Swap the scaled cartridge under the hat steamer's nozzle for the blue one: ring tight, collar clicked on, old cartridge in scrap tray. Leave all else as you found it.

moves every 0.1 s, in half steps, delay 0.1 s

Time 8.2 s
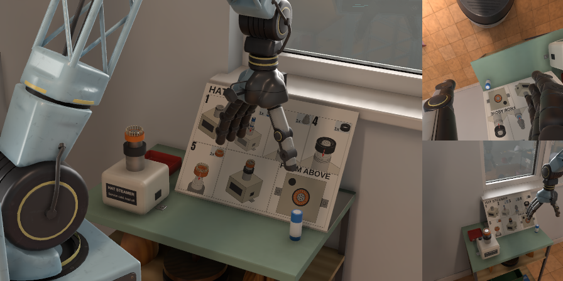C524 R524657593500600499436500577152t500408676i530590678m500590678r470590678e476513518

hold
R490498506500506500500t500503500i500497500m500497500r500497500
R474496516500514500500t500507500i500493500m500493500r500493500
R454494531500524500500t500510500i500490500m500490500r500490500
R436490544500532500500t500510499i500490499m500490499r500490499
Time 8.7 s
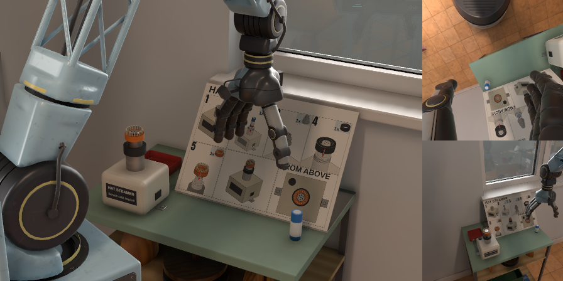C524 R520656595500600499442500581148t500413677i530584679m500584679r470584679e474513519

R425488552500536500500t500509499i500490499m500490499r500490499
R422488555502536501500t500507500i500490500m500490500r500490500
R420488554502536501500t500507500i500490500m500490500r500490500
R419488556500536500500t500507500i500489500m500489500r500489500
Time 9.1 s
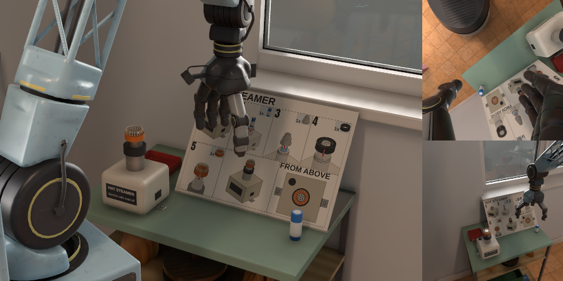C524 R504654607500600500466500594124t500423676i530571678m500571678r470571678e467512524

R418488558500538500500t500507500i500495500m500495500r500495500
R419488556501538503500t500508499i500495500m500495500r500495500
R420488554501536503500t500508499i500496500m500496500r500496500
R420488554502536501500t500500501i500497500m500497500r500497500
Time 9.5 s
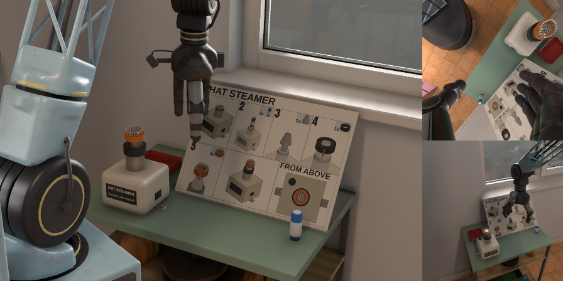C524 R486651619500600499494501600107t500432676i530563678m500563678r470563678e460512529

R419488556502536501500t500510501i500491500m500491500r500491500
R420488554502536501500t500501500i500499500m500499500r500499500
R426488550500538500500t500503499i500501500m500501500r500501500
R436490544500538500500t500500499
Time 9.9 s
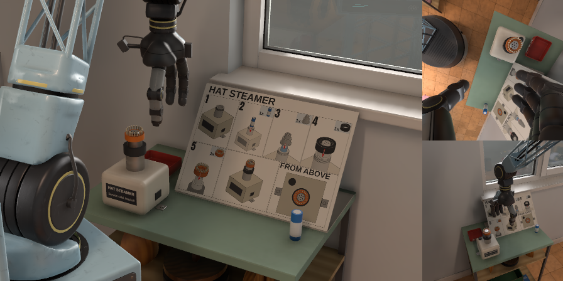C524 R469649631500600500522500598097t500437677i530558678m500558678r470558678e453513536

R450492533502532501500
R463494524502524501500
R478496514502516501500
hold
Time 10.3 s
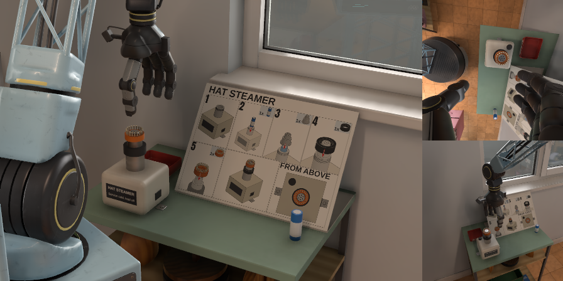C524 R459647638500600500543500590099t500437676i530560678m500560678r470560678e448515540

R500500500
hold
hold
hold
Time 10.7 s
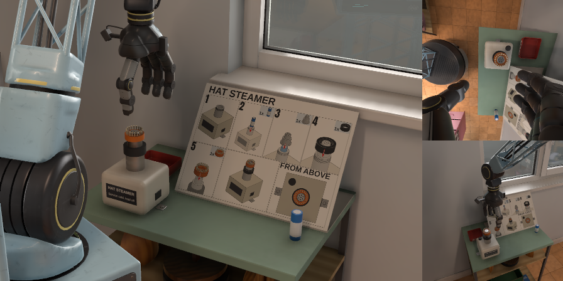C524 R459647639500600501544499590099t500437676i530560678m500560678r470560678e447515541

R502502501t500502500i500499500m500499500r500499500
R496514509t500505500i500496500m500496500r500496500
R488528521t500509500i500492500m500493500r500493500
R480548532t500511500i500490500m500490500r500490500
R475564537i500489500m500489500r500489500
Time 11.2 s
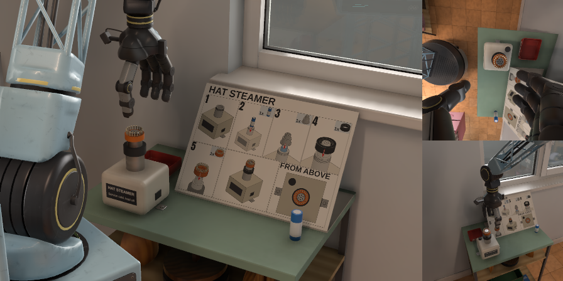C524 R458650641500600500544500590092t500442676i530556678m500557678r470557678e448517544

R480568530t500506500i500495500m500490500r500490500
R487562522500500500500i500495500m500495500r500495500
R493552510t500504500i500496500m500496500r500496500
R499546502t500505500i500495500m500496500r500496500
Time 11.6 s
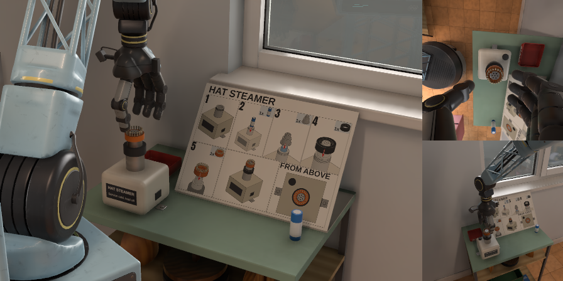C524 R453664647500600500544500590072t500450676i530548678m500545678r470545678e448524555

R501536498t500505500i500495500m500495500r500495500
R501528498t500505500i500495500
R500516500t500503500i500499500m500499500r500499500
Rt500512498i500494499m500494499r500494499
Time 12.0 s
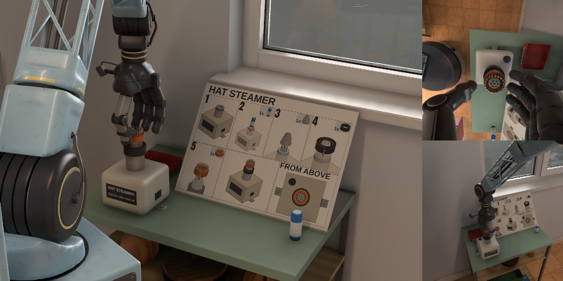C524 R453673648500600500544500590063t500455676i530542678m500541678r470541678e448527559

Rt500502500i500499500m500499500r500499500
R500500500t500508499i500495500m500496500r500496500
Rt500497501i500501501m500502501r500502501
Rm500502500r500502500
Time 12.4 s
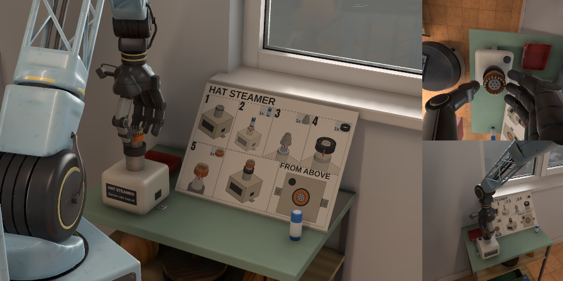C524 R453674648500600500544500590054t500461675i530539678m500538678r470538678e448528560

hold
hold
Rt500502500i500497500m500498500r500498500
Rt500506500i500494500m500494500r500494500
Rt500509500i500491500m500491500r500491500
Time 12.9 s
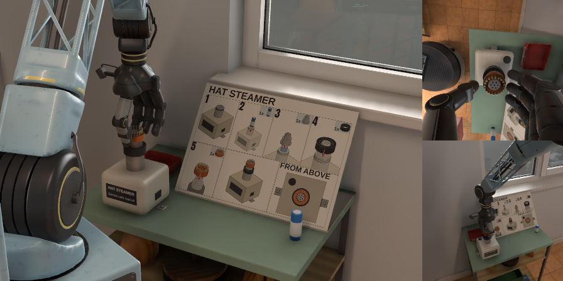C524 R453674648500600500544500590057t500459676i530539679m500540678r470540678e448528560

Rt500511500i500489500m500489500r500489500
Rt500512499i500489499m500493500r500489500
Rt500513500i500488500m500501500r500489500
Rt500501499i500499499m500498499r500494500
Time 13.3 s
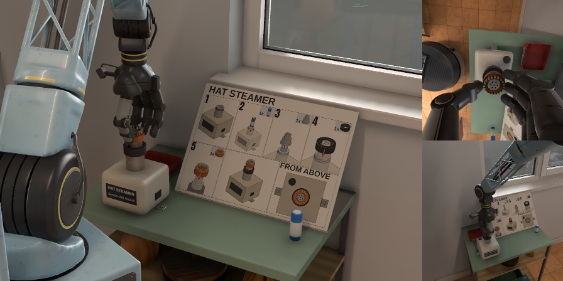C524 R453673648500600500544500590040t500469676i530527678m500533679r470528678e449528560

Rt500510497i500495498m500491498r500498499
Rt500520492i500488495m500484496r500495497
Rt500522491i500487496m500484496r500494497
Rt500520492
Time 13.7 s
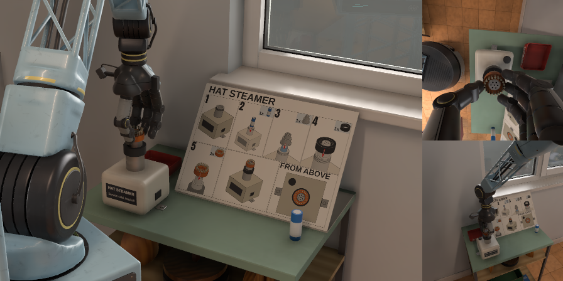C524 R453674648500600500544500590038t500472676i530526678m500533678r470521677e448528560

R500498500t500522492i500485496m500482496r500496499
Rt500525490i500484495m500481495r500496499
Rt500527488i500482494m500479494r500495498
Rt500527489r500496499
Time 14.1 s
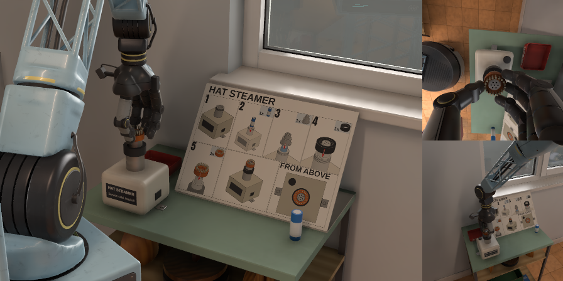C524 R453673648500600500544500590037t500473675i530526678m500533678r470515675e448528559

R500498500t500522491i500485495m500481495r500501500
R500488500t500519493i500486496m500482496r500503501
R500476500t500518494m500483496r500504501
R500470500
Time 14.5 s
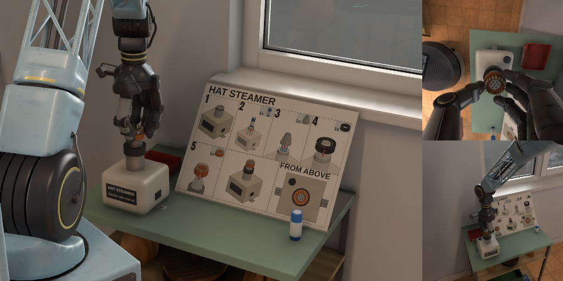C524 R453673648500600500544500590037t500474675i530527678m500534678r470514674e448527559

R504470497500502500500
R519474489500512500500
R538478477500526500500
R562492464500540500500
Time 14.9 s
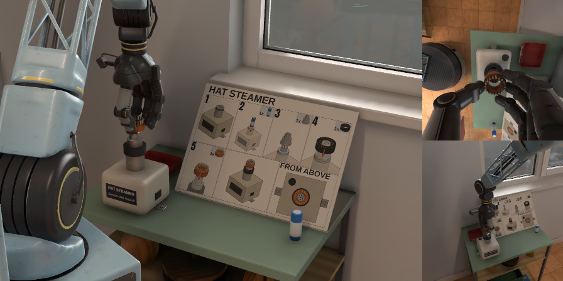C524 R455666647500600500547500588037t500473675i530527678m500534679r470516675e448524555

R580510455500550500500t500521492i500485495m500481495r500499500
R586528453500554500500t500524491i500483495m500479495r500497500
R584540452500554500500t500526489i500481494m500478494r500496499
R578558456500554500500
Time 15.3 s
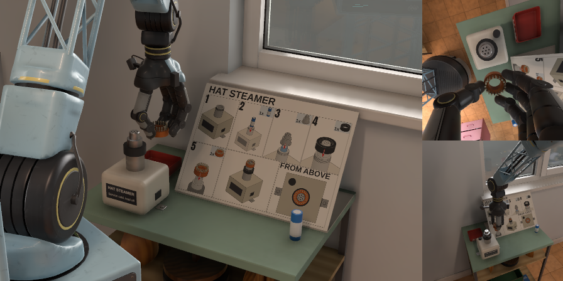C524 R470668638501600500575499566037t500474675i530527678m500534679r470515675e451522552

R570570461501554498500
R558580468501554498500
R549588473501554498500
R539594479501554498500
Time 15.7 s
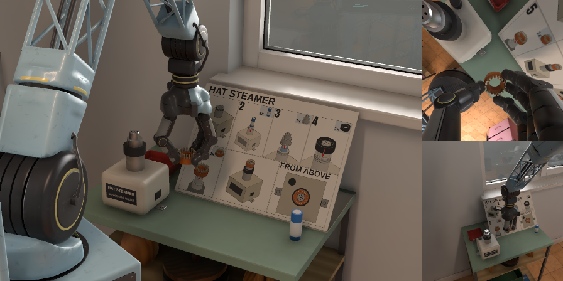C524 R485682629501600500595499531036t500474675i530527678m500534679r470513674e455527557

R528596485501554498500
R516590490499552497500
R510580494499550497500
R504560497501544498500
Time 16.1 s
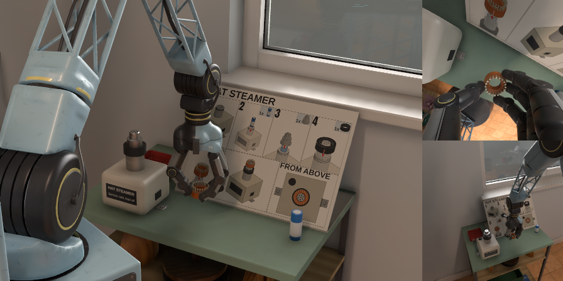C524 R492703625502600499600498490036t500474675i530527678m500534679r470512674e457538569

R501542498501532498500
R500520500501518498500
R500506500
Rt500523491i500482494r500501500
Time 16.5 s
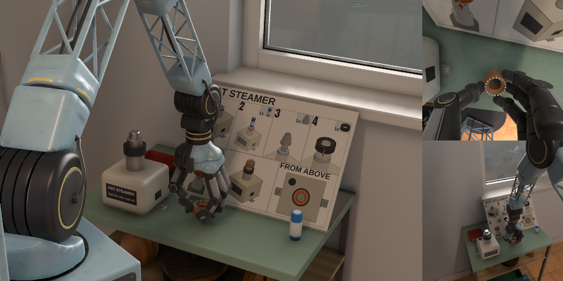C524 R493713625503600498594497466036t500474675i530527678m500534679r470512674e455545575

Rt500517494i500485495m500481495r500503501
R500502500m500482495r500504501
R499512502502500501500
R498522504504500502500i500486496
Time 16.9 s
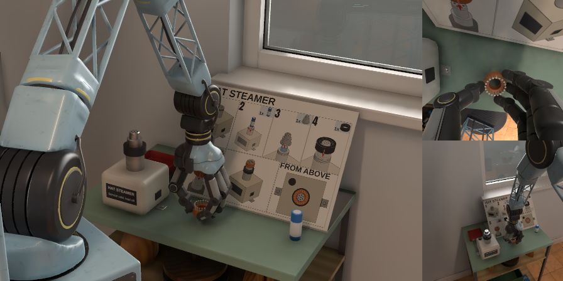C524 R493713625503600499594497466037t500474675i530527678m500534679r470515674e455545575

R501522503
R502514501t500513496i500489497m500486497
Rt500504499i500496499m500495499
Rt500499500i500501500m500501500
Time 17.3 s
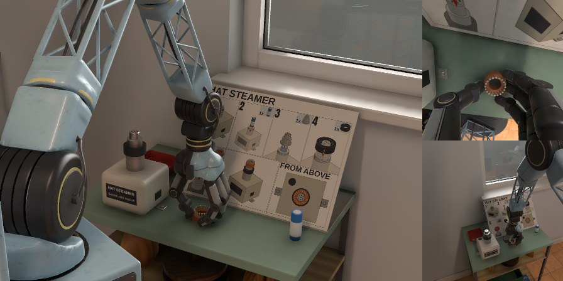C524 R493717626502600500594498466037t500473675i530527678m500534679r470516675e458547577

Rr500501500
R498502499t500499500m500501500
Ri500501500r500502500
Rt500497500i500503500m500503500r500504500
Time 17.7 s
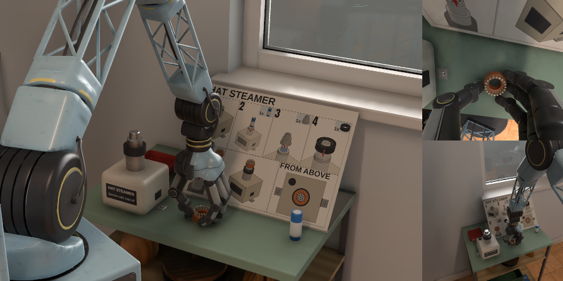C524 R492717626502600500594498466041t500472675i530529679m500536679r470517675e458547577

Rt500491500i500507499m500506499r500511501
Rt500486500i500511499m500510499r500517502
Rt500482500i500510499m500511499r500518502
Rt500484500i500506500m500505500r500513502
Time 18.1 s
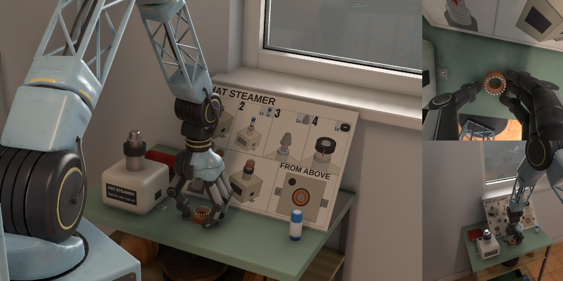C524 R492717626502600500594498466056t500464675i530537678m500543678r470530676e458547577

Rt500487500i500502500m500500501
Rm500497500r500503501
Rm500496500
Rt500502501m500497500
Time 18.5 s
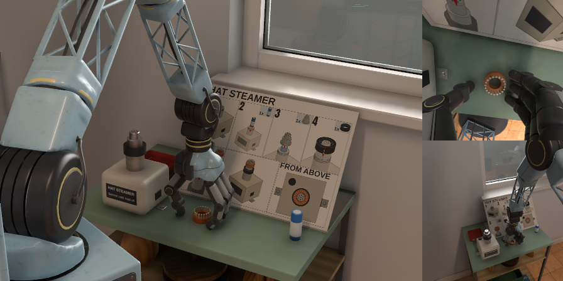C524 R492717626502600500594498466072t500450675i530541678m500545678r470539678e458547577

Rt500504501m500496500r500501500
Rt500505500
R503496499t500501500i500506500m500504500r500507500
R503474499t500499500i500507500m500506500r500508500
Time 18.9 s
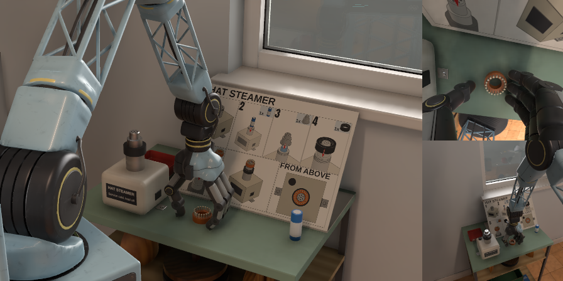C524 R492717626502600500594498466066t500452676i530541678m500541678r470540678e458547577

R500444500500502500500m500506500
R495420502500514500500t500498500
R491410505500530500500
R479404510499546502500
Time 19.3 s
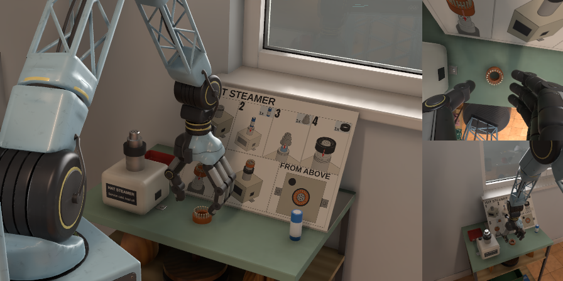C524 R492704626502600500591498459073t500451676i530547678m500547678r470547678e454540572

R470400516499558502500
R457404523499562502500
R445412531499562502500
R437424538497564501500
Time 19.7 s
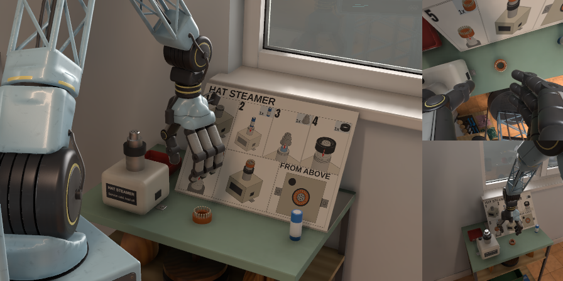C524 R484683630501600500566499425074t500450676i530547678m500548678r470548678e440530564

R428432542497564501500
R420444545499562502500
R416456548499562502500
R415474550499564502500
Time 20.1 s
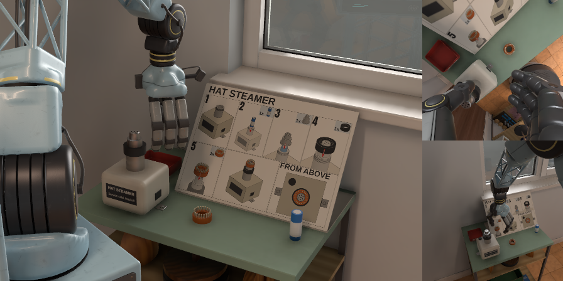C524 R468669639501600500523500403074t500450676i530547678m500548678r470548678e424527561

R418494549499562502500
R438516536500550500500
R460534523500536500500
R481548511502520501500
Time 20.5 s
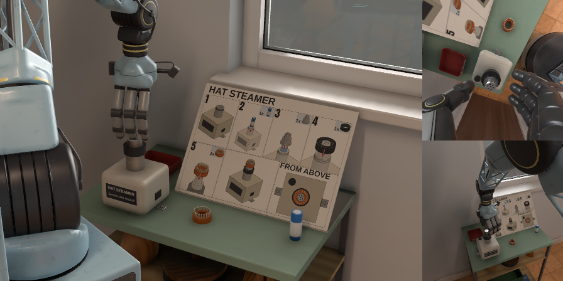C524 R453669648501600499482499402074t500450676i530547678m500548678r470548678e411532564

R494554504t500502500i500498500m500498500r500498500
R500552500t500503500i500499500m500499500r500499500
R501544498t500512499i500494500m500494500r500494500
R500526500t500502500i500497500m500497500r500497500
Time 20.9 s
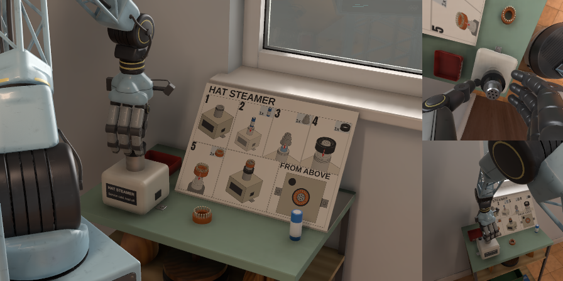C524 R452680650500600500476500403071t500452676i530546678m500547678r470547678e409538569

Rt500509499i500494500m500494500r500494500
R501500498t500497500i500501500m500501500r500500501
Ri500501500m500501500r500501500
Rt500496501
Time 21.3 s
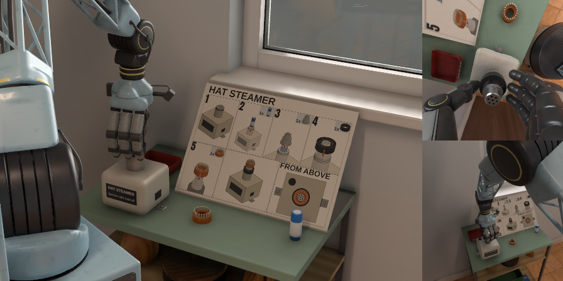C524 R452682649500600500476500403062t500457675i530543678m500543678r470543678e409539571

hold
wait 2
R502500501t500501500
R504500502t500505499i500498500m500497500r500498500
Rt500501500i500499500m500499500r500499500
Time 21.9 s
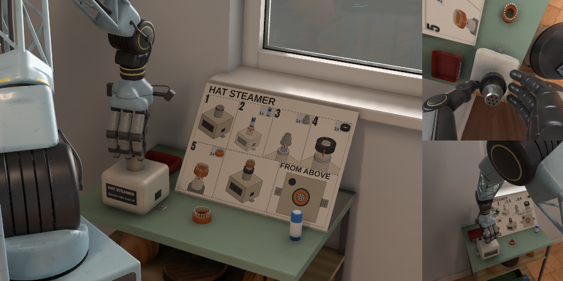C524 R452682650500600500476500403066t500454676i530544678m500544678r470544678e409539571

Rt500504500i500496500m500495500r500495500
R500498500t500506500i500493500m500493500r500493500
Rt500510500i500490500m500490500r500490500
Rt500511500i500489500m500494500r500489500
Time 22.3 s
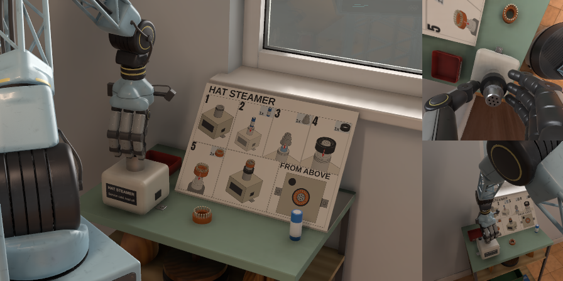C524 R452682650500600500476500403056t500459676i530538678m500539678r470539678e409539571

Rt500503499i500499500m500497499r500499500
Rt500509497i500499499m500493498r500499499
Rt500515495i500497498m500488497r500497498
Rt500516495
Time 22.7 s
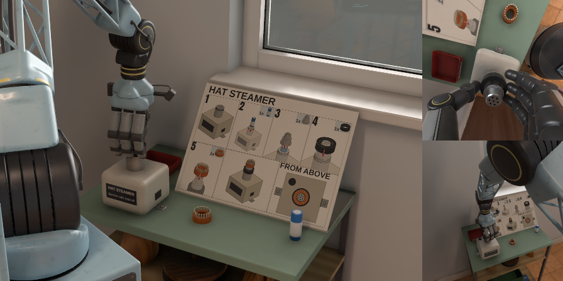C524 R452682650500600500476500403051t500464675i530533677m500539678r470533677e409539571

Rt500518495i500493499m500484497r500493499
hold
Ri500496500m500483497r500495500
Rt500518496i500497500
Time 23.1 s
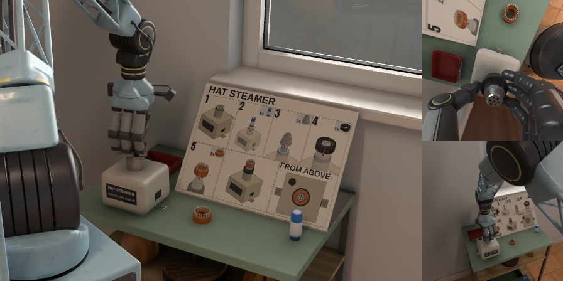C524 R452682650500600500476500403050t500466675i530527676m500539678r470526676e409539571

Rm500482497
R499498497500494500500t500518495
R499498497500458500500
R498498499500420500500
R498498499501404498500
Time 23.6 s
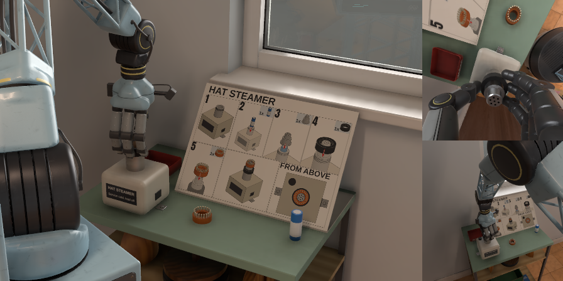C524 R452682650500600499489500401050t500466675i530526676m500539679r470526677e411539571

R496498498503400499500
R496496498502398501500
R497496496500398500500
R497496496500400500500
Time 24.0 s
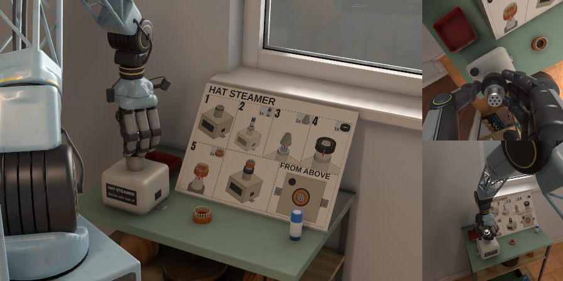C524 R452682650500600500559499419050t500466675i530526677m500539679r470526677e420535569

R499496497502402501500
R499496497502402501500
R500496496502400501500
R500496496502400501500
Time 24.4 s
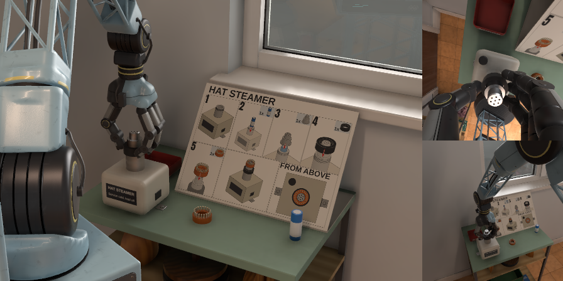C524 R451682649501600500598499481050t500466675i530526677m500540679r470526677e430533568

R502496496500400500500
R502496496500402500500
R503496499500402500500
R504496497500402500500
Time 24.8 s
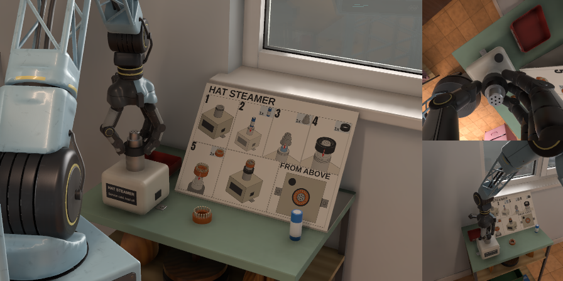C524 R451682649501600500584499554050t500467675i530526677m500540679r470526677e440532566

R503496499500400500500
R503496499499400502500
R503496499499402502500
R504496500500402500500
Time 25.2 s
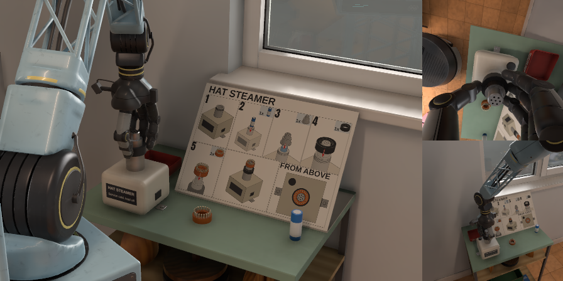C524 R452682648500600500524500597050t500467675i530526677m500540679r470526677e450532564

R504496500500400500500
R504496500500400500500t500516496i500497499m500480496r500497499
R502496501500402500500
R502496501500402500500
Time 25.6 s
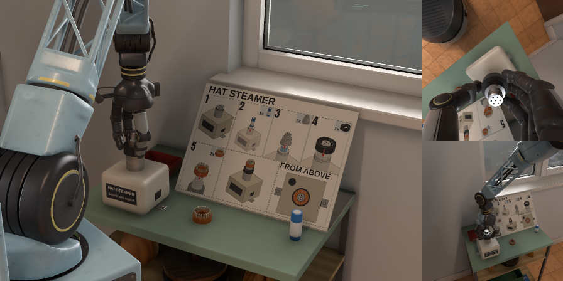C524 R452682648500600500451500587050t500467675i530526677m500540679r470526677e461534563

R502496501500400500500
R502496501500402500500
R502496501501404498500
R502496501501406498500
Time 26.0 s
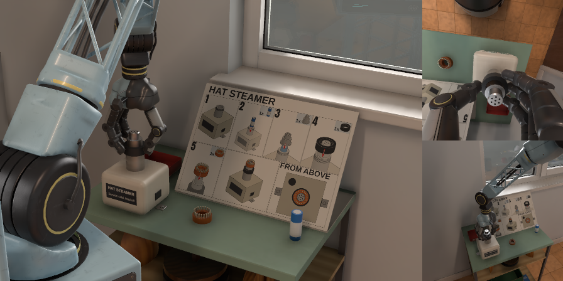C524 R453682649499600500405499531050t500466676i530526677m500540679r470526677e471537562

R502496501498406499500
R502496501498406499500
R500496500501404498500
R500496500501404498500
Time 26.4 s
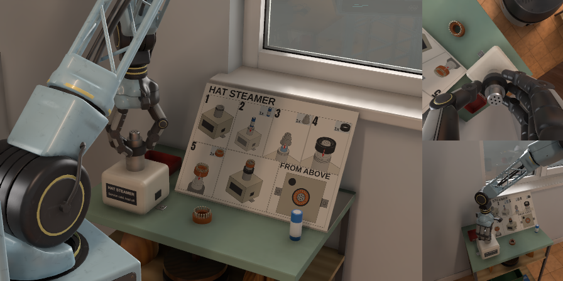C524 R453682650500600499408500461050t500467676i530526677m500540679r470526677e481541562

R500496500500406500500
R500496500500406500500t500515496m500481496
R501496498501406498500t500507498i500499499m500491498r500499499
R501496498501408498500t500500499i500501500m500500501r500501500
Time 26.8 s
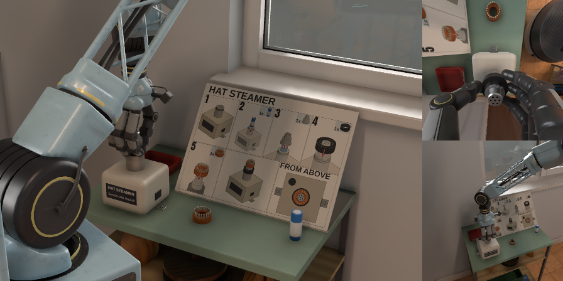C524 R452682650500600500457500410050t500466676i530526677m500540679r470526677e490547561

R501498498500420500500t500499500m500501500
R503498499500456500500i500501500m500501500r500501500
R501500498500486500500t500500499i500502500r500501500
Rt500499500i500503500m500501500r500502500
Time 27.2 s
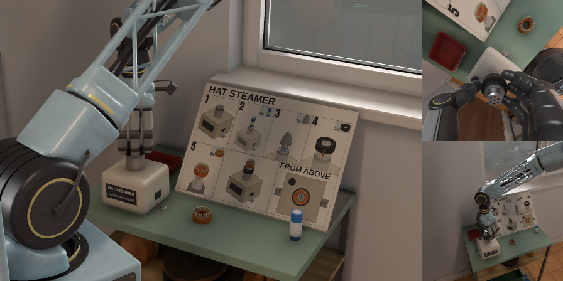C524 R452682650500600500510500401054t500464676i530527676m500542679r470527677e496552561

Rt500495500i500507500m500505499r500507500
Rt500490500i500512501m500507499r500515501
Rt500489500i500514501m500508499r500520501
Rt500498500i500505501m500499499r500506501
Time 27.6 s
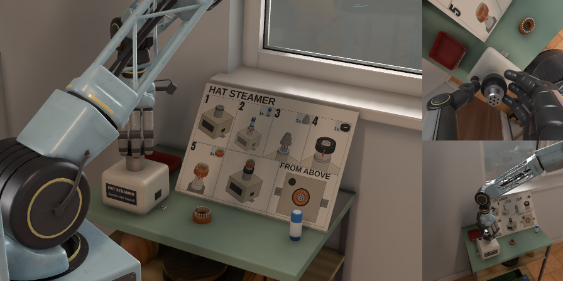C524 R452682650500600500511500401062t500460676i530534677m500546679r470534677e496552561

Rt500501500i500502501m500498500r500500501
Rt500502500m500497500r500496500
Rm500497500
R500500500500506500500t500497500i500503500m500501500r500502500
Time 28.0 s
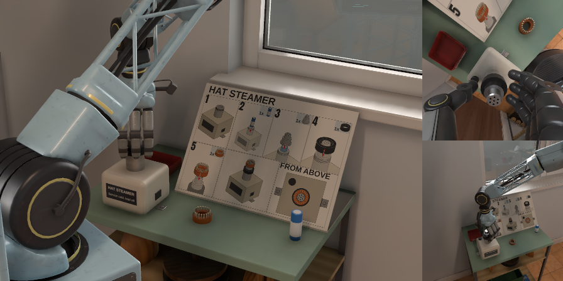C524 R452682650500600500511500401066t500457676i530540678m500546678r470542678e496552561

R501500498500538500500i500504500m500501500r500503500
R499500497500574500500t500497500m500501500r500503500
R497498496500590500500m500499500
R500498496500590500500m500498500
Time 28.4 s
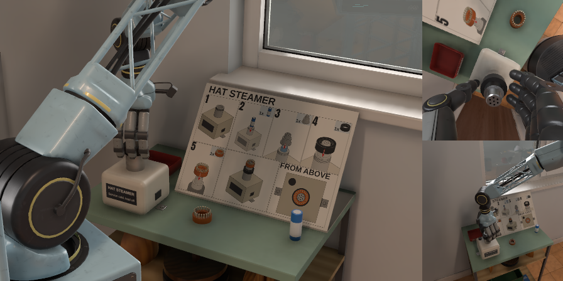C524 R452682650500600500483500402068t500455676i530544678m500546678r470543678e493549561

R502500496500590500500
R501500498500592500500
R498498499500594500500
R499498497500596500500
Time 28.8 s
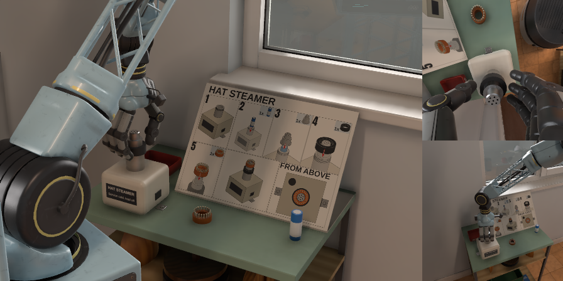C524 R452682649500600500424500436067t500454676i530544678m500545678r470544678e483543561

R501498498500594500500
R500500500501594503500
R500500500502594501500
R501500498500596500500
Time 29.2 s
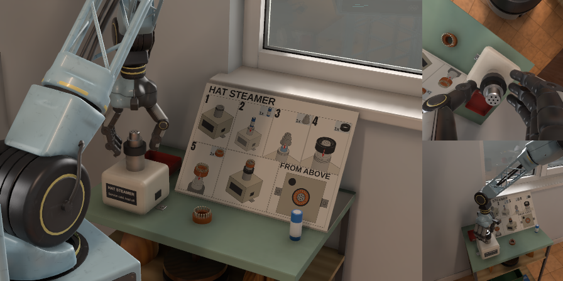C524 R452682649500600500400500502067t500454676i530544678m500545678r470544678e474538562

R498498499499596502500
R498498499499598502500
R499500497500598500500
R498498499500598500500
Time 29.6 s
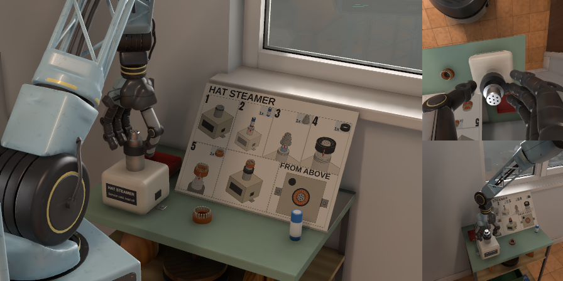C524 R452682649499600500428500569067t500454676i530544678m500545678r470544678e464535563

R498498499500598500500
R500500500500600500500
R498500499500600500500
R498498499500598500500
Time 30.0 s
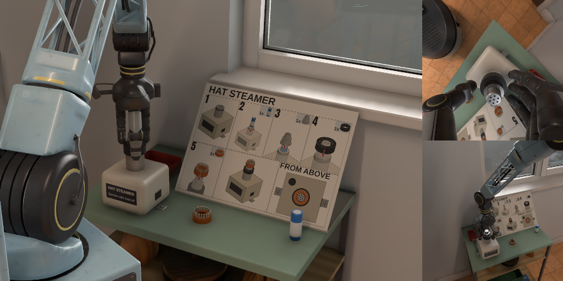C524 R452682649500600500495500600067t500454676i530544678m500545678r470544678e453532564

R500500500500598500500
R499500502499598502500
R499500502499598502500
R498500499500598500500
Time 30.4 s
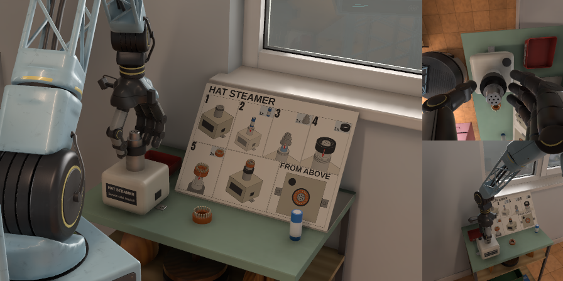C524 R452682649500600500564500577067t500454676i530544678m500545678r470544678e444532565

R498500499500598500500
R500500500500598500500
R502500501500600500500
R500500500500600500500
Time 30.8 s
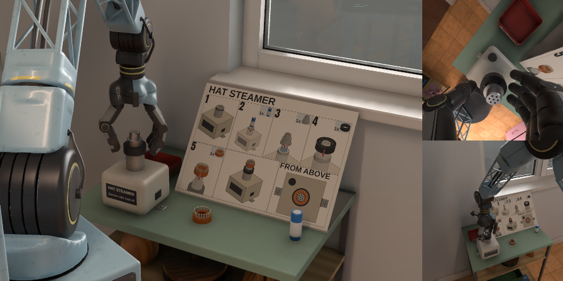C524 R452682649500600500599500512067t500454676i530544678m500545678r470544678e434532567

R499500502500598500500
R500500500500598500500
R500500500500598500500
R500500500498598499500
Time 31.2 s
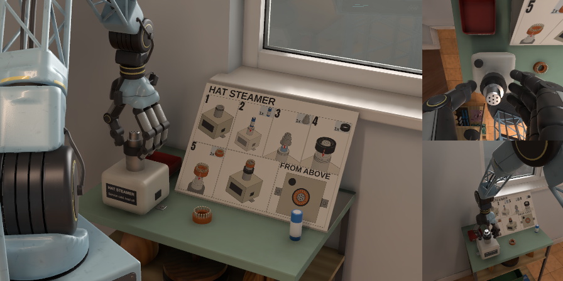C524 R452682649500600500581500441067t500454676i530544678m500545678r470544678e424534568

R500500500498598499500
R500502500500598500500t500503500i500497500m500497500r500497500
R501502498500598500500t500506500i500494500m500494500r500494500
R503500499499590502500t500509500i500491500m500491500r500491500
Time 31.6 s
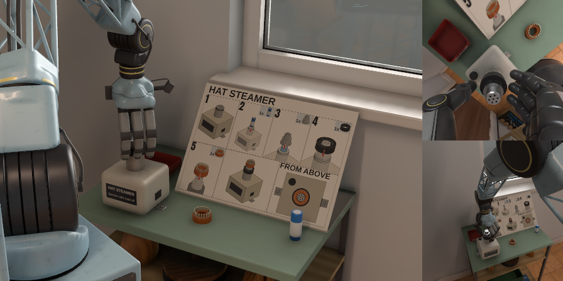C524 R452682649500600500518500402067t500454676i530544678m500544678r470544678e414537570

R500500500500554500500t500511500i500489500m500489500r500489500
Rt500507500i500494500m500493500r500494500
Rt500502499i500500499m500499499r500500499
Rt500506498i500501499m500496498r500501499
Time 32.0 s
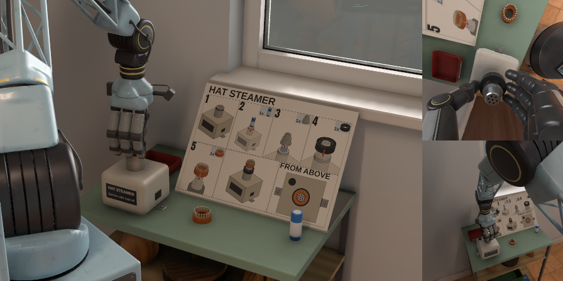C524 R452682649500600500476500403052t500461676i530533678m500537679r470533678e408539571

R501500498500490500500t500510497i500498499m500494498r500498499
R500498500500454500500
R499498502500418500500t500511498i500496500m500492499r500496500
R499498502500402500500t500511498i500497500m500491499r500497500
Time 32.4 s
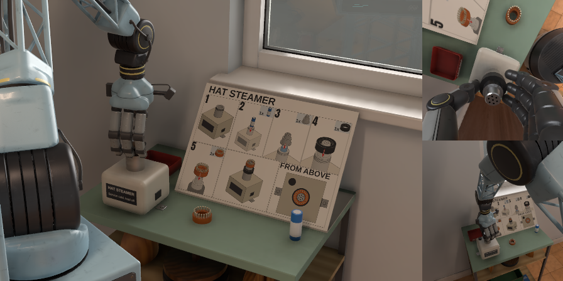C524 R452682650500600500490500400052t500463675i530533677m500538678r470532677e410538570

R497496501500400500500i500497500m500489499r500497500
R498496499503400499500t500510498i500497500m500488498r500497500
R498496499503400499500t500510498m500486498
R499496497500400500500t500510498
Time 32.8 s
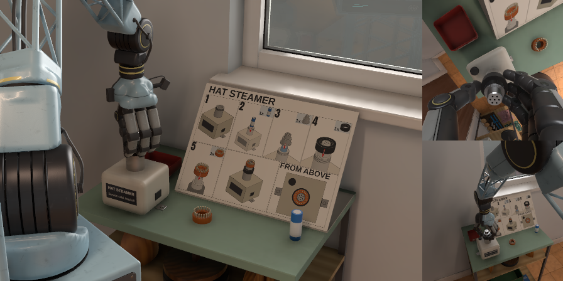C524 R451682650501600500561499420051t500465675i530529677m500540679r470529677e420535569

R499496497500402500500
R499496497502402501500i500498499m500484497
R499496497502400501500
R499496497500400500500
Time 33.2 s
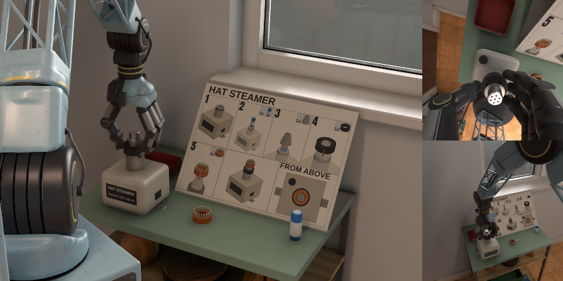C524 R451682649501600500599499483051t500465676i530528677m500540679r470528677e429533567

R501496498500402500500
R501496498499402502500
R501496498499400502500
R501496498502400501500
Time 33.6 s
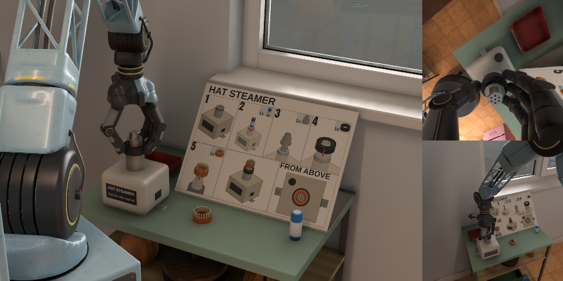C524 R451682649501600500583500555051t500465676i530528677m500540679r470528677e439532566

R501496498502402501500
R501496498500402500500
R503496499500400500500
R503496499500400500500
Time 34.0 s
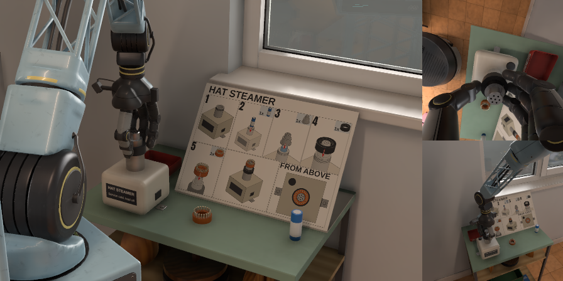C524 R452682648500600500523500597051t500465676i530527677m500540679r470528677e450532564

R503496499500402500500
R503496499498402499500
R503496499498400499500
R502496501500400500500
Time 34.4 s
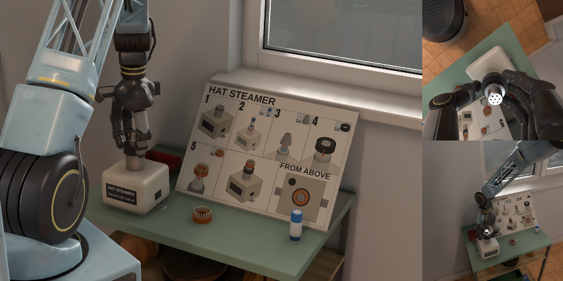C524 R452682648500600500450500587051t500465676i530527676m500540679r470528677e460533563

R503496499500402500500
R502496501500402500500
R500496500500404500500
R501496498501406498500
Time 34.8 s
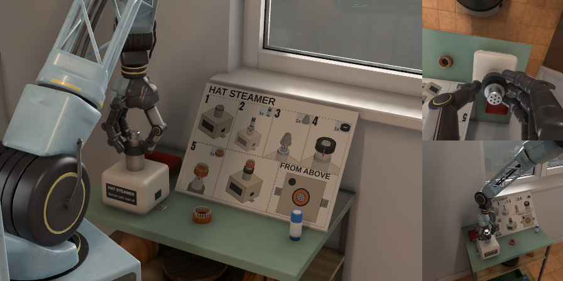C524 R453682649500600500404500529051t500465676i530527676m500540679r470528677e471537562

R500498500499406497500
R500498500498406499500
R502498501500406500500
R501498498500404500500t500511498i500500501r500499500
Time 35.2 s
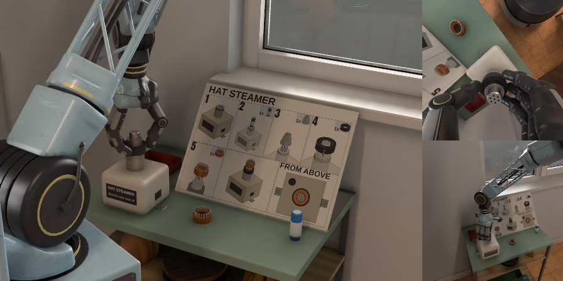C524 R452682650500600500409500459051t500465676i530527676m500539679r470528677e480541562

R501498498501404498500
R500498500501406498500t500510498m500486497e546530496
R501498498499408497500t500504499m500493499
R501498498498408499500t500500499i500500499m500500501r500501500
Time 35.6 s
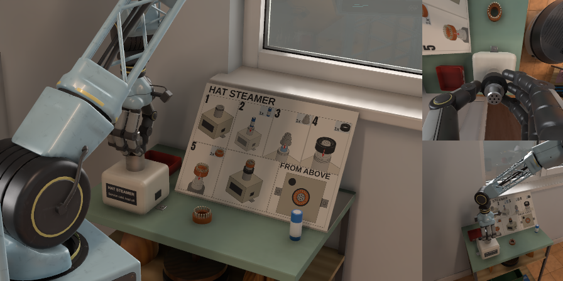C524 R452682650500600500459500409051t500465676i530528677m500539679r470527677e490547561

R501498498500422500500t500499500m500501500
R503498499500458500500t500499500i500501500r500502500
Rt500499500i500502500m500500499r500502500
Rt500498500i500503500m500502500r500503500
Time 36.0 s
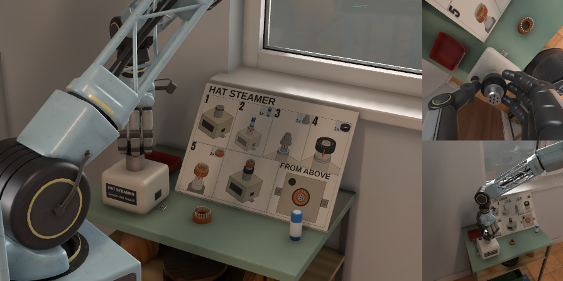C524 R452681650500600500511500401055t500463676i530528677m500541679r470528677e496552561

Rt500495499i500508500m500505499r500508500
Rt500491500i500513501m500508500r500514501
Ri500513501m500506499r500513501
Rt500499500i500504501m500498500r500504501
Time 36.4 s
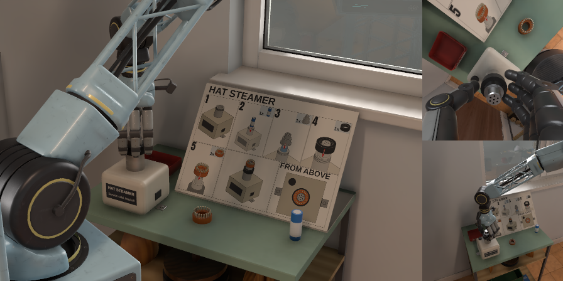C524 R452681650500600500511500401063t500459676i530535677m500545679r470536677e496552561

Rt500501500i500501501m500497500r500501500
Rm500496500r500499500
Rm500497500
R500500500500506500500t500498500i500503500m500500499r500502500
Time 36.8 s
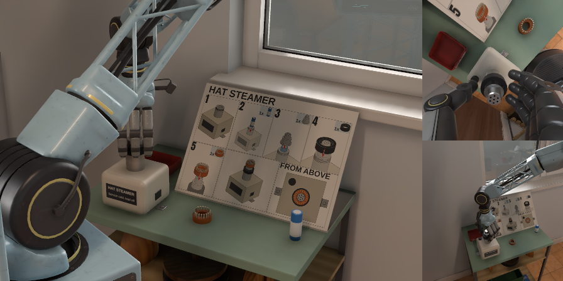C524 R452681650500600500511500401065t500456676i530541678m500545679r470541678e496552561

R501500498500538500500t500497500i500504500r500503500
R500500496502572501500m500501500
R500500496502588501500
R499498497500592500500
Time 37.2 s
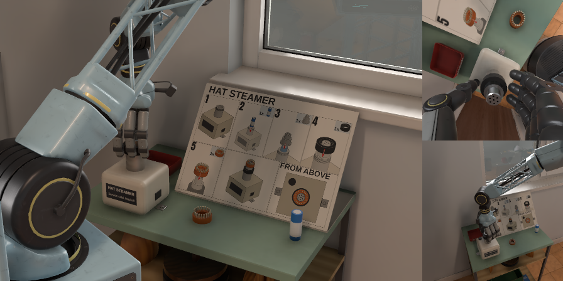C524 R452682650500600500483500401067t500454676i530544678m500545678r470543678e493549561

R501500498499592502500
R501500498499592502500
R501498498500594500500
R498498499500594500500
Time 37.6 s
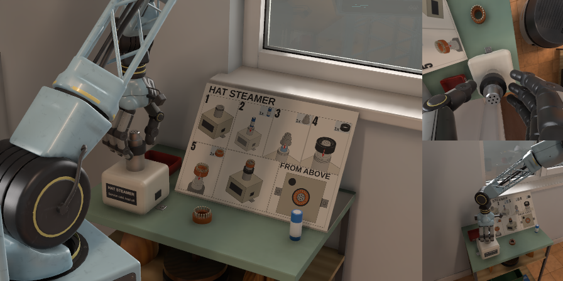C524 R452682649500600500423500436067t500454676i530545678m500545678r470544678e484543561

R499498497500594500500
R501500498500594500500
R500498500500594500500
R498500499500596500500
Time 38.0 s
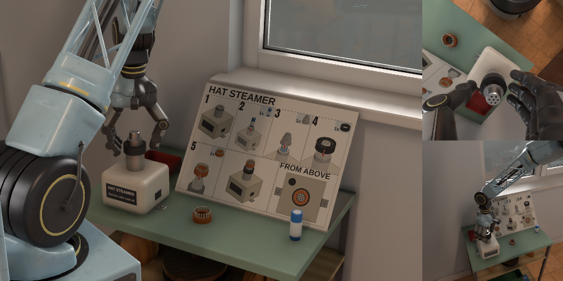C524 R452682649500600500400500502067t500454676i530545678m500545678r470544678e474538562

R501500498502598501500
R499498497501598503500
R498498499499598502500
R500500500500598500500
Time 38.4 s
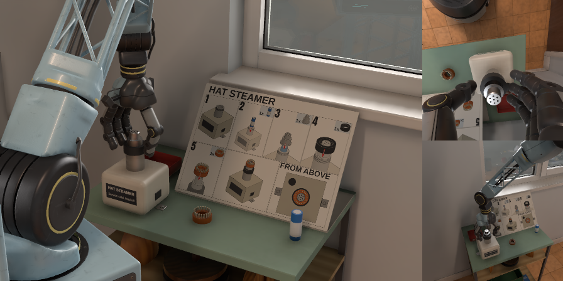C524 R452682649500600500428499569067t500454676i530545678m500545678r470544678e464534563

R498500499500598500500
R498498499500598500500
R497498501500598500500
R497500501499600502500
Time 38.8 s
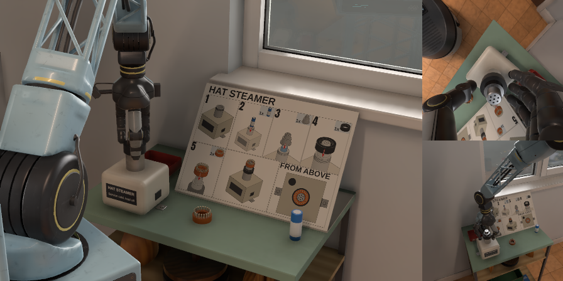C524 R452682649500600500494500600067t500454676i530545678m500545678r470544678e454532564

R500500500499600502500
R501500498500598500500
R498500499500598500500
R498500499500598500500
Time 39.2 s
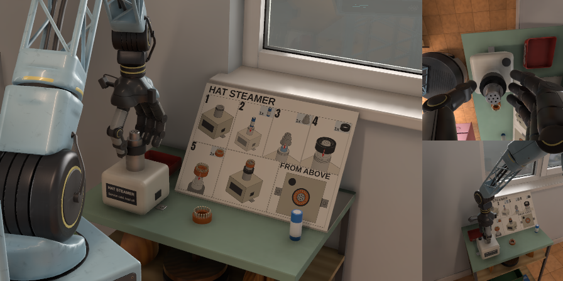C524 R452682649500600500564500577067t500454676i530545678m500545678r470544678e444532565

R500500500500598500500
R500500500500598500500
R499500502500598500500
R499500502500598500500
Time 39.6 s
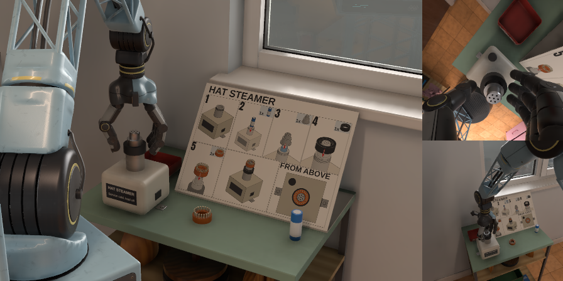C524 R452682649500600500599500512067t500454676i530545678m500545678r470544678e434532566

R500500500500600500500
R500500500500600500500
R502500501500598500500
R502500501499598502500
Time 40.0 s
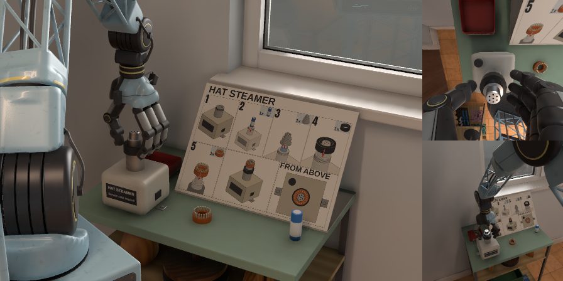C524 R452681649500600500580500440067t500454676i530545678m500545678r470544678e424534568

R500500500499598502500
R501500498498598499500t500503500i500497500m500497500r500497500
R501502498498598499500t500506500i500493500m500494500r500494500
R500502500500590500500t500510500i500490500m500491500r500490500
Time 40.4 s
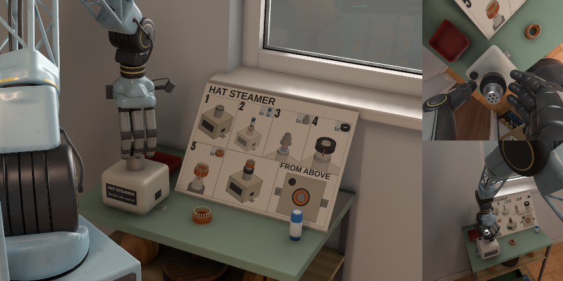C524 R452681649500600500518500402067t500454676i530544678m500544678r470544678e414536569

R502500501500554500500t500511500i500489500m500489500r500489500
Rt500507500i500499500m500493500r500494500
Rt500502499i500500499m500499499r500501499
Rt500506498i500499499m500496498r500501499
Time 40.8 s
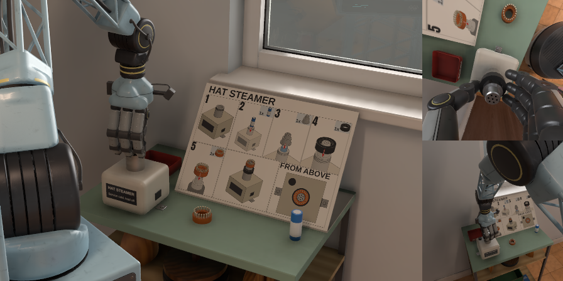C524 R452681649500600500476500403052t500462676i530534679m500538679r470533678e409539570

R501500498500490500500t500510497i500496499m500494498r500498499
R500498500500454500500i500496499
R499498502500418500500t500512497i500495499m500491498r500495499
R497498501501402498500m500490499
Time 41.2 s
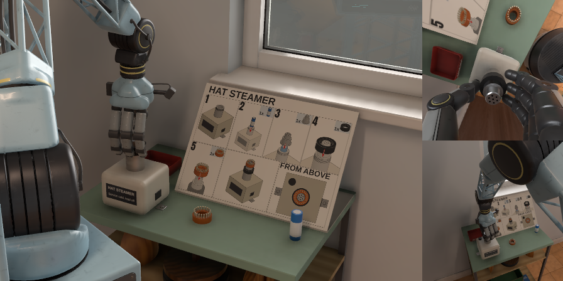C524 R452682650500600500490500400052t500463676i530532677m500538678r470532677e411538570

R497496501503400499500i500497500r500497500
R498496499502400501500t500510498i500498500m500488498
R499496497500400500500i500498500m500486498
R499496497501400498500r500499500
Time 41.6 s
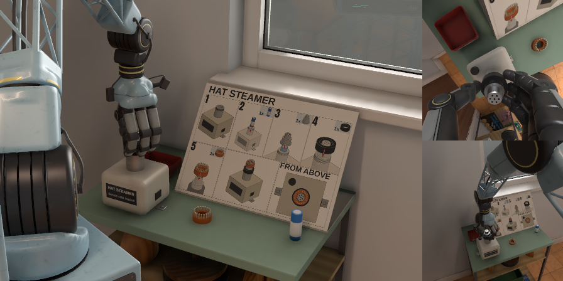C524 R451682650500600500561500420051t500465675i530529677m500540678r470529677e420535569

R499496497502402501500
R499496497502402501500
R499496497502400501500t500510498i500498500m500485497r500499500
R499496497500400500500
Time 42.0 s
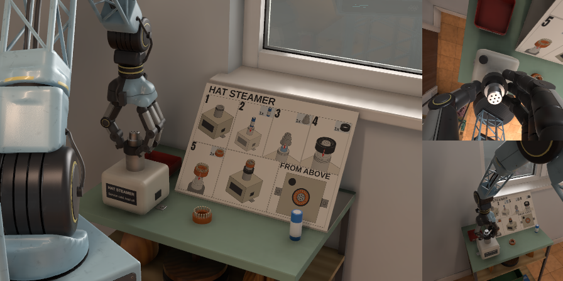C524 R451682649501600500599499483051t500465675i530528677m500540679r470528677e430532567

R501496498500402500500
R501496498500402500500
R501496498500400500500
R501496498500400500500
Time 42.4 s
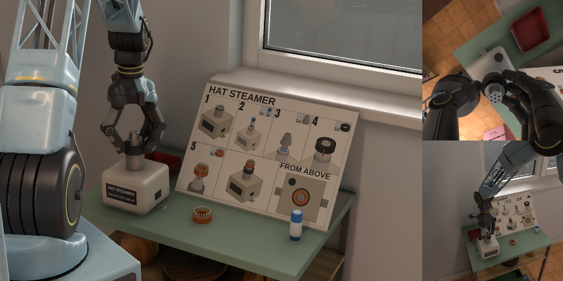C524 R451682648501600500583499555051t500465676i530527677m500540679r470527677e440531565

R501496498500402500500
R501496498499402502500
R501496498499400502500
R503496499500400500500
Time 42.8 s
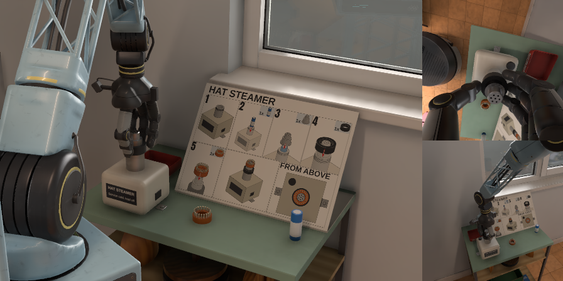C524 R452682648500600500523500597051t500465676i530527677m500540679r470527677e450532564

R503496499500400500500
R503496499500402500500
R500496500500402500500
R500496500500400500500
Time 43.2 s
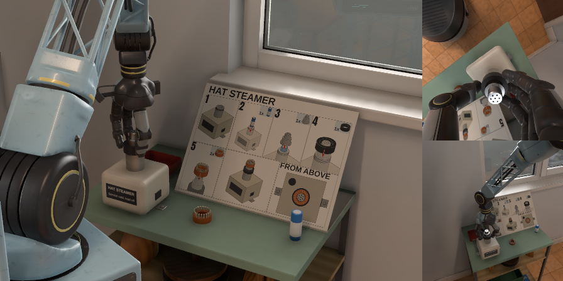C524 R452682649500600500450500587051t500465676i530527677m500540679r470527677e460533563

R500496500500400500500
R501496498500402500500
R500496500498404499500t500511498i500498500m500484497r500499500
R500498500499406497500
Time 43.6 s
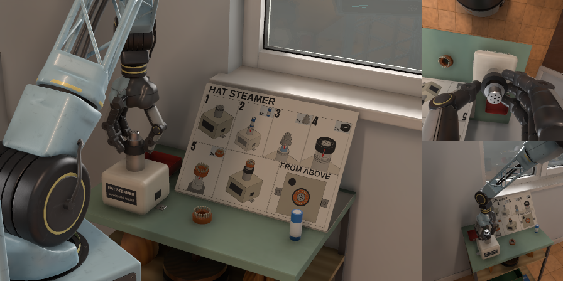C524 R453681649500600500404499529051t500465676i530527677m500540679r470527677e471536562

R500498500501406498500
R501496498500406500500
R503498499498406499500
R501498498498406499500
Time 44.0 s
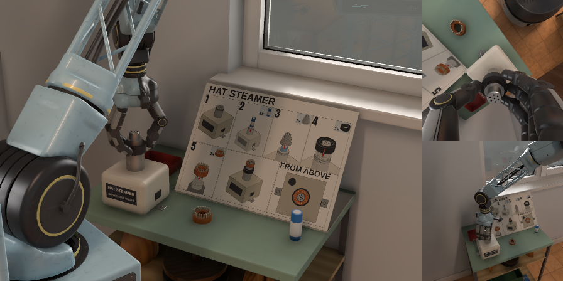C524 R452681650500600500409500459051t500465676i530526677m500539679r470527677e480541561

R501496498500404500500
R501496498500404500500
R500498500501406498500
R498500499499410497500e543532499
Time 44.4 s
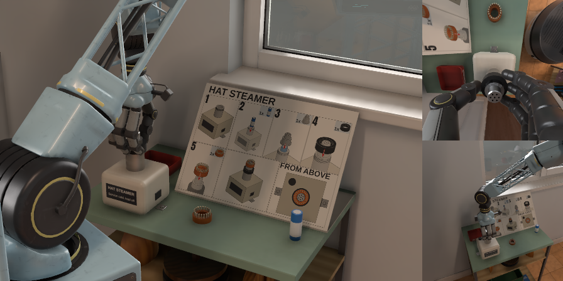C524 R452680650500600500459500409051t500465676i530526677m500540679r470526677e490546561

R499498497498424499500
R501500498500458500500
hold
hold
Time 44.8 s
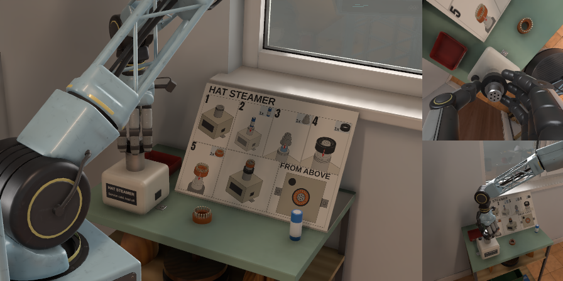C524 R452680650500600500511500401051t500465676i530526677m500539679r470526677e497552560

R501486498
R501470498
R501458498
R500456500
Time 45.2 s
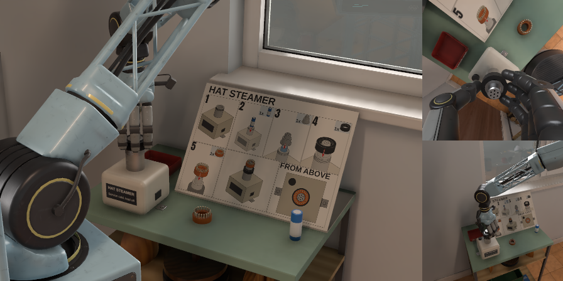C524 R452677650500600500511500401051t500465676i530526677m500539679r470526677e496550559

R499454502
R501454498
R510456489499506502500
R521460479500512500500
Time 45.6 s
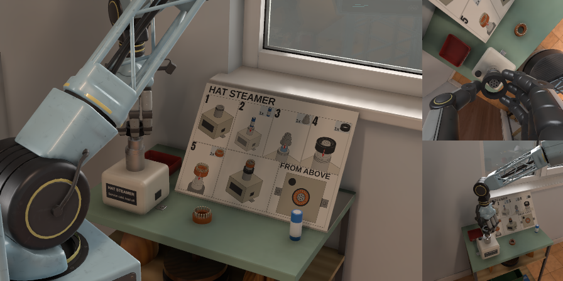C524 R452668650500600500511500401051t500465676i530526677m500539679r470526677e495546555

R539478461500518500500
R553502446500522500500
R561532441499524502500
R557554443499524502500
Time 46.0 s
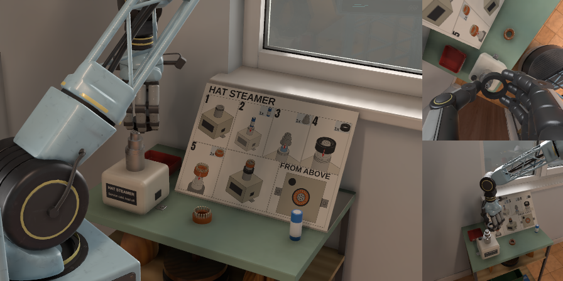C524 R460663642500600501498501400051t500465676i530526677m500539679r470526677e497539546

R551570451498522499500
R543578459498522499500
R534586468500524500500
R527592473500524500500
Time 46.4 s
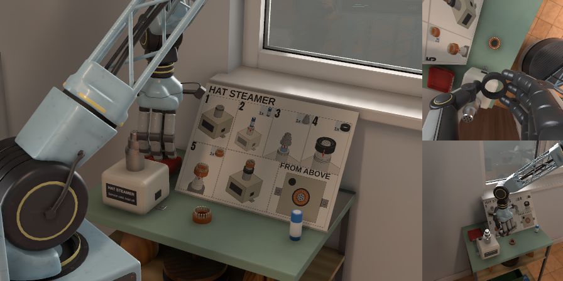C524 R471677631500600500481500402051t500465676i530526677m500539679r470526677e501539542

R520594481500524500500
R516594486500524500500
R512584490500524500500
R505572494501522498500
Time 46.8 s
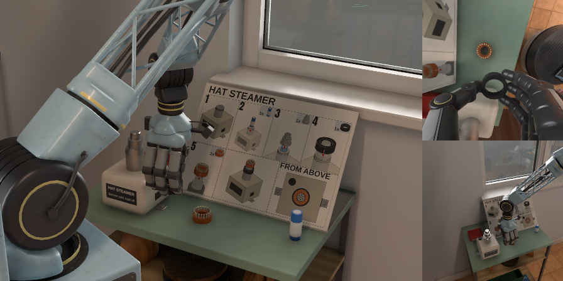C524 R475698627500600499463499407051t500465676i530526677m500539679r470526677e503547549

R501554498501518498500
R501538498500514500500
R500518500
hold
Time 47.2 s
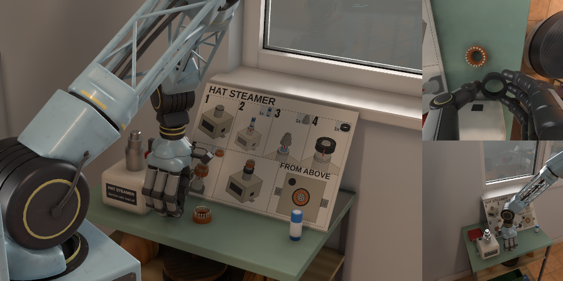C524 R476711626500600499450499413051t500465676i530526677m500539679r470526677e503552556

hold
hold
R499516502499500497500
R500532504497500496500
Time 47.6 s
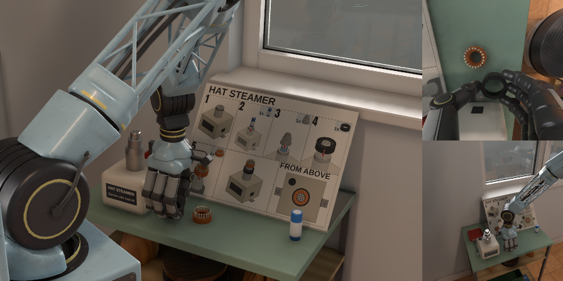C524 R476711626500600499450499414051t500465676i530526677m500539679r470526677e503553556

R497530505497500496500
R501516503t500508498m500488498
R500506500t500503499i500499500m500496499
Rt500499500i500501500m500501500
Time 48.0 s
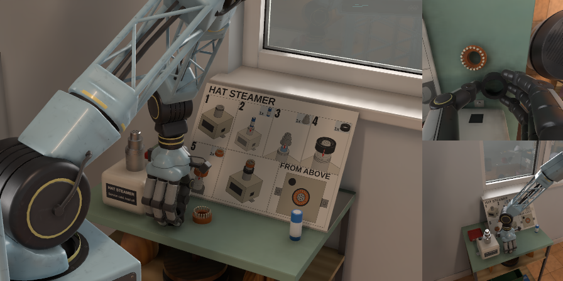C524 R476717626502600498449499414051t500465676i530526677m500539679r470526677e501556561

Rr500501500
Rt500499500i500502500m500501500r500502500
Rt500499500i500502500m500501500
Rt500497500i500504500m500503500r500504500
Rt500493499i500509500m500507500r500510500
Rt500489500i500514501m500511500r500513501
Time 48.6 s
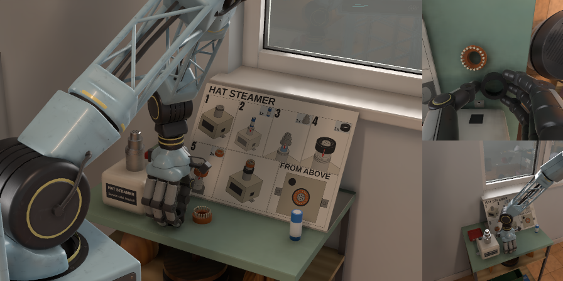C524 R476717626502600498449499414055t500463676i530529677m500541678r470529677e501556561

Rt500489500i500513501m500513500r500513501
Rt500494500m500512500
Rt500498500i500504500r500506501
Rt500501500r500505501
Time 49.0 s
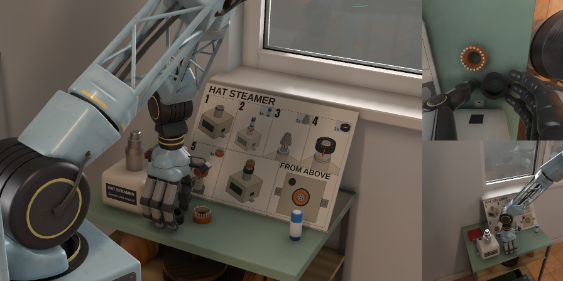C524 R476717626502600498449499414077t500453676i530543678m500553678r470541677e501556561

Rm500499500r500505501
Rm500494500r500506501
Rm500493500
Rm500494500
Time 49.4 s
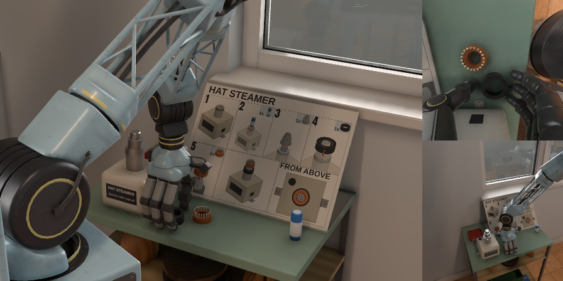C524 R476717626502600498449499414076t500453676i530544678m500553678r470543678e501556560

R498498499m500495500r500505501
R498482499m500496500
R498460499t500502500i500498500m500499500r500499500
R498428499500506500500t500505500i500495500m500497500r500495500e501460462
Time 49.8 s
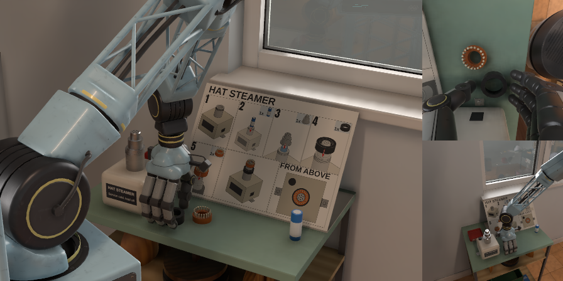C524 R476714626502600498449499414071t500453676i530544678m500547678r470548679e501555560

R500406500500512500500t500505500i500495500m500495500
R497394501499516502500t500505500i500496500r500495500
R494388504499520502500m500495500r500494500
R492386507499522502500t500501500m500499500r500499500
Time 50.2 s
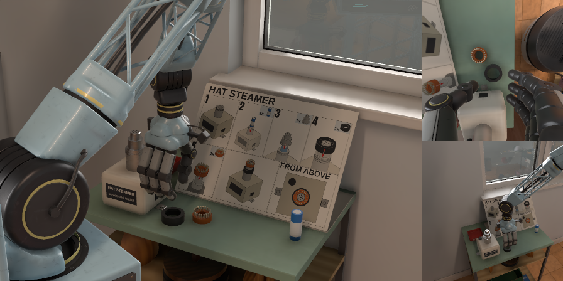C524 R475694627501600498442499419062t500458676i530540678m500543678r470542679e499544550

R489386508499522502500t500504499i500497499m500498499r500498499
R486388511499522502500t500501500i500499500m500497500r500498500
R484388514499522502500m500497500r500498500
R480390519498522504500t500499500r500499500
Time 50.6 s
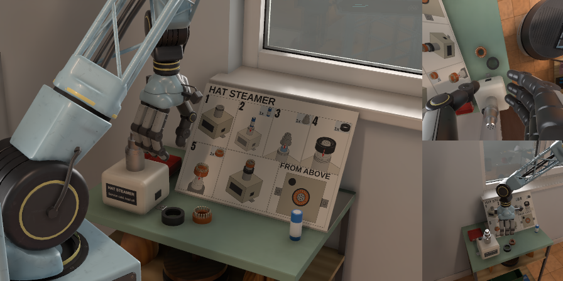C524 R473669629501600499429499430056t500460676i530538678m500540678r470539678e493532540

R474392525498522504500
R466396532499522502500
R458406540499522502500
R451432545499522502500
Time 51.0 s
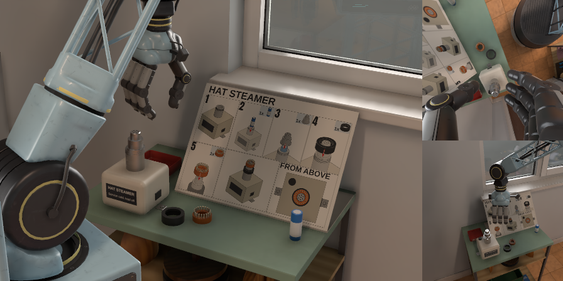C524 R467646635499600498418498442056t500459676i530538678m500539678r470539678e485524534

R450466547499522502500
R452514548499522502500
R456556543499522502500
R471588532501522503500
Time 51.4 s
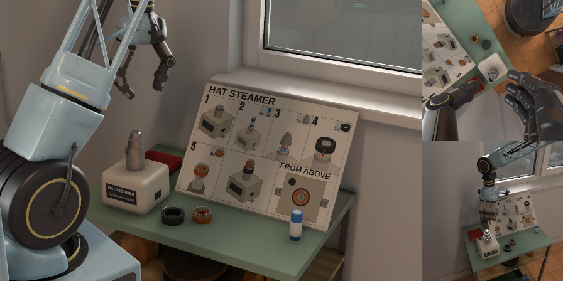C524 R456643645498600498410497457056t500459676i530538678m500539678r470539678e479525541

R480602519502520501500
R489598508502518501500
R496586504502514501500
R499572502
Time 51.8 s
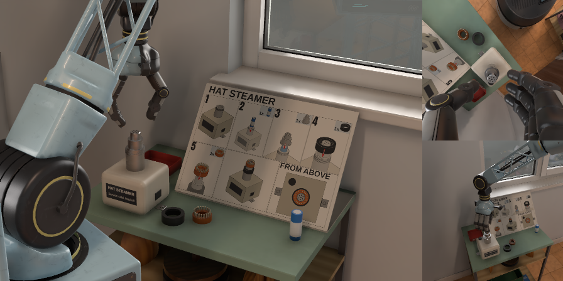C524 R452664649497600498405496471056t500459676i530538678m500539678r470539678e479533553

R500560500t500502500i500498500m500498500r500498500
R500550500t500501500i500499500m500499500r500499500
R501542498t500504499i500498499m500498499r500497499
R501524498t500501500i500498500m500499500r500498500
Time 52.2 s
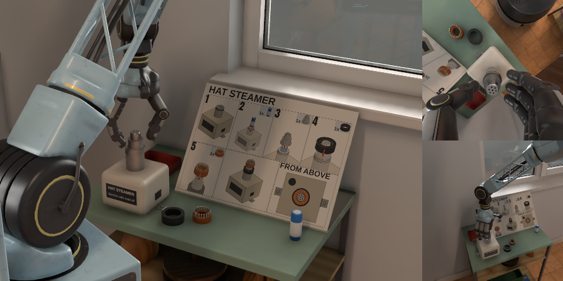C524 R452677649497600498404496472054t500460676i530537678m500538678r470538678e480539559

R500508500t500501500i500499500r500499500
Rt500505499i500497500m500498500r500497500
Rt500501500i500499500m500499500r500499500
Rt500501500i500499500r500499500
Rm500498500
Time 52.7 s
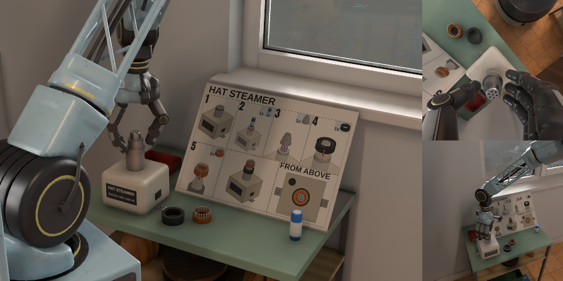C524 R452679649497600499404496472049t500463675i530535678m500535678r470535678e481540560

hold
Rm500499500
Rt500501500i500498500m500499500r500498500
R503500499i500499500r500499500
R504500497t500504500i500498500m500498500r500498500
Rt500502500i500497500m500498500r500497500
Rt500505500i500494500m500495500r500494500
Rt500507500i500491500m500492500r500492500
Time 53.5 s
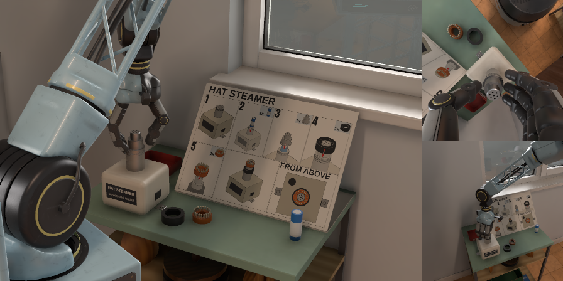C524 R453679649497600499404496472044t500465675i530533678m500533678r470533678e481540560

Rt500510500i500490500m500489500r500490500
Rt500506500i500495500m500496500r500495500
Rt500499500i500496500m500502500r500495500
Rt500502499i500500499m500497499r500500499
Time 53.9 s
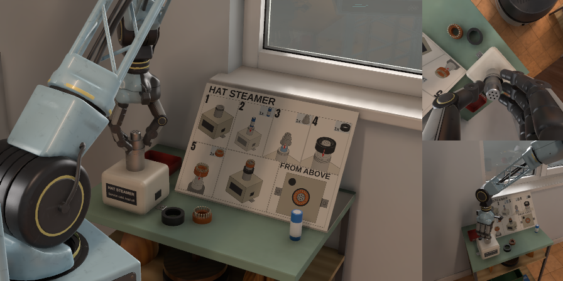C524 R453679649497600499404496472033t500471676i530523678m500528679r470523678e481540560

Rt500506498i500498499m500495498r500499499
Rt500509497i500498499m500493498r500498499
Rt500508498
Rm500493498
Ri500498500m500492499
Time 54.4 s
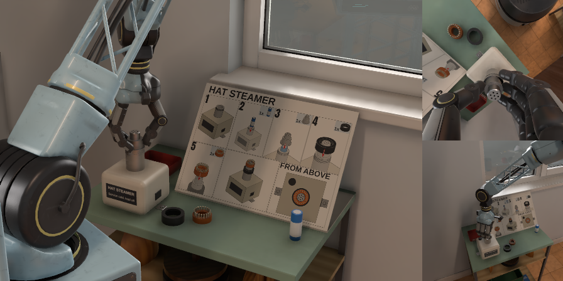C524 R453679649497600499404496472032t500473675i530521677m500529678r470521677e481540560

Rr500499500
Rm500491498
hold
R501490498
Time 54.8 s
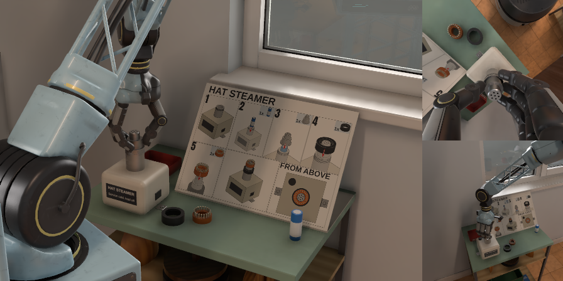C524 R453679649497600499404496472032t500474675i530519677m500529679r470520677e481540560

R501468498
R504450496
R515448487
R533466474
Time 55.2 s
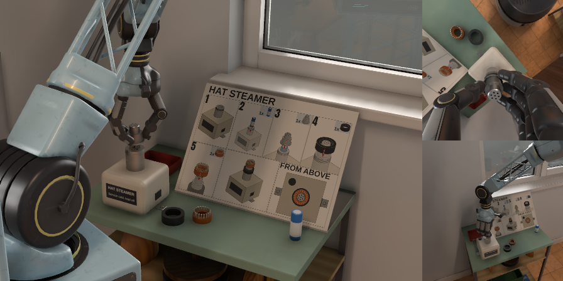C524 R453673648497600499404497472032t500474675i530519677m500529679r470520677e480537557

R555494456499498502500
R573522442
R582540438499498502500
R578550438
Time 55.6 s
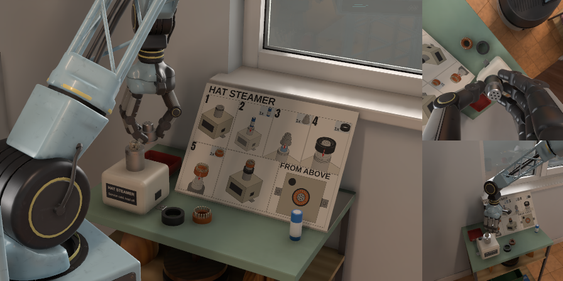C524 R464671640496600499404496471032t500474675i530519677m500529679r470520677e485533548

R575558439497498501500
R573564442497498501500
R572568444
R570570445500496500500e550528485
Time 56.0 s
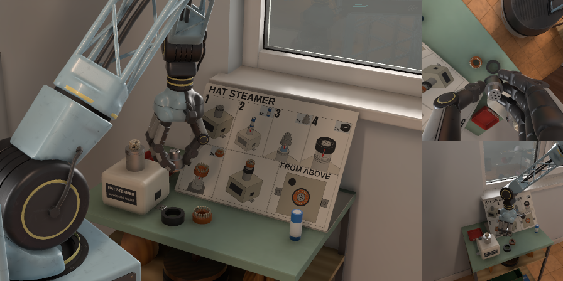C524 R480683627495600497405494470032t500474675i530519677m500529679r470520677e495535543

R567572446
R562574451499498502500
R551572460
R539564470498498499500
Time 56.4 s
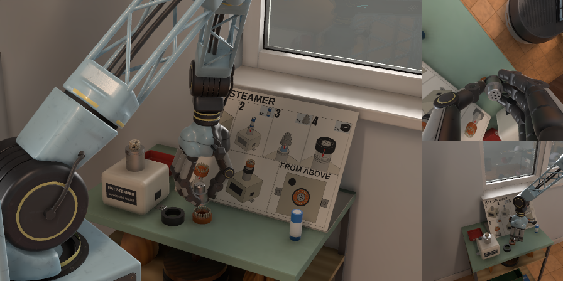C524 R494699615494600497406493468032t500474675i530519677m500529679r470520677e506542540

R522550482
R512532490
R504514496
hold
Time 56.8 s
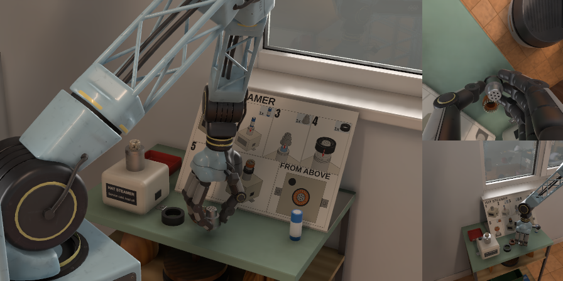C524 R500711610494600496406493467032t500474675i530519677m500529679r470520677e511549543

hold
Rm500490498r500499500
R500506500502500501500
R500524500
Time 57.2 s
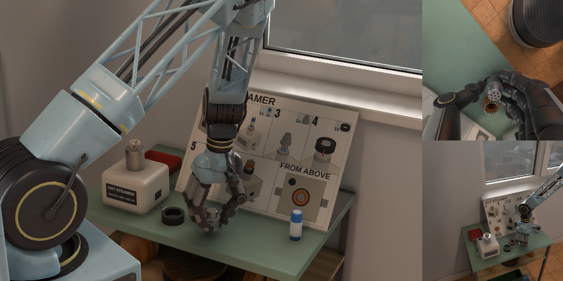C524 R500711610494600496406493467032t500474675i530519677m500529679r470520677e510549543

R500532500504500502500
R500524500
R501510498t500504499m500494498
Rt500501500m500499500
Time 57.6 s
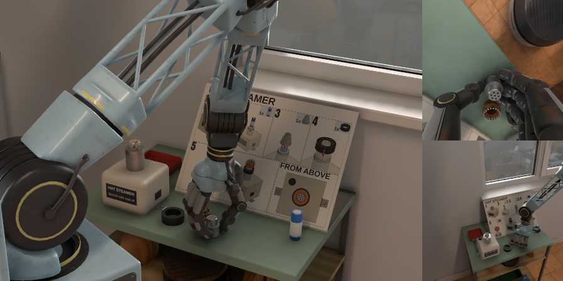C524 R500716610493600498406493467032t500474675i530519677m500529679r470519677e512552544

R500502500t500499500i500501500m500501500r500501500
hold
R500502500t500499500i500502500m500501500r500502500
Rt500498500i500502500m500501500r500502500
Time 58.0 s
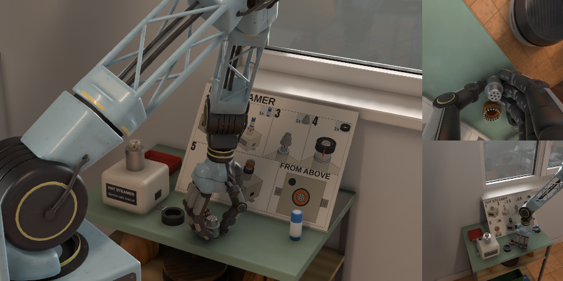C524 R500717610493600498406493467035t500472675i530519677m500531679r470520677e512552545

Rt500495500i500505500m500505500r500505500
Rt500489500i500512500m500507499r500512500
Rt500486500i500513501r500513501
Rt500487500i500510501m500502499r500510501
Rt500490501m500499500
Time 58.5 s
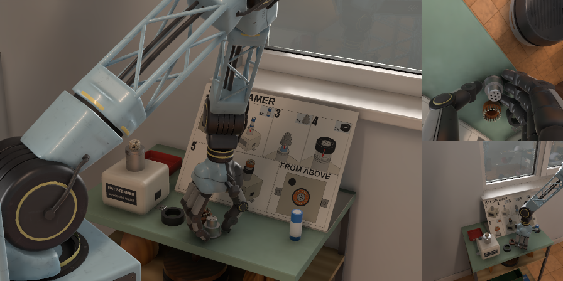C524 R500717610493600498406493467049t500464675i530530677m500537678r470530677e512552545

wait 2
Rt500498500i500501500r500501500
Rt500499500
Rt500500501
Rt500501501
R500494500t500502500
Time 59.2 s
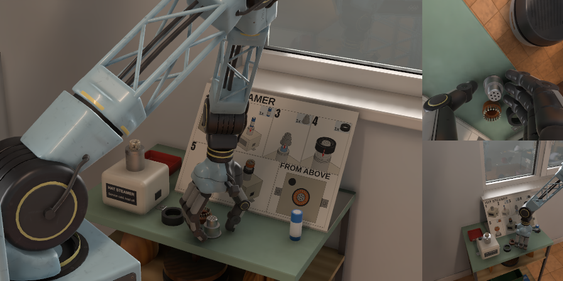C524 R500716610493600498406493467055t500457676i530535678m500536678r470535678e512552545

R500478500t500502500
R501462498t500503500
R498450499t500504500
R491442505t500503500i500498500m500498500r500498500
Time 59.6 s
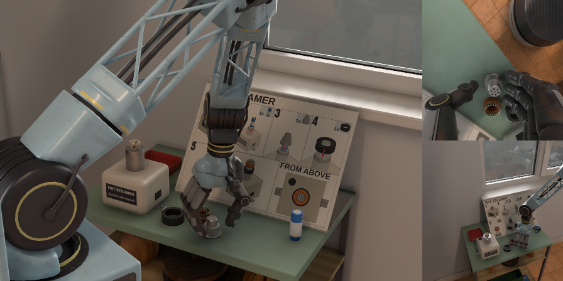C524 R501712610493600498406493467053t500459676i530535678m500536678r470535678e511549542

R479434514t500501500i500499500m500499500r500501500
R465430525t500503499i500498500m500498500r500498500
R452430539t500502500i500499500r500499500
R442432545498500499500r500499500
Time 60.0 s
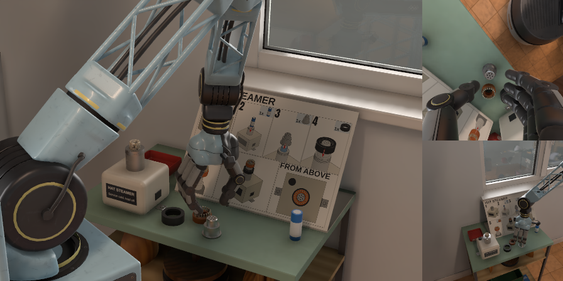C524 R496698613493600499406493467050t500461676i530534678m500535678r470535678e507541538

R438436549t500505500i500498500m500497500r500498500
R434440552t500501500i500500501m500499500r500501500
R434444552500500500500t500501500i500501500m500501500r500500501
R433446554i500501500m500501500r500501500
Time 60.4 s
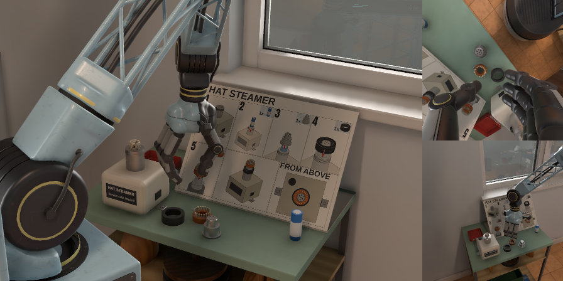C524 R483684624494600498406494467044t500465676i530533678m500532678r470533678e498536540

R429450554m500501500
R428456556501500498500
R426462559
R427472558
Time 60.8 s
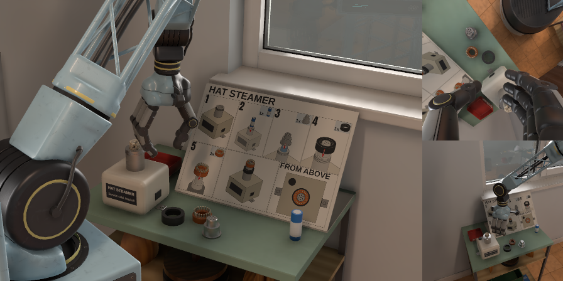C524 R469673636495600498406495467045t500464676i530533678m500533678r470534678e489534546

R434488552
R448508541r500499500
R467528526
R484540514t500503500i500497500m500497500r500497500
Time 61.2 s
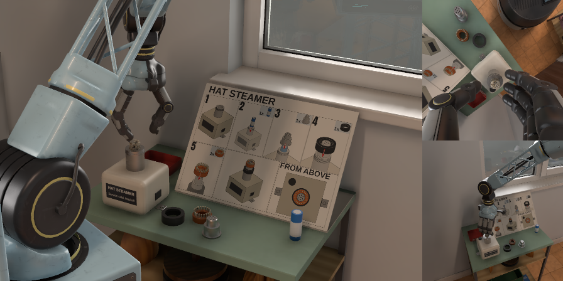C524 R454670647496600498406495467045t500464676i530533678m500533678r470534678e483537555

R495548506t500501500i500499500m500499500r500500501
R499540502t500504499i500498499m500498499r500499500
R499522497t500502500i500497500m500498500r500498500
Ri500499500m500499500r500498500
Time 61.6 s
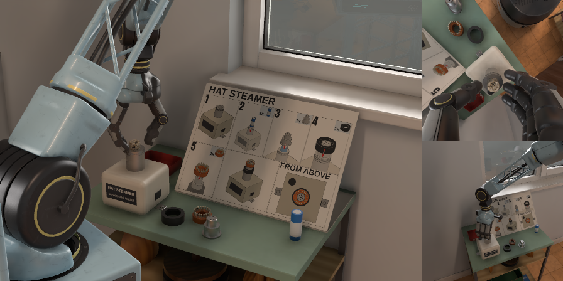C524 R452680649495600498406495467042t500466676i530532678m500532678r470533678e483542561

Rt500504499i500498500m500498500r500497499
R502500501t500501500r500498500
Rt500502500
Rt500500501
hold
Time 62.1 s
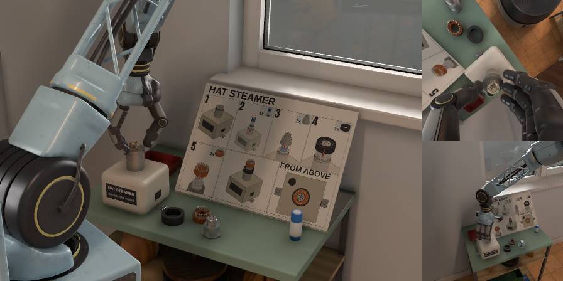C524 R452680649495600498406495467037t500469676i530529678m500529678r470529678e483542561

hold
Rt500503500i500497500m500497500r500497500
Rt500507500i500494500m500494500r500493500
Rt500510500i500491500m500491500r500490500
Rt500507500i500489500m500489500r500489500
Rt500501499i500501500m500499500r500501500
Rt500503498i500503499m500498498r500502499
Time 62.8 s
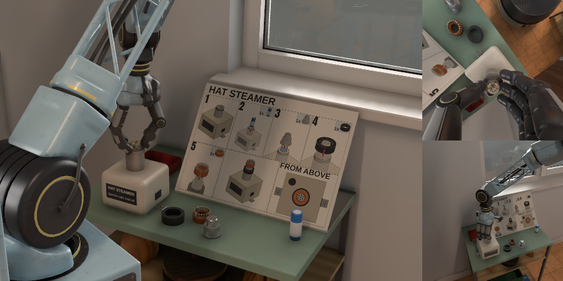C524 R452680649495600498406495467026t500476676i530521678m500525679r470520678e483542561

Rt500506497i500502499m500497498r500502499
Rm500496498
R500500500
Rt500505499i500497500m500493499r500497500
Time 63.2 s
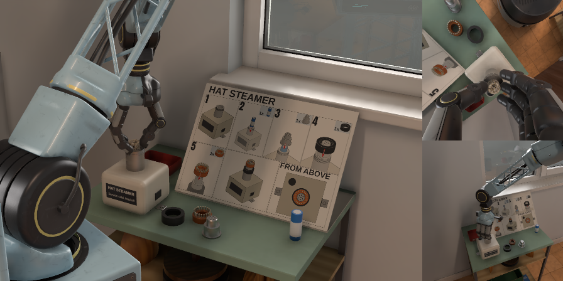C524 R452680649495600498406495467024t500479674i530522677m500526678r470522677e483542561

hold
Rm500493498
Rt500505499i500498500m500492498r500498500
R500492500t500506499
R500474500m500491498
R500458500t500506498i500498499r500498499
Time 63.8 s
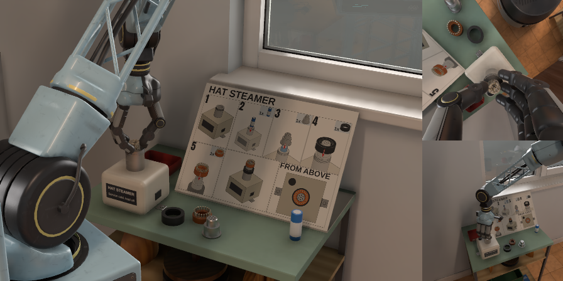C524 R452680649495600498406495467023t500480675i530519677m500526679r470518677e483541560

R499450497t500506498i500498500m500490498
R498450499
R500450500m500490497
R502456505
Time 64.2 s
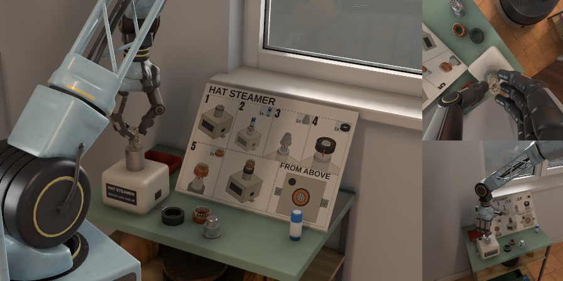C524 R452670649495600499406495467022t500480675i530517677m500526679r470517677e482537556

R505462518
R508478538
R513502564
R517524582497500501500
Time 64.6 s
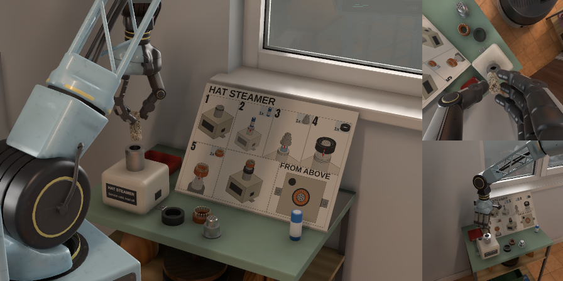C524 R453662653495600499406495467022t500480675i530517677m500525679r470516676e481536556

R516538588
R516546588
R518552585502500501500
R517558582
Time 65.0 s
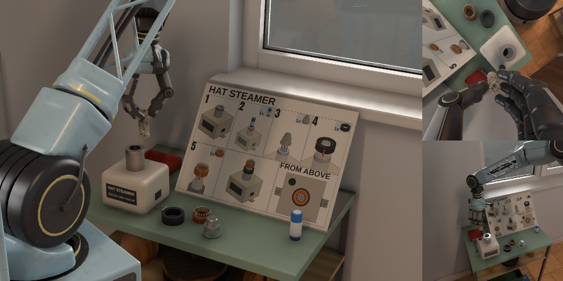C524 R457669672495600496406494467022t500480675i530517677m500525679r470516676e482551570

R517562578502500501500
R513564569
R510562556502500501500
R509554540
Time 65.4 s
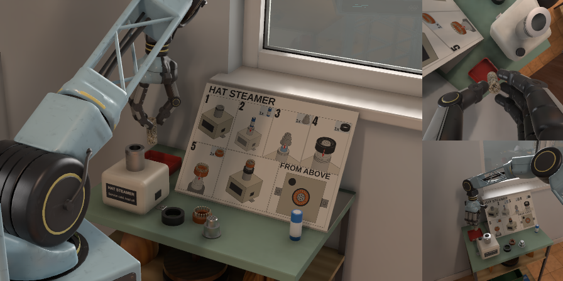C524 R460683688493600496406492467022t500480675i530517677m500525679r470516676e480571584

R506542523
R501528512
R498512504
R500502500
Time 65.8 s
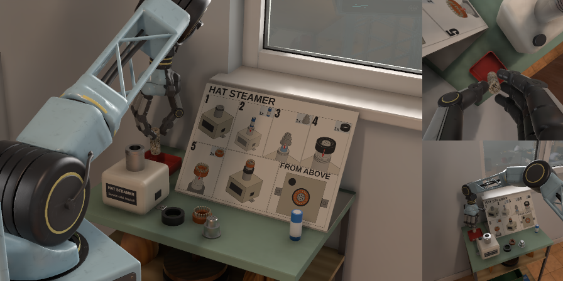C524 R461692694493600496406492467022t500480675i530517677m500525679r470516676e479581589

hold
hold
R500518500
R502536501499500502500
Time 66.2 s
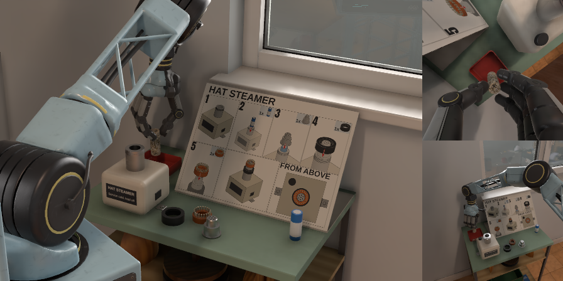C524 R461693694493600497406492467022t500480675i530517677m500525679r470516676e479581589

R502546501
R502540501499500502500
R500528500
R500518500t500505499m500492498
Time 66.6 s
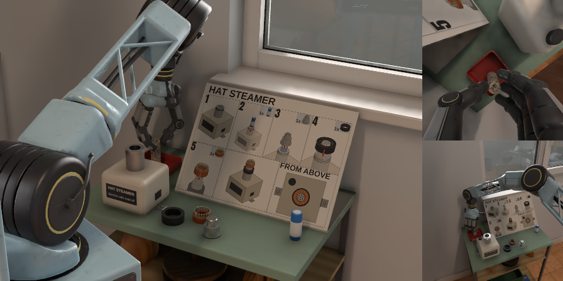C524 R462701695492600496406491467022t500480675i530517677m500525679r470516676e479586591

Rt500502499m500497499
R501500498t500499500m500501500
Ri500501500r500501500
Rt500499500i500502500m500501500r500502500
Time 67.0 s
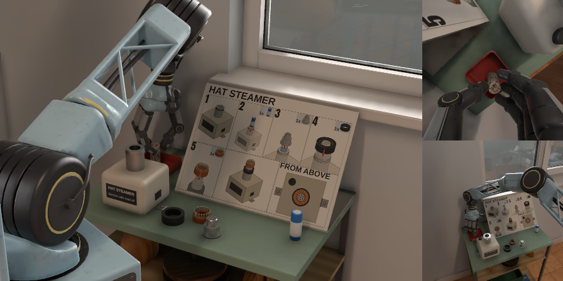C524 R462703695492600496406491467023t500480675i530517677m500526679r470516676e479588592

Rt500499500
Rt500497500i500504500m500503500r500504500
Rt500492500i500508500m500505499r500508500
Rt500489500i500512501m500507499r500512501
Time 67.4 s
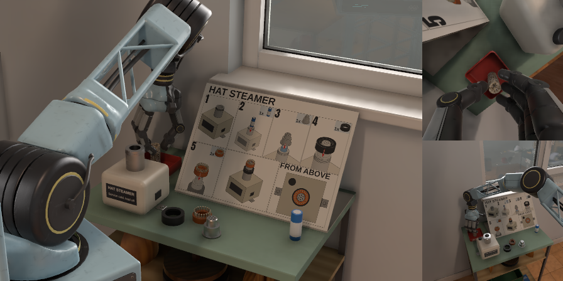C524 R462704695492600496406491467028t500477675i530520677m500529679r470520676e479588592

Rm500504499
Rt500494500m500501499r500506501
Rm500498500r500503501
Ri500502500
Rm500499500
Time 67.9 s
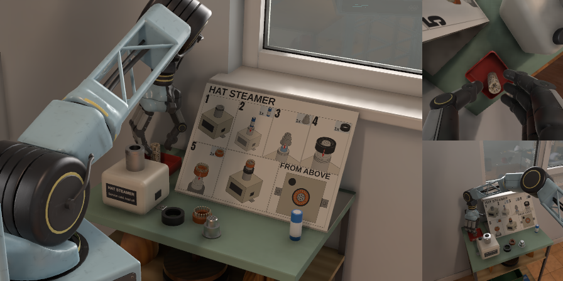C524 R462704695492600496406491467042t500467675i530531678m500532678r470531678e479588592

Ri500501500
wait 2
R500480500t500498500i500502500m500502500r500502500
R498458495e508476488
R493440470r500502500
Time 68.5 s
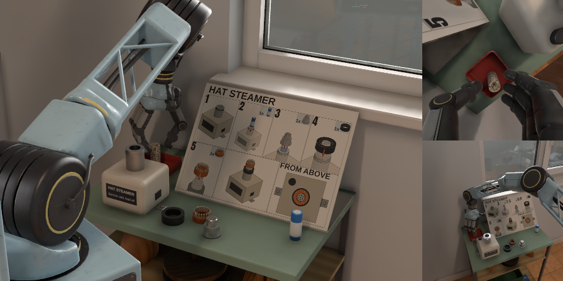C524 R462701695492600496406491467043t500466676i530532678m500533678r470532678e479587591

R489436441
R501434420
R521438412500500500500
R544450410
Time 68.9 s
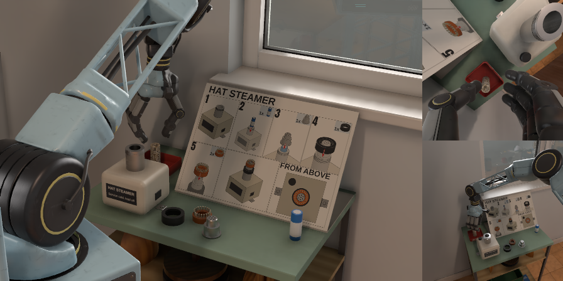C524 R461687682493600497406492467045t500465676i530533678m500534678r470533678e484571582

R562462415498500499500
R577476420
R585488424498500499500
R592496427
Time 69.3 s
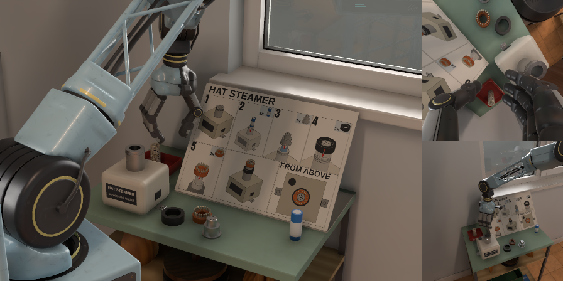C524 R475680663493600497406493467045t500465676i530533678m500534678r470533678e492555567

R593502430
R594506433500500500500
R593510434
R593514434499500497500
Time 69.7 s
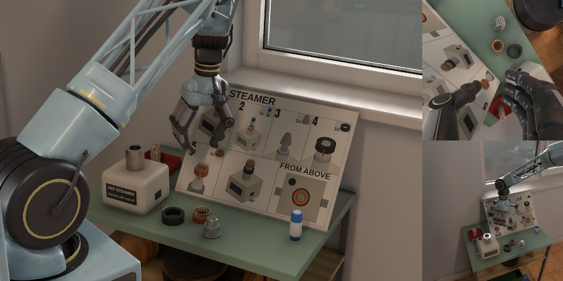C524 R495681648494600498406493467045t500465676i530533678m500534678r470533678e501549554

R595516435499500497500
R592518436e544502448
R593520434501500498500
R593524434
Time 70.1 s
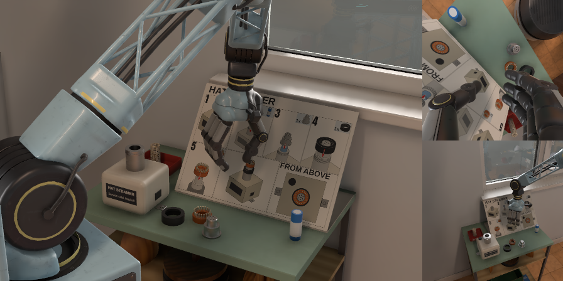C524 R515685634495600498406494467045t500465676i530533678m500534678r470533678e510548542

R588524434
R588526434
R586526433501500498500
R578524436
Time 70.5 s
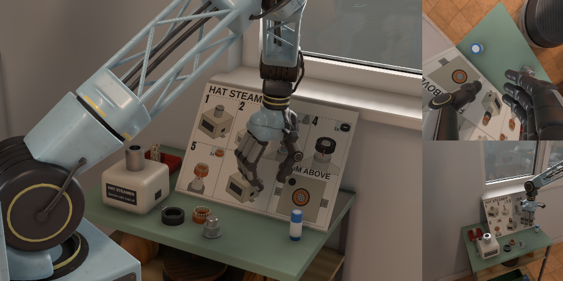C524 R534690620495600498406495467045t500465676i530533678m500534678r470533678e518549532

R566524443501500498500
R551520456
R534512468499500497500
R517506484
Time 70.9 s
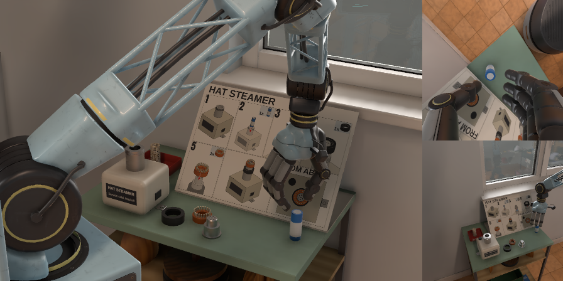C524 R547695609496600499406496466045t500465676i530533678m500534678r470533678e524551523

R504502496
hold
hold
hold
R500510500
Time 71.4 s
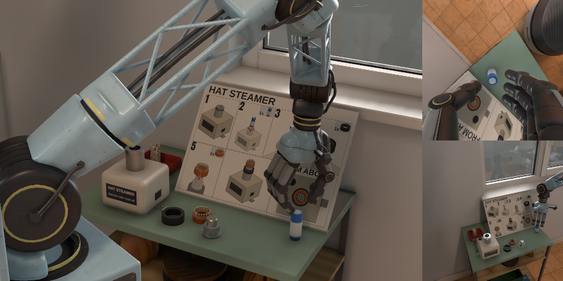C524 R549695607497600498406496466045t500465676i530533678m500534678r470533678e525551523

R501524498
R501536498
R501538498t500501500i500498500m500498500r500498500
R500530500t500504500i500495500m500495500r500495500
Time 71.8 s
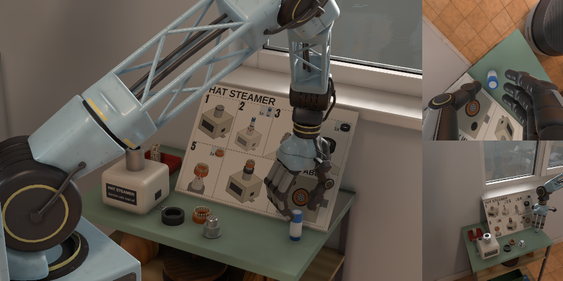C524 R549701607497600498406496466045t500465676i530533678m500534678r470533678e526554524

R500518500t500502500i500499500m500498500r500498500
Rt500500501i500499500m500499500r500499500
Rt500502500i500498500m500498500r500498500
R500500500i500498500
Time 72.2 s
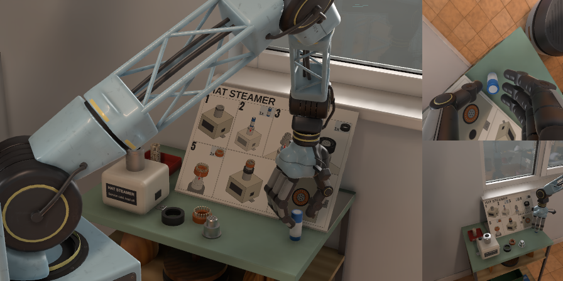C524 R549704607497600498406496466039t500467676i530530678m500530678r470529678e527556525

Rt500501500i500499500r500499500
Rt500504500i500497500m500496500r500496500
Rt500507500i500493500m500493500r500493500
Rt500510500i500490500m500490500r500490500
Rt500511500i500489500m500495500r500495500
Rt500505500i500495500m500495500r500495500
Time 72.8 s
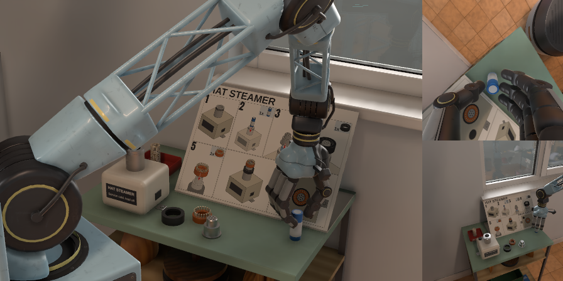C524 R549704607497600498406496466026t500474676i530523678m500523678r470523678e527556525

Rt500501500i500501500m500498499r500499500
Rt500502498i500501499m500495498r500498499
Rt500506498i500499499m500493498r500498499
Rt500508497i500497499m500493498r500497499
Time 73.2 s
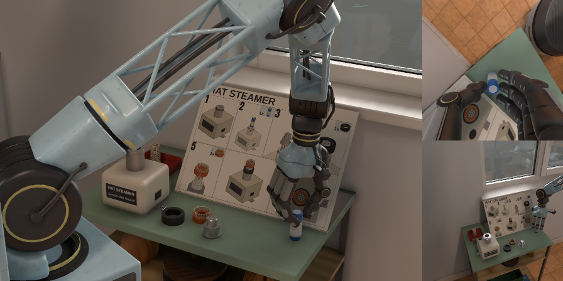C524 R549704607497600498406496466023t500476676i530520678m500523679r470519678e527556525

hold
Ri500498500m500492498
hold
Ri500499500
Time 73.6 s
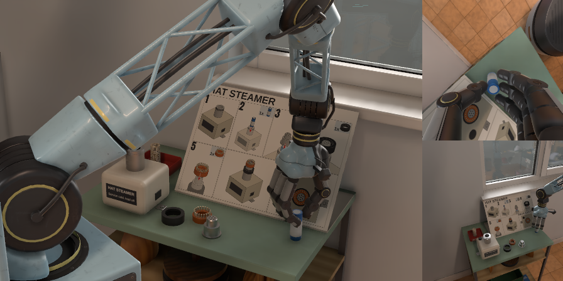C524 R549704607497600498406496466022t500478675i530517677m500523679r470516677e527556525

Rm500491497
R500494500
R500482500
R488470505
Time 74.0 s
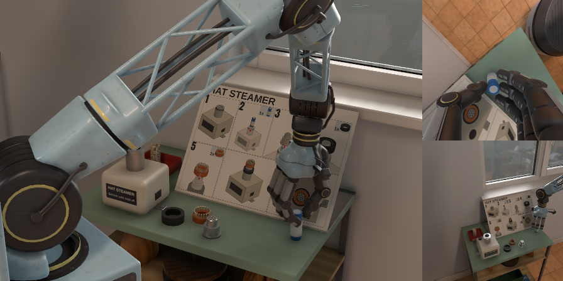C524 R549704607497600498406496466022t500478675i530516677m500523679r470516677e527556525

R469462514
R446456524
R424452532499500502500
R413452537
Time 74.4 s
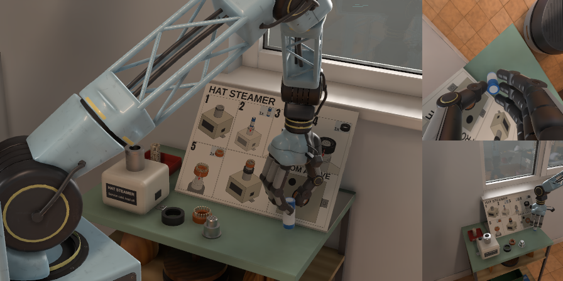C524 R542696610497600499406497466022t500478675i530516677m500523679r470516677e523550526

R412454539
R410456538
R409456540499500502500
R407458539
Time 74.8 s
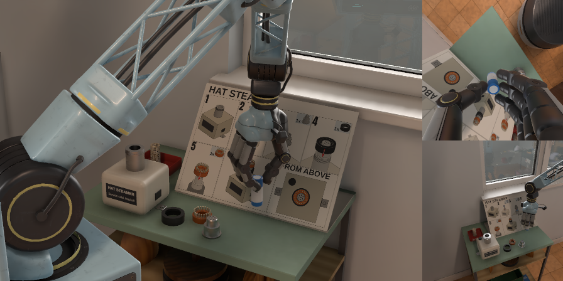C524 R524686618497600498406496467022t500478675i530516677m500523679r470516677e513543530

R407458539
R407460539499500502500
R406460541
R406464541
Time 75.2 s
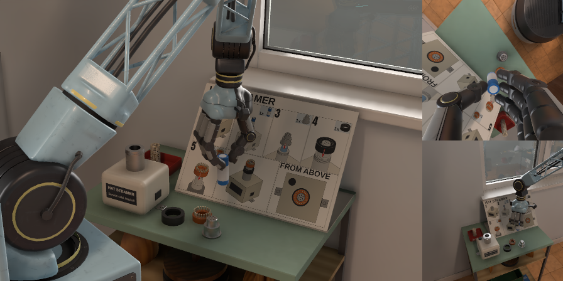C524 R503677627496600498406496467022t500478675i530516677m500523679r470516677e503537536

R407464539499500502500
R406464541
R406466541
R404470540499500502500e470500530
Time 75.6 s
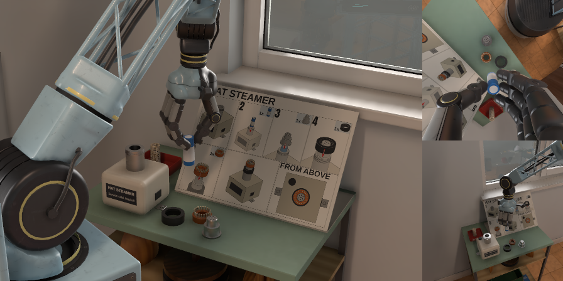C524 R483669636495600497406495467022t500478675i530516677m500523679r470516677e494534542

R404472542
R412478539499500502500
R416486534
R435498528
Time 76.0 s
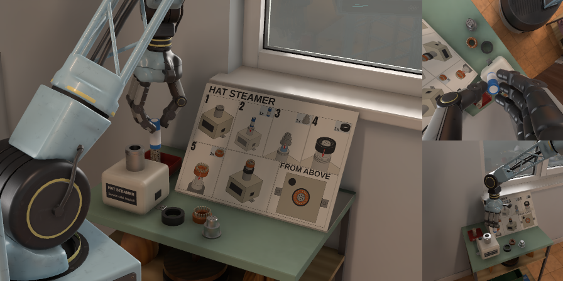C524 R463663645495600497406494467022t500478675i530516677m500523679r470516677e486534549

R457510519501498503500
R477512511
R492506503
hold
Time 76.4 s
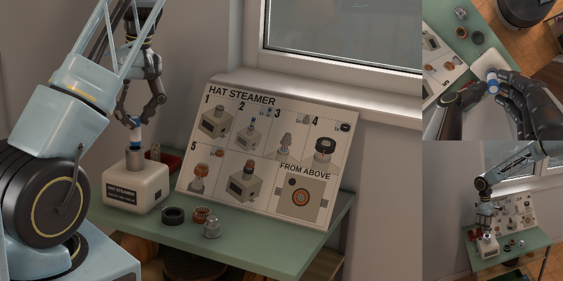C524 R453665649494600496406493466022t500478675i530516677m500523679r470516677e483536555

R500500500
hold
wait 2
R501500498
R501502498502502501500
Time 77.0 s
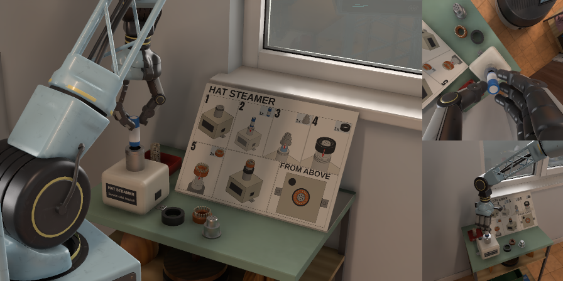C524 R452665649494600497406493466022t500478675i530516677m500523679r470516677e483536555

R501504498
R501506498
R500508500
R500510500
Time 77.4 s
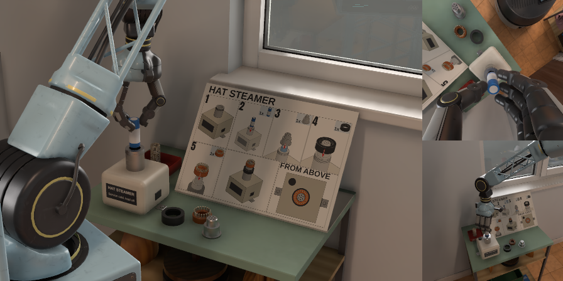C524 R452666649493600498406493467022t500478675i530516677m500523679r470516677e483536555

R500508500
R500508500
R500506500
hold
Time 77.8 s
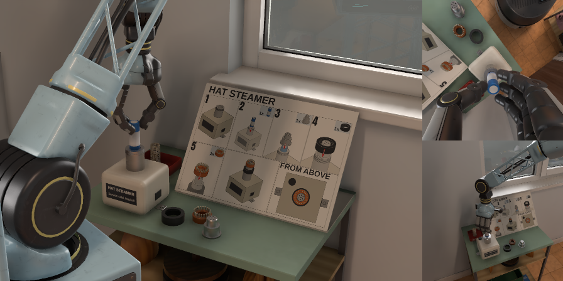C524 R452668649493600498406493467022t500478675i530516677m500523679r470516677e483537555

Rt500505499m500490497r500499500
R501500498
hold
hold
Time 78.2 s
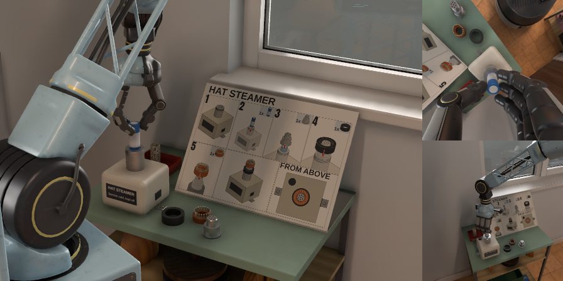C524 R452668649493600498406493467022t500478676i530516677m500523679r470515677e484538556

R500512500
R500526500
R500534500
R500532500
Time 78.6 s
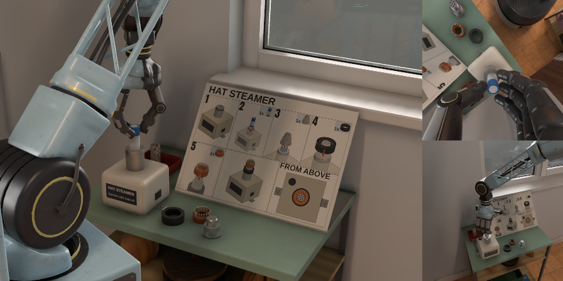C524 R452671649493600497406493467022t500477676i530516677m500523679r470515677e484539557

R500532500
R500532500
R501524498
R501514498t500505499i500499500m500492498
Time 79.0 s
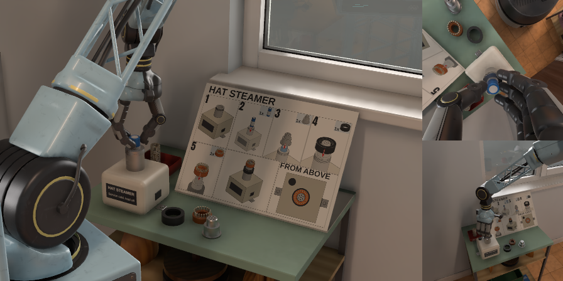C524 R452679649493600497406493467022t500477676i530516677m500523679r470515677e485542560

Rt500502499m500497499
Rt500499500i500501500m500501500
Rr500501500
Rt500499500i500502500m500501500r500502500
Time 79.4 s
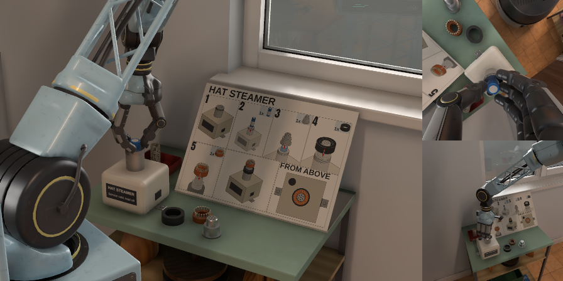C524 R452680649493600498406493467023t500477676i530516677m500523679r470515677e485543560

Rt500499500i500502500m500502500
Rt500497500i500504500m500504500r500504500
R500502500t500492499i500509500m500508500r500509500
Rt500489500i500511501m500511500r500512501
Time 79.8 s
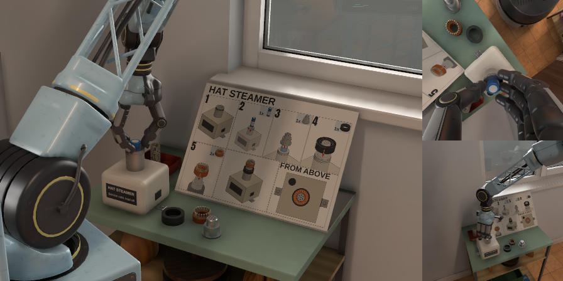C524 R452680649493600498406493467027t500475676i530519677m500525678r470518677e485543560

Rt500490500i500509501m500510500r500510501
Rt500497500i500506501m500502500
Rm500497500r500503500
Rt500502500
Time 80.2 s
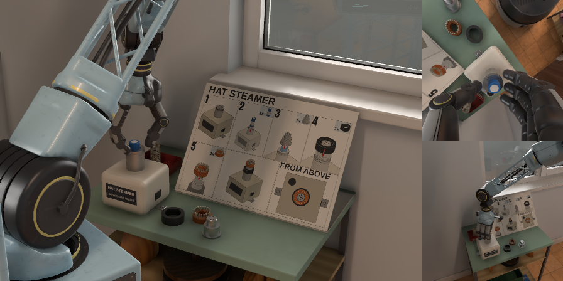C524 R452680649493600498406493467045t500466676i530529678m500534678r470529678e485543561

Rr500501500
hold
hold
R500478500t500496500i500504500m500504500r500504500
R501458498t500493500i500508500m500507500r500508500
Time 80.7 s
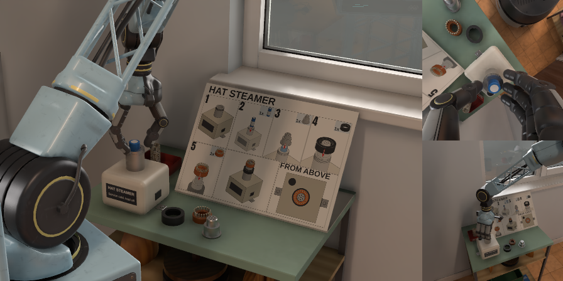C524 R452680649493600497406493467040t500467676i530530678m500531678r470530678e485543561

R510450489t500493500m500507500
R523456480t500495500r500505500
R545478464
R565500450501500498500
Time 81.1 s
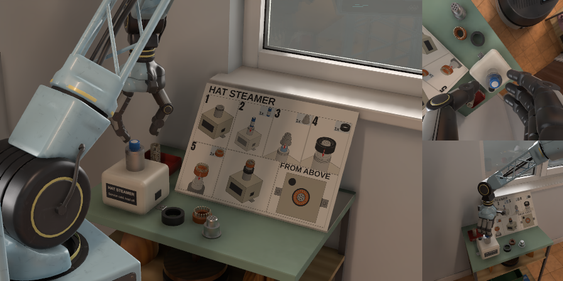C524 R456670646494600498406493467054t500460676i530538678m500538678r470538678e485538555

R575522439
R575534439
R575544439498500499500
R574548441
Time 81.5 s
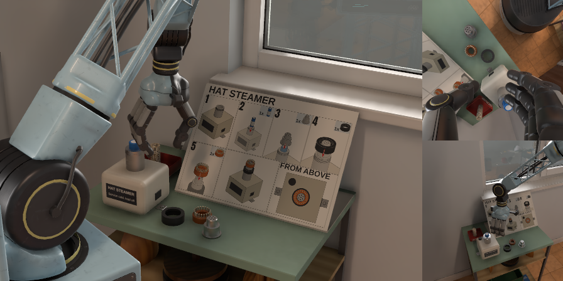C524 R471676633494600498406494467055t500460676i530538678m500538678r470538678e491534545

R570552443501500498500
R570554445
R568556444499500497500
R567558446
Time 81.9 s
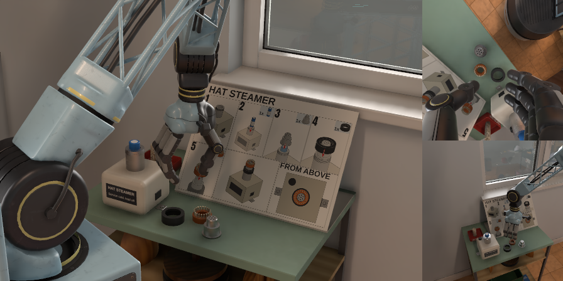C524 R487687621495600499406495467055t500460676i530538678m500538678r470538678e498536540

R556556454
R548550461501500498500
R533540474
R520530483
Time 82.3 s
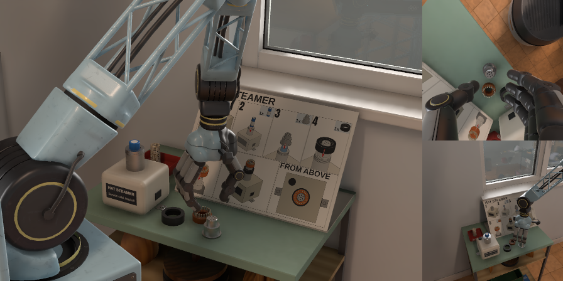C524 R498699611496600498406496467055t500460676i530538678m500538678r470538678e505540538

R510518494
hold
R500500500
hold
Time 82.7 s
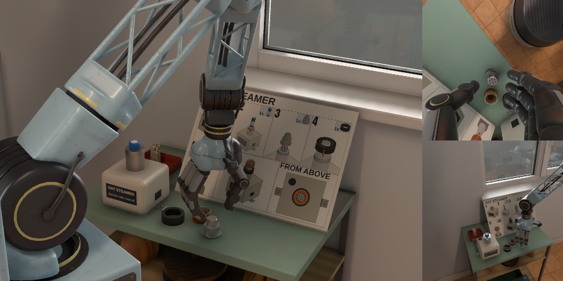C524 R500702610496600499406496467055t500460676i530538678m500538678r470538678e507542538

hold
hold
R500510500
R500524500
R500536500
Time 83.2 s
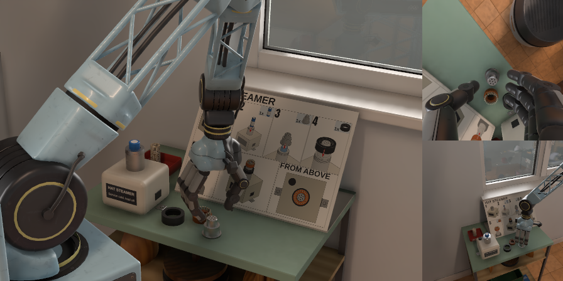C524 R500703610496600499406496467055t500460676i530538678m500538678r470538678e507542539

R500540500
R498542499
R499538502t500502500i500498500m500498500r500499500
R500528500t500501500i500499500m500499500r500500501
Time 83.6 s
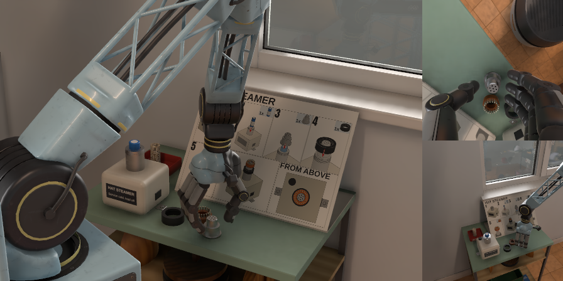C524 R500711610496600498406496467055t500460676i530538678m500538678r470538678e509547543

R501518498t500503500i500498500m500498500r500498500
R498508499t500501500r500499500
hold
Rt500503499i500498499m500498499r500498499
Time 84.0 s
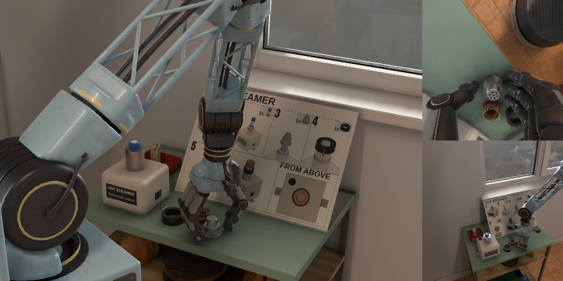C524 R500716610496600498406496467052t500462676i530537678m500537678r470537678e509550546

Rt500501500i500498500m500498500r500498500
Rt500504500i500495500m500495500r500495500
Rt500507500i500492500m500492500r500493500
Rt500510500i500490500m500490500r500490500
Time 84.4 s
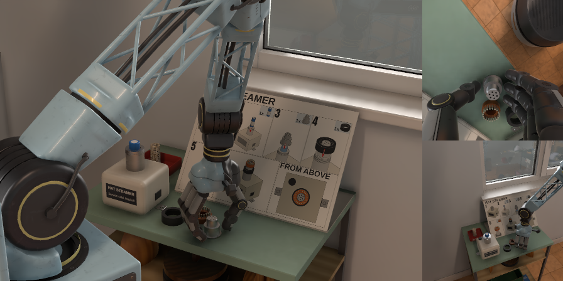C524 R500716610496600498406496467045t500464676i530533678m500533678r470534678e509550546

Rt500511500i500489500m500489500r500489500
Rt500501500i500500499m500499500r500501500
Rt500502499i500501500m500499499r500501500
Rt500506498i500500499m500496498r500500499
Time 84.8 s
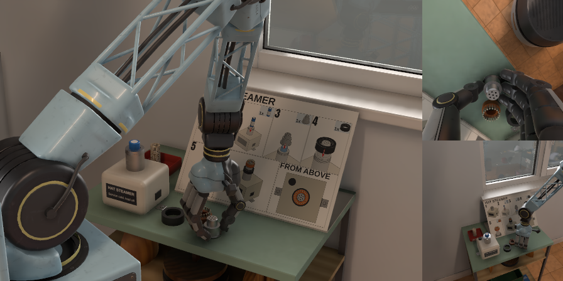C524 R500716610496600498406496467034t500470676i530525678m500528679r470527678e509550546

hold
Rt500508498i500496499m500494498r500496499
Rm500493498
Rm500492498
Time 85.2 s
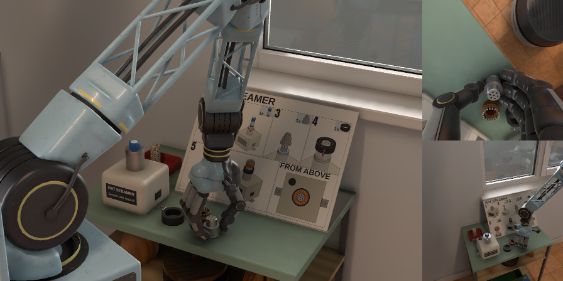C524 R500716610496600498406496467032t500472675i530523677m500528678r470525677e509550546

Ri500498500m500491498r500498500
R500498500
R500488500
R500472500
R493444505
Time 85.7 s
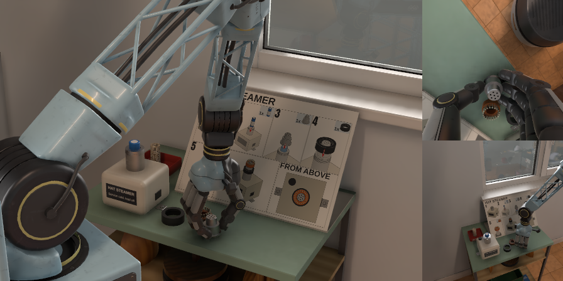C524 R500714610496600498406496467032t500473675i530521677m500528678r470522677e509550546

R485418513
R471408523
R457410532
R446416542497500501500
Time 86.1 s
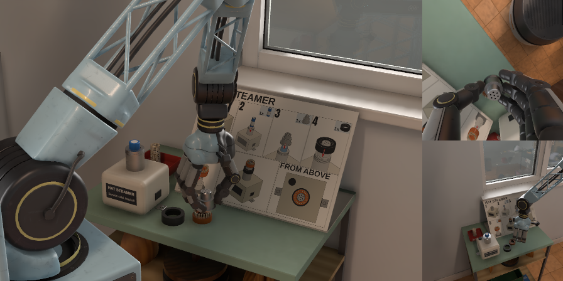C524 R495697614497600499406497467032t500473675i530521677m500528678r470522677e505541539

R438424549496500503500
R433432554
R429438558
R426446559499500502500
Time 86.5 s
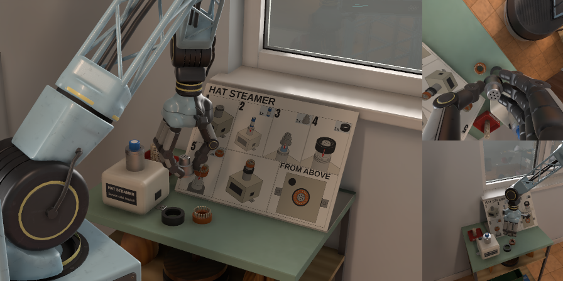C524 R482681625496600497406495467032t500473675i530521677m500528678r470522677e496534540

R422452562
R422458564
R420466563501500503500
R426480559
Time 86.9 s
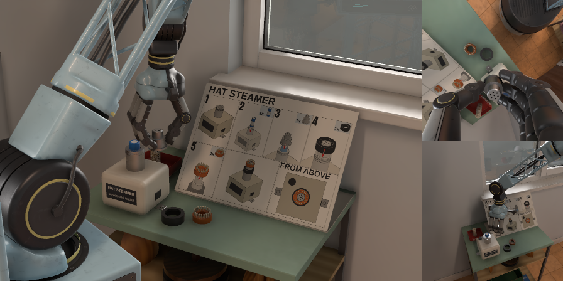C524 R465671639495600497406494467032t500473675i530521677m500528678r470522677e488534547

R436494553499500502500
R453510537
R474520521
R490516506
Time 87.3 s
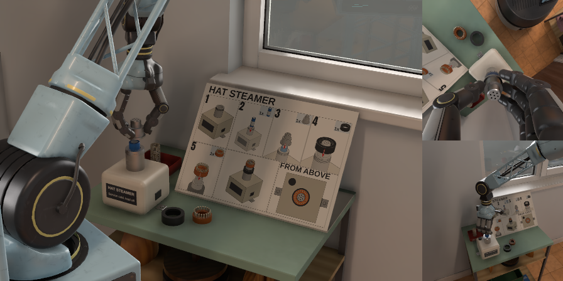C524 R453671649494600496406493467032t500473675i530521677m500528678r470522677e483538556

hold
hold
hold
R502500501
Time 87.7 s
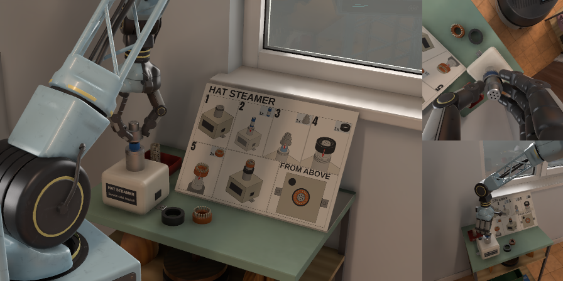C524 R452673649494600496406493467032t500473675i530521677m500528678r470522677e483539558

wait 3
R500500500502500501500
R501502498504500502500
R503504499504500500500
R503506499
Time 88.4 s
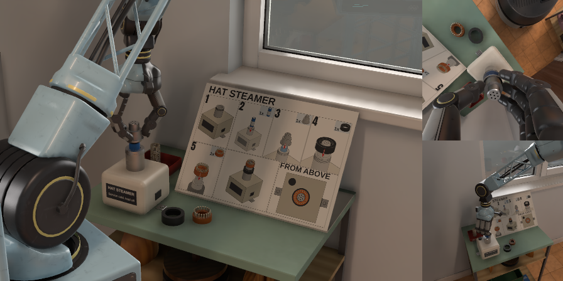C524 R452673649494600498406493467032t500473675i530521677m500528678r470522677e483539557

R500510500
R500510500
R500510500
R500510500
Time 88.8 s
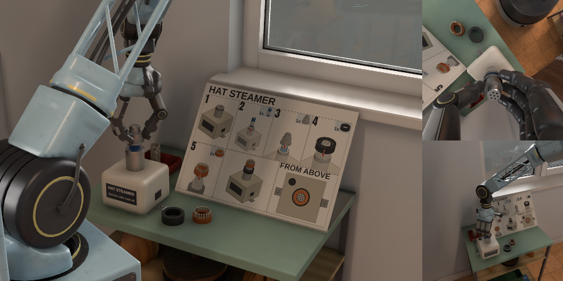C524 R452675649494600499406494467032t500473675i530521677m500528678r470522677e483539558

R500510500
R501510498
R501510498
R500510500
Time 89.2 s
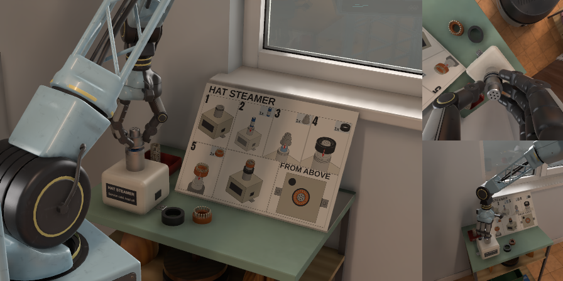C524 R452677649494600499406494467032t500473675i530521677m500528678r470522677e484540559

R499508502
R500508500
R500498500
R500498500
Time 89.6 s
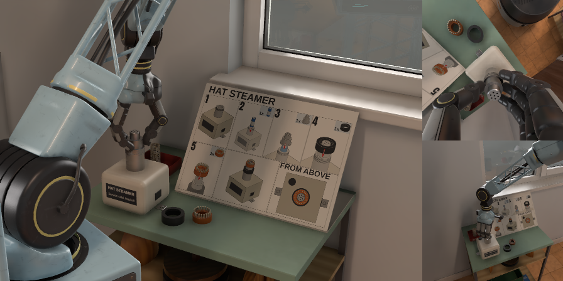C524 R452679649494600499406494467032t500473675i530521677m500528678r470522677e484541560

Rm500490498
hold
hold
hold
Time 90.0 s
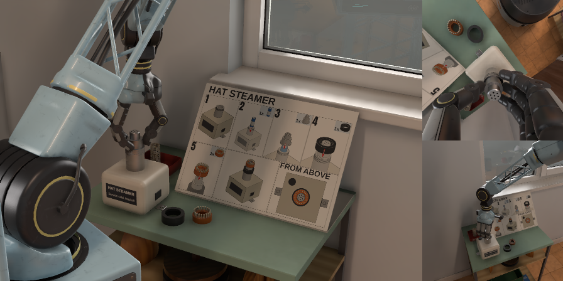C524 R452679649494600499406494467032t500473675i530521677m500528679r470522677e484541560

Rt500505499
Rt500502500m500496499
Rt500500499m500501500
Rt500499500i500501500r500501500
Rm500501500
Rt500499500i500502500m500501500r500502500
Rt500498500i500503500m500502500r500503500
Rt500494500i500508500m500505500r500507500
Rt500492501i500511501m500506500r500510501
Rt500493500i500510501m500504499r500509501
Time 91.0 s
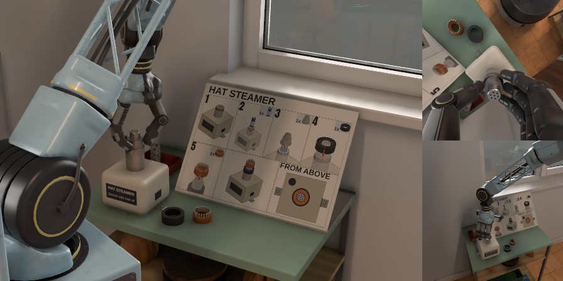C524 R452679649494600499406494467039t500469675i530525677m500532679r470526677e484541560

hold
Rt500498500
Ri500502500
Rr500501500
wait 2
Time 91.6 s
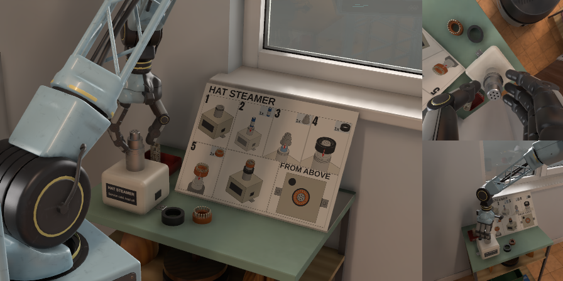C524 R452679649494600499406494467050t500463676i530535678m500536678r470535678e484541560

R498484499t500497500i500503500m500502500r500503500
R498466499t500494500i500506500m500506500r500506500
R501452498t500490500i500509500m500509500r500509500
R502444496t500489500i500510500m500510500r500511500
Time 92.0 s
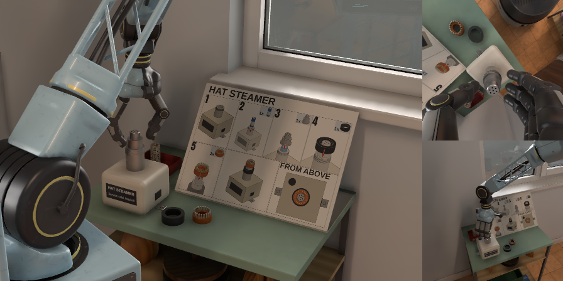C524 R452674649494600499406494466056t500459676i530539678m500539678r470539678e483539558

R504426497500496500500r500508500
R505408494500490500500
R515400483498484499500
R527402473498480499500
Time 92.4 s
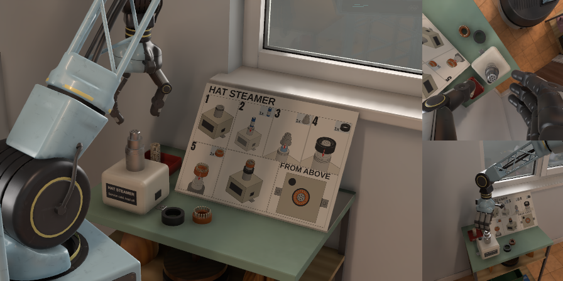C524 R453657648494600499408494462073t500451676i530547678m500547678r470548678e482533551

R537424462499480497500
R547454454499480497500
R554500449498480499500
R555540447498480499500
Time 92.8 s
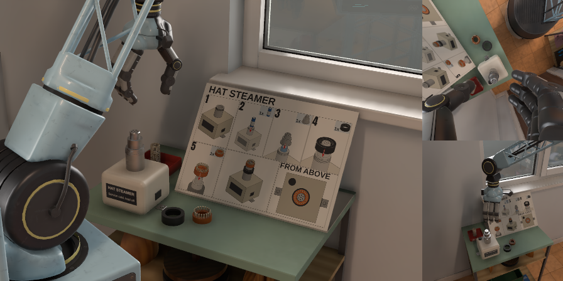C524 R462643640496600499415496448074t500450676i530547678m500547678r470548678e482525538

R550572453501480498500
R539590461501480498500
R530602470499480497500
R524606478501480498500
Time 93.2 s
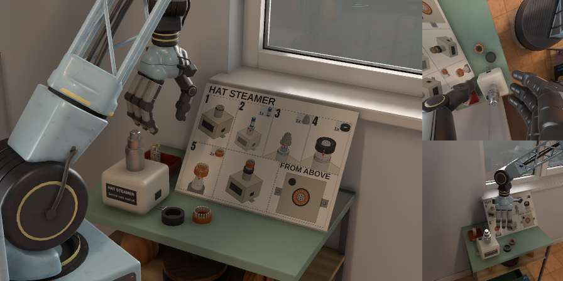C524 R472659630497600498424497436074t500450676i530547678m500547678r470548678e489526534

R517606484501480498500
R513608487501480498500
R509610491502480496500
R507606495504480497500
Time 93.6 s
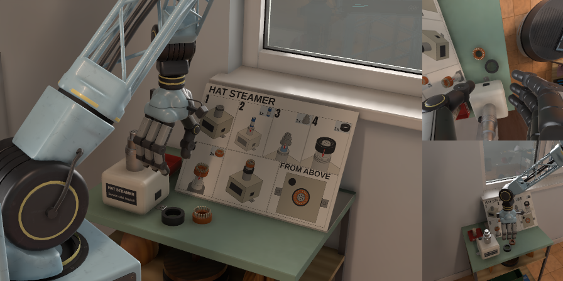C524 R475683627498600498434497425074t500450676i530547678m500548678r470548678e497536542

R504594496503480499500
R504582496503482499500
R501564498504484497500
R498546499502488496500
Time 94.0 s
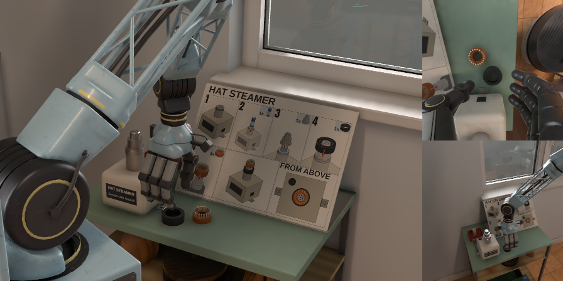C524 R476703626499600499446499416074t500450676i530547678m500548678r470548678e501547551

R500526500501494498500
hold
hold
hold
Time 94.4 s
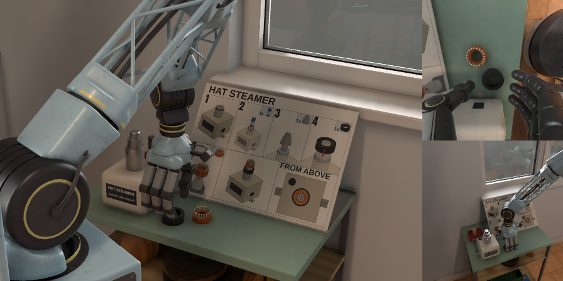C524 R476708626500600500450500414074t500450676i530547678m500548678r470548678e502550554

hold
R503512499
R504524500
R502532501
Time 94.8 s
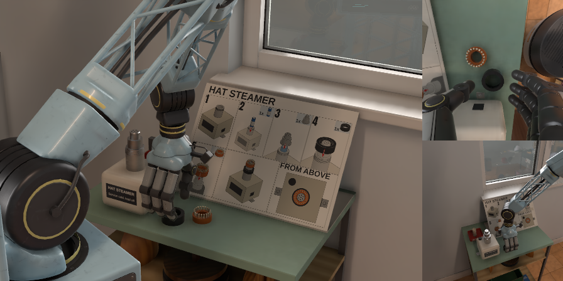C524 R476710625500600500449500414074t500450676i530547678m500548678r470548678e502551555

R500532500t500502500i500498500m500498500r500498500
R498526499t500501500i500500501m500500501r500500501
R500516500t500504500i500498500m500498500r500498500
R500506500t500501500
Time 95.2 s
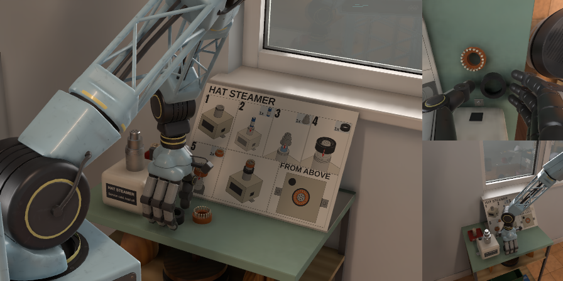C524 R476716626500600500450500414073t500451676i530547678m500547678r470547678e502555558

Rt500501500i500499500m500499500r500499500
Rt500505500i500497500m500497500r500497500
Rt500501500i500499500m500499500r500499500
Rt500504500i500496500m500496500r500496500
Rt500506500i500493500m500493500r500493500
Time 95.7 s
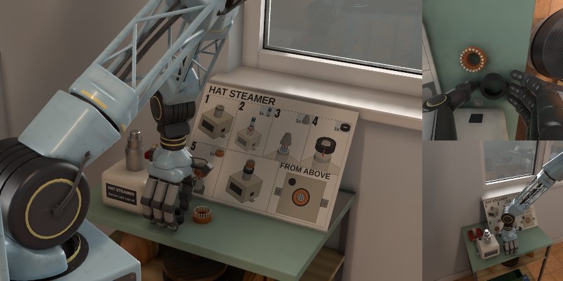C524 R476716626500600500449500414067t500454676i530545678m500545678r470545678e502555559

Rt500510500i500490500m500490500r500490500
Rt500512500i500489500m500489500r500489500
Rt500503500i500499500m500499500r500498500
Rt500503499i500500499m500498499r500500499
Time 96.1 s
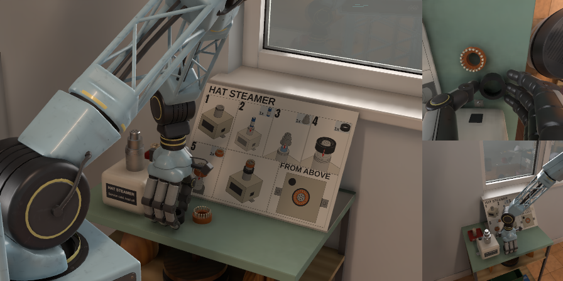C524 R476716626500600500449500414052t500461676i530535678m500537678r470536678e502555559

Rt500507498i500499499m500495498r500499499
Rt500510497i500496499m500492498r500496499
Rt500509498
Rt500510498i500496500m500489499r500496500
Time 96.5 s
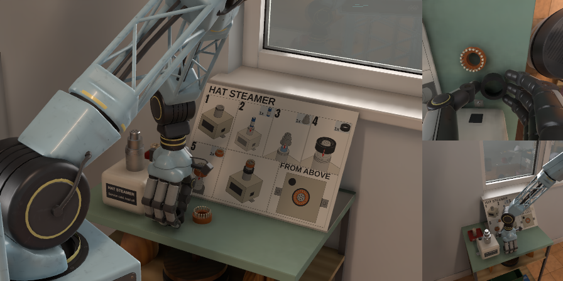C524 R476716626500600500449500414051t500464675i530533677m500539678r470533677e502555559

Rr500497500
Ri500497500m500487498r500497500
R500498500i500497500m500486498
R500488500t500509499r500498500
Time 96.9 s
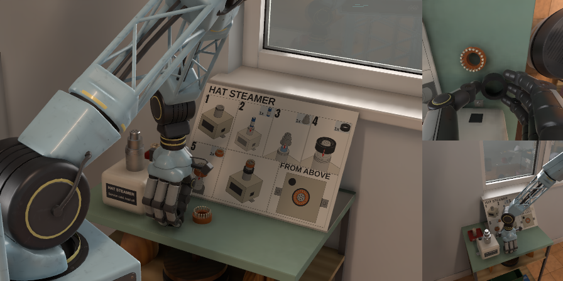C524 R476716626500600500449500414051t500465675i530529677m500540679r470530677e502555559

R500474500
R500444500500494500500e507474468
R497418501500486500500t500511497i500499499m500484497r500498499
R496402504497480501500
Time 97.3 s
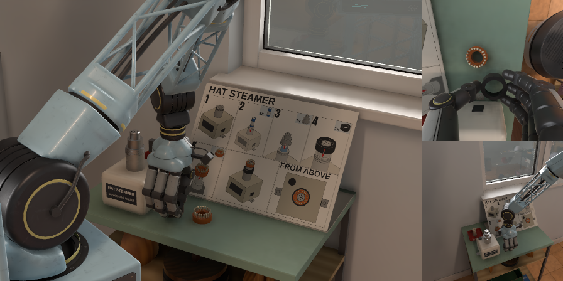C524 R476708626500600500452500412051t500465676i530528677m500539679r470529677e503552555

R491396509497474501500
R487396513497472501500
R480396517497472501500
R471400526497472501500
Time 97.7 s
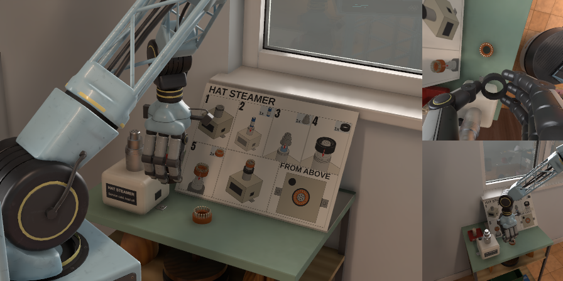C524 R474685628500600499470499405050t500465675i530527676m500539679r470528677e502542545

R463406535497472501500
R451418545496472500500
R441434556496472500500
R433462563498472499500
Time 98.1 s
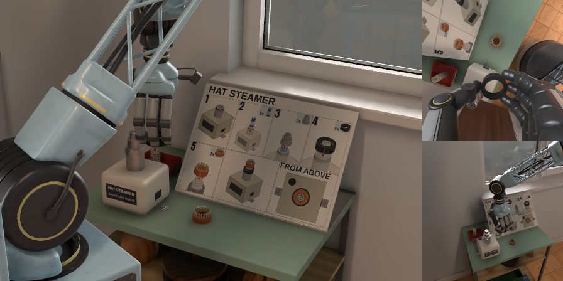C524 R465666636501600497490497401050t500465675i530527676m500539679r470528677e499538542

R432488565498474499500
R446512551498478499500
R464528536500482500500
R483538516
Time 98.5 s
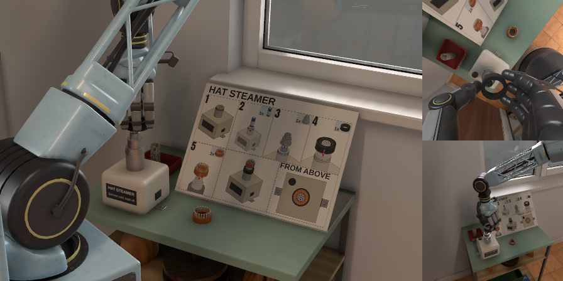C524 R453665648502600495508495400050t500465675i530527676m500539679r470528677e494544554

R495542506
R500538500
R501530498
R501518498
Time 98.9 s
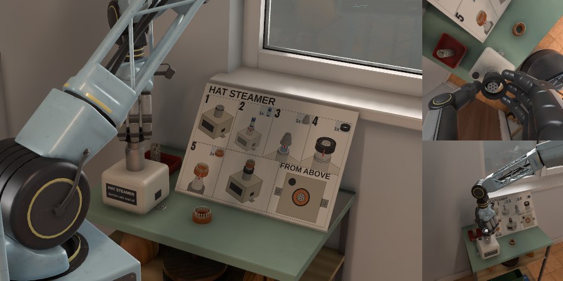C524 R452673650502600496511496401050t500465675i530527676m500539679r470528677e494548559

hold
R500500500
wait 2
R502500501
R502502505503500499500
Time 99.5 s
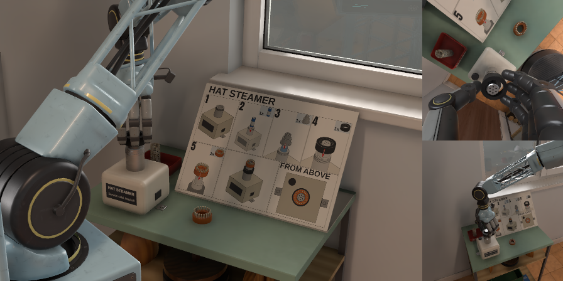C524 R452675650502600496511496401050t500465675i530527676m500539679r470528677e494549560

R502504505
R499508502
R500510500
R501510498
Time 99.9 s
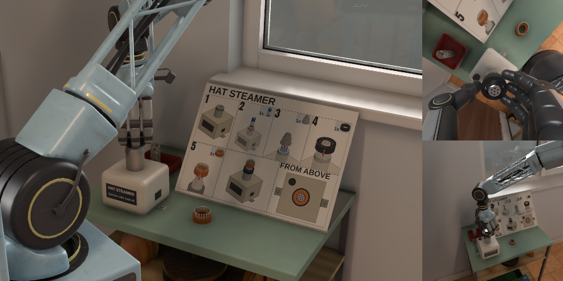C524 R452676651502600497511497401050t500465675i530527676m500539679r470528677e494550561

R499508497
R499510497
R500510500
R500510500
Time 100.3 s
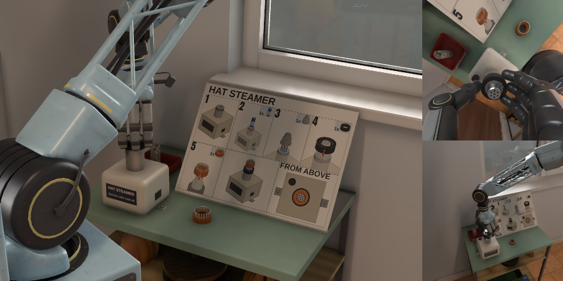C524 R452678650502600497511497401050t500465675i530527676m500539679r470528677e494551561

R500510500
R500510500
R500510500
R500510500
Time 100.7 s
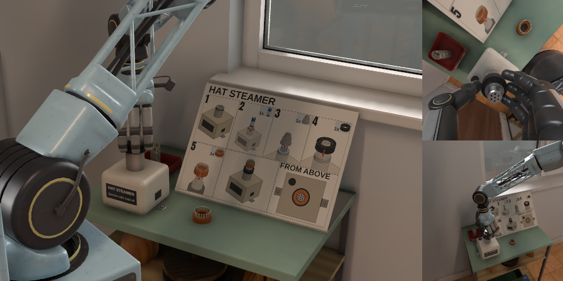C524 R452681650502600497511497401050t500465675i530527676m500539679r470528677e494552562

R500500500
hold
hold
hold
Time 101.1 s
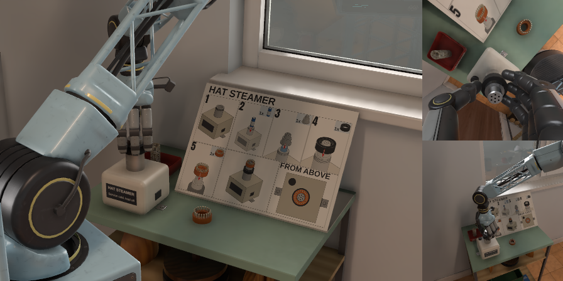C524 R452681650502600497511497401050t500466675i530527676m500540679r470529677e494552562

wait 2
R503500499504538502500
R502500496505576503500
R502500496505592503500
R502500496504594502500
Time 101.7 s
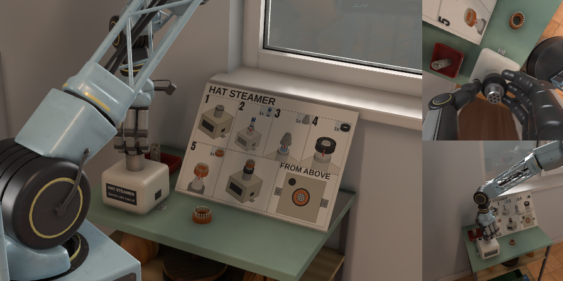C524 R452681650501600499483499401050t500465675i530527676m500539679r470528677e492549561

R501500498502594501500
R501500498500594500500
R501500498500596500500
R501500498500596500500
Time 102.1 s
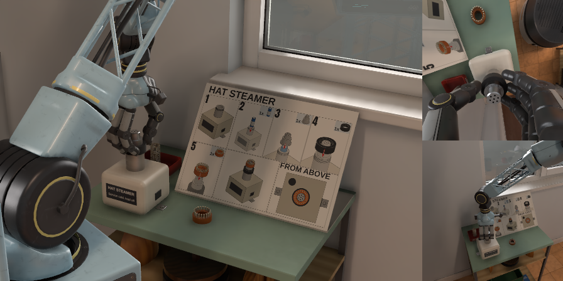C524 R452681649500600500423500437050t500465675i530527676m500539679r470528677e483542561

R501500498502594501500
R501500498502594501500t500510498m500483496r500499500
R499500497500596500500
R498502499500596500500
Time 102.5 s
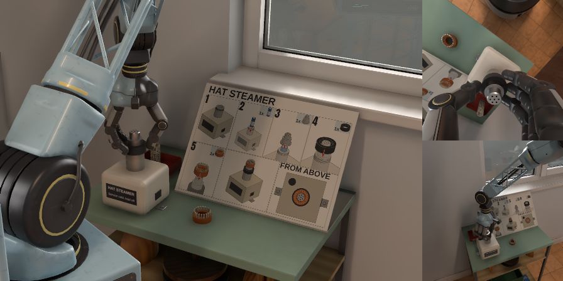C524 R453681649499600500400499504050t500465675i530527676m500539679r470528677e474537561

R498500499500596500500
R500500500500598500500
R498500499500600500500
R498500499500600500500
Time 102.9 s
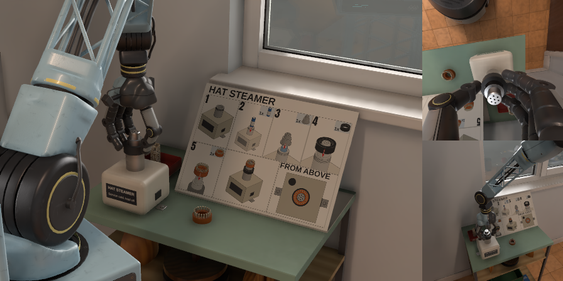C524 R452681648500600500428500570050t500465675i530527676m500539678r470528677e463534562

R498502499500600500500
R498502499500598500500
R498500499500598500500
R498502499499600502500
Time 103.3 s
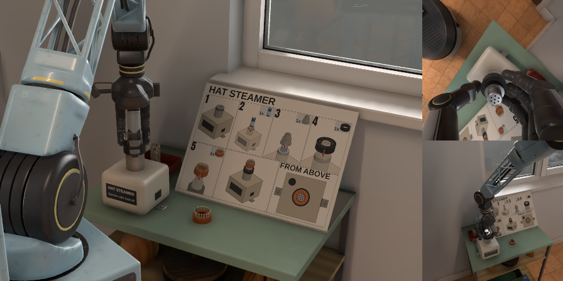C524 R451681648500600500496500600050t500465676i530527676m500539678r470528677e453532564

R498502499501600503500
R498502499500598500500
R498502499500598500500
R498502499500600500500
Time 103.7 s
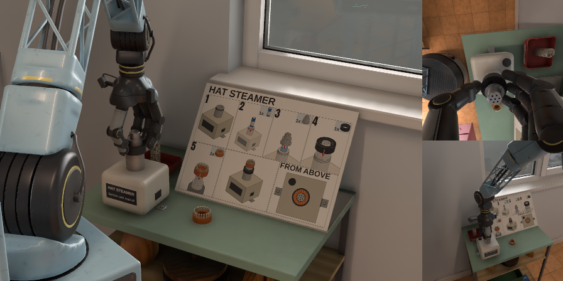C524 R451681649500600500565500576050t500465676i530527676m500539678r470528677e443531565

R498502499500600500500
R498502499499598502500
R500502500499598502500
R498502499497600501500
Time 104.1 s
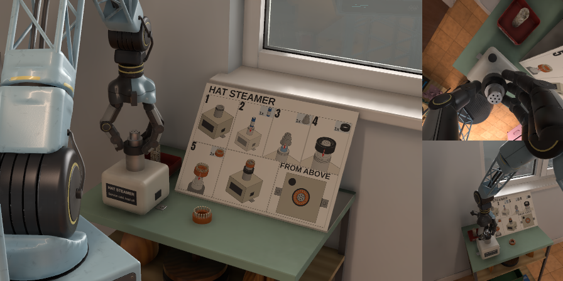C524 R451681649500600501599500510050t500465676i530527676m500539678r470528677e433532566

R498502499497600501500
R498504499500598500500
R498504499500598500500
R498504499499598502500
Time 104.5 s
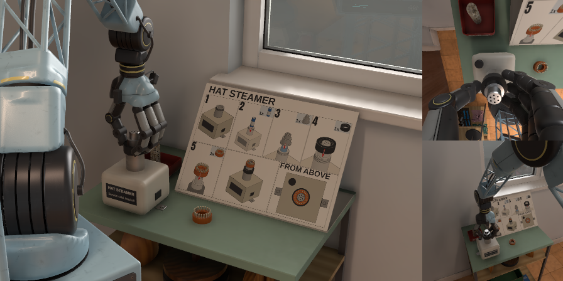C524 R452681650500600500580500439050t500465676i530527676m500539678r470528677e423534568

R498504499499598502500t500511498i500500501m500485497r500500501
R498504499497600501500t500506499m500491499
R498504499497600501500t500501500i500499500m500499500r500500499
R498504499500586500500t500499500i500500499m500501500r500500499
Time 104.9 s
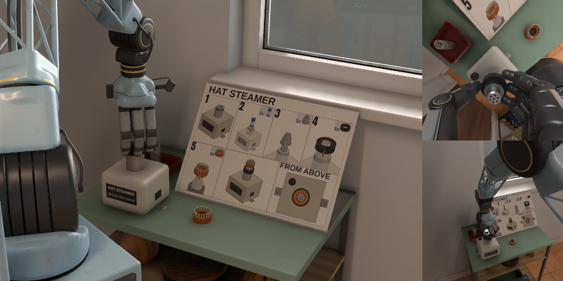C524 R452681650500600500516500401051t500465676i530527677m500539678r470528677e414537570

R496504498500548500500i500501499r500501499
Rt500499500i500502500
Rt500499500i500503500m500501500r500502500
R499500497500500500500t500495500i500506501m500504500r500505501
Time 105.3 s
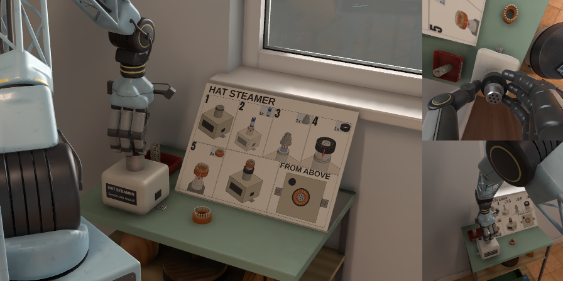C524 R452681650500600500476500403054t500463676i530527676m500541678r470529676e408539571

Rt500490500i500515501m500508500r500512501
R500500500t500489499i500515501r500513501
Rt500493500i500511501m500504500r500510501
Rt500501500i500502501m500499500r500502501
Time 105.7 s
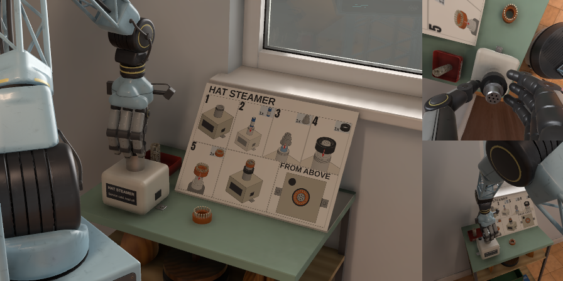C524 R452681650500600500476500403068t500456676i530540677m500547678r470539677e408539571

Ri500498501m500495500
hold
Rm500495500
R501500498500498500500m500500499
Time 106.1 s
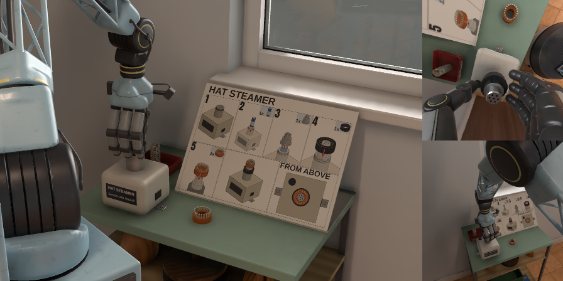C524 R452682650500600500476500403065t500456676i530541678m500545678r470541678e408539571

R501500498500468500500i500501500m500501500
R501500498500430500500t500499500i500502500r500502500
R501500498500408500500t500497500i500503500r500503500
R499500497501402498500i500503500r500503500
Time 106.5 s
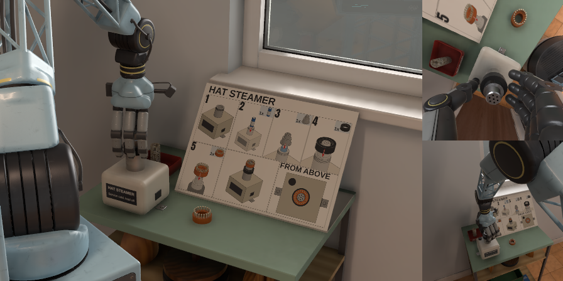C524 R452682650500600500502500400065t500456676i530542678m500545678r470541678e412538570

R499500497501400498500
R499500497500402500500
R501500498500402500500
R500498500502400501500
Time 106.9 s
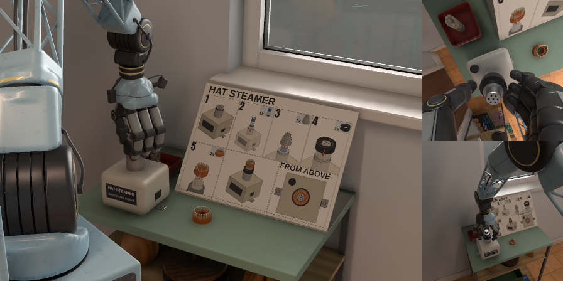C524 R452682649501600500569499428067t500454676i530544678m500545678r470544678e421535569

R498498499502402501500
R501500498500402500500
R501500498500402500500
R501498498500402500500
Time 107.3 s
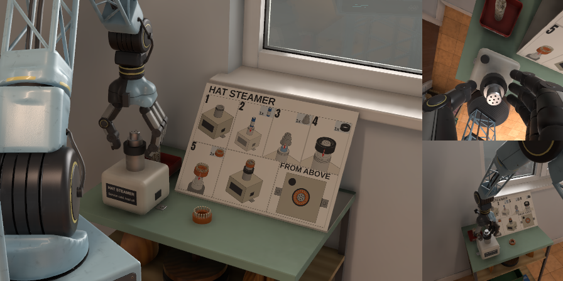C524 R452682649500600500600500495068t500454676i530544678m500545678r470544678e431533567

R501498498500400500500
R500498500500400500500
R503498499500402500500
R501500498500402500500
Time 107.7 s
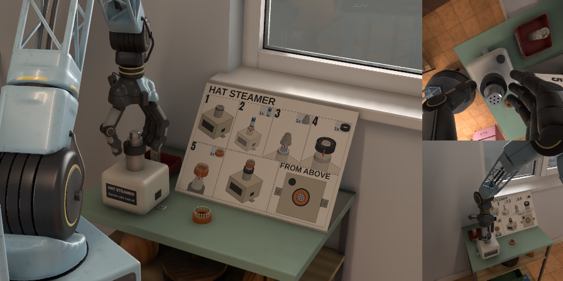C524 R451682649500600500576500565068t500454676i530544678m500545678r470544678e441532566

R501500498500402500500
R503500499500402500500
R503500499500402500500
R501500498500402500500
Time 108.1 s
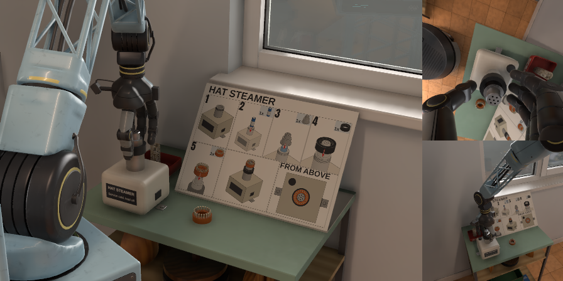C524 R452682649500600500511500599068t500454676i530544678m500545678r470544678e451532564

R500500500500402500500
R502500501500400500500
R502500501500400500500
R503500499500402500500
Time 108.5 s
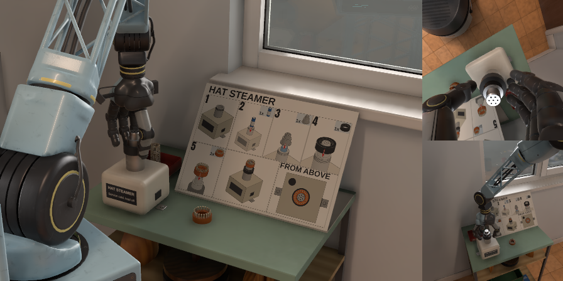C524 R452682649500600500440500580068t500454676i530544678m500545678r470544678e462534563

R500498500501404498500
R500500500501404498500
R500500500500404500500
R502500501500406500500
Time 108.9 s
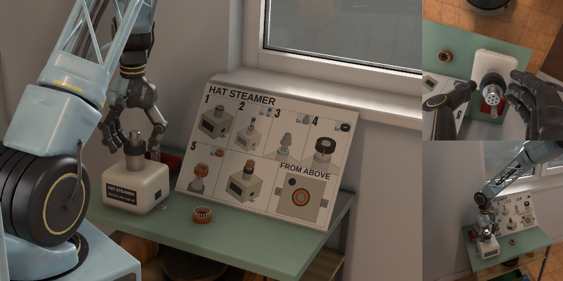C524 R452682649500600500402500518068t500454676i530544678m500545678r470544678e471537562

R502500501500406500500
R500500500498406499500
R500500500500406500500
R500502500500406500500
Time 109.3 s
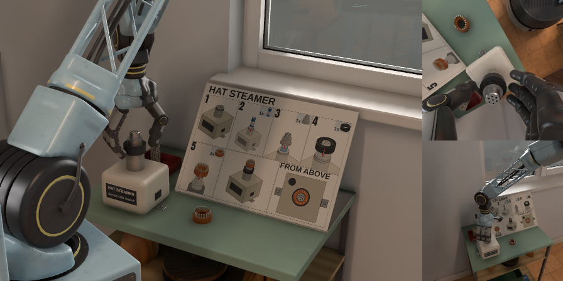C524 R452682649500600500414500449068t500454676i530544678m500545678r470544678e481542562

R500500500500406500500
R500500500501406498500t500503500i500497500m500497500r500497500
R500500500501408498500t500506500i500494500m500494500r500493500
R500500500500414500500t500509500i500490500m500490500r500490500
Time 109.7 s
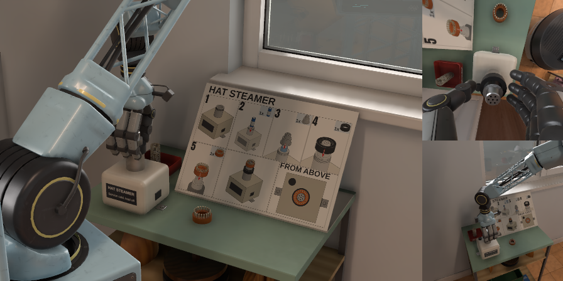C524 R452682649500600500469500405067t500454676i530544678m500544678r470544678e491547561

R500500500500444500500t500511500i500489500m500489500r500489500
R500500500500480500500t500511500i500490500m500489500r500494500
R498500499t500499500i500495500m500500499r500494500
Rt500502499i500500499m500497498r500499499
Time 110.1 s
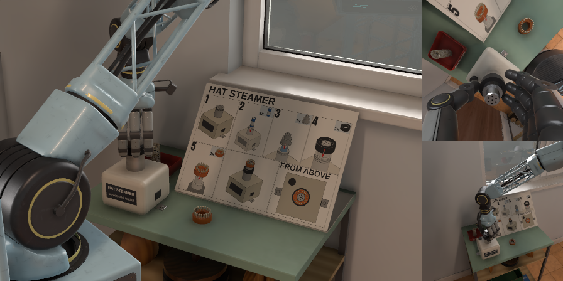C524 R452682649500600500511500401052t500462676i530532678m500537679r470532678e496551561

R499500497500504500500t500507498i500499499m500494498r500497499
R500500500500534500500t500512497i500497499m500492499r500496499
R501500503500570500500t500513497i500496499m500491499r500496499
R501500503500590500500
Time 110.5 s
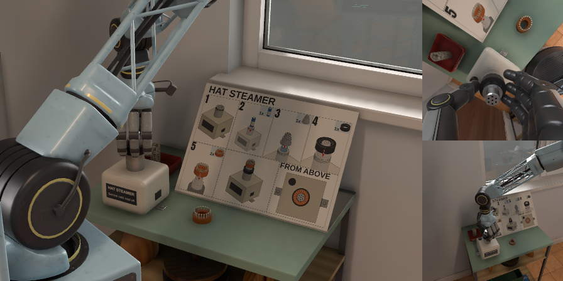C524 R452682649500600500501500400052t500462676i530530677m500538678r470529678e494550561

R502500501500594500500t500511498i500497500m500488498r500497499e466476501
R500498500502594501500
R501500498502596501500m500487498
R501500498502596501500
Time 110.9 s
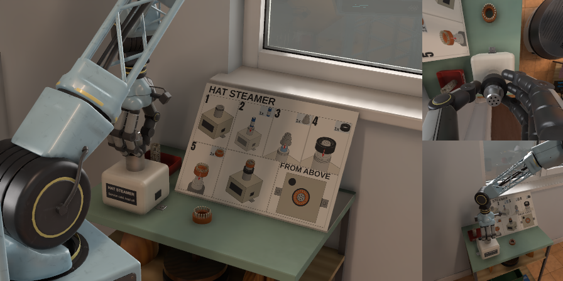C524 R452682650500600500437500423051t500465675i530526677m500539679r470528677e486545561

R500500500500594500500
R500498500500594500500
R500500500500596500500
R501500498502596501500
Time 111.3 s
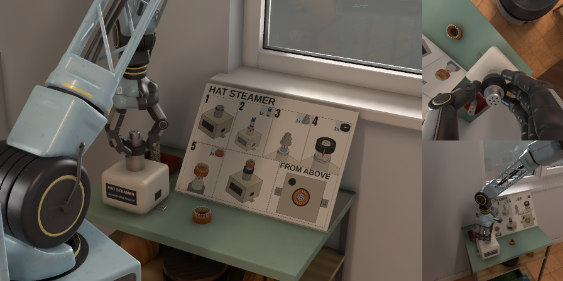C524 R452682649500600499401500484051t500465676i530526677m500539679r470527677e477540562

R500500500500596500500
R500500500500596500500
R500500500500598500500
R500500500500600500500
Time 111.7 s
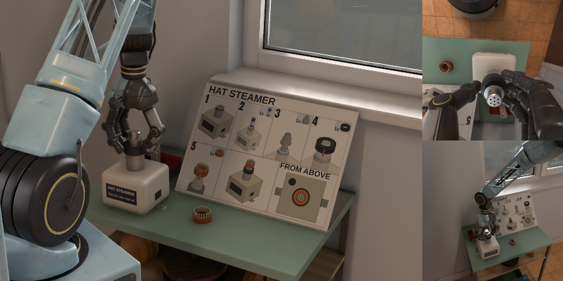C524 R452682648500600500416500554051t500465676i530526677m500539679r470527677e467536563

R500500500500600500500
R498500499500598500500
R500500500500598500500
R500500500500600500500
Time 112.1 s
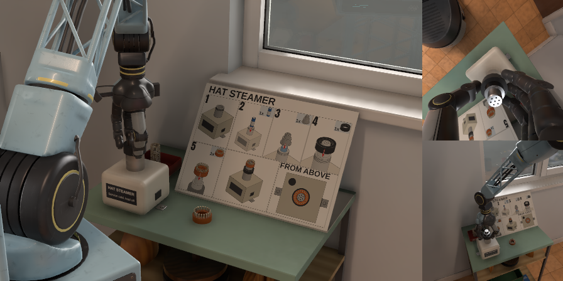C524 R452682648499600500475500597051t500465676i530526677m500540679r470527677e457533563

R500500500500600500500
R500500500500600500500
R500500500500600500500
R500500500500598500500
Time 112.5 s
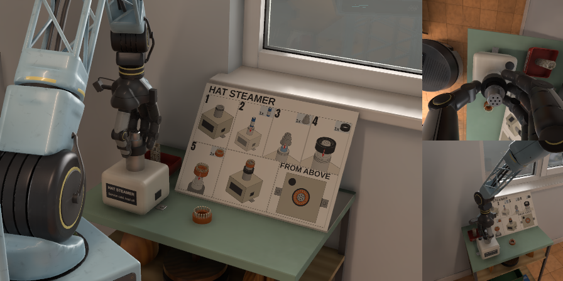C524 R451682649500600500549500587051t500465676i530526677m500539679r470527677e446532565

R500500500499598502500
R498500499499600502500
R500502500498600499500
R498502499498598499500
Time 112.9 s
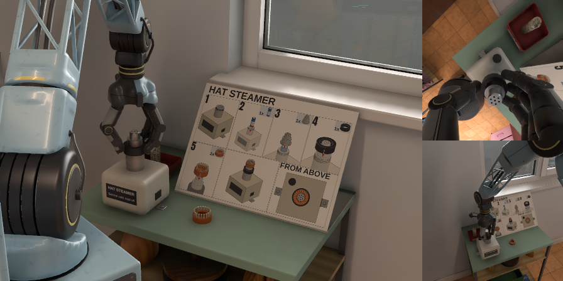C524 R451682649500600501595500531051t500465676i530526677m500540679r470527677e437532566

R501502498499598502500
R501502498499600502500
R499502497499600502500
R498502499499600502500
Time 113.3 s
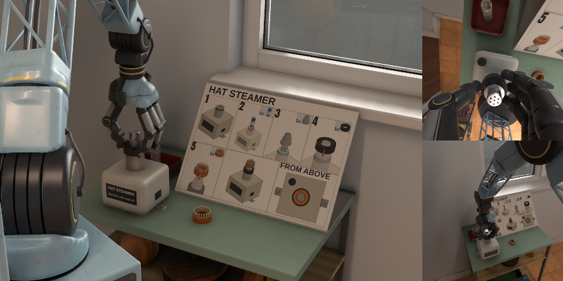C524 R452682650500600500590500457051t500465676i530526677m500539679r470527677e427534568

R498502499499598502500
R498502499497598501500
R499502497497600501500t500506499m500491499r500499500
R499504497500600500500t500501500m500498500
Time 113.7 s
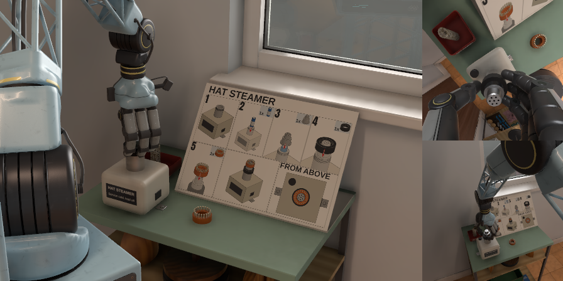C524 R452682650500600500537500407051t500465676i530526677m500539679r470527677e417536570

R496502498500590500500t500499500i500501500m500501500r500501500
R496502498500552500500
R498504499500516500500t500499500i500502500m500501500r500502500
Rt500499500i500502500m500501500r500502500
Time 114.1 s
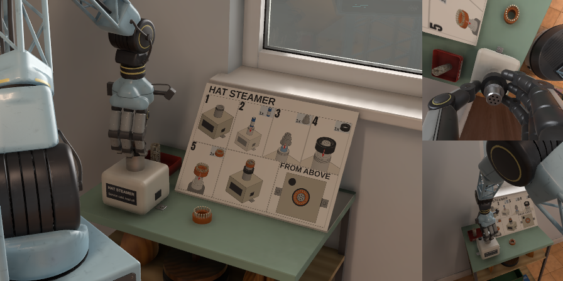C524 R452682650500600500477500403054t500463676i530526677m500541679r470528677e409539571

Rt500496500i500505500m500504500r500505500
Rt500491500i500514501m500507500r500511501
Rt500490500i500521501m500508500r500514501
Rt500499500i500507501m500498499r500504501
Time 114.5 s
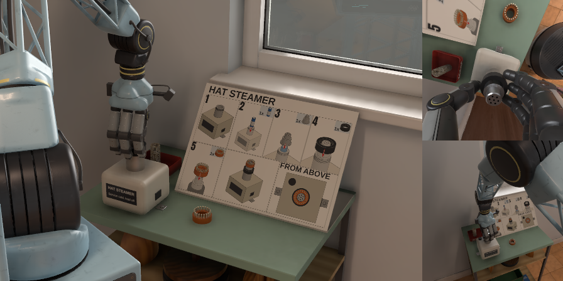C524 R452682650500600500476500403061t500460676i530532677m500545679r470533677e408540571

Rt500501500i500502500m500498499r500503500
Rt500502500m500497499
Rm500499500
R501498498500498500500t500498500i500501500r500502500
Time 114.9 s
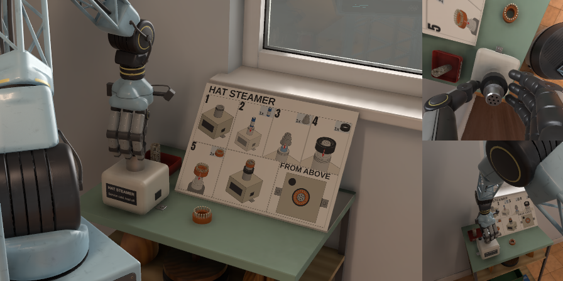C524 R452682650500600500476500403064t500457676i530541678m500545678r470541678e409540571

R501498498500468500500t500496500i500503500m500502500r500504500
R499500497500430500500m500501500
R501500498500408500500m500499500
R499498497500402500500t500499500m500499500
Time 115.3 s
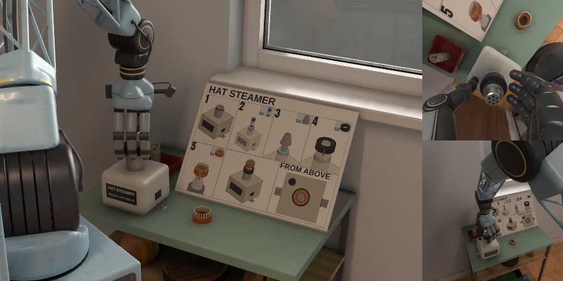C524 R452682650500600500511500401068t500454676i530544678m500545678r470544678e412538570

R499498497500402500500
R501498498503402499500
R500500500503402499500
R501498498500400500500
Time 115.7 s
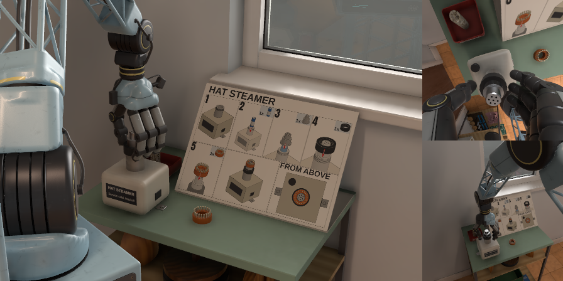C524 R452682649501600500576500435067t500454676i530544678m500545678r470544678e422535569

R501498498500400500500
R500500500500402500500
R498500499500402500500
R501498498500402500500
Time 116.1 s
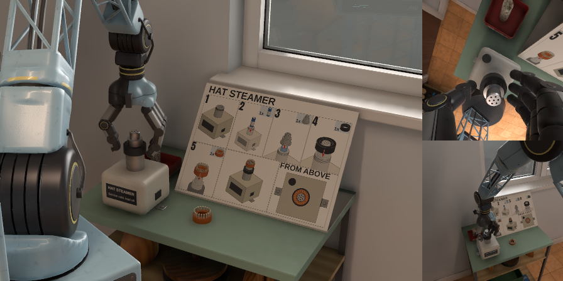C524 R451683649500600500600500505067t500454676i530544678m500545678r470544678e432533567

R501498498500402500500
R501498498500402500500
R501500498500402500500
R503500499500402500500
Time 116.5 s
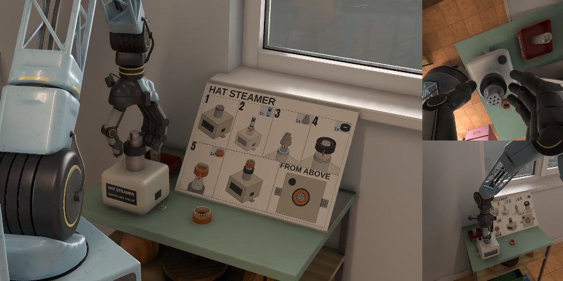C524 R451682649500600500570500571067t500454676i530544678m500545678r470544678e442532566

R503500499500400500500
R500500500500400500500
R501498498500402500500
R503498499500402500500
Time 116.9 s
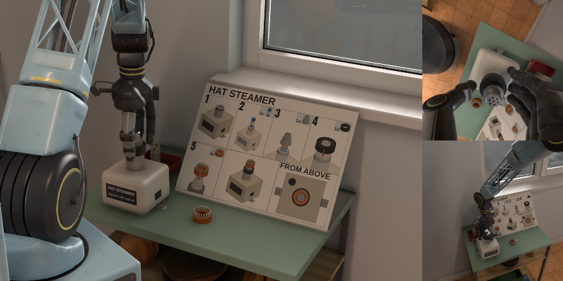C524 R452682649500600500502500600067t500454676i530544678m500545678r470544678e452533565

R503500499500402500500
R502502501500402500500
R500500500500402500500
R500500500500402500500
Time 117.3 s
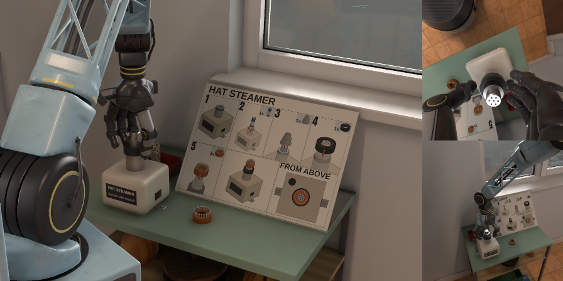C524 R452682649500600500433500574067t500454676i530544678m500545678r470544678e462534563

R503500499500402500500
R502500501500404500500
R502500501501406498500
R500500500501406498500
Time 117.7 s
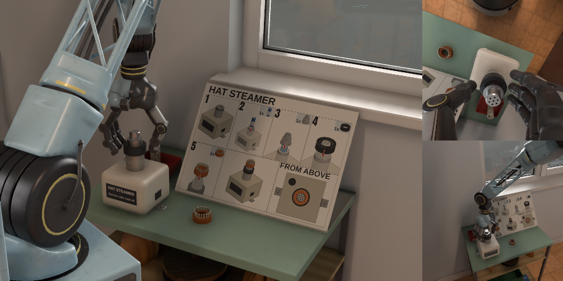C524 R452682649500600500400500510067t500454676i530544678m500545678r470544678e472538562

R500500500500406500500
R502500501500406500500
R500500500500406500500
R498500499498404499500
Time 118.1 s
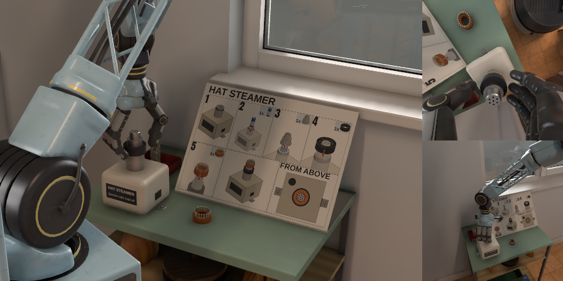C524 R452682649500600500419500442067t500454676i530544678m500545678r470544678e482542562

R500500500500404500500
R500500500500406500500t500503500i500497500m500497500r500497500
R500500500501408498500t500506500i500494500m500494500r500494500
R500500500501414498500t500510500i500491500m500491500r500491500
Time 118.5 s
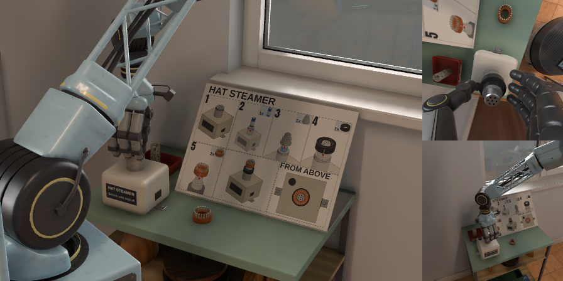C524 R452682649500600500478500403065t500455676i530543678m500543678r470543678e491548561

R501502498500446500500t500511500i500489500m500489500r500489500
R500500500500480500500t500512500i500488500m500488500r500488500
Rt500504499i500499500m500498500r500499500
Rt500515496i500497499m500492498r500497499
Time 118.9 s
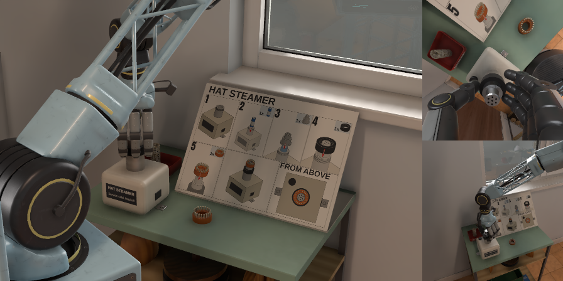C524 R452682649501600500511500401051t500462677i530530678m500537679r470531678e496552561

R500502500500506500500t500525491i500493497m500485496r500493497
R500500500499536502500t500529489i500489496m500483495r500489496
R501500498499570502500t500530490i500488497m500478495r500488497
R501498498502588501500t500529490m500476494r500491498
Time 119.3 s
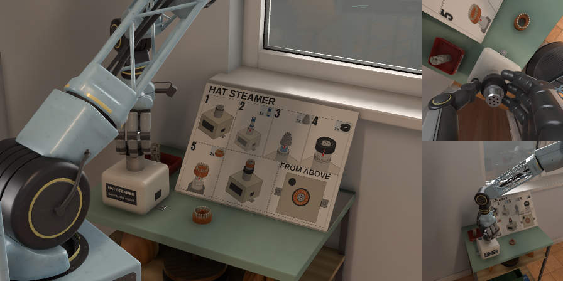C524 R452683650500600499493499400049t500466675i530523675m500539678r470527676e495551561

R501498498502594501500i500496499m500475494
R503498499502596501500r500491498
R503498499500596500500i500497499
R501498498501596498500
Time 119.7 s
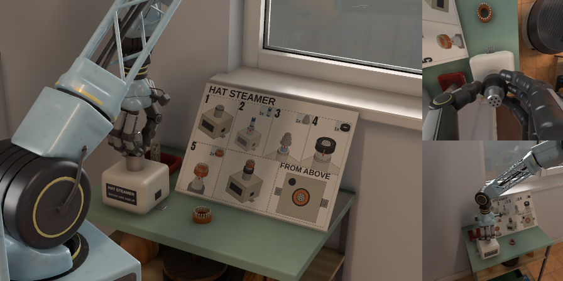C524 R453683650499600499430499428049t500467675i530522675m500540678r470527676e487545562

R501498498501598498500e457474501
R501498498503598499500
R501498498502596501500
R499498497500596500500
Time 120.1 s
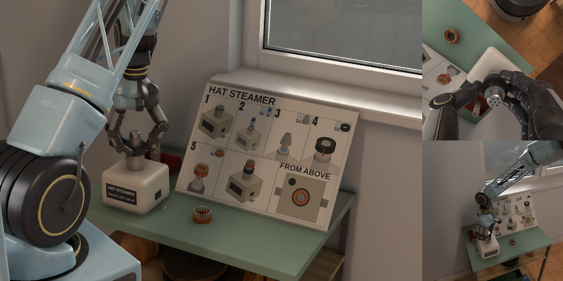C524 R453683649499600500400499493049t500467675i530522675m500540678r470527677e478540562

R498498499500596500500
R498498499501596498500
R498498499498596499500
R498498499498596499500
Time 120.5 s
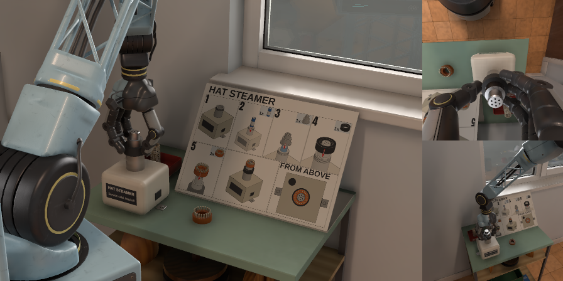C524 R452683648499600500421499561049t500467675i530522675m500540678r470527677e468536562

R500498500500598500500
R498498499500600500500
R497500501500600500500
R497500501498600499500t500526491i500495499m500473493r500489497
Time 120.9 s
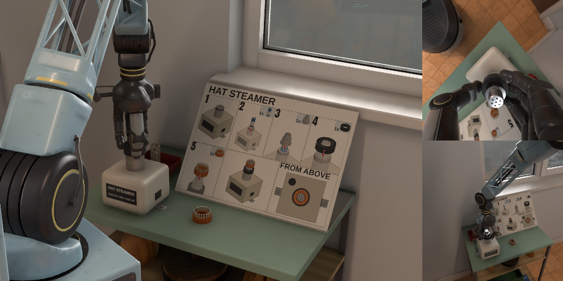C524 R452683648499600500484499599049t500467675i530522675m500540679r470527677e457533563

R497498501498600499500
R499500502499600502500
R500500500499602502500
R500500500499602502500
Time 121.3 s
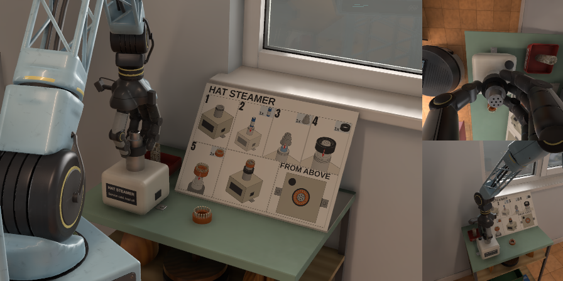C524 R451683649499600501556500583049t500467675i530522675m500540678r470527676e447532565

R499500502498600499500
R500500500497600501500
R500500500499600502500
R500500500499600502500
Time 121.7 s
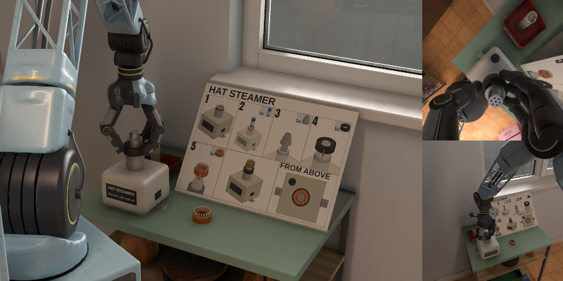C524 R451683649500600500598500521049t500467675i530521675m500540678r470527676e436532567

R500500500499602502500
R500500500499602502500
R498502499499600502500
R498502499499590502500
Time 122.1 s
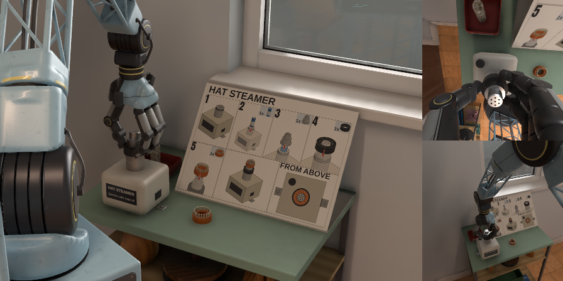C524 R451683650501600500585500447049t500467675i530521675m500540678r470527676e426534568

R498500499499576502500
R499500497499560502500
R496502498502546501500
R496502498502528501500
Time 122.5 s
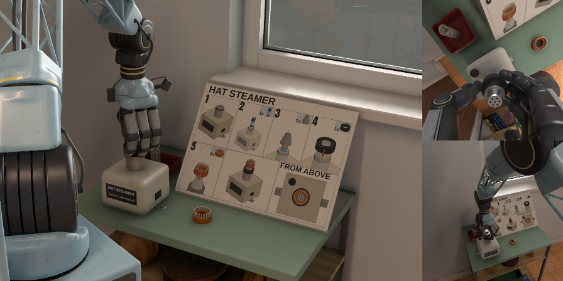C524 R452683650501600499545499411049t500467675i530521675m500540678r470527676e419536570

hold
hold
R500500500500500500500
hold
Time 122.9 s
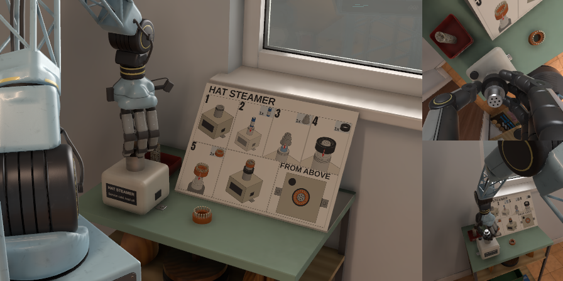C524 R452683650501600500539499408049t500467675i530521675m500540678r470527676e417537570

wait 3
Rt500515496i500498499m500485497r500494498
Rt500501500i500499500m500498500r500499500
Rt500499500i500501500m500501500r500501500
hold
Rt500500499i500501500r500501500
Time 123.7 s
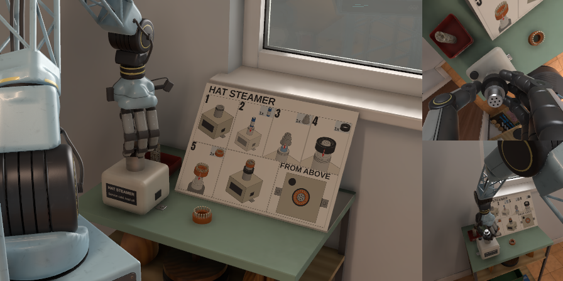C524 R452682650501600499539499408053t500465676i530522675m500542679r470528677e417537570

Rt500499500i500502500m500501500r500501500
Rt500496500i500506500m500504500r500504500
Rt500491500i500517502m500508500r500513501
Rt500489500i500525502m500509499r500518500
Ri500520502m500505500r500512501
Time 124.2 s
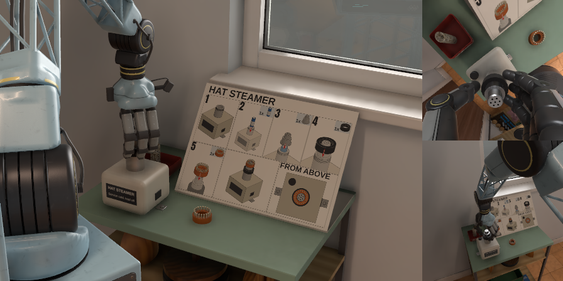C524 R452683650501600500538499408064t500460675i530532677m500547679r470537677e417537570

Ri500509501m500501500r500505501
Ri500501501m500498500
Ri500498500m500497500r500499500
Rm500497500
Ri500499500m500497500
Rm500497500
Rm500497500
R499488497
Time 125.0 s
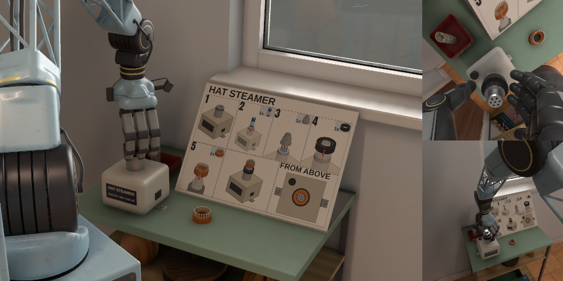C524 R452683650501600500538499408070t500453675i530545678m500547678r470544678e417537570

R496466498
R496446498
R499436497
R507436495t500501501i500499500
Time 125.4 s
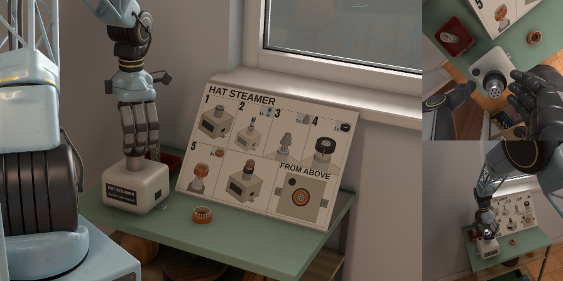C524 R451676650501600500538500408068t500453675i530544678m500545678r470544678e416534567

R520444487t500505500i500497500m500497500r500498500
R540462477t500502500i500499500m500499500r500499500
R567486464t500500501
R583508454t500499500
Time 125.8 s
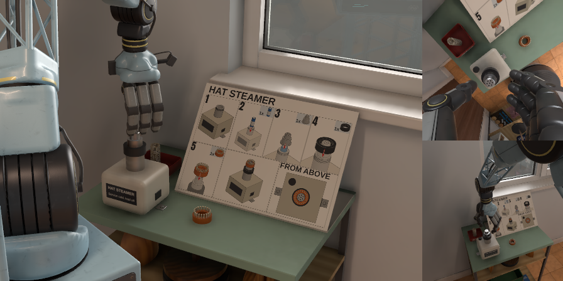C524 R456664648501600500538500408064t500456676i530543678m500543678r470544678e418528560

R584524452t500499500
R580538455
R577552458
R571564459500502500500
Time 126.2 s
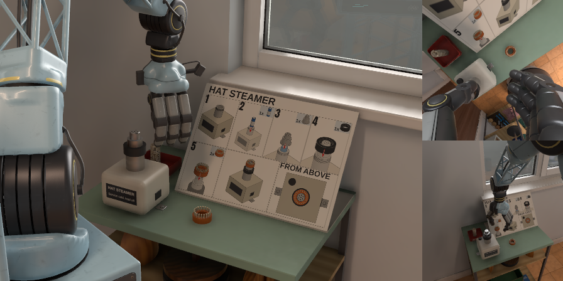C524 R473669638500600500538500408065t500455676i530543678m500544678r470544678e427527560

R562572464
R551580469
R543586477
R531586482
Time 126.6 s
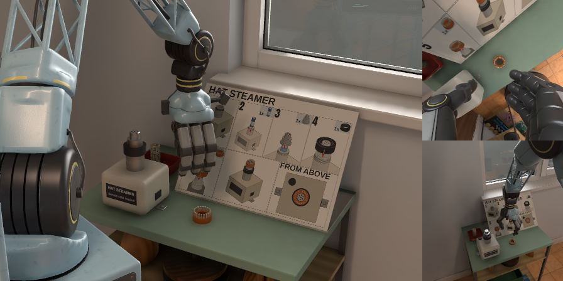C524 R487685630500600500538500407066t500454676i530543678m500544678r470544678e437532566

R521580488
R510566494
R504550496
R501532498
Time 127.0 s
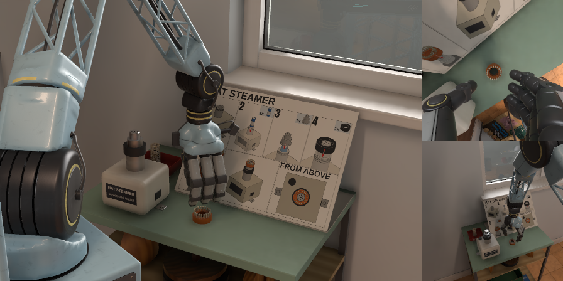C524 R492702627500600499538499407066t500454676i530543678m500544678r470544678e444541574

R501514498
R500502500
hold
hold
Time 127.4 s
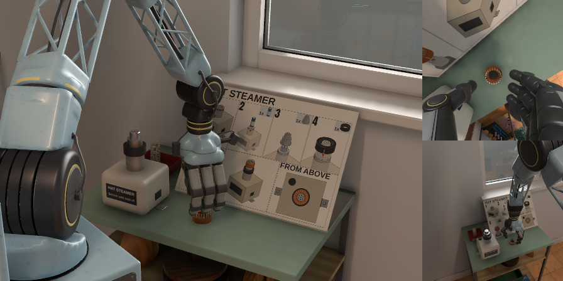C524 R492706627500600500538500407066t500454676i530543678m500544678r470544678e445543576

hold
R502512501
R504524502
R504540502
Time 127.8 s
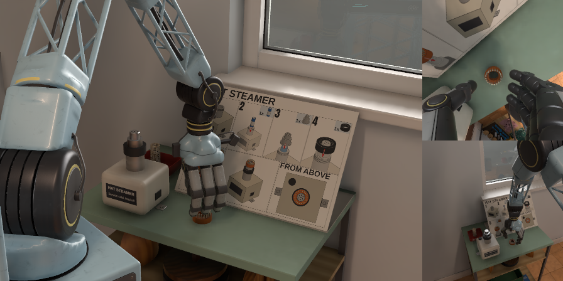C524 R492708627500600500538500407066t500454676i530543678m500544678r470544678e445544577

R500548500t500502500i500498500m500498500r500498500
R500538500t500501500i500499500m500499500r500499500
R500520500t500504500i500498500m500498500r500498500
R500506500t500501500
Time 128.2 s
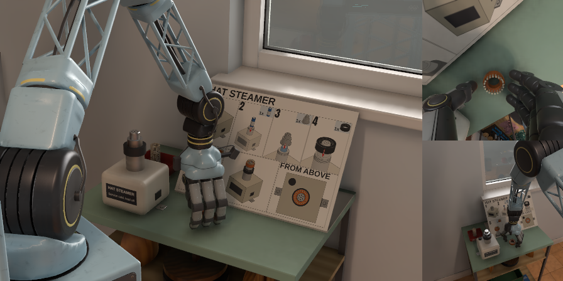C524 R492716627500600499538499407064t500455676i530542678m500543678r470543678e448549581

Rt500501500r500499500
Rt500504500i500497500m500497500r500498500
Rt500507499i500496500m500495500r500496500
Rt500508498i500495499m500495499r500495499
Rt500508498i500495499m500494499r500495499
Rt500507499i500495499m500495499r500495499
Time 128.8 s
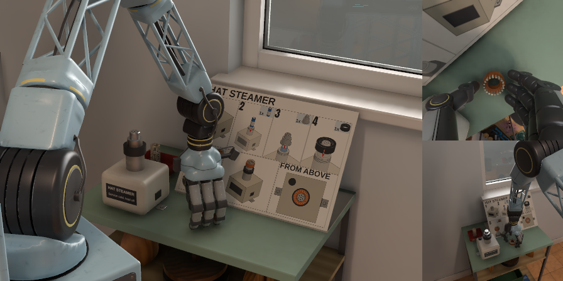C524 R492717627500600500538500407053t500462675i530538678m500539678r470539678e448550581

Ri500496500m500496500r500496500
Rt500499502i500499501m500499501r500499501
Rt500501502i500497501m500497501r500497501
Rt500504501i500494500m500493500r500494500
Rt500509500i500490500m500490500r500491500
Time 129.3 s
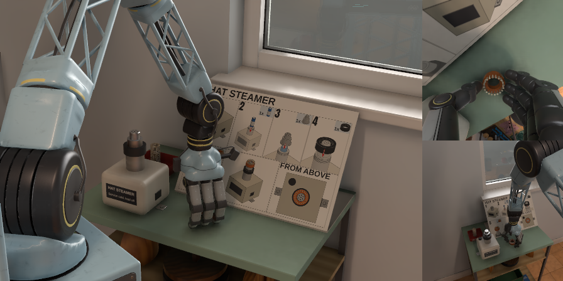C524 R492717627500600500538500407044t500466675i530533678m500534678r470534678e448550581

Rt500499500i500489500m500500499r500489500
Rt500501499i500494500m500499499r500493500
Rt500504499i500502500m500497499r500502500
Rt500508498i500503499m500495499r500504499
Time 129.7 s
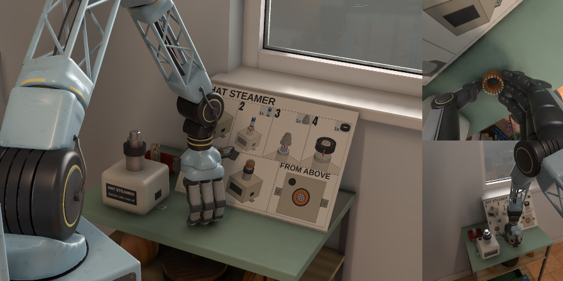C524 R492717627500600500538500407041t500467676i530524678m500532678r470523678e448550581

Ri500502499
Ri500499499r500500499
Ri500498499m500494499
hold
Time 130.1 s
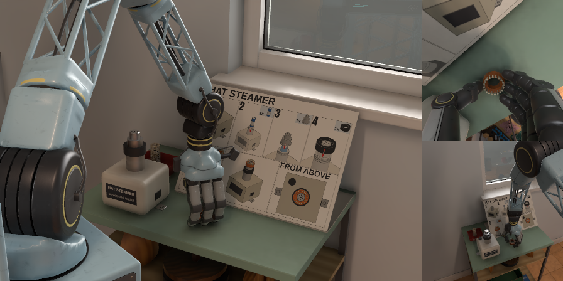C524 R492717627500600500538500407039t500470676i530527677m500532678r470526677e448550581

Ri500498500r500500501
Rt500506499
R500494500
R500482500r500499500
R498458499500498500500m500493499
R497430501500494500500t500506498i500497499
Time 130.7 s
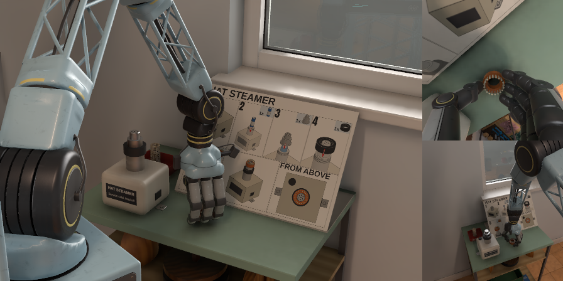C524 R492714627500600500538500407039t500470676i530527678m500532678r470526678e448549580

R492410503500490500500t500507498
R484400505498486499500m500492498
R474398512498484499500r500499499
R464400518498484499500t500507498
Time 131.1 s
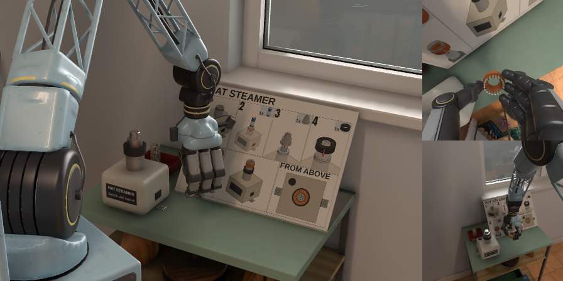C524 R490694628501600500545500411038t500470676i530527678m500532678r470526678e442538572

R456404521496486498500i500497499
R445412526496484498500
R433422532498484499500
R427430535497484501500
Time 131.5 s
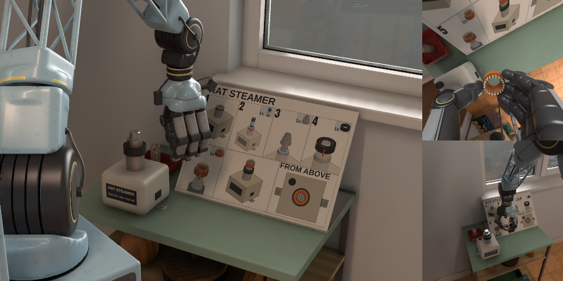C524 R479674633502600499555498417038t500470676i530527678m500532678r470525677e433528562

R419442538497484501500
R413456544498484499500
R414474542498484499500
R421494539498484499500
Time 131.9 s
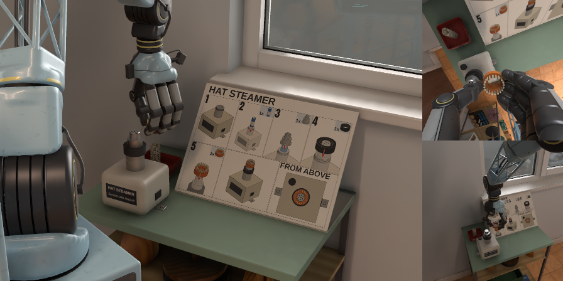C524 R462663642503600498565497424038t500470676i530527678m500532678r470525677e425525557

R440514531498488499500
R463526517500490500500
R483524507500492500500
R496512500
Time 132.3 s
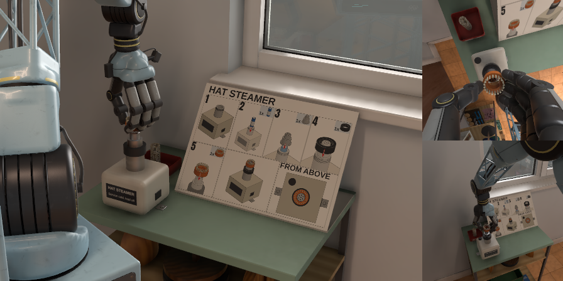C524 R450666648504600497572496430038t500470676i530527678m500532678r470525677e419527560

hold
hold
hold
hold
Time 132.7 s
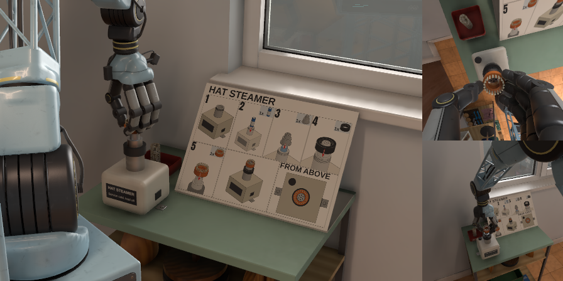C524 R450667648504600497572495431038t500470676i530527678m500532678r470525677e419528561

R502500501
R504502502501500503500
R503504504502500505500
R504506502502500505500
R502506501
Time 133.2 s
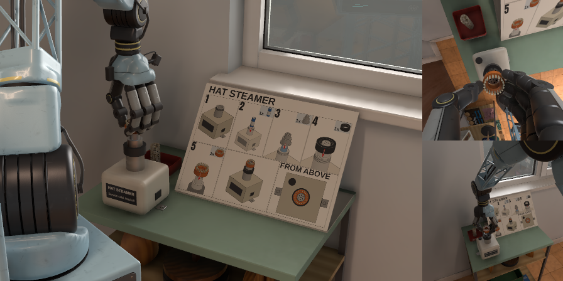C524 R450668648501600498572498431038t500470676i530527678m500532678r470525677e420528561

R498508499
R498508499
R500508500
R500506500
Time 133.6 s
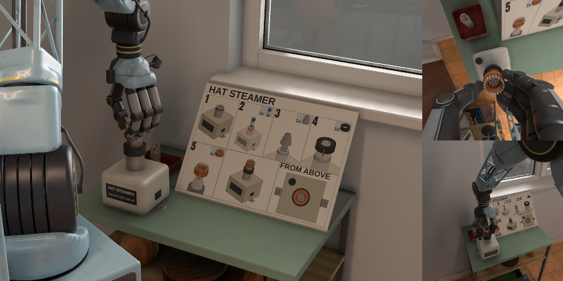C524 R450670648501600498572498431038t500470676i530527678m500532678r470525677e421529562

R500504500
hold
hold
Rt500510497i500496499m500490498r500498500
R501504498t500519494i500491498m500485497r500494499
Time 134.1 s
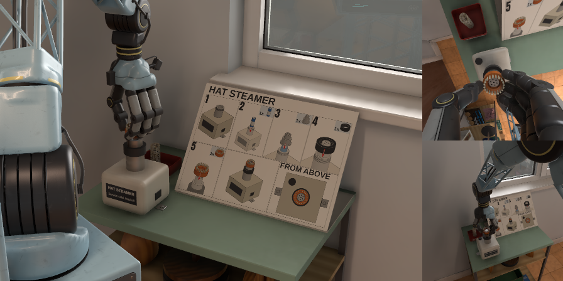C524 R450670649501600498572498431038t500470676i530527678m500532678r470525677e421529563

R501508498t500529489i500486496m500480495r500489497
R500510500m500480494
R500510500t500528488i500484495m500478493r500493497
R503510499t500527489i500483495m500477493r500497499
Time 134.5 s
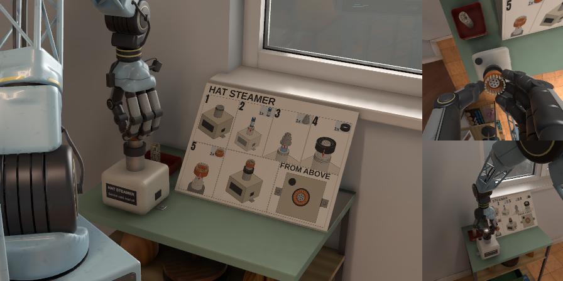C524 R450672649500600498572498431036t500473675i530527678m500533679r470516674e421530563

R503510499t500524490i500484495m500478494
R501512498t500520493i500487497m500481495r500503502
R501516498t500522491i500485496m500479494r500502501
R501518498t500525490i500484495m500478494r500499500
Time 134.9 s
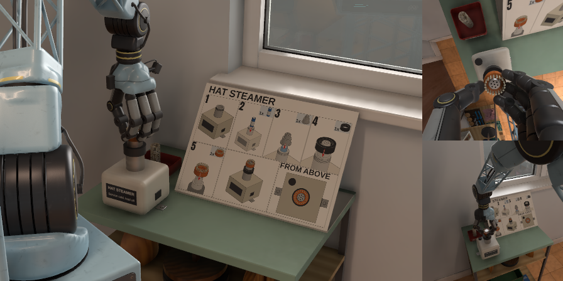C524 R450673649501600498572498431036t500473675i530527678m500533679r470514674e421530564

R501522498t500527489i500483495m500477494
Rt500527488i500484495m500479494
R502500501500500500500m500479495
hold
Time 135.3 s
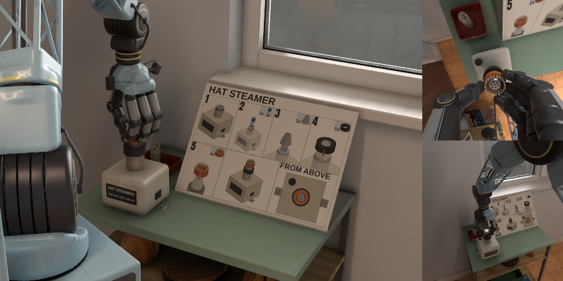C524 R450673649501600499572498431036t500474675i530527678m500533678r470513674e421531564

R503504499499500502500
hold
hold
hold
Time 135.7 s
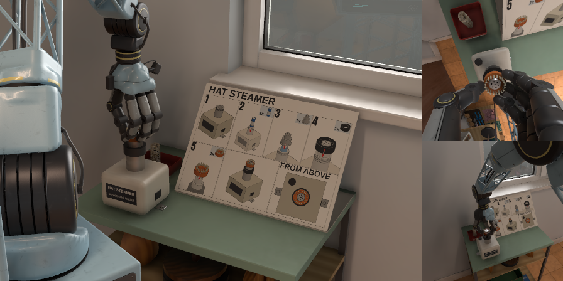C524 R450673649501600498572498431036t500474675i530527678m500533678r470513674e421531564

R504500497
R504496497
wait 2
R501498498500500500500
hold
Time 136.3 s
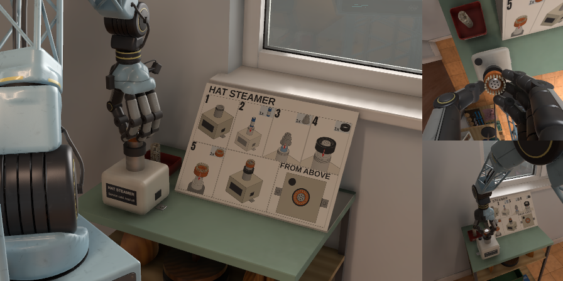C524 R450673649501600498572498431036t500474675i530527678m500533679r470513674e421531564

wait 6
R500500500t500519493i500488497m500485497
Rt500506498i500496499m500495499
Rt500499500i500501500m500500501r500501500
Rm500501500
Rt500500499r500502500
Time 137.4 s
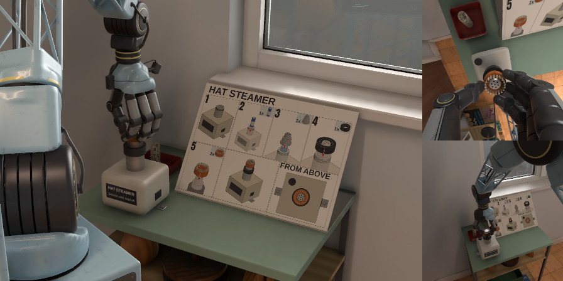C524 R450673649501600498572497431038t500472675i530528678m500534679r470513674e420531564

Rt500500499i500501499m500501499r500502500
Rt500497500i500503500m500503500r500504501
Rt500492500i500507500m500507499r500512502
R501498498t500486500i500511500m500509499r500520503
Rt500488501r500520503
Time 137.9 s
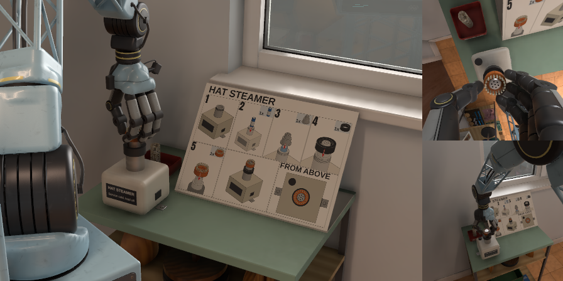C524 R450673649501600498572498431049t500467675i530533678m500540678r470522675e421531564

Ri500505500m500503500r500514502
Rt500497501r500508501
R500500500m500498500
Rm500497500
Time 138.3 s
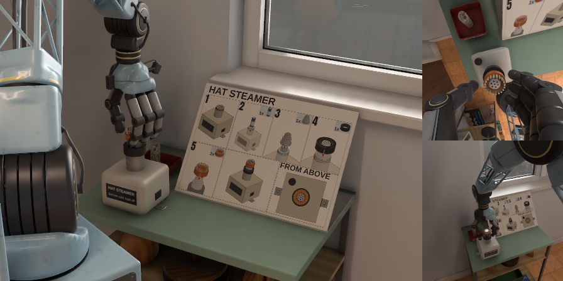C524 R450673649501600498572498431063t500457676i530540678m500544678r470539678e421530564

Rm500497500
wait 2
R501484498t500498500i500502500m500501500r500503500
R503466499t500495500i500505500m500504500r500506500
R503442499502500501500
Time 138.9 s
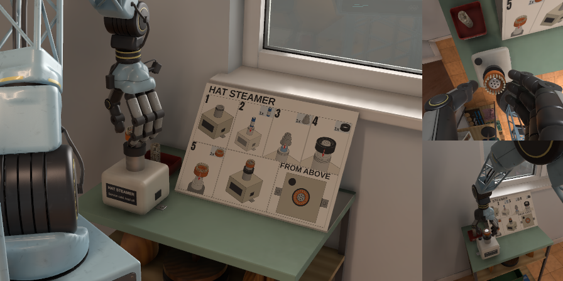C524 R450672649501600498572498431061t500457676i530540678m500541678r470540678e421530563

R501426498
R501414498502500501500
R501412498
R501428498
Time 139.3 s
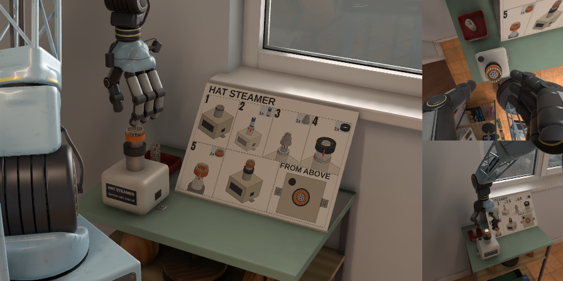C524 R450657648501600499572499431068t500453676i530545678m500545678r470545678e421524556

R501450498500500500500
R500474500
hold
hold
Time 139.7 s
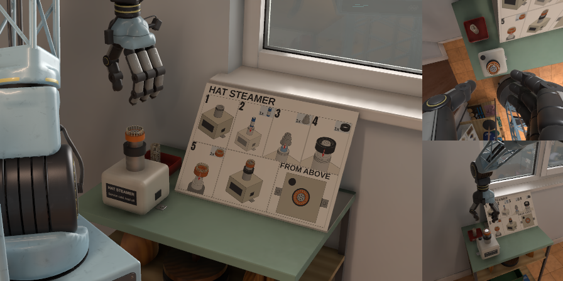C524 R450645648501600500572500431069t500453676i530545678m500545678r470545678e422520550

hold
hold
hold
hold
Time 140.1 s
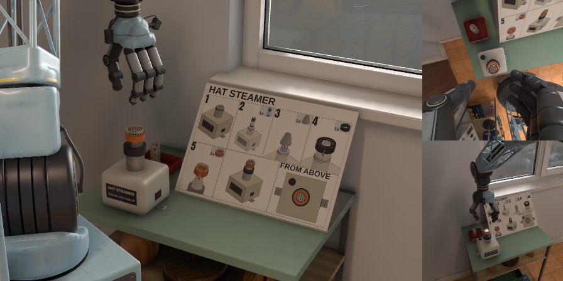C524 R450645648501600500572499431069t500453676i530545678m500545678r470545678e422520550

hold
hold
hold
hold
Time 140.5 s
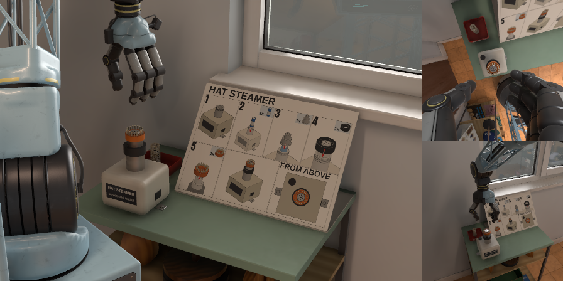C524 R450645648501600500572499431069t500453676i530545678m500545678r470545678e422520550

done
